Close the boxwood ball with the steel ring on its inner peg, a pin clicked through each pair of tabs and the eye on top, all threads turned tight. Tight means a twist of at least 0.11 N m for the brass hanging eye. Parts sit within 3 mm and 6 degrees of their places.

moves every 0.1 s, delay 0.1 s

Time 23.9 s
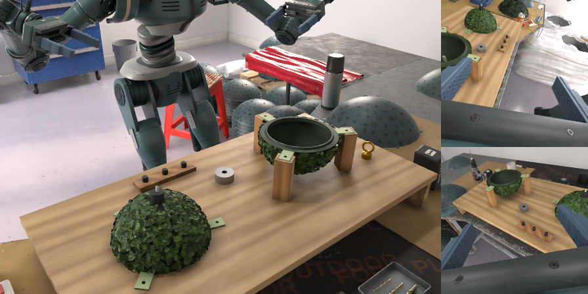C529 R423572493592531477478493403110e357598564 L548575556433534435430498571110e567601649

hold
B503498497
B510493490
B519486479
B528479470
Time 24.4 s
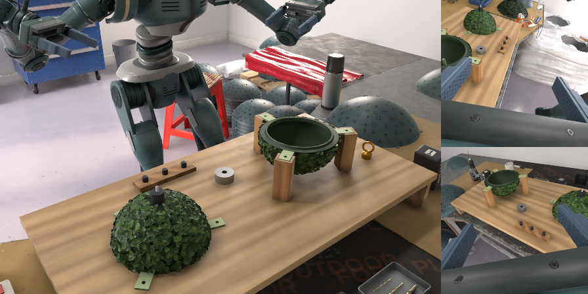C529 R420572490591531474475493404110e356598562 L547575549431534437432499574110e568601641

B535472462
B540468456
B544465451
B545464450
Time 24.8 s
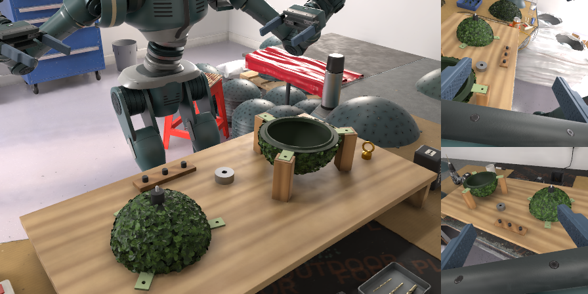C529 R403572473587531462462493408110e349598554 L537575516423534446442498582110e570601604

B545464450
B542467454
B537471459
B530476466
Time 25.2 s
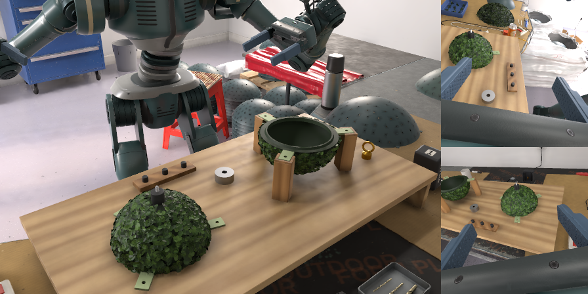C529 R383572459581532451450493414110e341598546 L521575482416534458454498589110e567601565

B522483475
B513490485
hold
hold
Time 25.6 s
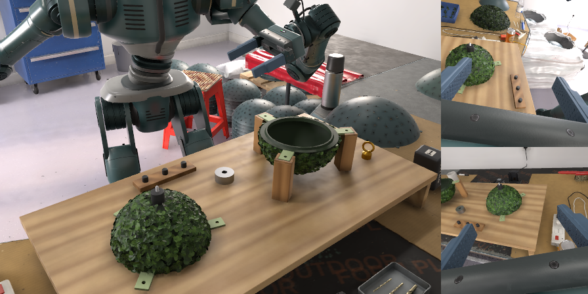C529 R375572454578532446446493416110e337598544 L514575470414534462459498591110e564601551

hold
hold
hold
hold
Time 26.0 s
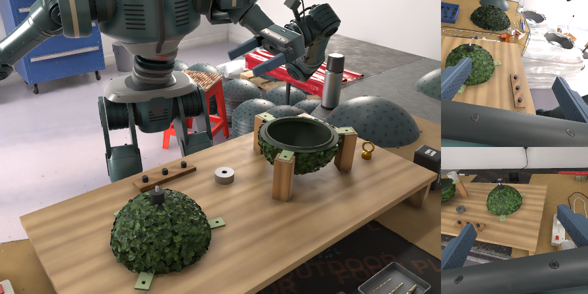C529 R375572455578531446446493416110e337598544 L514575471414534462459498591110e564601552

hold
L499504499502497500466
L498507498503494499500
L498510498504492498500
L498511497505491498500
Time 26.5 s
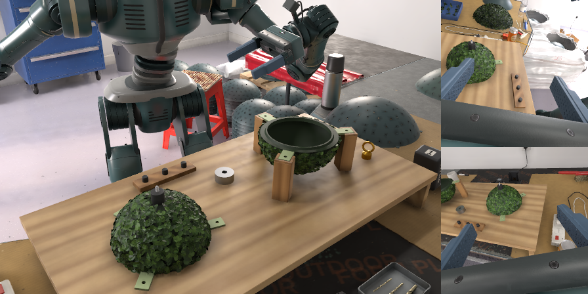C529 R375572455578531446446493416110e337598544 L514577470417536458454496588095e564602554

L497514496507488498500
L496517496509485498500
L496519496510484498500
L497520496510484498500
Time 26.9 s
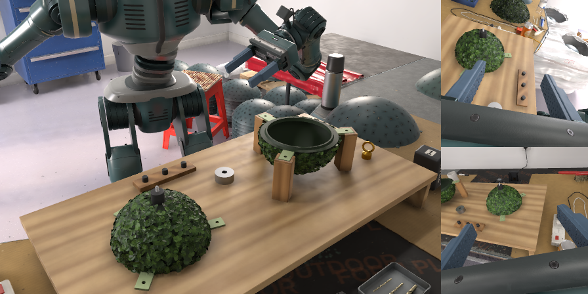C529 R375572455578531446446493416110e337598544 L513584469427544447437488577076e566602558

L497520496509484497500
L496519496509484497500
L496519496509484498500
L497520496509484498500e493506495
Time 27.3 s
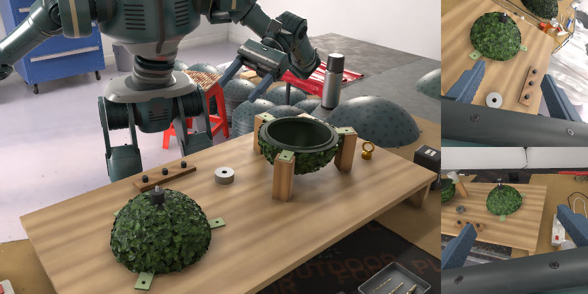C529 R375572455578531446446493416110e337598544 L511592467443555439420482557076e565603559

L497520497510484497500
L497519497510484497500
L497519497510484497500
L497520498510483497500
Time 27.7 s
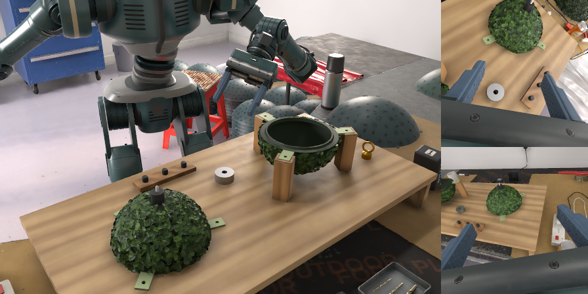C529 R375572455578531446446493416110e337598544 L510601465461566436408479534076e562605555

L497519498509483498500
L497519498509484498500
L498520498510484497500
L497520499510484497500
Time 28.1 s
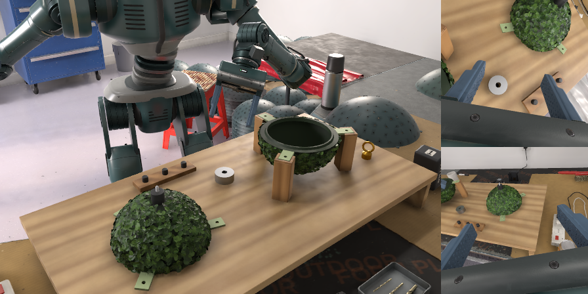C529 R375572455578531446446493416110e337598544 L509609465479576438402479507076e556608549

L497519499509484497500
L497519499509484497500e488501484
L497519500510484497500e495493482
L497519500510484498500e500487480
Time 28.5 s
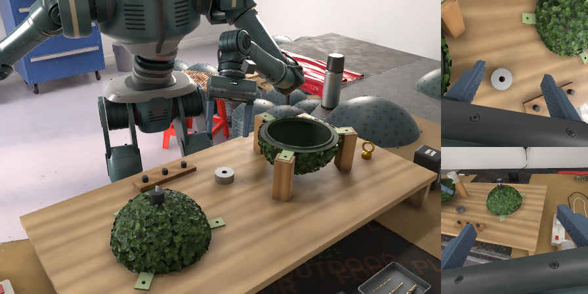C529 R375572455578532446446493416110e337598544 L507617464497584447403484481076e551608541

L498520500510484498500e500486480
L498520500509484497500e498486480
L497518501509484497500e496486480
L498518501509484498500e495486480
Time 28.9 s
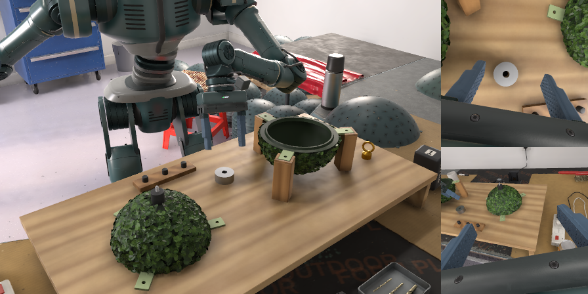C529 R375572455578532446446493416110e337598544 L506626464512591460410493456076e551601533

L499515501508487499500e497488484
L500511501506491499500e498490488
L500506501503495499500e499494494
hold
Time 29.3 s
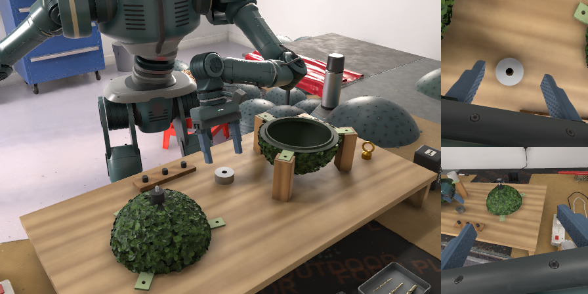C529 R375572455578531446446493416110e337598544 L506631465520594472419500441076e550597527

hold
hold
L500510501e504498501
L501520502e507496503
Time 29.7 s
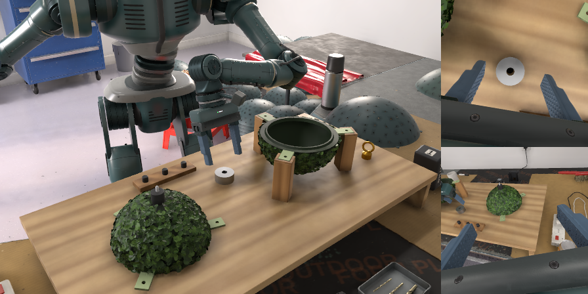C529 R375572455578531446446493416110e337598544 L506633465521594473420500440076e550597527

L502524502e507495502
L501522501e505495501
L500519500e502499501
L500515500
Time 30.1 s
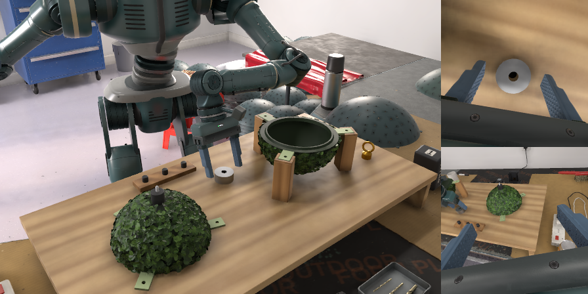C529 R375572455578531446446493416110e337598544 L506643465521594472420500440076e552595528

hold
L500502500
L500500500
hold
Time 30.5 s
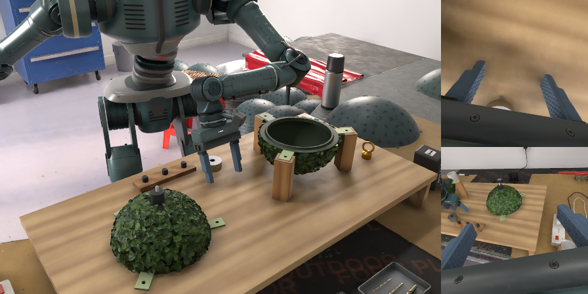C529 R375572455578531446446493416110e337598544 L506645465521594473420500440076e552596529

L500498501500499500500
L498485504500495500500e500493494
L495472509500491500500e503482488
L490468520501488500500e504475485
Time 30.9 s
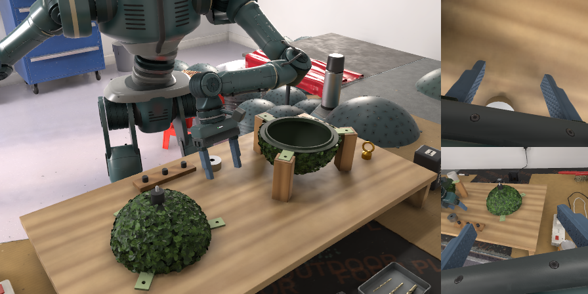C529 R375572455578531446446493416110e337598544 L505639467522594474424500435076e553593526

L485473531501487500500e503475485
L485488530500488500500e500483489
L489503522500490500500e497492493
L494507512e497497496
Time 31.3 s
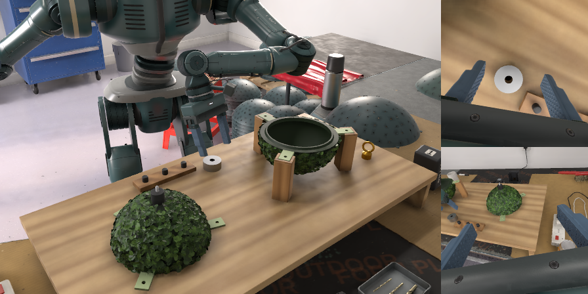C529 R375572455578531446446493416110e337598544 L499633479526594478436500423076e553585522

L499503504501498500500
hold
L500500500
L499503500
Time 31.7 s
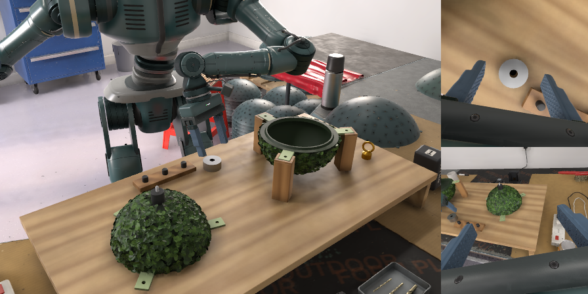C529 R375572455578531446446493416110e337598544 L499633480527594479438500422076e553585521

L498514500e500497498
L498525500e499498498
L499526499e499503501
L499521500
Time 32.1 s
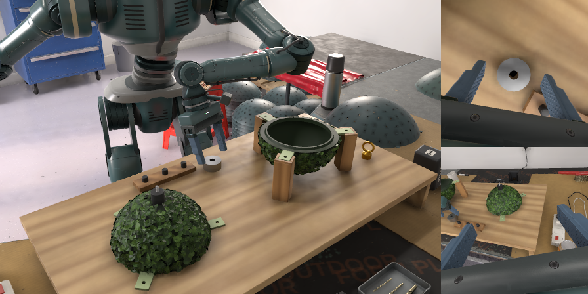C529 R375572455578531446446493416110e337598544 L498642479527594479438500422076e552585521

L500512500
hold
hold
hold
L500499500500500500460
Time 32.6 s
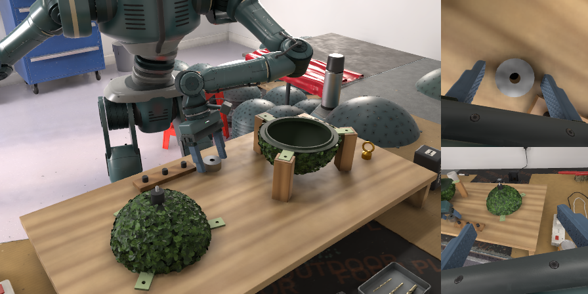C529 R375572455578531446446493416110e337598544 L498645480527594479438500422076e552586521

L500500500500500500460
L500500500500500500461
hold
hold
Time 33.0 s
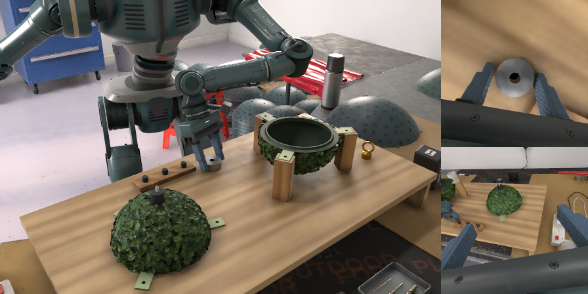C529 R375572455578531446446493416110e337598544 L498645480527594479438500422046e552586521

hold
hold
hold
L501490500500502500500
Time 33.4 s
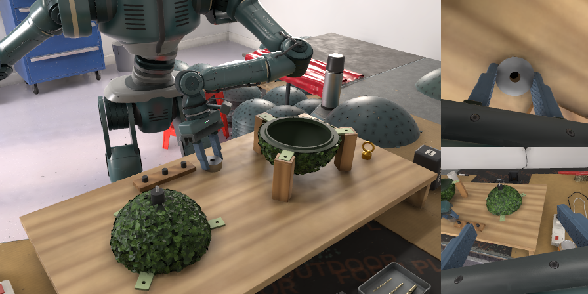C529 R375572455578531446446493416110e337598544 L498645480527594479438500422044e552586521

L502472500500505500500
L506457499500507500500
L512450500500509500500
L520450500500510500500
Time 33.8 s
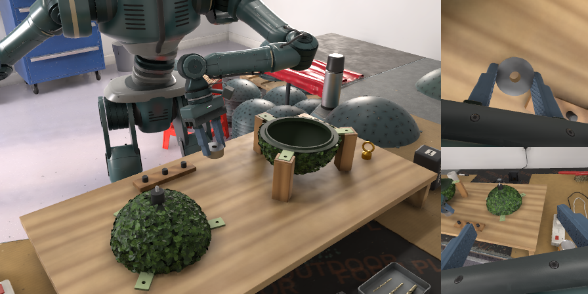C529 R375572454578531446446493416110e337598544 L501629479524594476430500429044e557579522

L529456501500510499500
L537463501500510499500
L544471501500510500500
L548478501500510500500
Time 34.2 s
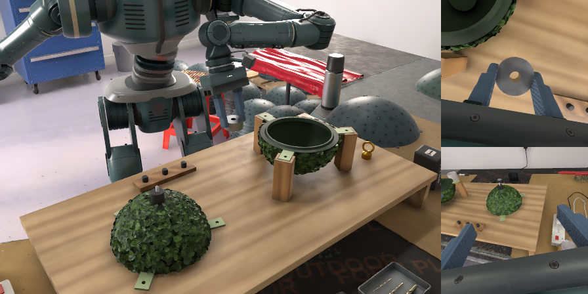C529 R375572454578531446446493416110e337598544 L516613480521594473420500440044e570568532

L551483501500510500500
L551487501500510500500
L552490501500510500500
L547496501500510499500e514490538
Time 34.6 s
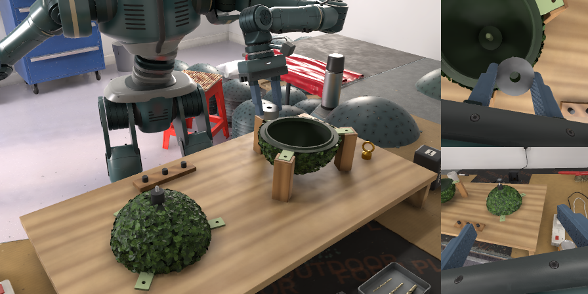C529 R375572455578531446446493416110e337598544 L538607480516594471412500453044e580563551

L537503501500508499500
L523506501499505499500
hold
L501500500
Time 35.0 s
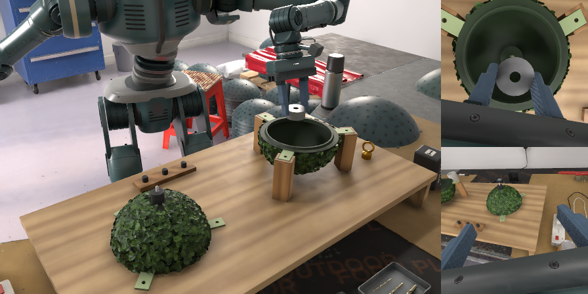C529 R376572455578531446446493416110e337598544 L550609481514594469408501460044e583562560

L499499500500500500500
L500499500
hold
L501507497
L504520491
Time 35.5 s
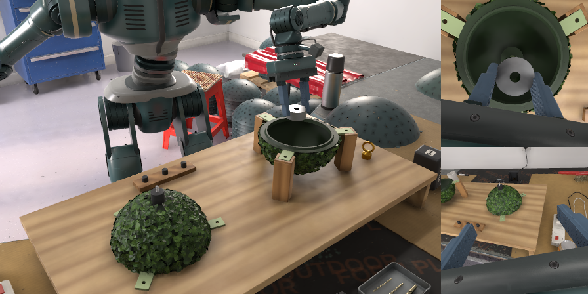C529 R376572455578531446446493416110e337598544 L550609480514594469408501460044e583562560

L505531489
L504535491
L502531495500500500500
L501524498
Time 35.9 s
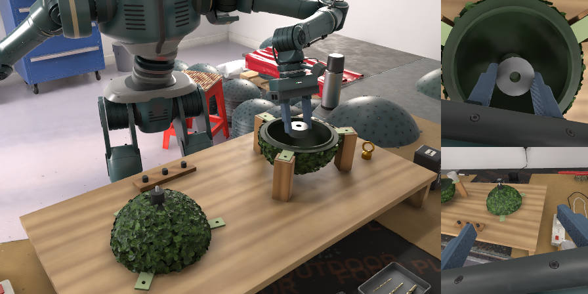C529 R376572454578532446446493416110e337598544 L551623477514594469408501460044e582568558

L500519499
L500517500
L500516500
L500517500
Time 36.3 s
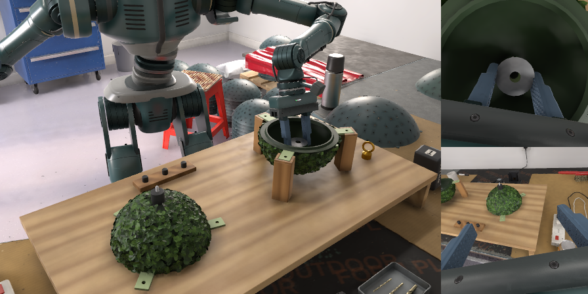C529 R376572454578532446446493416110e337598544 L552631476514594469408501460044e581571557

L500513501
L499506501
hold
hold
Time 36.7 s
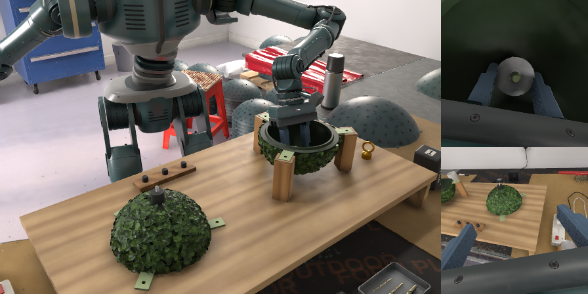C529 R376572455578531446446493416110e337598544 L551636476514594469408501460044e580572558

hold
L500500500500500500516
hold
hold
hold
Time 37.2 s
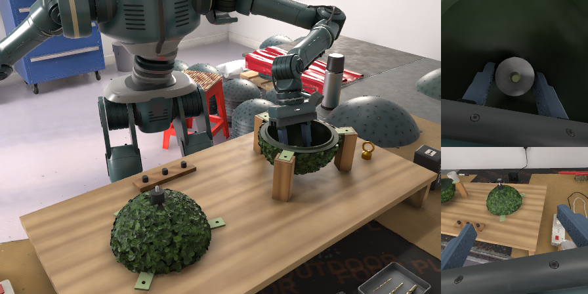C529 R375572455578531446446493416110e337598544 L551636476514594469408501460060e580572557

L500494500
L500481500e502489499
L500471500
L501468500
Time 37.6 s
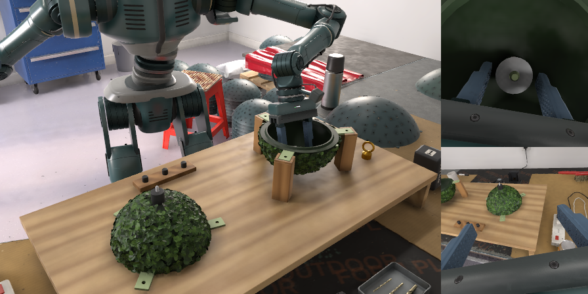C529 R375572455578531446446493416110e337598544 L551630476514594469408501460060e581569558

L499468499500501500500
L496468496499503500500
L487471488496508501500
L474477478493513502500
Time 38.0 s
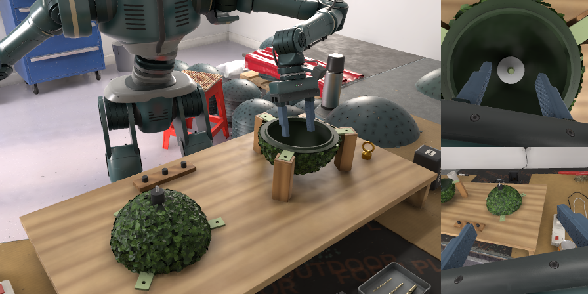C529 R375572455578531446446493416110e337598544 L550617475513594467407500463060e582565557

L464481469491516502500
L460486465490517502500
L460490465490517501500e490502474
L459493466490517501500e488502473
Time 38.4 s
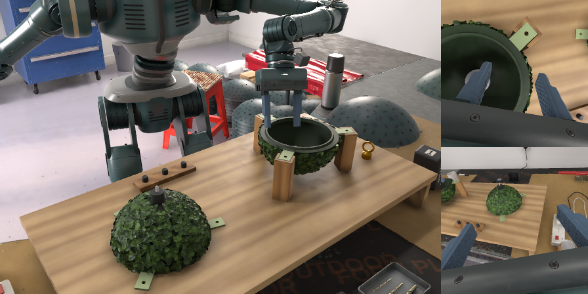C529 R375572455578531446446493416110e337598544 L535609462501588453401494487060e578566546

L459493466490517502500
L459494466491516502500
L459495467491516502500
L459496467490517502500
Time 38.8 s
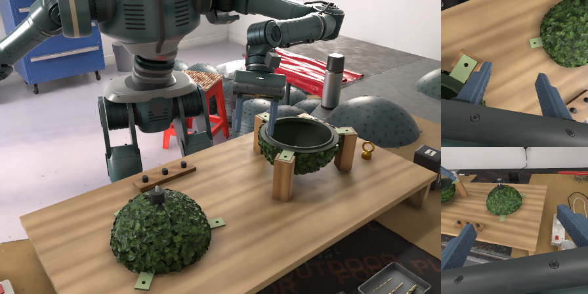C529 R376572455578532446446493416110e337598544 L517607447486581443401492513060e571568534

L459496466490517502500
L459496466490517502500
L459496467490517502500e478505477
L459497468490517502500e475504476
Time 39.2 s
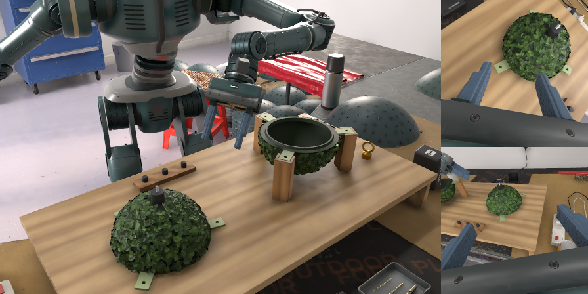C529 R375572455578532446446493416110e337598544 L499605432468572438408492538060e562571523

L459499468490517502500e472505476
L458501467490517502500
L464503471491515502500
L472507478492512502500
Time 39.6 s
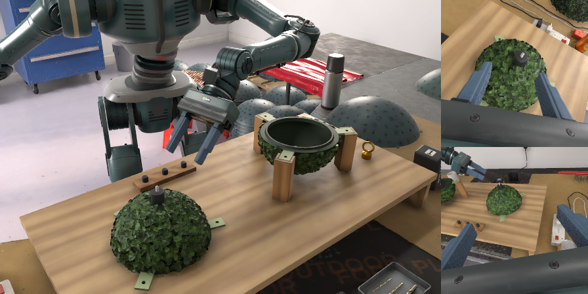C529 R375572455578532446446493416110e337598544 L481605418450562439421497561060e548574513

L483508486495508501500
L492505494
L499500499499501500500
hold
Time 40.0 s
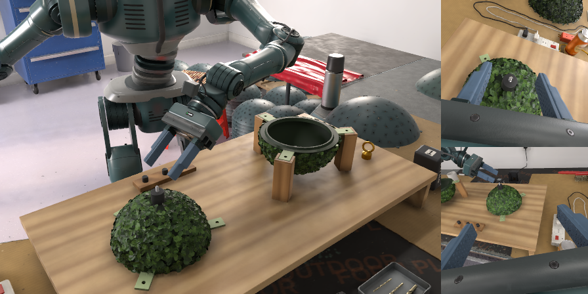C529 R375572454578532446446493416110e337598544 L474607413444558441428500569060e543576511

L501500500
hold
L497504496
L493510491500500501500
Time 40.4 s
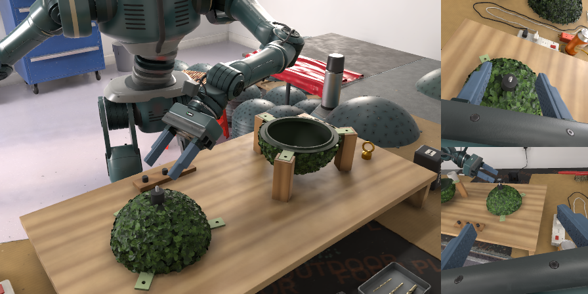C529 R375572455578531446446493416110e337598544 L474607413444558441428500569060e542577510

L492517490
L496522494
L499522499
L501518500
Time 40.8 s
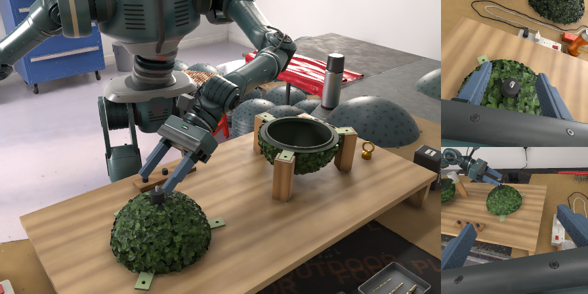C529 R375572454578531446446493416110e337598544 L472615410443557441428499569060e537581510

L500513500
hold
hold
hold
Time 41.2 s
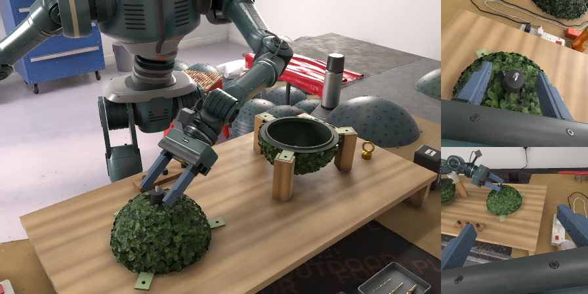C529 R375572455578531446446493416110e337598544 L472619410443557441428500569060e536582510

hold
L501500500501500500460
L501500500500500500460
L500500500500500500460
L500500500500500500464
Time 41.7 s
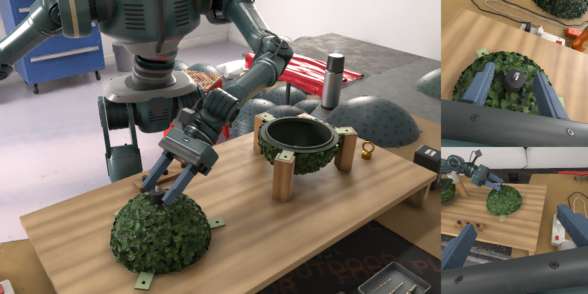C529 R375572455578531446446493416110e337598544 L472619410443557441428500569044e536582510

hold
hold
hold
hold
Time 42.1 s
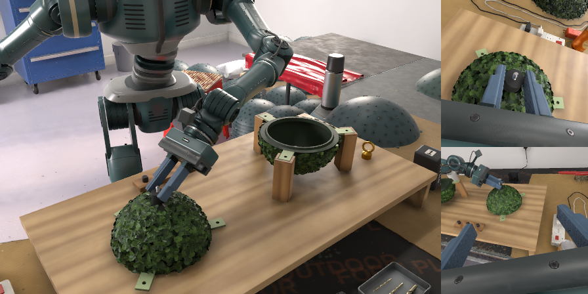C529 R375572455578531446446493416110e337598544 L472619410443557441428499569025e536582510

L500497500
L501481502500501500500
L503463504500502500500
L508451508500503500500
L514451512500503500500
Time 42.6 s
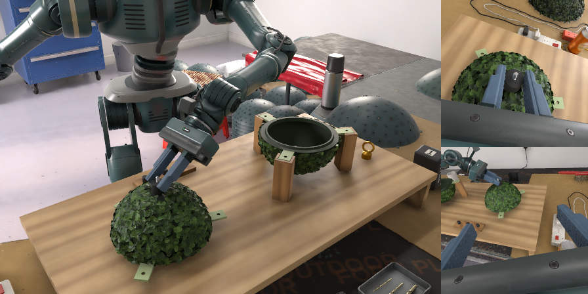C529 R375572454578531446446493416110e337598544 L473609411442558442429499571025e541576510

L522454518500503500500
L527460523500503500500
L533467527500503501500
L536473530499503501500
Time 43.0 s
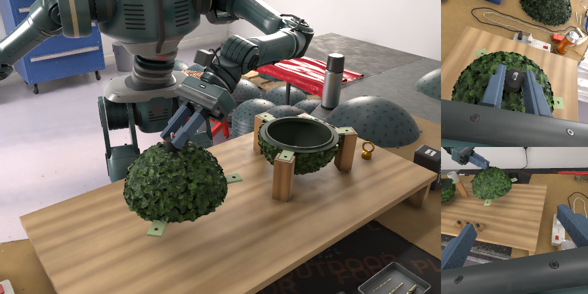C529 R375572454578531446446493416110e337598544 L483590420440558445432499573025e554569516

L539480532499504500500
L541485533500504500500
L542490534500503500500
L542493534500503500500
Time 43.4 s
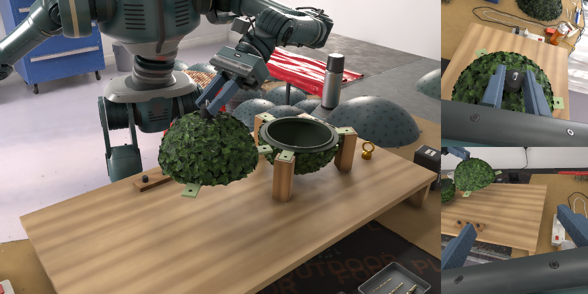C529 R375572454578531446446493416110e337598544 L500582433437557447436500577025e568568530

L543496535500504500500
L543498534500504500500
L543500535500503500500
L543500534500503500500
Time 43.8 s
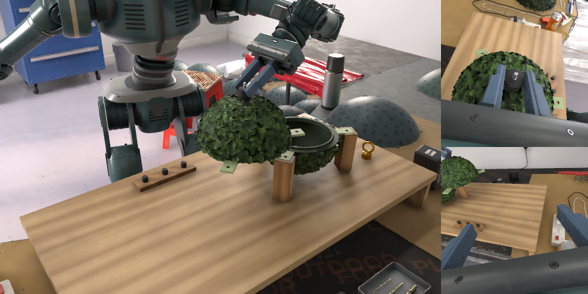C529 R375572455578531446446493416110e337598544 L518580448435558450440500580025e577569546

L544501535500503500500
L543502534500503500500
L543502534500503500500
L542502534500503500500
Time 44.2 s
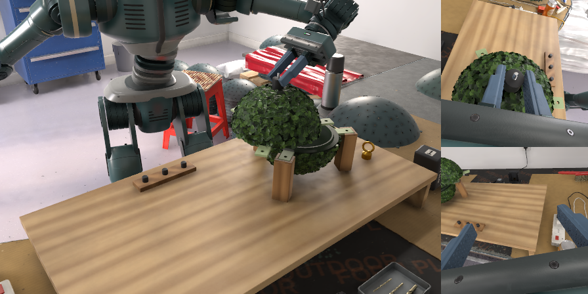C529 R375572455578531446446493416110e337598544 L537581463433558453443501582025e582568563

L543504535500503500500
L542506533500503500500
L534509527500503500500
L525511520500502500500
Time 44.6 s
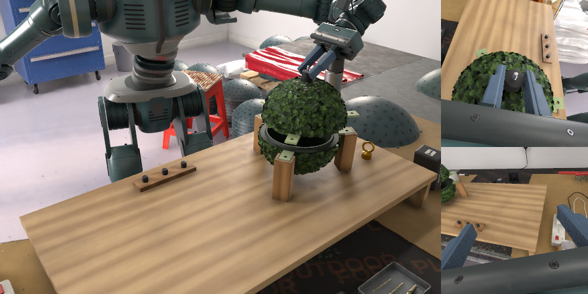C529 R376572455578531446446493416110e337598544 L555582478431558456447501585025e584566576

L514507510
L504502503
hold
hold
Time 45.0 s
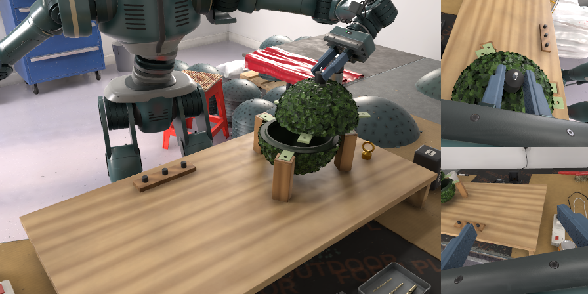C529 R375572455578531446446493416110e337598544 L560585482430558457448501585025e584566578

L490502494e500500497
L480504489e500501491
L476504487e500502488
L479506488
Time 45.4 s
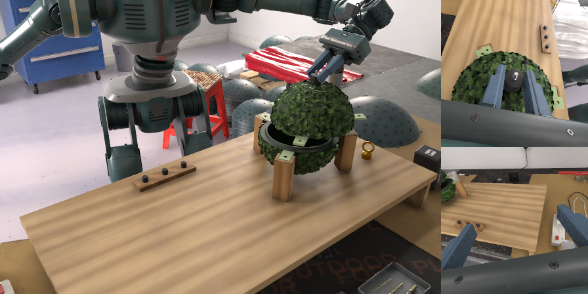C529 R375572455578531446446493416110e337598544 L554586479430558457448501585025e584567575

L487509492500500500500
L494512497
L498512499
L500509500
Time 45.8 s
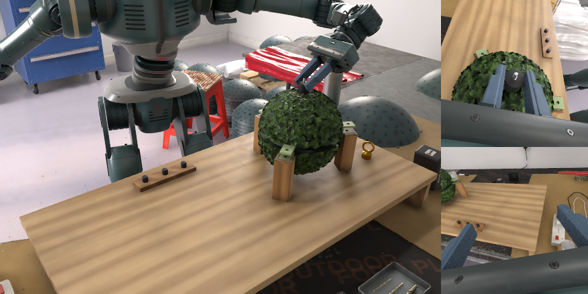C529 R375572454578532446446493416110e337598544 L549591476430558457448501586025e584568573

L500505500
hold
hold
L500501500500500499523
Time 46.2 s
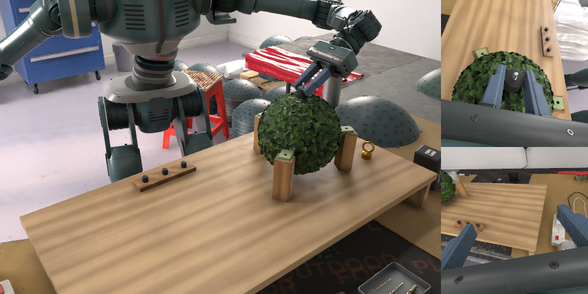C529 R375572455578531446446493416110e337598544 L549592476430557458448500585025e584569573

hold
hold
hold
hold
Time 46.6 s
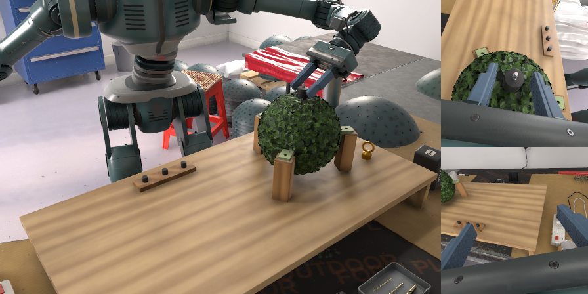C529 R375572455578531446446493416110e337598544 L549592476430558458448500585048e584569573

hold
L500498500
L500487500
L498476500
L486477497503498497500
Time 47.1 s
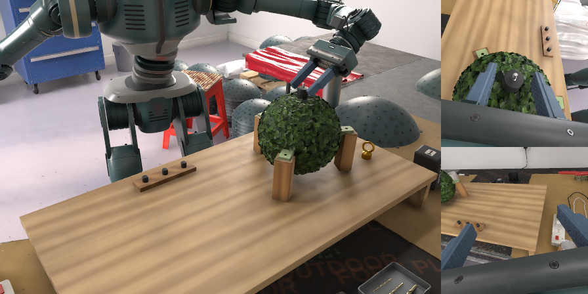C529 R376572455578531446446493416110e337598544 L549589476431558457448500585048e584567573

L471486494507495494500
L458500492509493493500
L451511491510492492500
L449518490511492491500
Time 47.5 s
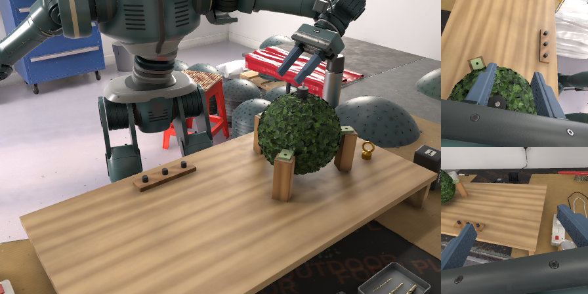C529 R375572455578531446446493416110e337598544 L536585473439568459441497581048e583566565

L451520490511492491500
L451522491511491491500
L452522491510491491500
L451523491510491491500
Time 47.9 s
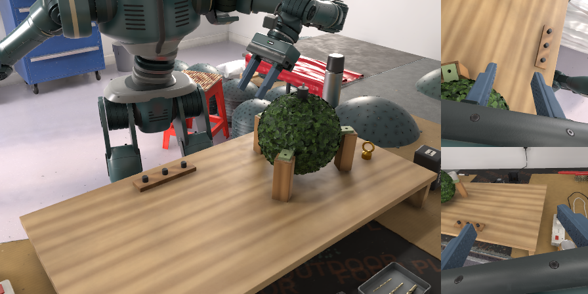C529 R375572455578532446446493416110e337598544 L514594469455582464431493572048e578566547

L451524492511491491500e474496449
L452524492511491491500e467497448
L454524492510492492500e461501451
L454526492510492492500e457500454
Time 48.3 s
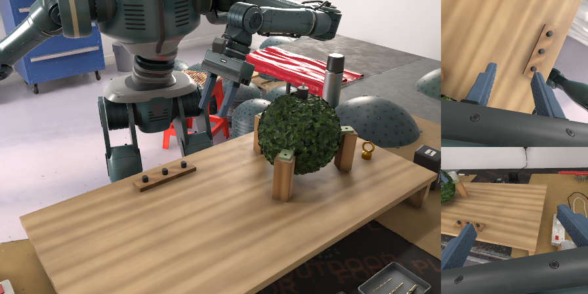C529 R375572455578532446446493416110e337598544 L493604465470592473422493562048e564566524

L454526492511491491500e452501457
L454527492511491491500
L454529492510492491500
L456532493510492491500
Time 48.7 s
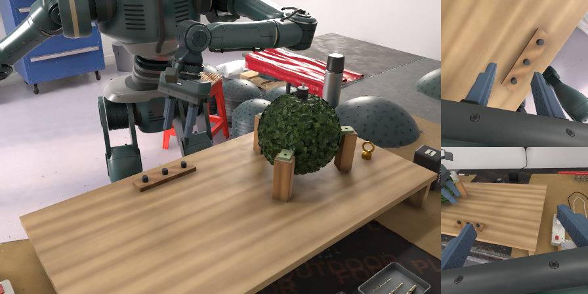C529 R375572455578532446446493416110e337598544 L473616461486598486414494550048e541567507

L461533494509492492500
L471532496508493493500
L483527498506495494500
L493516499
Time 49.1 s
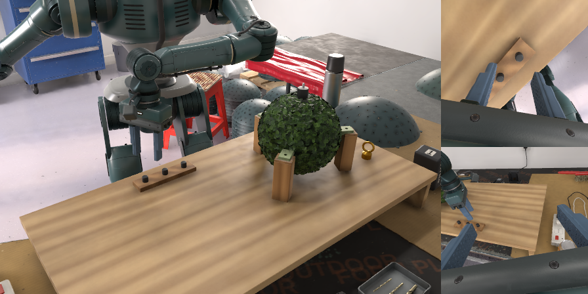C529 R375572454578532446446493416110e337598544 L458630459499600499408499540048e520571501

L498505500501499500500
hold
hold
L500514500499500500482
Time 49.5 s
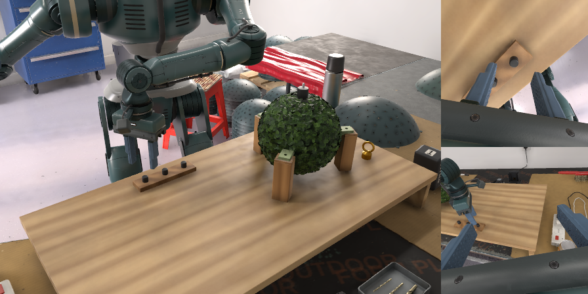C529 R376572455578532446446493416110e337598544 L457632460500600501408499538048e519572501

L501526500
L501527500
L500520500
L500511500
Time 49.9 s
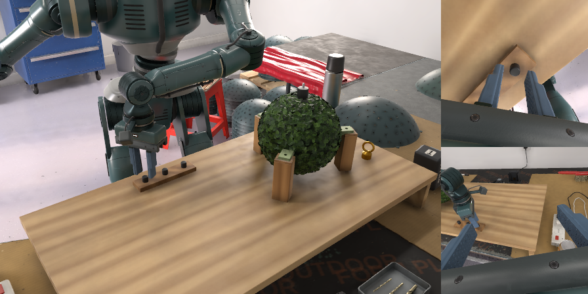C529 R375572454578531446446493416110e337598544 L458642460500600500408500538030e518577503

L500504500
hold
hold
L500500500500500500470
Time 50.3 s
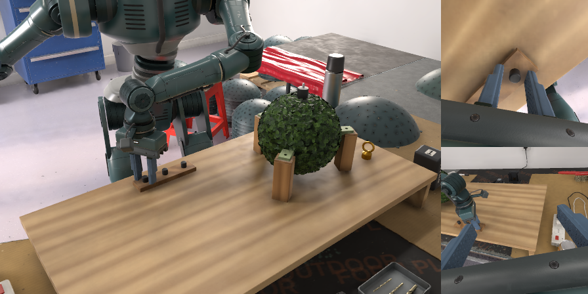C529 R375572455578531446446493416110e337598544 L458643459500600500408500538030e518577503

hold
hold
hold
hold
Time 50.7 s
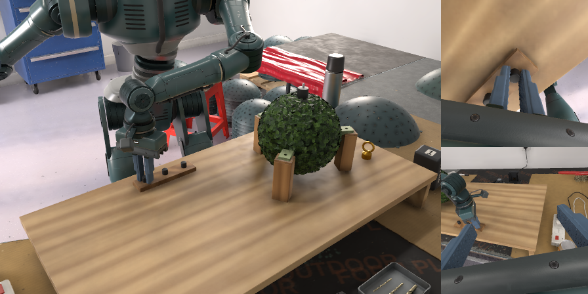C529 R375572455578531446446493416110e337598544 L458644459500600500408500538013e518577503

hold
L500497500
L502486500
L507475500
L521469497
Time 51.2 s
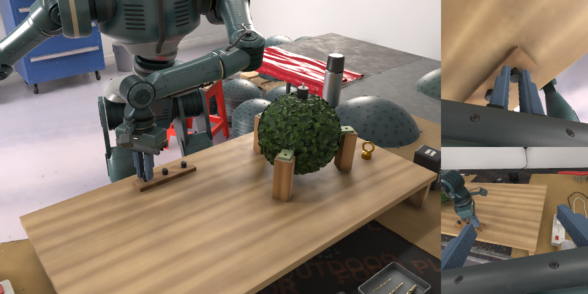C529 R375572455578531446446493416110e337598544 L459638459500600500408500538013e520574502

L535469495
L543473494
L547476494
L549479494
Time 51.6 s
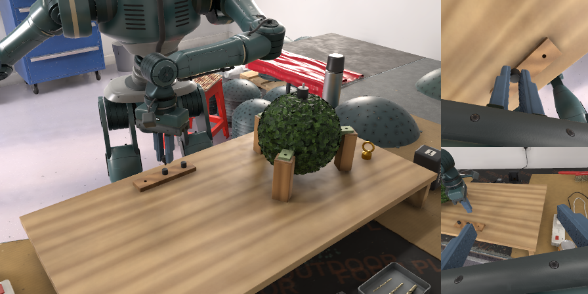C529 R375572455578531446446493416110e337598544 L476626457500600500408500538013e534568505

L549481494
L549482493
L551482493
L550484494
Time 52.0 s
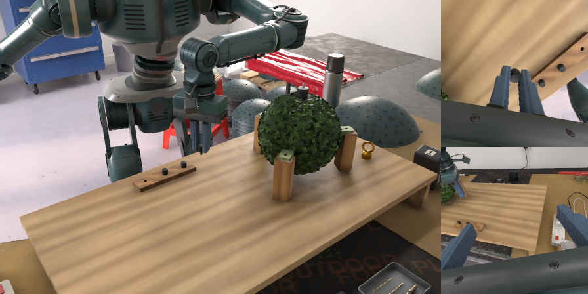C529 R375572455578531446446493416110e337598544 L498618454500600500408500538013e548563510

L550485493
L551485493
L551485493
L551487493
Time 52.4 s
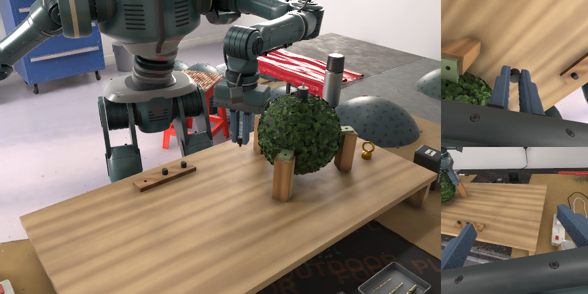C529 R375572455578531446446493416110e337598544 L519611451500600500408500538013e557559516

L550489493
L542496494
L532502496
L516503498
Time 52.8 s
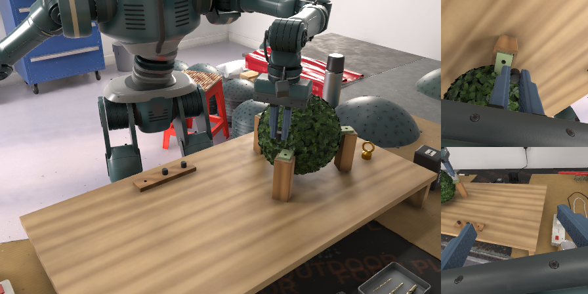C529 R375572455578531446446493416110e337598544 L538609449499600500408499538013e561558520

L505501499
hold
hold
L500507499
L501514499
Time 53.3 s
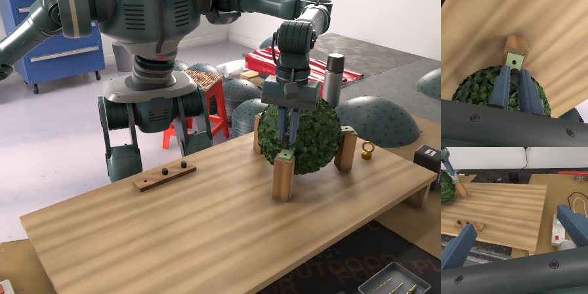C529 R375572455578531446446493416110e337598544 L539610449500600500408500538013e561558520

L501515500
L500512500
L500512500
L500511500
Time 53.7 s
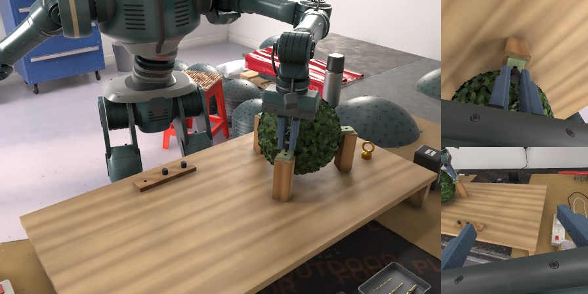C529 R375572455578531446446493416110e337598544 L539616448500600500408500538013e561561520

L500507500
hold
hold
L500507500
L500510500
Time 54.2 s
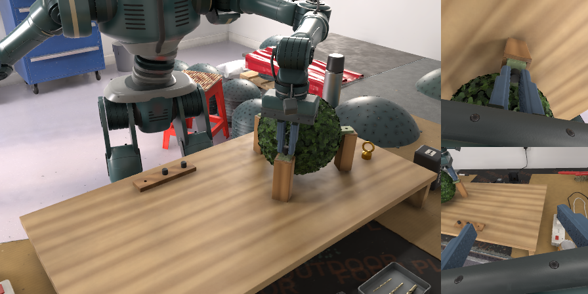C529 R375572455578531446446493416110e337598544 L539617448500600500408500538013e561561520

L500513500
L500514500
L500513500
hold
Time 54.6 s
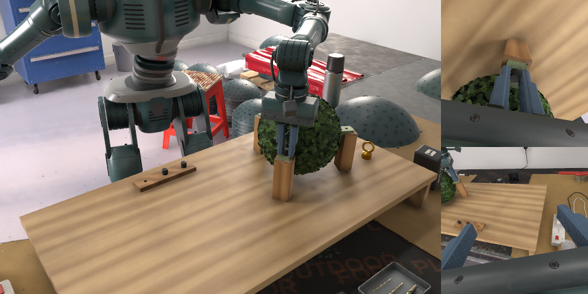C529 R375572455578531446446493416110e337598544 L539619448500600500408500538013e561562520

L500507500
L500503500
L500499500
L500497500
L500496500
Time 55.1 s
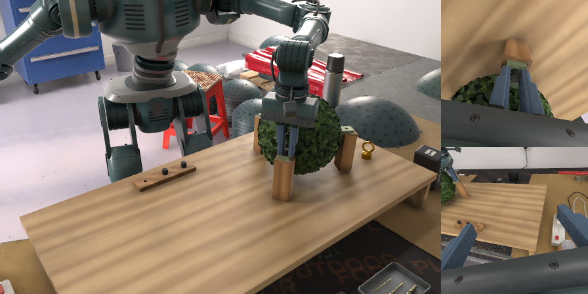C529 R375572455578531446446493416110e337598544 L539619448500600500408500538013e561562520

hold
hold
hold
L500499500500500500517
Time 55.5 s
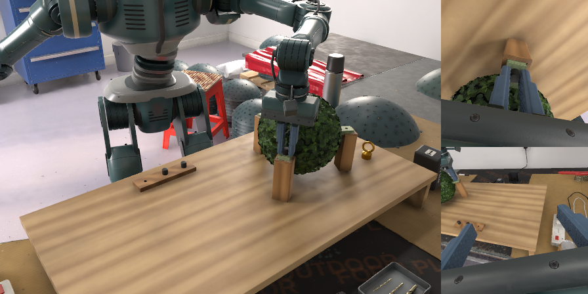C529 R375572454578531446446493416110e337598544 L539618448500600500408500538013e561562520

hold
L500499500
hold
L500498500
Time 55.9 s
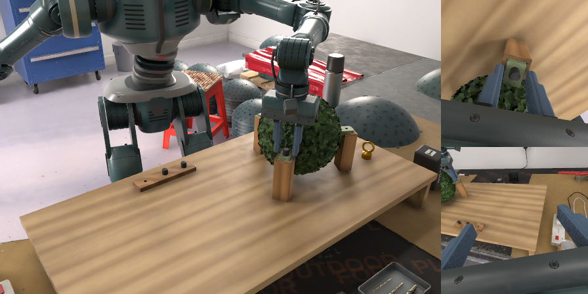C529 R375572455578531446446493416110e337598544 L539617448500600500408500538030e561561520

L500487500
L497474502500498500500
L484470508500494500500
L469475514500492500500
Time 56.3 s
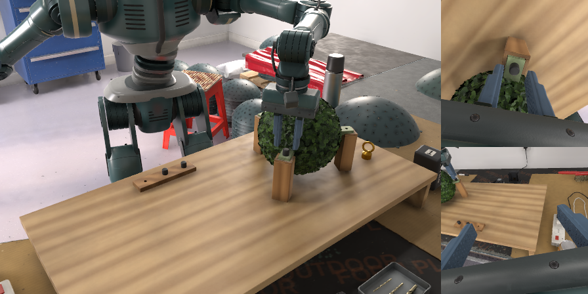C529 R375572455578531446446493416110e337598544 L538610449500600500407500536030e561558521

L459491519500491500500
L454508521501490500500
L453519522501490500500
L455523521500490500500
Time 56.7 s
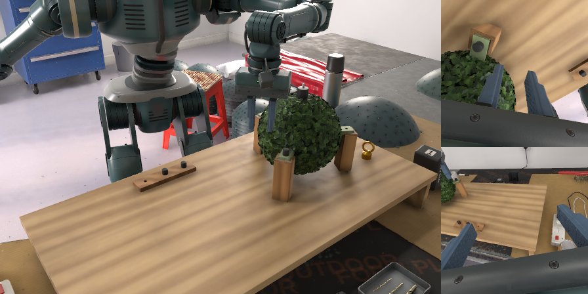C529 R375572455578531446446493416110e337598544 L520608457500600500403500523030e560559520

L456526520500490501500
L457528520501490501500
L457529520501490500500
L459528519500490500500
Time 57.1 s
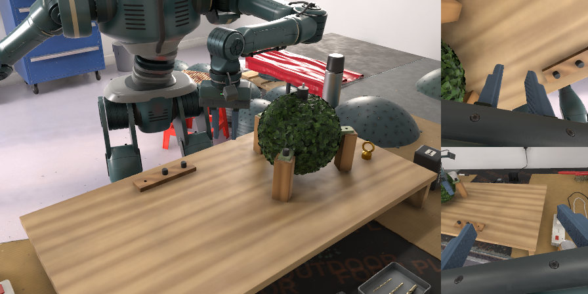C529 R375572455578531446446493416110e337598544 L501620466500600500400500508030e555566516

L459529519500490500500
L461530518500490500500
L468531515500491500500
L477529510500493501500
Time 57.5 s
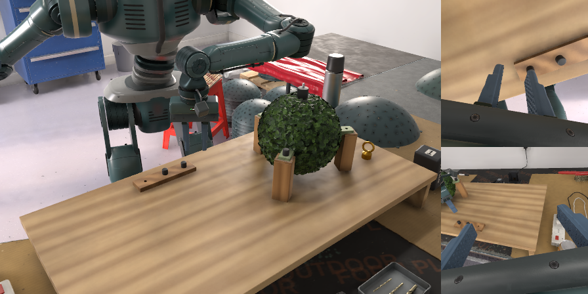C529 R375572455578532446446493416110e337598544 L484632474501600500400501493030e547574512

L488527505
L496523502
L500514501500500500500
L500504499
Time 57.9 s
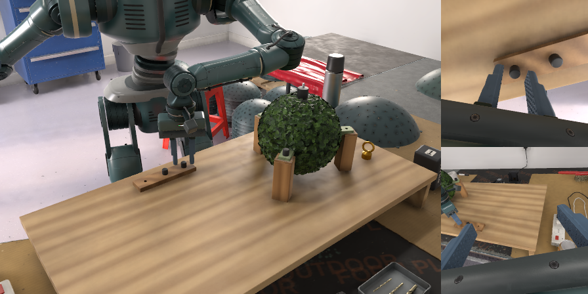C529 R375572455578532446446493416110e337598544 L480643476500600500401500489030e544580513

hold
L500500500
L500500500500500500470
hold
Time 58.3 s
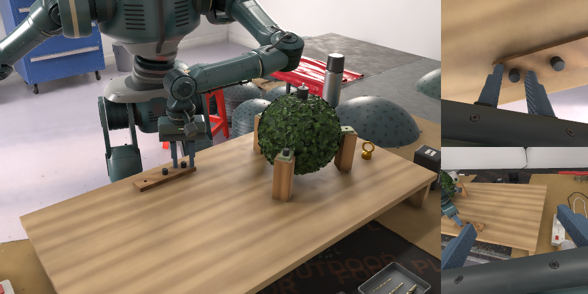C529 R375572455578531446446493416110e337598544 L479643476500600500401500488030e544580513

hold
hold
hold
hold
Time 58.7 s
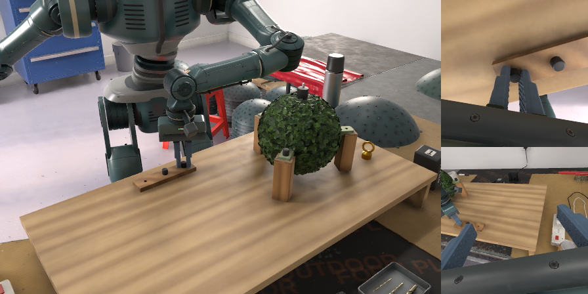C529 R375572455578531446446493416110e337598544 L479643476500600500401500488013e544580513

L501498500
L502486501500498500500
L506473503500496500500
L517466508500493500500
L529464514500490500500
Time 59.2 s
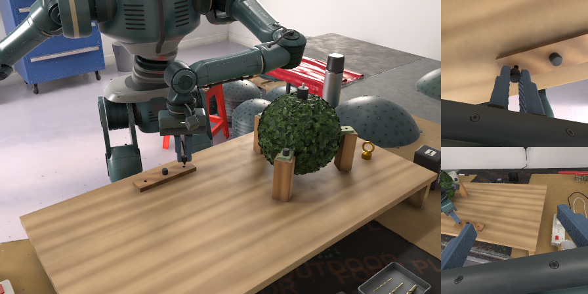C529 R375572455578531446446493416110e337598544 L481636477500600500401500484013e549575514

L538467518500488500500
L541472520501488500500
L544474521501488500500
L544476521501488499500
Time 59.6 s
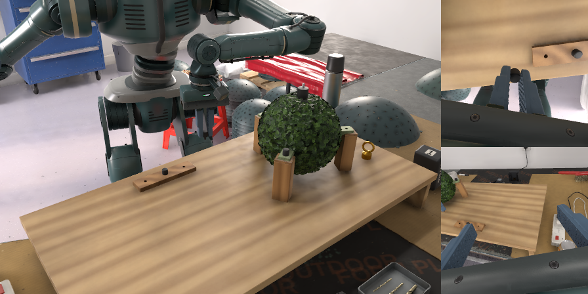C529 R375572455578531446446493416110e337598544 L498622485500600500405500467013e564569525

L545478521501488499500
L545479521501488500500
L545480521500488500500
L545483521500488499500
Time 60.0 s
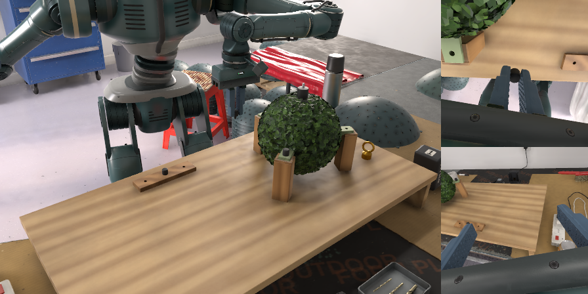C529 R375572455578531446446493416110e337598544 L518612494500600500413500451013e577564543

L538492518500490500500
L528499513501493500500
L515502507501496500500
L505501502
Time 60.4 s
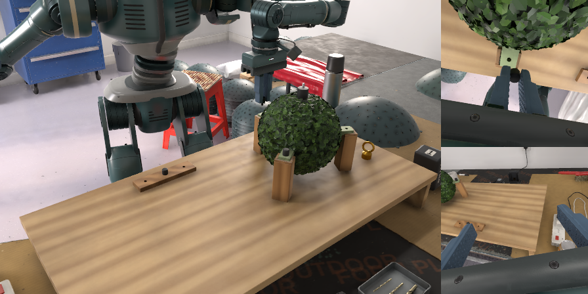C529 R376572455578531446446493416110e337598544 L532609501500600501420501440013e582562556

hold
hold
L500507499
L501513499
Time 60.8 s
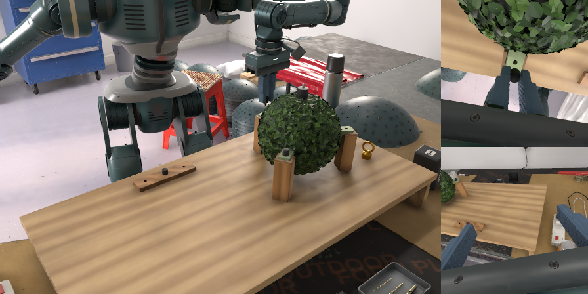C529 R375572455578531446446493416110e337598544 L533609501501600501421501439013e582562556

L500515500
L500513500
L500512500
L500510500
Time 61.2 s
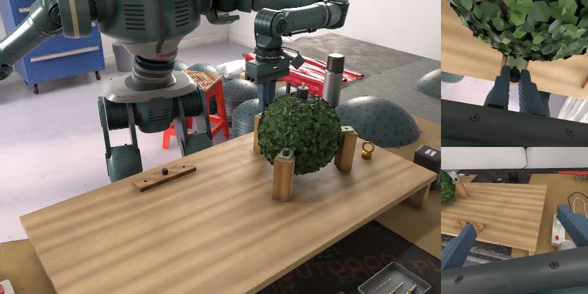C529 R375572455578531446446493416110e337598544 L533615501501600501421501439013e582564557

L500507500
hold
hold
L500507500
L500511500
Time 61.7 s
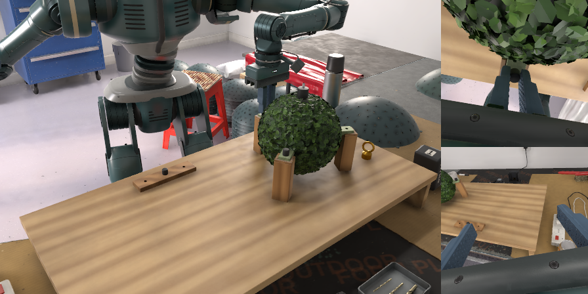C529 R375572455578531446446493416110e337598544 L533617501501600500421501439013e582565557

L500513500
L500512500e500500500
hold
hold
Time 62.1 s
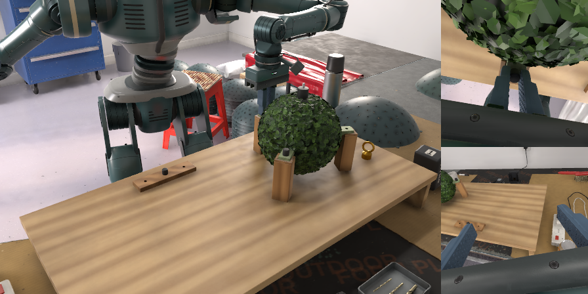C529 R375572455578531446446493416110e337598544 L533618501501600500421501439013e582564557

L500507500
L500504500
L500500500
L500497500
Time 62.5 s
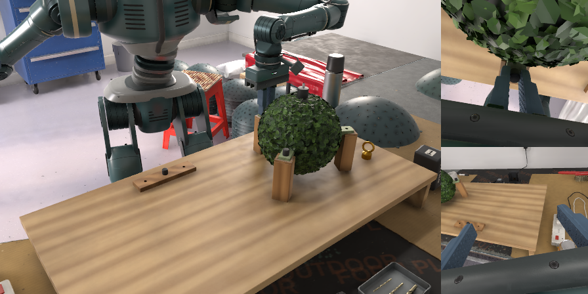C529 R375572455578531446446493416110e337598544 L533618501501600500421501439013e582564557

hold
hold
hold
hold
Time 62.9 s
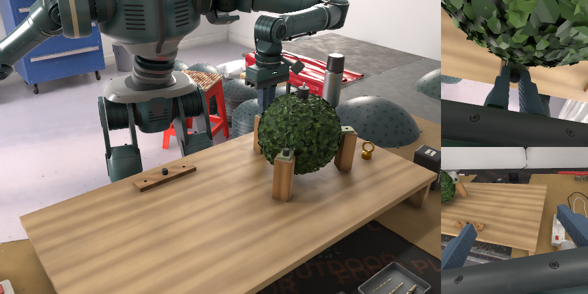C529 R375572455578531446446493416110e337598544 L533618501500600501421501439013e582564557

L500499500500500500517
hold
hold
hold
hold
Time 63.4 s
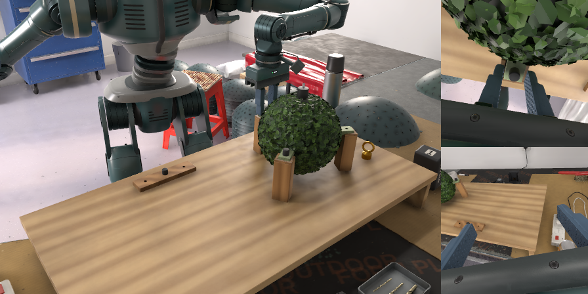C529 R375572455578531446446493416110e337598544 L533617501500600501421501439030e582564557

hold
L499493500
L497480499500499500500
L486477493500497500500
L468485484500494500500
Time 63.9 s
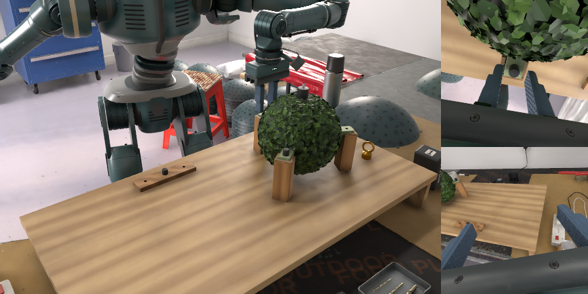C529 R376572455578531446446493416110e337598544 L532612500500600500421501438030e581562554

L456497477500492499500
L451506475500492500500
L451512475500492500500
L452514475500492500500
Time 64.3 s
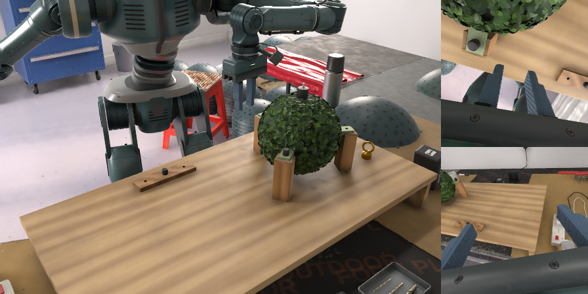C529 R375572454578532446446493416110e337598544 L513611490501600501429501430030e570565532

L453516475500492500500
L452518475500491501500e462508463
L454519476499491501500
L455520476499492500500
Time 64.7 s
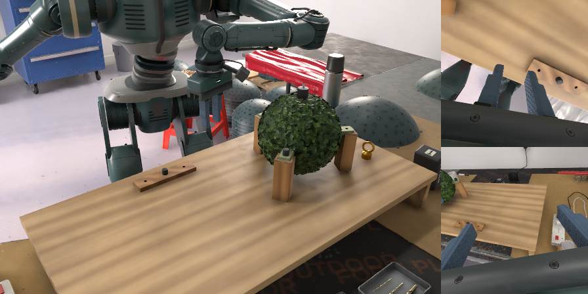C529 R375572454578532446446493416110e337598544 L492619480500600501438501421030e554569516

L456523477499492500500
L459526478499492501500
L466530482499493501500
L476534487499494500500
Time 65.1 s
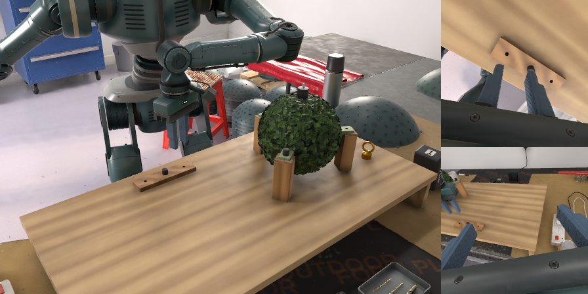C529 R375572454578532446446493416110e337598544 L475627471500600501447501415030e540573508

L486533491499495500500
L494529496
L499520499
L501509500
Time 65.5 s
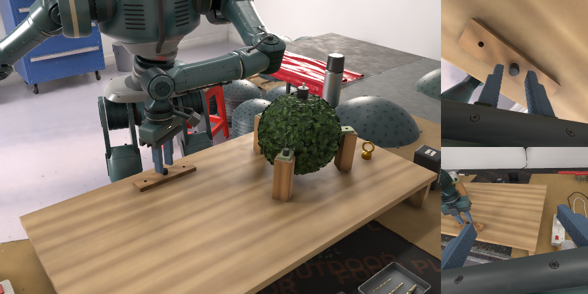C529 R375572455578532446446493416110e337598544 L468642468500600501453501412030e531581507

hold
hold
hold
hold
L500500500500500500470
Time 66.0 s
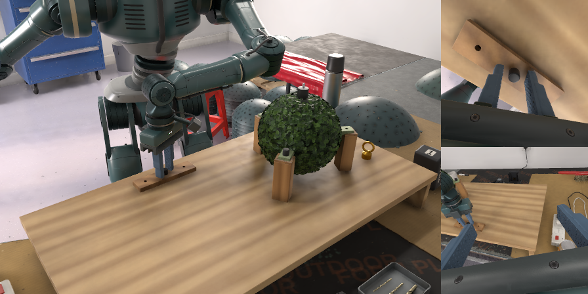C529 R375572455578531446446493416110e337598544 L468643468500600500453500412030e531581507

hold
hold
hold
hold
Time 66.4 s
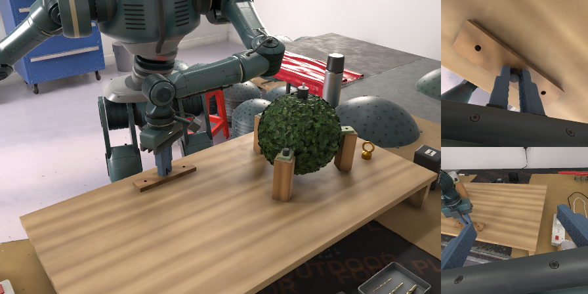C529 R375572455578531446446493416110e337598544 L468643468500600500453500412013e531581507

hold
L500498500
L502486501500499500500
L505473504500498500500
L515466512501496500500
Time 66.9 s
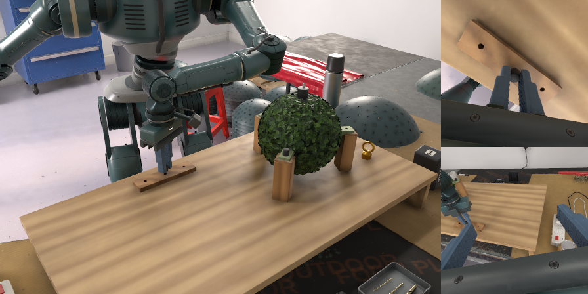C529 R375572454578531446446493416110e337598544 L469637468500600500454500411013e533578507

L527466520501495500500
L534468525500494500500
L537471527500494500500
L538474529501494500500
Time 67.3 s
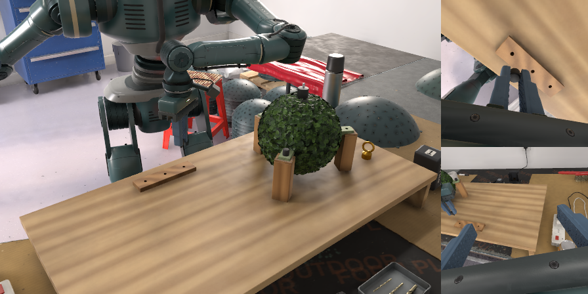C529 R375572455578531446446493416110e337598544 L483623478500600499462499408013e549573513

L539476529501494500500
L540477529501494500500
L542478528501494500500
L543478525501494499500
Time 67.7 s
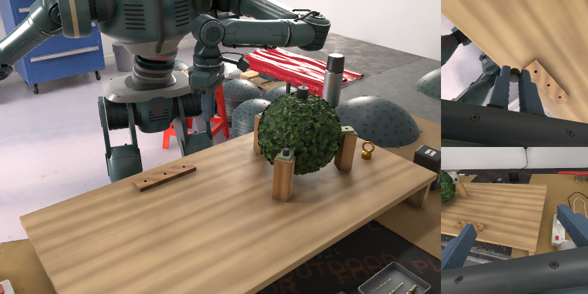C529 R375572455578531446446493416110e337598544 L500613490500600500470500405013e565568526

L544477521501494500500
L545476516501494500500
L547475512501494500500
L548475507500494500500
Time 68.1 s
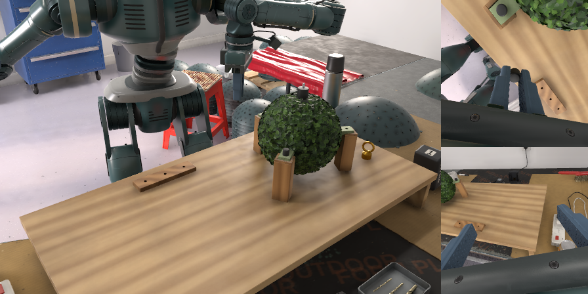C529 R375572455578531446446493416110e337598544 L520602498500600500479500402013e577562543

L548476502500494500500
L549475496500494499500
L547476492500494499500
L547476488500494499500e505484514
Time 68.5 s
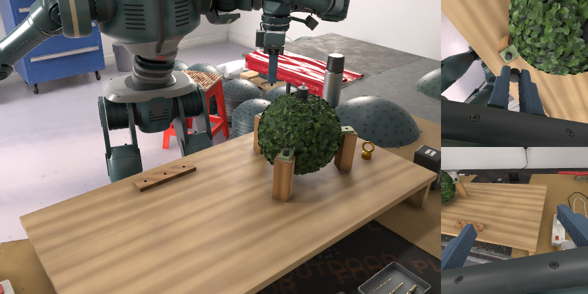C529 R375572455578531446446493416110e337598544 L540592497500600500488500401013e582557555

Re500500499 L548477484500494499500e503480509
L547481481500494500500e500485501
L547485479500494500500e499487498
L548495479500494499500e498489495
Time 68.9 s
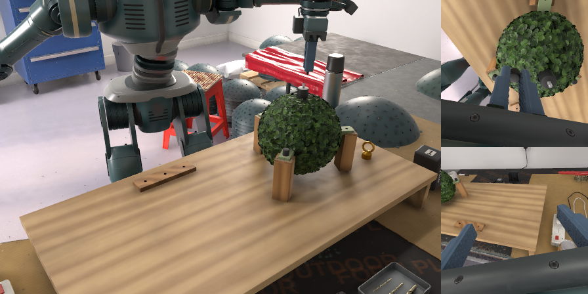C529 R375572455578531446446493416110e338598544 L561583489499600501497501400013e583550557

L547507480499494499500
L540524482499494499500
L530539486500494499500
L520547490500494499500
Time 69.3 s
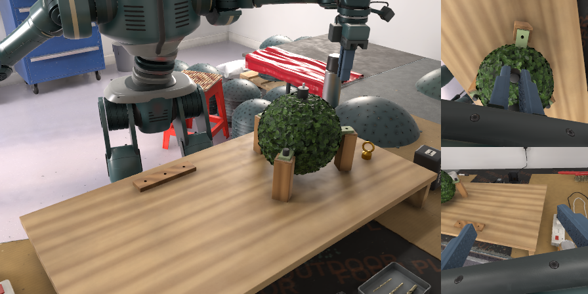C529 R375572455578531446446493416110e337599544 L577589482499600501505501400013e582550555

L511547494499495499500
L504538497499496499500
L501526499500497500500
L500514500
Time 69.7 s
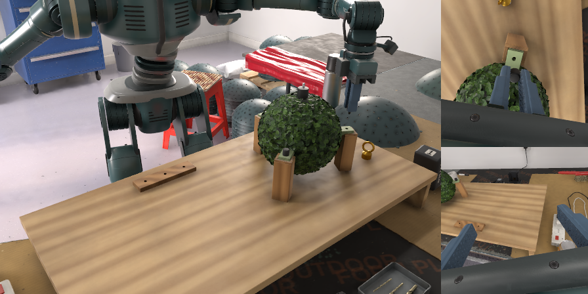C529 R376572455578531446446493416110e337599544 L581608480500600501512501401013e582558555

hold
hold
hold
hold
L500507500
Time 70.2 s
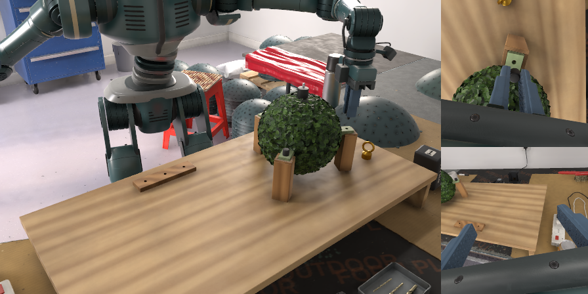C529 R375572455578531446446493416110e337599544 L581609480500600501512501401013e582558555

L500513500
L500515500
L500512500
L500512500
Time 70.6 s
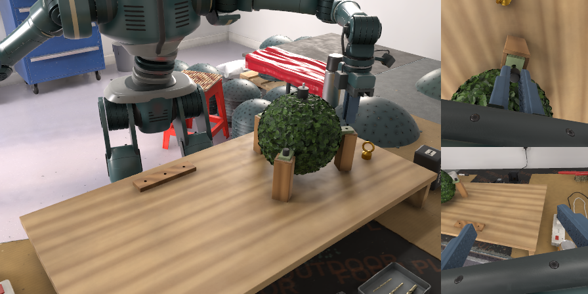C529 R375572455578531446446493416110e337599544 L581615480500600501512501401013e582560555

L501511500
L500507500
hold
hold
L500508500
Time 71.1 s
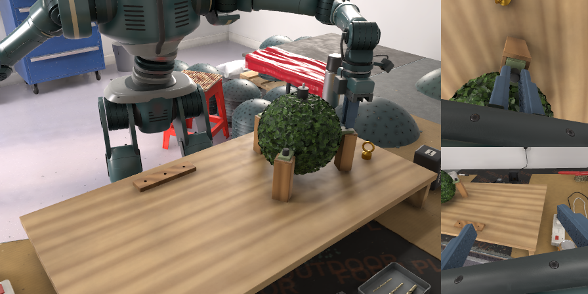C529 R375572455578531446446493416110e337599544 L581617480500600500512500401013e582561555

L500511500
L500513500
L500515500
hold
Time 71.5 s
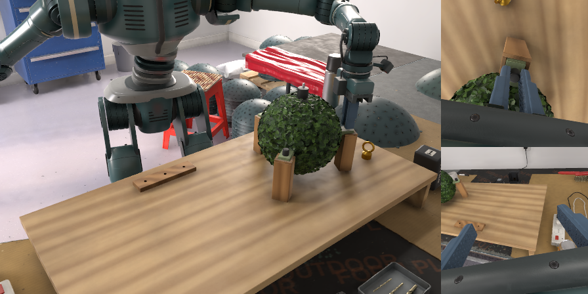C529 R375572455578531446446493416110e337599544 L581618480501600500512500401014e582561555

hold
L500507500
L500504500
L500500500
L500497500
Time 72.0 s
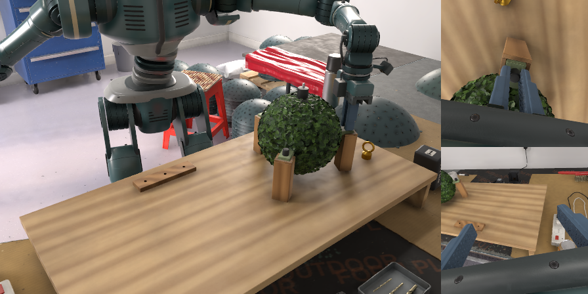C529 R375572455578531446446493416110e337599544 L581618480500600501512501401013e582561555

hold
hold
hold
L500498500
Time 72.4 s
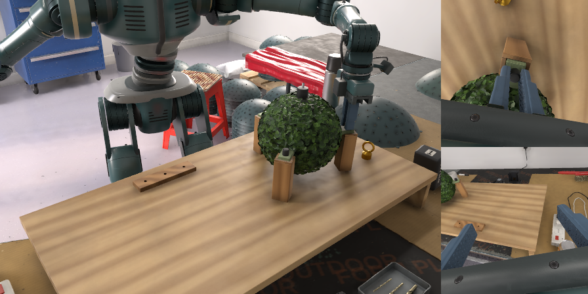C529 R375572454578532446446493416110e337599544 L581618480500600501512501401013e582561555

L500498500500500500517
hold
hold
hold
L500499500
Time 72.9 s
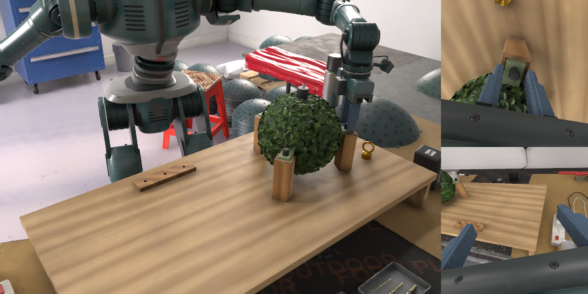C529 R375572455578531446446493416110e337599544 L581617480500600501512501401030e582561555

L500487500
L503476502500501501500
L516477510500503504500
L530487519500504506500
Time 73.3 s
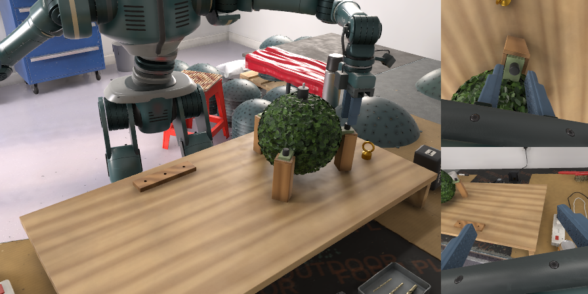C529 R375572454578531446446493416110e337599544 L582611481499600501511501401030e582559556

L537505522499504506500
L536522521499504506500e503502514
L528538517500505507500
L519544511500505506500
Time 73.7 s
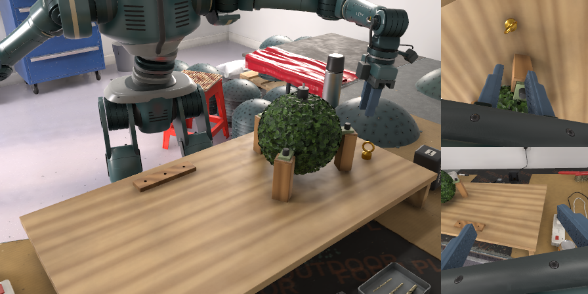C529 R375572455578531446446493416110e337598544 L597615490489599500505501400030e583560562

L509540506500503505500
L503529502499502503500
L501516501
hold
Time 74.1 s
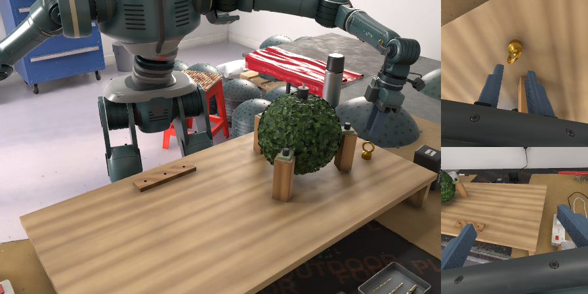C529 R375572455578531446446493416110e337598544 L601629492483598501500501400030e583564561

L500500500500500500500
hold
L500502500500500500516
L500511501500499500500
L501522502501497500500
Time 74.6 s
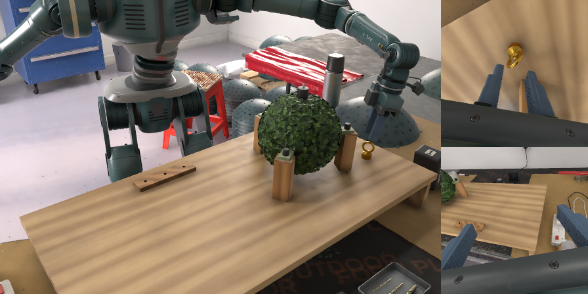C529 R375572455578531446446493416110e337598544 L601631493482598500500500400037e583565561

L501527501
L500527500
L500523499
L500518500
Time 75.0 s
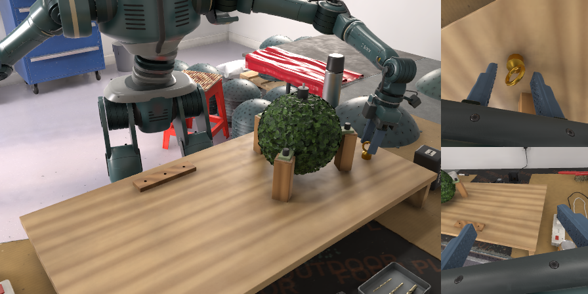C529 R375572455578531446446493416110e337598544 L601643493482598501502502400046e581570559

L500509500
hold
L500500500
hold
L500500500500500500466
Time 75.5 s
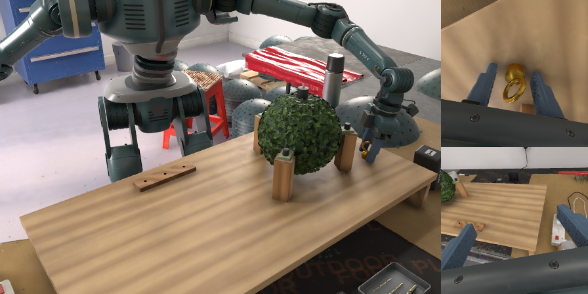C529 R375572455578531446446493416110e337598544 L601646493482598501502501400046e581571558

hold
hold
hold
hold
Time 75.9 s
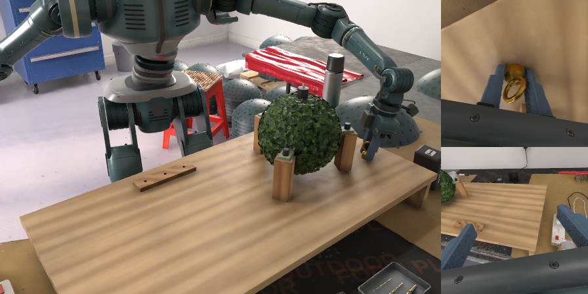C529 R375572455578531446446493416110e337598544 L601646493482598501502501400025e581571558

hold
L500497500
L499481500500498500500
L498462499500495500500
L495451498500494500500
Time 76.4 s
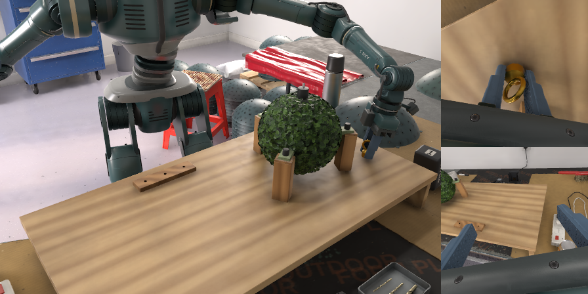C529 R376572454578532446446493416110e337598544 L601641493483598500505501400025e582568560

L491448497500494500500
L487447496500494500500
L482448495500493501500
L478451493500493501500
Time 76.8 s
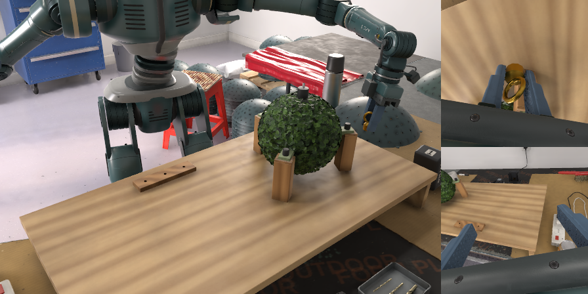C529 R376572455578531446446493416110e337598544 L596618491483599498514501401025e584560564

L474455492501494500500
L469457490501494500500
L465460488500494501500
L461463487500493501500
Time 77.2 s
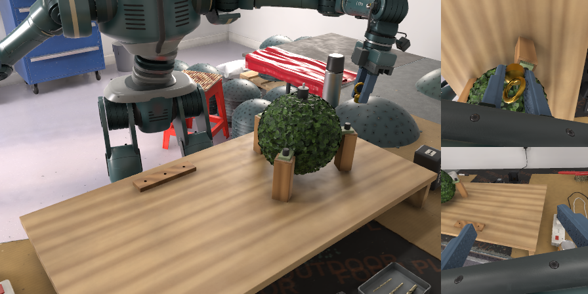C529 R375572455578531446446493416110e337598544 L585599487483599497524501403025e584555562

Re500500500 L459468487500493501500e497487486
L456471486500494500500
L456474486500494500500
L457478486500494501500
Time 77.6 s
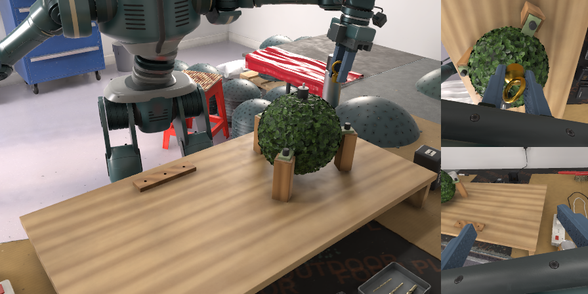C529 R375572455578531446446493416110e337598544 L567585482484599495533501406025e582551555

L461483487500494501500
L472489490500496500500
L481493494500498500500
L491497497500499501500
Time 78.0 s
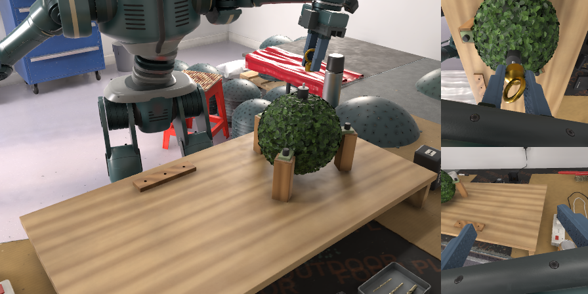C529 R375572454578531446446493416110e337598544 L552579477484599494540501408025e580548548

hold
hold
hold
L501508500
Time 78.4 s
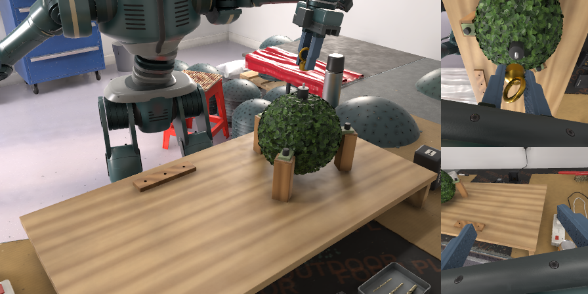C529 R375572455578531446446493416110e337598544 L550578476483598494540501409025e579548548

L501517500
L501519501
L500515501
L500511500
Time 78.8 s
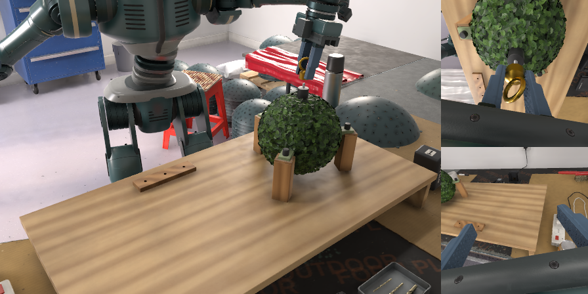C529 R376572455578531446446493416110e337598544 L551585476483598494540501409025e580551549

L500509500
L500507500
L500506500
hold
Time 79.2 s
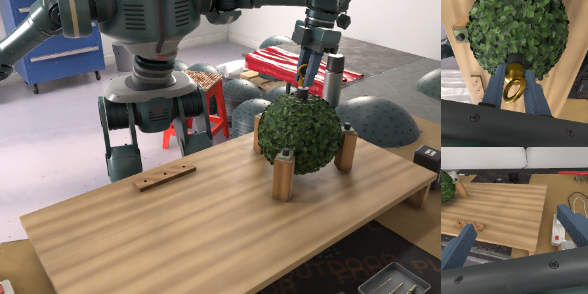C529 R375572455578531446446493416110e337598544 L551588476483598494540501409025e580552550

hold
L500501500500500500517
hold
hold
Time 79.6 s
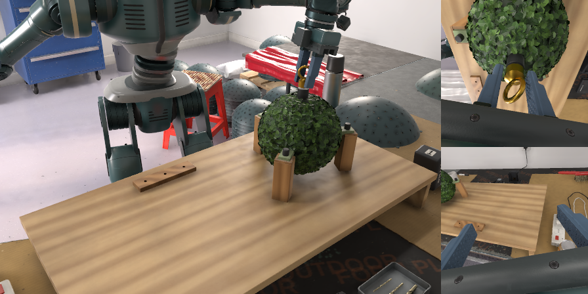C529 R375572455578531446446493416110e337598544 L551589476483598494540501409040e580553550

hold
L500500500500500499500
L500500500502500495500
L500500501504500490500
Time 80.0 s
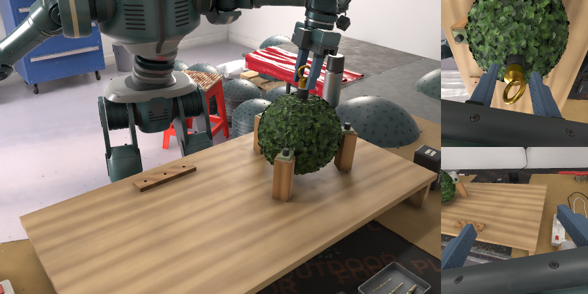C529 R376572455578531446446493416110e337598544 L551589476486599495540501409042e580552549

L501499500505500489500
L501499500505499490500
L501500500503499494500
hold
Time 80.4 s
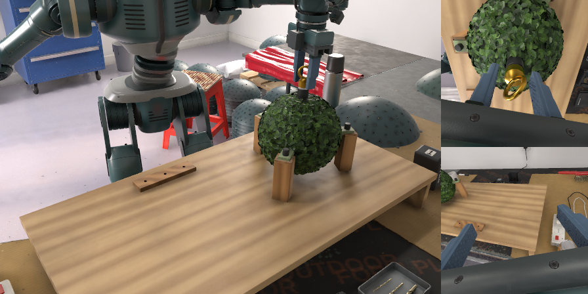C529 R375572454578531446446493416110e337598544 L551589476500600501541501409042e578550544

hold
hold
L500500500500500500473
hold
hold
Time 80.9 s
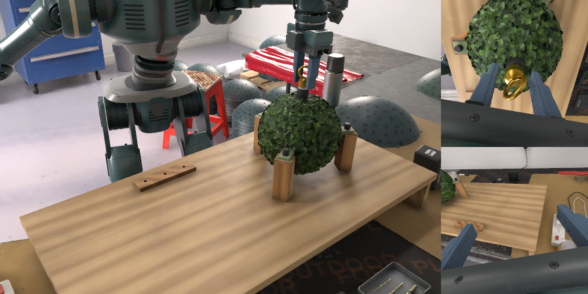C529 R375572455578531446446493416110e337598544 L551589476500600501541501409033e578550544

hold
hold
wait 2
L500501500
L500503500500504500500
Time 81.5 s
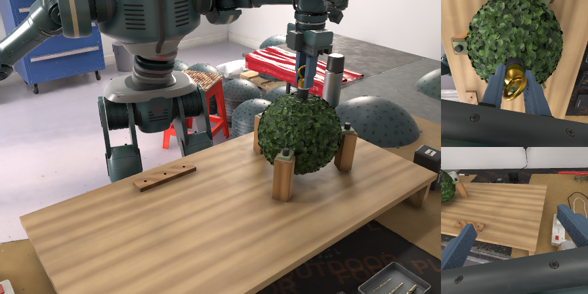C529 R375572455578531446446493416110e337598544 L551589476500600501541501409025e578550544

L500503500500523500500
L500503500500544500500
L500503500500554500500
L500503500500556500500e500500500
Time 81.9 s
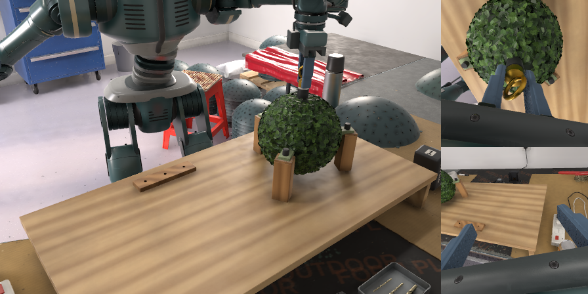C529 R375572455578531446446493416110e337598544 L551589476500600501489501401025e578551544

L500503500500556500500
L500503500500556501500
L500503500500556500500
L500503500500556500500
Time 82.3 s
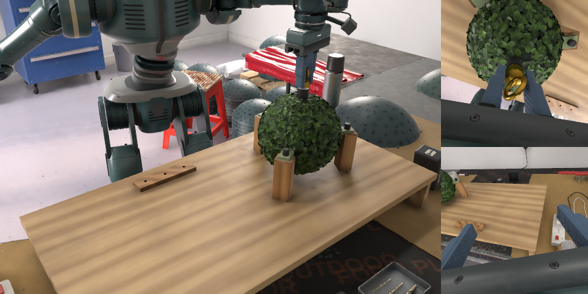C529 R375572455578531446446493416110e337598544 L551589476501600501420501440025e578551544

L500503500500556500500
L500503500500556500500e500500500
L500503500501557500500
L500503500501556500500
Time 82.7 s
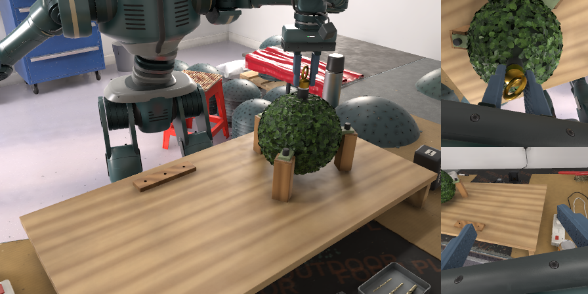C529 R375572455578531446446493416110e337598544 L551589476501600500402500519025e578551544

L500503500500556500500
L500503500500556500500
L500502500501556500500
L500502500500556500500e500499500
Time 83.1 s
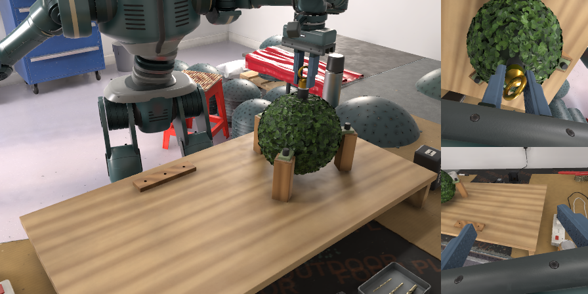C529 R375572455578531446446493416110e337598544 L551589476500600500447500585025e578552544

L500502500500556500500
L500502500500557500500
L500502500500557500500
L500502500500556500500
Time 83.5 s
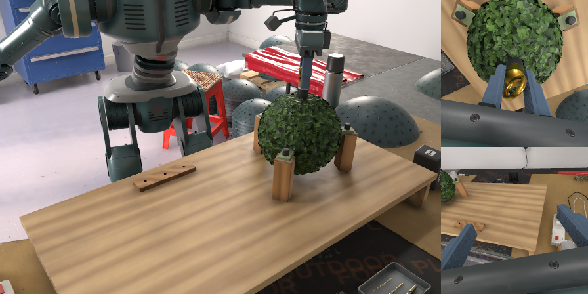C529 R375572455578531446446493416110e338598544 L551589476500600500527500596025e578552544

L500502500500555500500
L500502500500556500500
L500502500500557500500e500499500
L500502500500557500500
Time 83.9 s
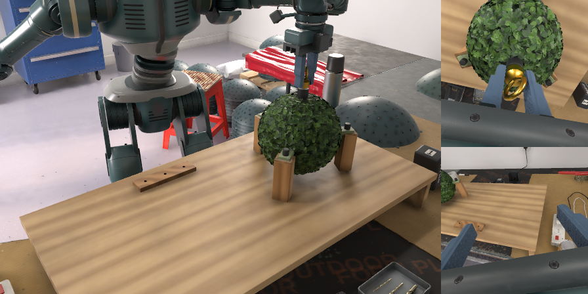C529 R375572455578531446446493416110e338598544 L551589476500600500589500546025e578552544

L500502500500556500500
L500502500500552500500
L500502500500533500500
hold
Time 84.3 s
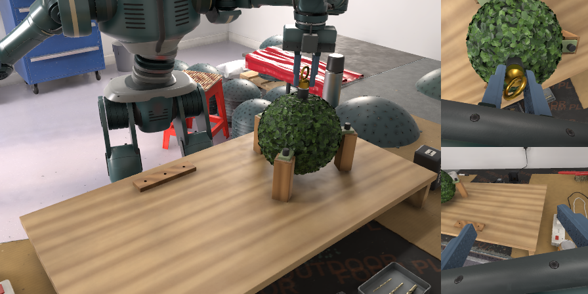C529 R375572455578531446446493416110e338598544 L551589476500600500598500479025e578552544

hold
hold
L500502500500500500517
hold
hold
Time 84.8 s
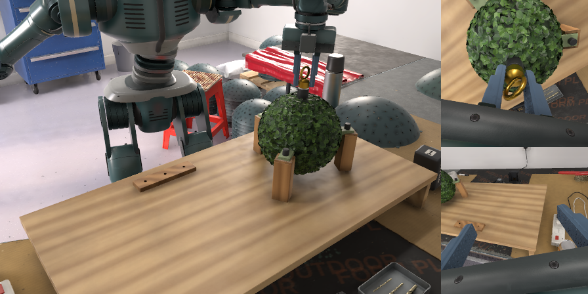C529 R375572455578531446446493416110e338598544 L551589476500600500597500477030e578552544

hold
hold
hold
L500500500500487500500
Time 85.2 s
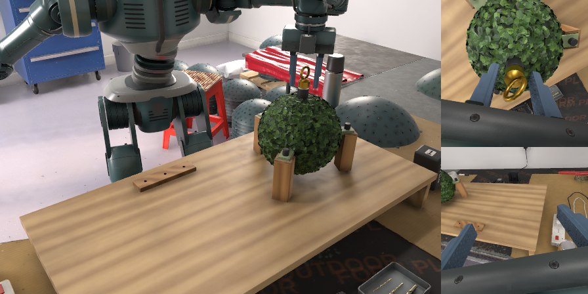C529 R375572455578531446446493416110e338598544 L551589476500600500597500477042e578552544

L500500500500465500500
L500500500500450500500
L500500500500445500500e500496501
L500500500500444500500
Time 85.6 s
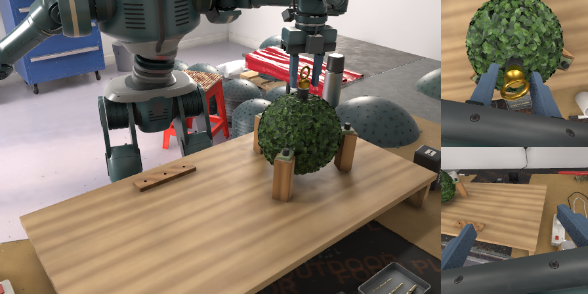C529 R375572455578531446446493416110e338598544 L551589476500600500595500530042e578552544

L500499500500444500500
L500500500500444500500
L500500500500443500500
L500500500500444500500
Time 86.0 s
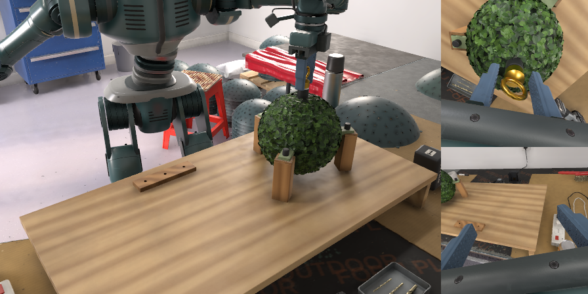C529 R375572455578531446446493416110e337599544 L551589476500600500532499595042e578551544

L500500500500443500500
L500501500500444500500
L500500500500444500500
L500500500500444500500
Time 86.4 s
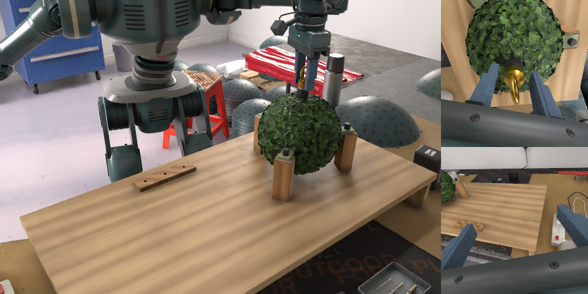C529 R375572455578531446446493416110e337599544 L551589476500600501450500587042e578552544

L500500500500444500500e500497500
L500500500500444500500
L500500500500444500500
L500500500500443500500
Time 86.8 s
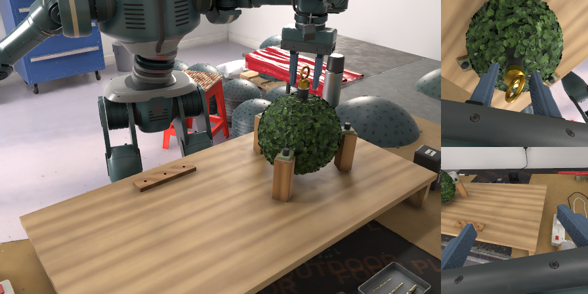C529 R375572455578531446446493416110e338598544 L551589476500600501403500522042e578551544

L500500500500443500500
L500500500500444499500
L500500500500445499500e500495501
L499500500500444500500
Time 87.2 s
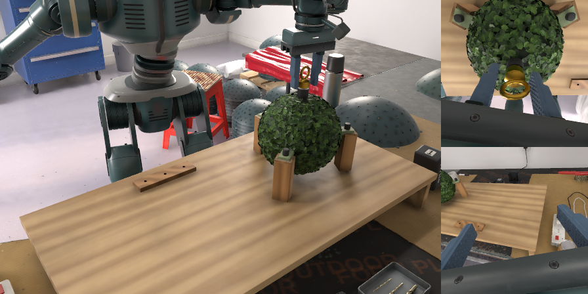C529 R375572455578531446446493416110e337598544 L551590476500600501418501442042e578550544

L500500500500444500500
L500500500500443500500
L500500500500443500500
L500500500500445500500
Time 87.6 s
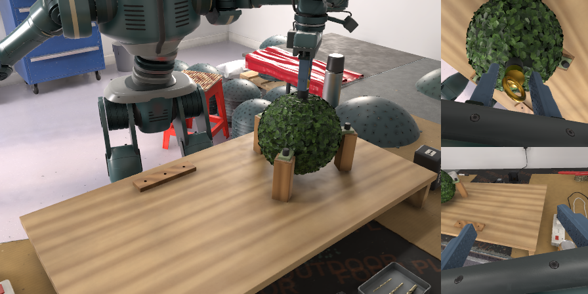C529 R375572455578531446446493416110e337599544 L551589476500600501488501401042e578550544

L500500500500444500500
L500500500500444500500
L500500500500444500500
L500500500500456500500
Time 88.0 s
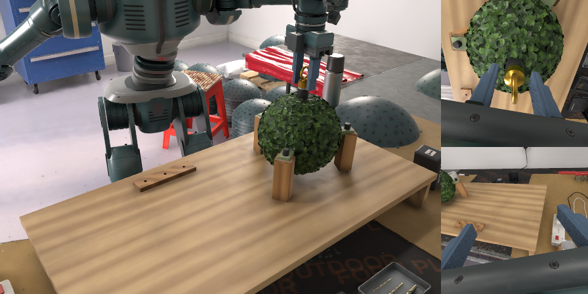C529 R375572455578531446446493416110e337599544 L551589476500600501565501424042e578550544

L500500500500478500500
L500500500500494500500
hold
hold
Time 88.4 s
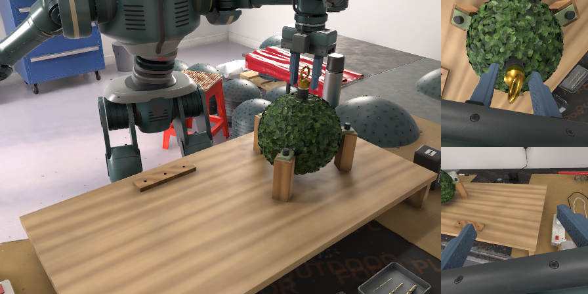C529 R375572455578531446446493416110e337599544 L551589476500600500579500438042e578550544

L500500500500501500478
hold
hold
hold
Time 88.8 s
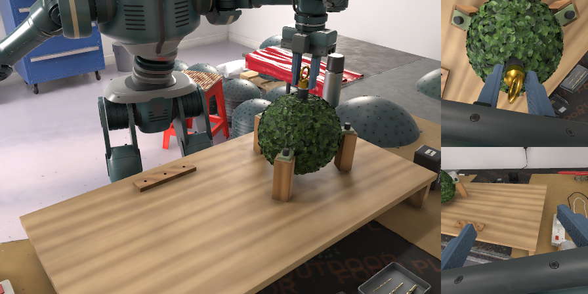C529 R375572455578531446446493416110e337599544 L551589476500600500578500438026e578550544

hold
hold
L500500500500512500492
L500500500500534500500
L500500500500551500500
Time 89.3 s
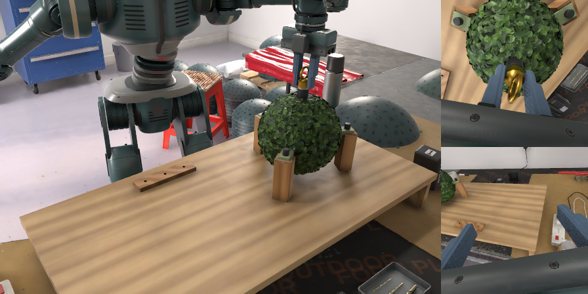C529 R375572455578531446446493416110e337599544 L551589476500600501569500428025e578550544

L500500500500555500500e500499500
L500500500500556500500
L500500500500557500500
L500500500500556500500
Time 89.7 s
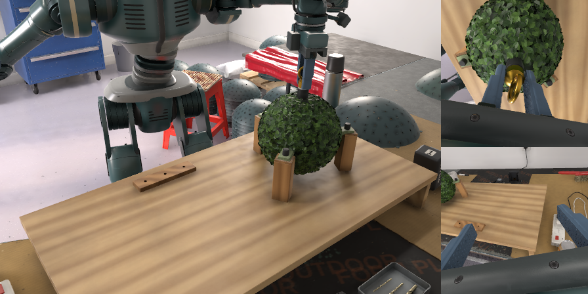C529 R376572455578531446446493416110e338598544 L551589476500600501494501400025e578551544

L500500500500556500500
L500500500500556500500
L500500500500556500500e500498500
L500500500500556500500
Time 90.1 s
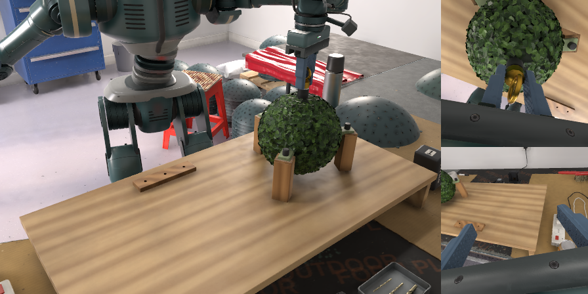C529 R375572455578531446446493416110e338598544 L551590476500600501422501437025e578551544

L500500500500556500500
L500500500500557500500
L500499500500556500500
L500499500500556500500
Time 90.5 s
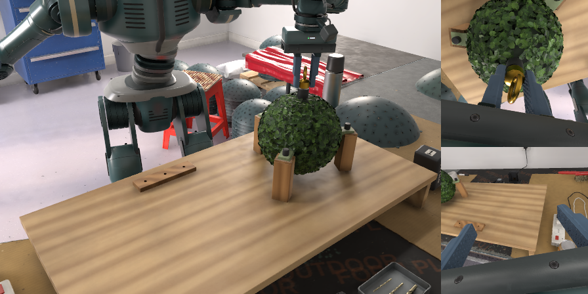C529 R375572455578531446446493416110e338598544 L551590476500600501401500515025e578551544

L500499500500557500500
L500499500500556500500
L500499500500556500500
L500499500500556500500e500497501
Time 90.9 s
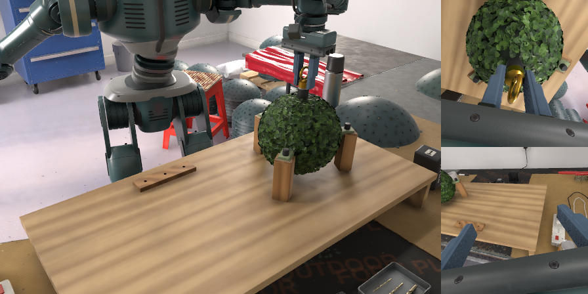C529 R375572455578531446446493416110e338598544 L551590476500600501437500577025e578552544

L499499500500557500500
L500499500500557500500
L500499500500556500500
L500499500500555500500
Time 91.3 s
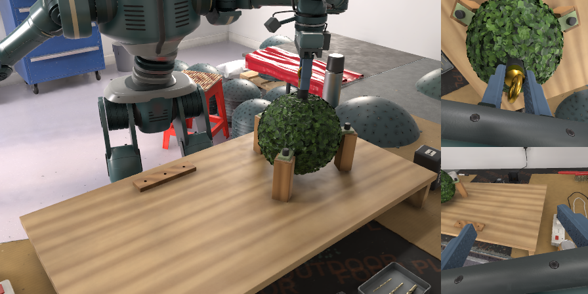C529 R375572454578532446446493416110e337599544 L551590476500600500526500597025e578552544

L499499500500556500500
L500499500500557500500
L500499500500557500500
L500499500500557500500e500499500
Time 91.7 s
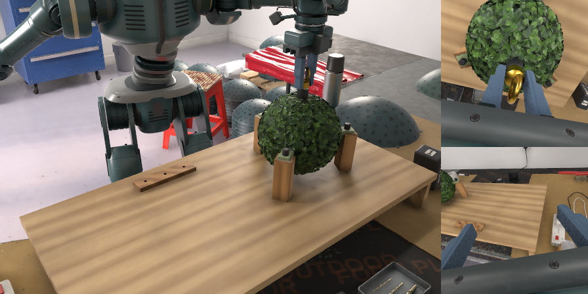C529 R376572454578532446446493416110e337599544 L551590476500600500589500546025e578553544

L500499500500556500500
L500499501500544500500
L500499501500522500500
hold
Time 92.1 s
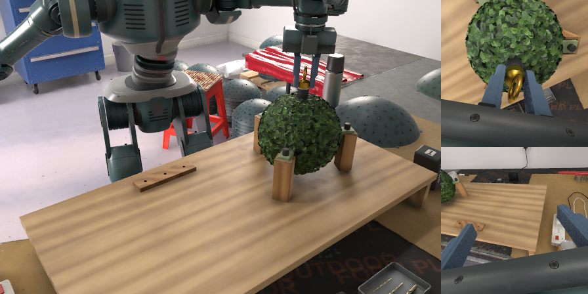C529 R375572454578531446446493416110e338598544 L551590476500600500598500479025e578552544

L500499500
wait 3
L500498500
hold
hold
L499498501500500500517
hold
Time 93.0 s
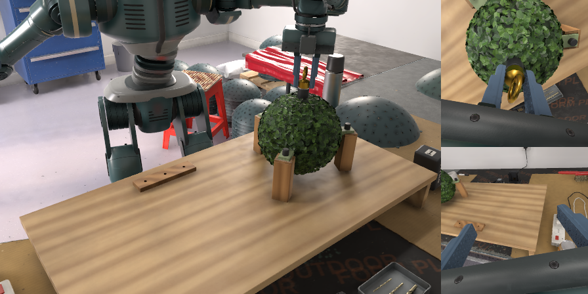C529 R376572454578532446446493416110e338598544 L551590476500600500597500477025e578552544

hold
hold
hold
hold
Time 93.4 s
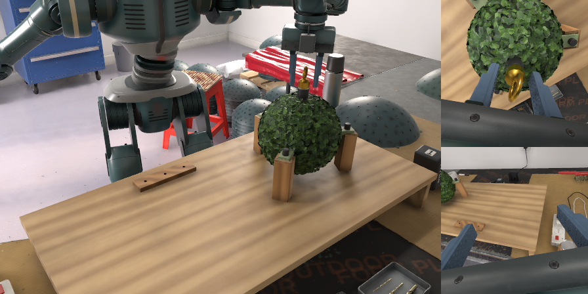C529 R375572455578531446446493416110e338598544 L551589477500600500597500477042e578552544

L500500500500488500500
L500500500500466500500
L500500500500449500500
L500500500500445500500e500498500
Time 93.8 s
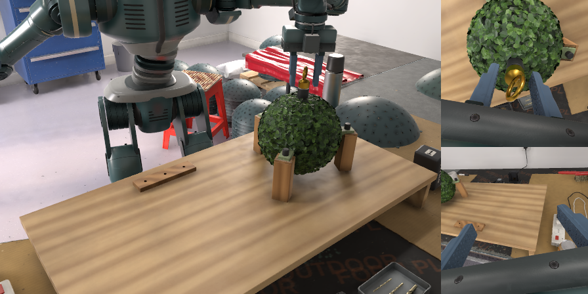C529 R375572455578531446446493416110e338598544 L551589477500600500598500521042e578552544

L500500500500444500500
L501500500500443500500
L501501500500444500500
L500500500500443500500
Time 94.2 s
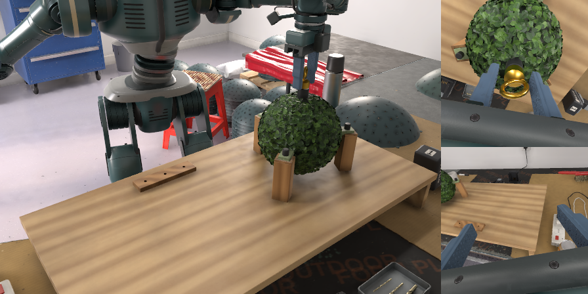C529 R375572455578531446446493416110e338598544 L551589477500600500551499586042e578552544

L500500500500444500500e500496501
L500500500500445500500
L500499500500443500500
L500499499500443500500
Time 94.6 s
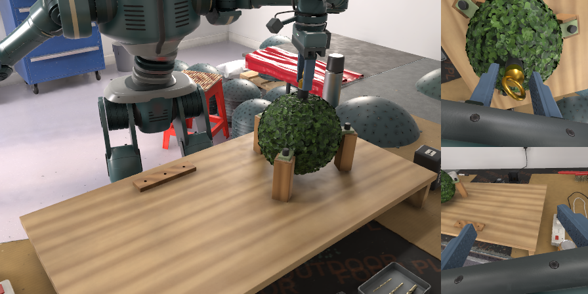C529 R375572455578531446446493416110e337599544 L551589477501600501470499595042e578551544

L500500500500444500500
L500501500500444500500
L500500500500445500500
L500500500500443500500
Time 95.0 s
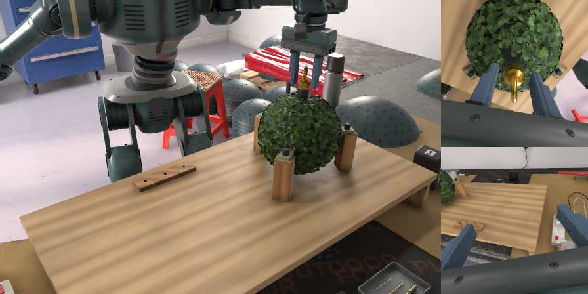C529 R375572455578531446446493416110e337599544 L551589477500600501409500542042e578551544

L499500500500444499500
L500500500500444499500e500497500
L500500500500444500500
L500500500499444500500
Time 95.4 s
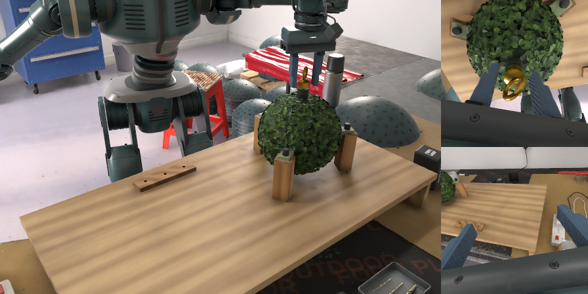C529 R375572455578531446446493416110e338598544 L551589477500600501408501461042e578550544

L500501500500444500500
L500500500500444500500
L500500500500443500500
L500500500500443500500e500495501
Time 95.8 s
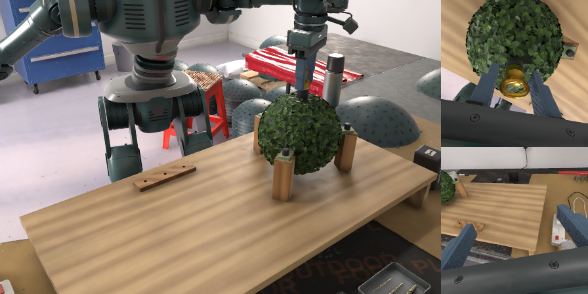C529 R375572455578531446446493416110e338598544 L551589477500600501467501406042e578551544

L500500500500443500500
L500499500500445500500
L500500500500444500500
L500500500500444500500
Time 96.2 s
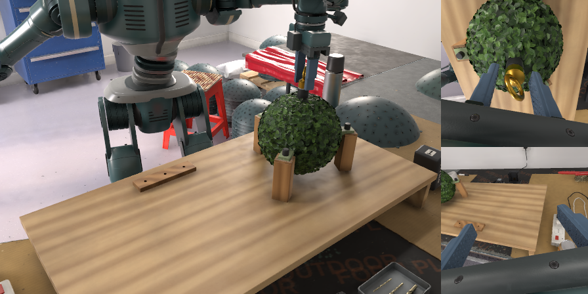C529 R375572455578531446446493416110e337599544 L551589476500600500549500413042e578550545

L500500500501457500500
L500500500500479500500
L500500500500494500500
hold
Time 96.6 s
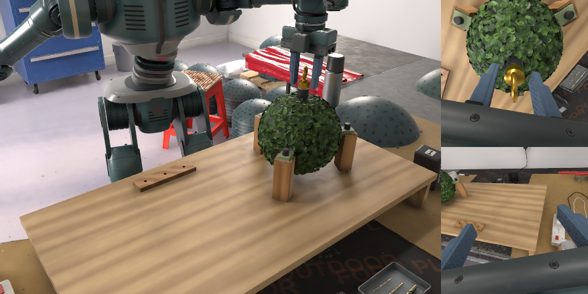C529 R375572455578531446446493416110e337599544 L551589477500600501579500438042e578550545

hold
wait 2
L500501500
hold
hold
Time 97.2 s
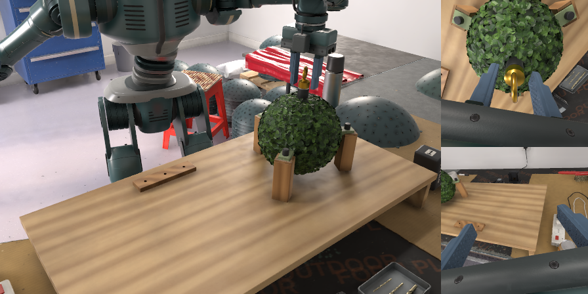C529 R375572455578531446446493416110e337599544 L551589476500600501579500438042e578550544

hold
L500500500500500500478
hold
hold
hold
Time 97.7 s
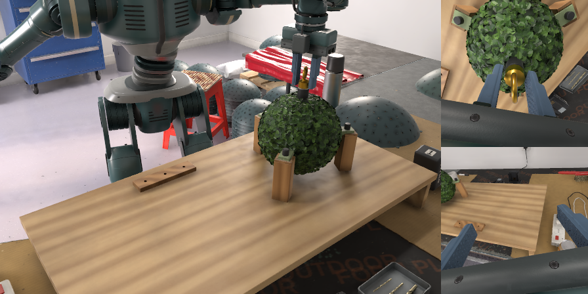C529 R375572455578531446446493416110e337599544 L551589476500600501579500438026e578550544

hold
hold
L500500500500513500492
L500500500500535500500
L500500500500550500500
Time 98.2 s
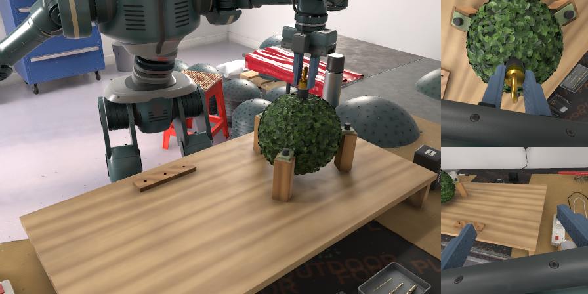C529 R375572455578531446446493416110e337599544 L551589476500600501569501428025e578550544

L500500500500555500500
L500500500500556500500
L500500500500557500500
L500500500500557500500e500498500
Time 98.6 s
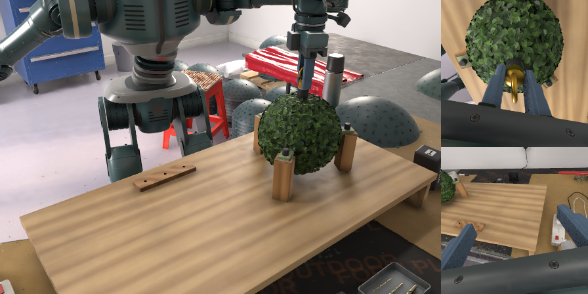C529 R375572455578531446446493416110e337599544 L551589477500600501495501400025e578551544

L500500500500557500500
L500500500500556500500
L500500500500556500500
L500500500500556500500
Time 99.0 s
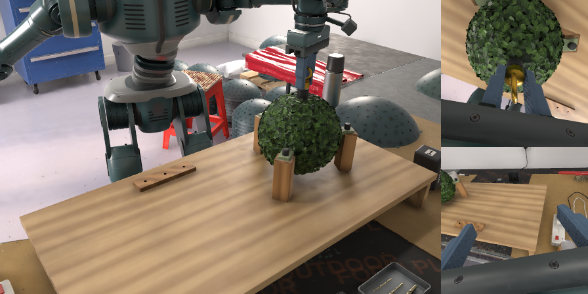C529 R375572455578531446446493416110e338598544 L551589476500600501422501437025e578551544

L500500500500556500500
L500500500500556500500
L500500500500556500500
L500500500500556500500e500499500
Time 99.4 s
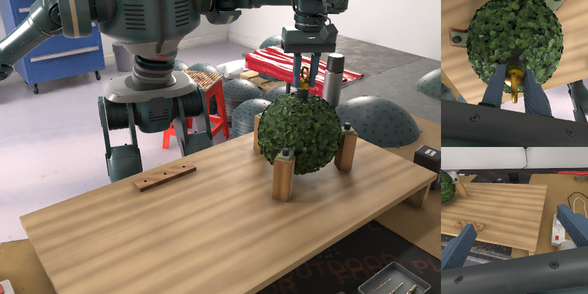C529 R375572455578531446446493416110e337598544 L551589476500600500401500515025e578552544

L500500500500556500500
L500500500500556500500
L500500500500557500500
L500500500500557500500
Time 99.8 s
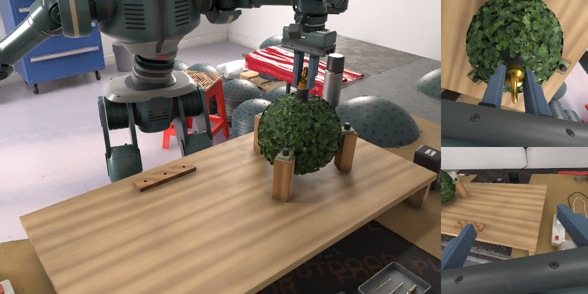C529 R375572455578531446446493416110e338598544 L551590476500600500445500583025e578552544

L500500500500556500500
L500500500500556500500e500497501
L500500500500556500500
L500499500500556500500
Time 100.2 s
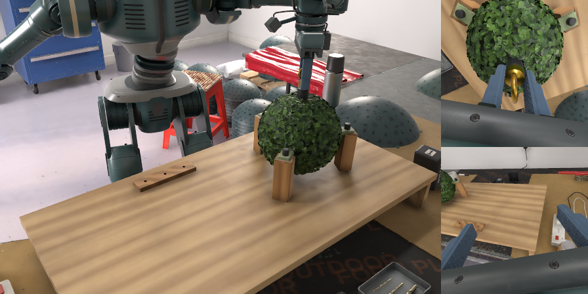C529 R375572455578531446446493416110e337599544 L551590476500600500524500597025e578551544

L500499500500556500500
L500499501500556500500
L500499501500556500500
L500499500500557500500
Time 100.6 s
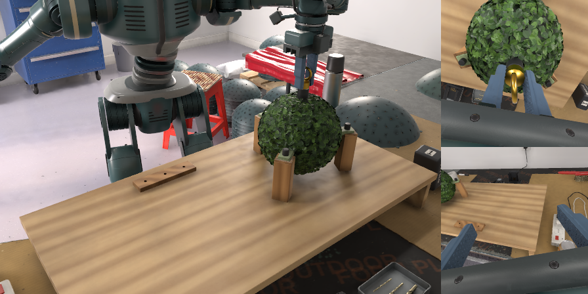C529 R375572454578532446446493416110e337599544 L551590477500600500588500547025e578552544

L500499500500557500500
L500499500500543500500
L500499500500522500500
Le500496500
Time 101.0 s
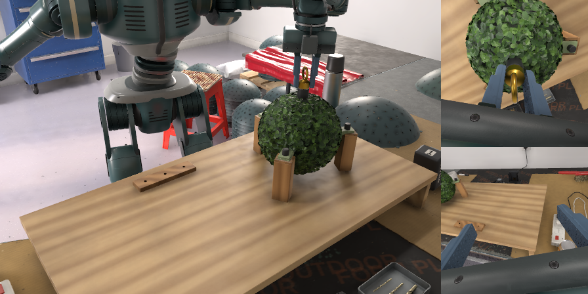C529 R376572454578531446446493416110e337599544 L551590477500600501598500479025e578553544

hold
hold
hold
hold
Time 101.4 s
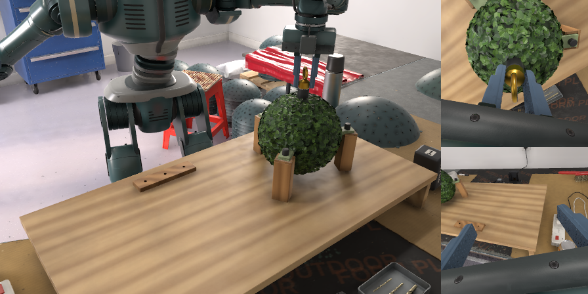C529 R376572454578532446446493416110e338598544 L551590477500600501597500478025e578552544

hold
L499498500
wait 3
L500498500500500500517
hold
hold
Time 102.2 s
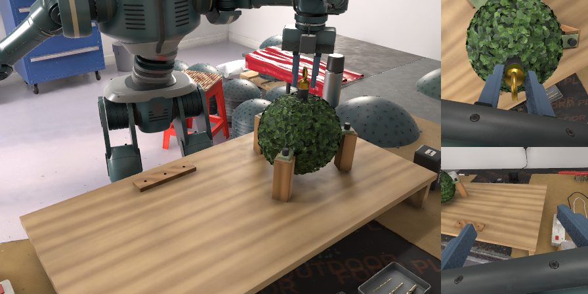C529 R375572455578531446446493416110e337598544 L551589476500600501597500478039e578552544

hold
L500501501500488500500
L500501501500467500500
L500500500500453500500
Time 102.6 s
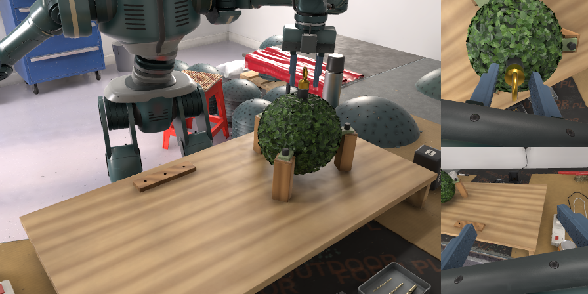C529 R375572455578531446446493416110e338598544 L551589477500600501600500500042e578552544

L500500500500449500500
L500500500500447500500
L500500500500447500500
L500500500500447500500
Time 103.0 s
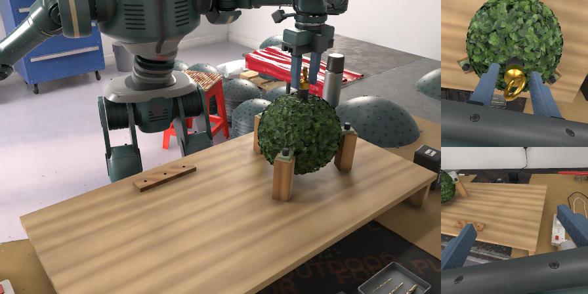C529 R375572455578531446446493416110e338598544 L551589477500600500572500569042e578552544

L500500500500447500500
L500500500500447500500e500497500
L500500500500447500500
L500500500500447500500
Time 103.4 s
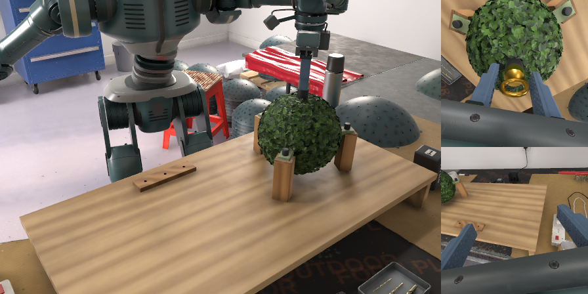C529 R375572455578531446446493416110e338598544 L551589477500600500502500600042e578551544

L500501500500447500500
L500500500500448500500
L500500500500447500500
L500500500500447500500e500495501
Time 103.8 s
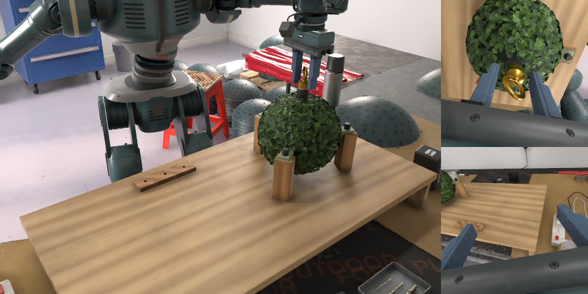C529 R375572455578531446446493416110e338598544 L551589477500600501430500571042e578552544

L500500500500447500500
L500499500500447500500
L500500500500447500500
L500500500500448500500
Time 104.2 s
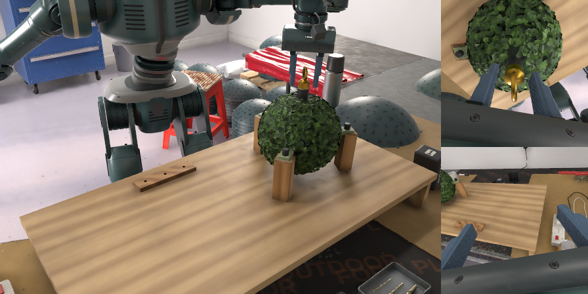C529 R375572455578531446446493416110e337598544 L551589477500600501400500501042e578550544

L500500500500448500500
L500500500500459500500
L500500500500479500500
hold
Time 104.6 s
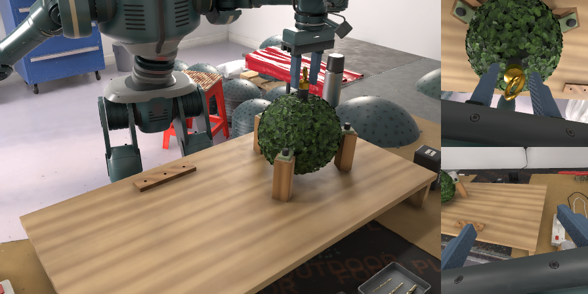C529 R375572455578531446446493416110e337598544 L551589477500600501415500447042e578550544

hold
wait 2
L500501500
hold
hold
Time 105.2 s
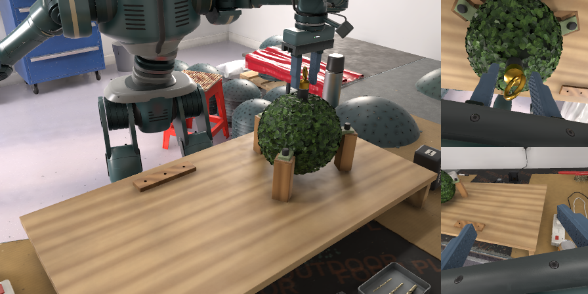C529 R375572455578531446446493416110e337598544 L551589477500600501415500447042e578551544

hold
L500500500500500500478
hold
hold
hold
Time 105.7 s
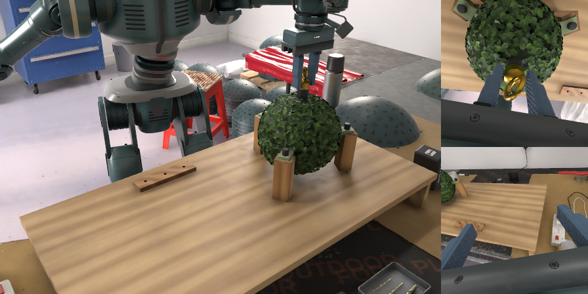C529 R375572455578531446446493416110e337598544 L551589477500600501415500447026e578551544

hold
hold
L500500500500512500492
L500500500500532500500
L500500500500547500500
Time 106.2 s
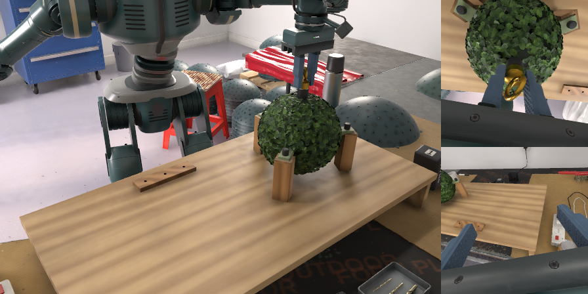C529 R375572455578531446446493416110e337598544 L551589477500600501409500459025e578551544

L500500500500552500500
L500500500500553500500
L500500500500553500500
L500500500500553500500e500498500
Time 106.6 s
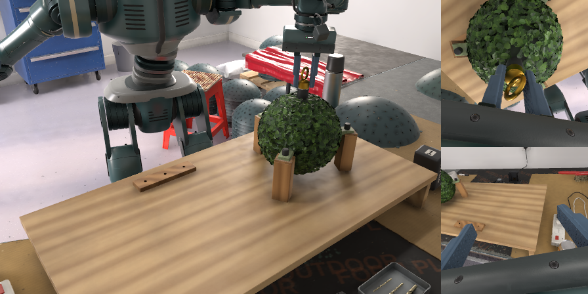C529 R375572455578531446446493416110e337598544 L551589477500600501406500534025e578552544

L500500500500553500500
L500500500500552500500
L500500500500553500500
L500500500500553500500
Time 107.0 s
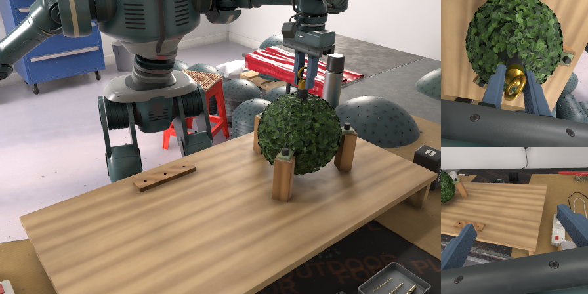C529 R375572455578531446446493416110e338598544 L551589477500600501457499590025e578551544

L500500500500553500500
L500500500500553500500
L500500500500553500500
L500500500500553500500e500497501
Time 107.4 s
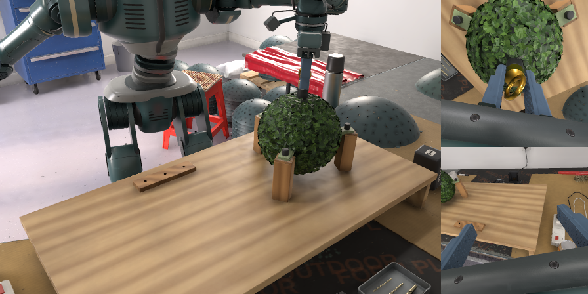C529 R375572455578531446446493416110e338598544 L551589476500600501534499594025e578552544

L500500500500552500500
L500500500500553501500
L500500500500554501500
L500500500500553500500
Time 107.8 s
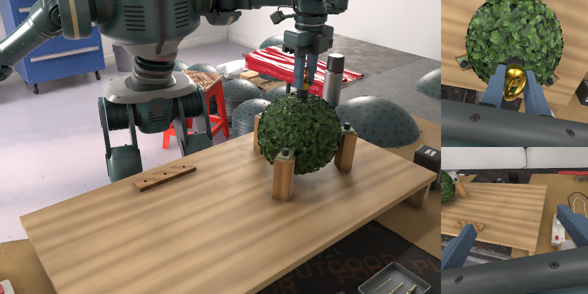C529 R375572455578531446446493416110e337599544 L551589476500600501590500543025e578552544

L500500500500553500500
L500500500500541500500
L500500500500520500500
hold
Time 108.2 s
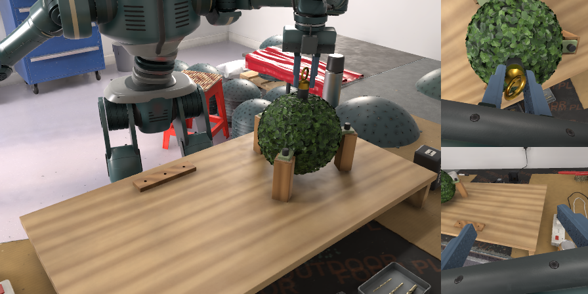C529 R375572455578531446446493416110e337599544 L551590476500600501598500479025e578552544

hold
L500500501500500500517
hold
hold
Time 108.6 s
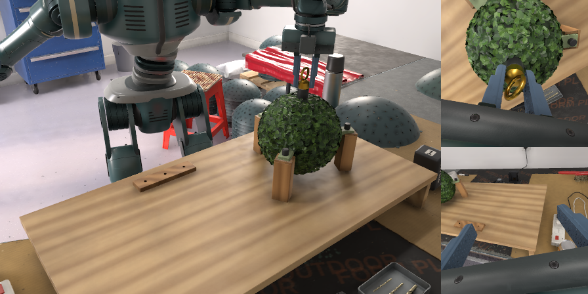C529 R375572455578531446446493416110e337599544 L551590477500600501597500477032e578552544

hold
L500500499500496500500
L500500500500477500500
L500500500500457500500
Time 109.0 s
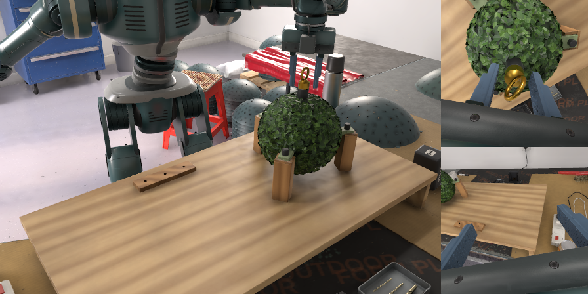C529 R375572455578531446446493416110e337599544 L551590476500600501599500483042e578552544

L500500500500447500500e500497500
L500500500500445500500
L500500500500444500500
L500500500500445500500
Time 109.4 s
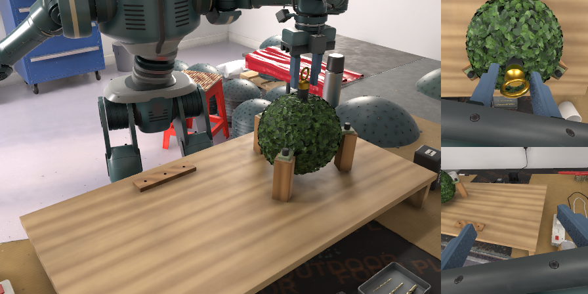C529 R375572455578531446446493416110e337598544 L551589477500600501582499557042e578552544

L500500500500444500500
L500500500500445500500
L500500500500445500500
L500500500500445500500e500497500
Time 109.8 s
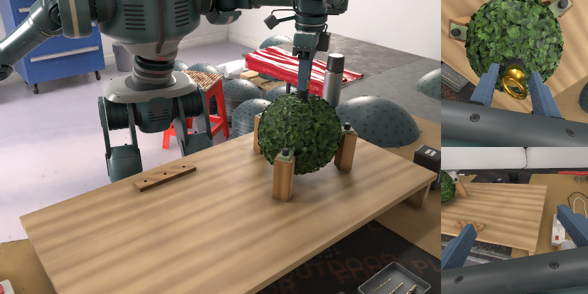C529 R375572455578531446446493416110e337598544 L551589477500600501513499599042e578552544

L500500500500445500500
L500500500500445499500
L500500500500445499500
L500500500500445500500
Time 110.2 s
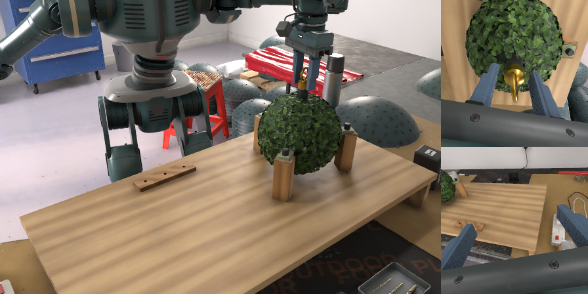C529 R375572455578531446446493416110e338598544 L551590477501600501437500578042e578551544

L500500500499444500500
L500500500500445500500
L500500500500445500500e500495501
L500500500500444500500
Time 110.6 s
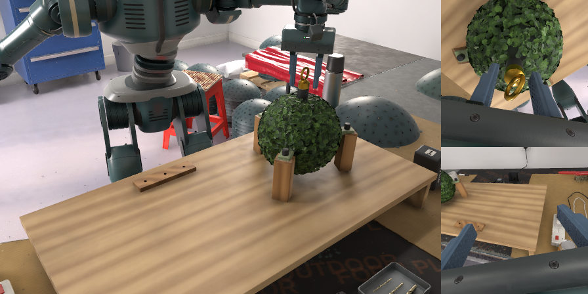C529 R375572455578531446446493416110e337598544 L551589477500600501400500506042e578551544

L500499500500445500500
L500499500500445500500
L500500500500445500500
L500500500500445500500
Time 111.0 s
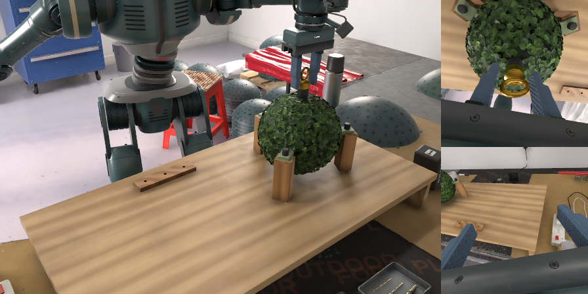C529 R375572455578531446446493416110e337599544 L551589477500600501428501431042e578550544

L500500500500444500500
L500500500500444500500
L500500500501444500500
L500500500501444500500
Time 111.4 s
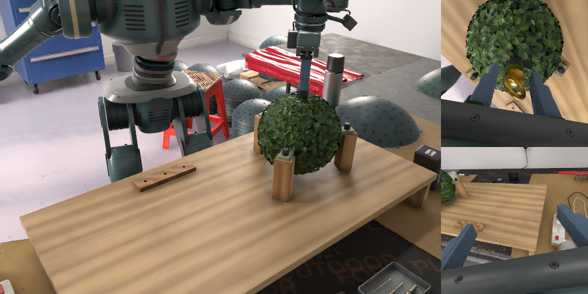C529 R375572455578531446446493416110e337599544 L551589477500600501501501400042e578550544

L500501500500445500500
L500500500500449500500
L500500500500468500500e500497500
L500500500500488500500
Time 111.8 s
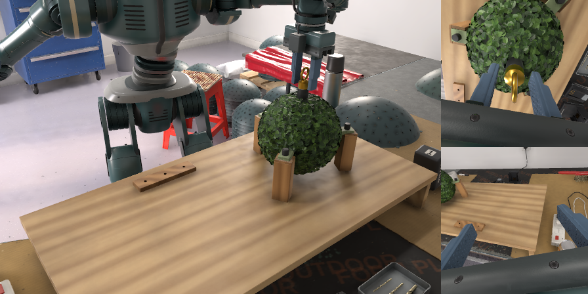C529 R375572455578531446446493416110e337598544 L551589477500600501570501429042e578550544

hold
hold
L500500500500500500474
hold
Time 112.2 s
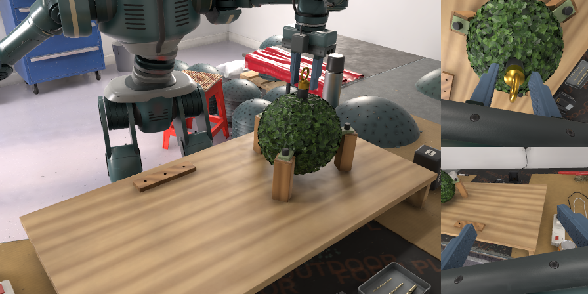C529 R375572455578531446446493416110e338598544 L551590477500600501573501432041e578550545

hold
hold
hold
hold
L500500500500504500500
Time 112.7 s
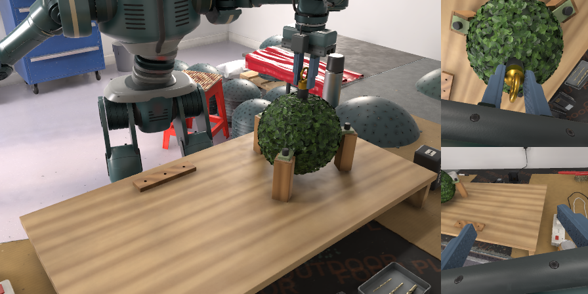C529 R375572455578531446446493416110e338598544 L551589477500600501573501432025e578550545

L500500500500522500500
L500500500500542500500
L500500500500552500500
L500500500500554500500
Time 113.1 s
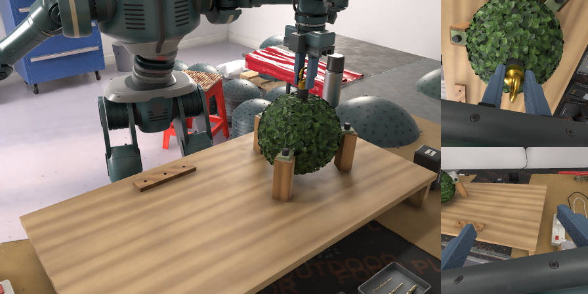C529 R375572455578531446446493416110e338598544 L551590477500600501540501408025e578550544

L500500500500554500500
L500500500500553500500
L500500500500554500500e500498500
L500499500500553500500
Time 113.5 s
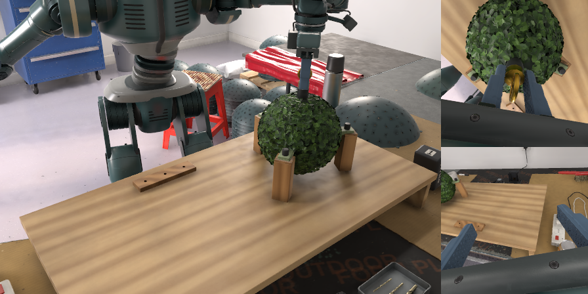C529 R375572455578531446446493416110e338598544 L551590477500600501462501408025e578551544

L500499500500553500500
L500499500500554500500
L500499500500553500500
L500499500500553500500
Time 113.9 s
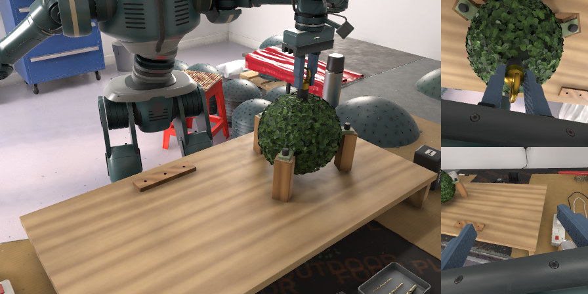C529 R375572454578531446446493416110e338598544 L551590476500600501407501462025e578551544

L500499500500554500500
L499499500500554500500
L500499500500553500500
L500499500500553500500
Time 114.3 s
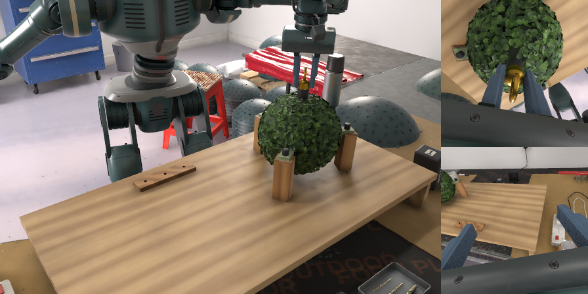C529 R375572454578531446446493416110e338598544 L551590476501600500409500540025e578552544

L500499500500553500500e500497501
L500499501500553500500
L500499501500554500500
L500499500500554500500
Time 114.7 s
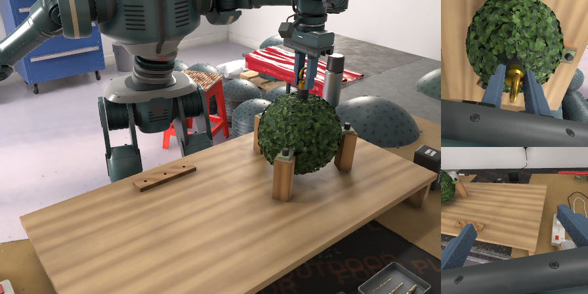C529 R375572454578531446446493416110e337599544 L551590477500600500464500593025e578551544

L500499500500553500500
L500499500500554500500
L500499500500555500500
L500499500500551500500
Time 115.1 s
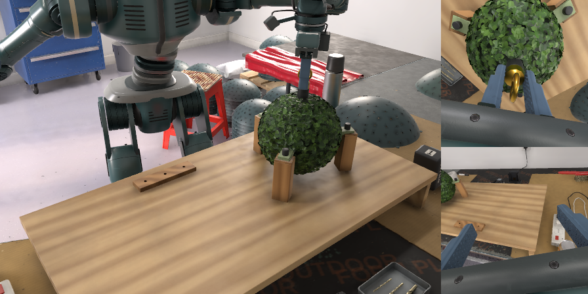C529 R376572454578532446446493416110e337599544 L551590477500600500541500591026e578552544

L499499500500533500500
hold
hold
hold
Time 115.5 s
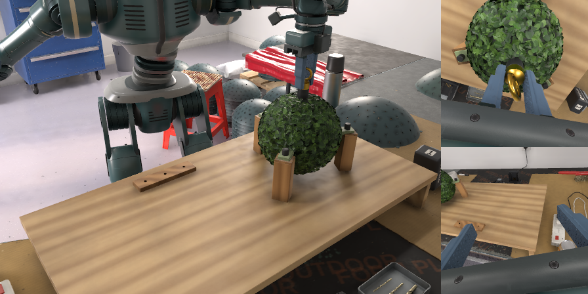C529 R376572455578532446446493416110e337599544 L551590477500600500572500570025e578552544

hold
hold
hold
L499499500
hold
hold
L499499500500502500521
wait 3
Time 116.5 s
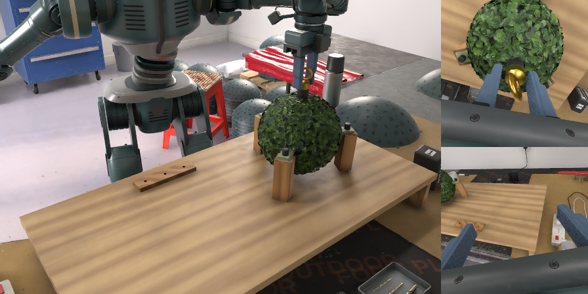C529 R375572455578531446446493416110e337599544 L551589476500600500573500569043e578552544

hold
hold
L500491500e500491501
L500476501e499481500
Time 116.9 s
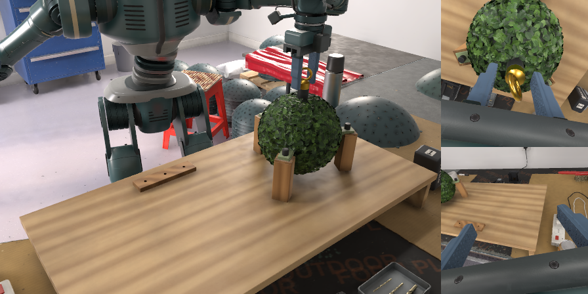C529 R376572455578531446446493416110e337599544 L551588476500600501573500568046e578551544

L500465500498500499500e498476500
L500463499496500498500e498474503
L501468499492500496500e500478508
L501474499487500494500e504487515
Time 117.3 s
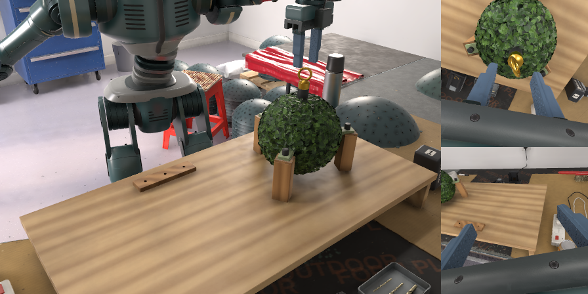C529 R375572454578531446446493416110e337598544 L551573476503600494573502568046e577541546

L500480502484500493500e506493519
L498482503482500493500
L497484506482500492500
L496486508482500492500
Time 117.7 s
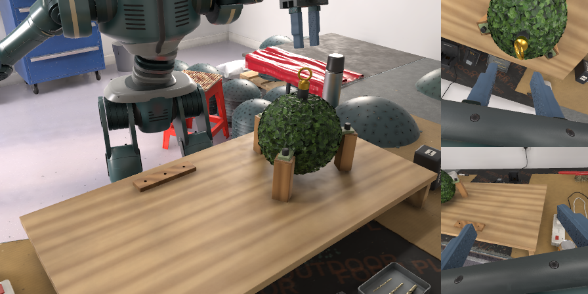C529 R375572455578531446446493416110e337598544 L550565478514594469574511567046e580539555

L495488510482500493500
L495489512482500493500
L494491514483500492500
L494493514483500492500
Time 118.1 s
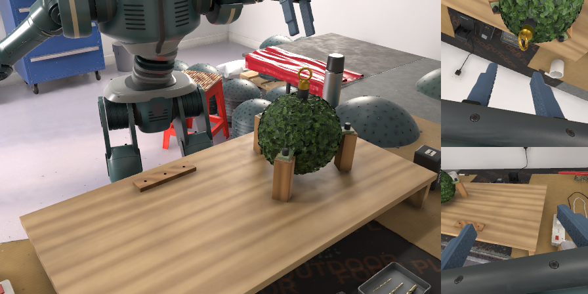C529 R375572455578531446446493416110e337598544 L548560483524580445575520563046e583540565

L494495513484500493500
L495497511487500495500
L497498507491500497500
L499499503
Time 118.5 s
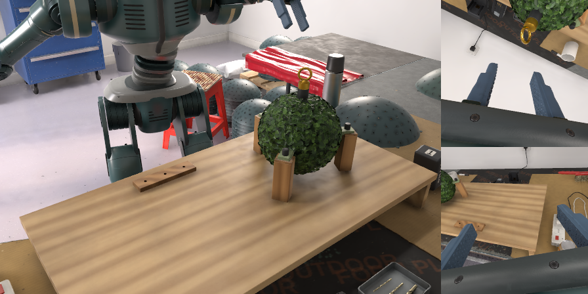C529 R375572455578531446446493416110e337598544 L546558487531565430577526558046e584543573

hold
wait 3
L500501500
L501501500
hold
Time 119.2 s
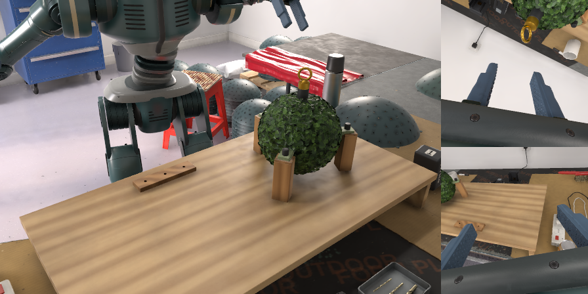C529 R375572455578531446446493416110e337598544 L546558487531565430577526558046e584543573

hold
hold
hold
hold
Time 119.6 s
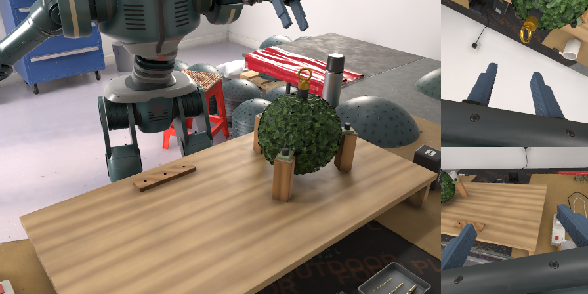C529 R375572455578531446446493416110e337598544 L546558487530565430577526558046e584543573

hold
hold
hold
hold
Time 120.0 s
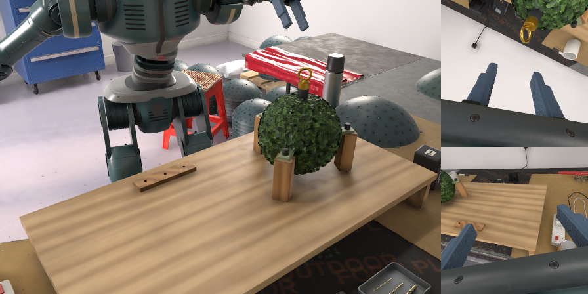C529 R375572455578531446446493416110e337598544 L546558487531565430577526558046e584543573

done
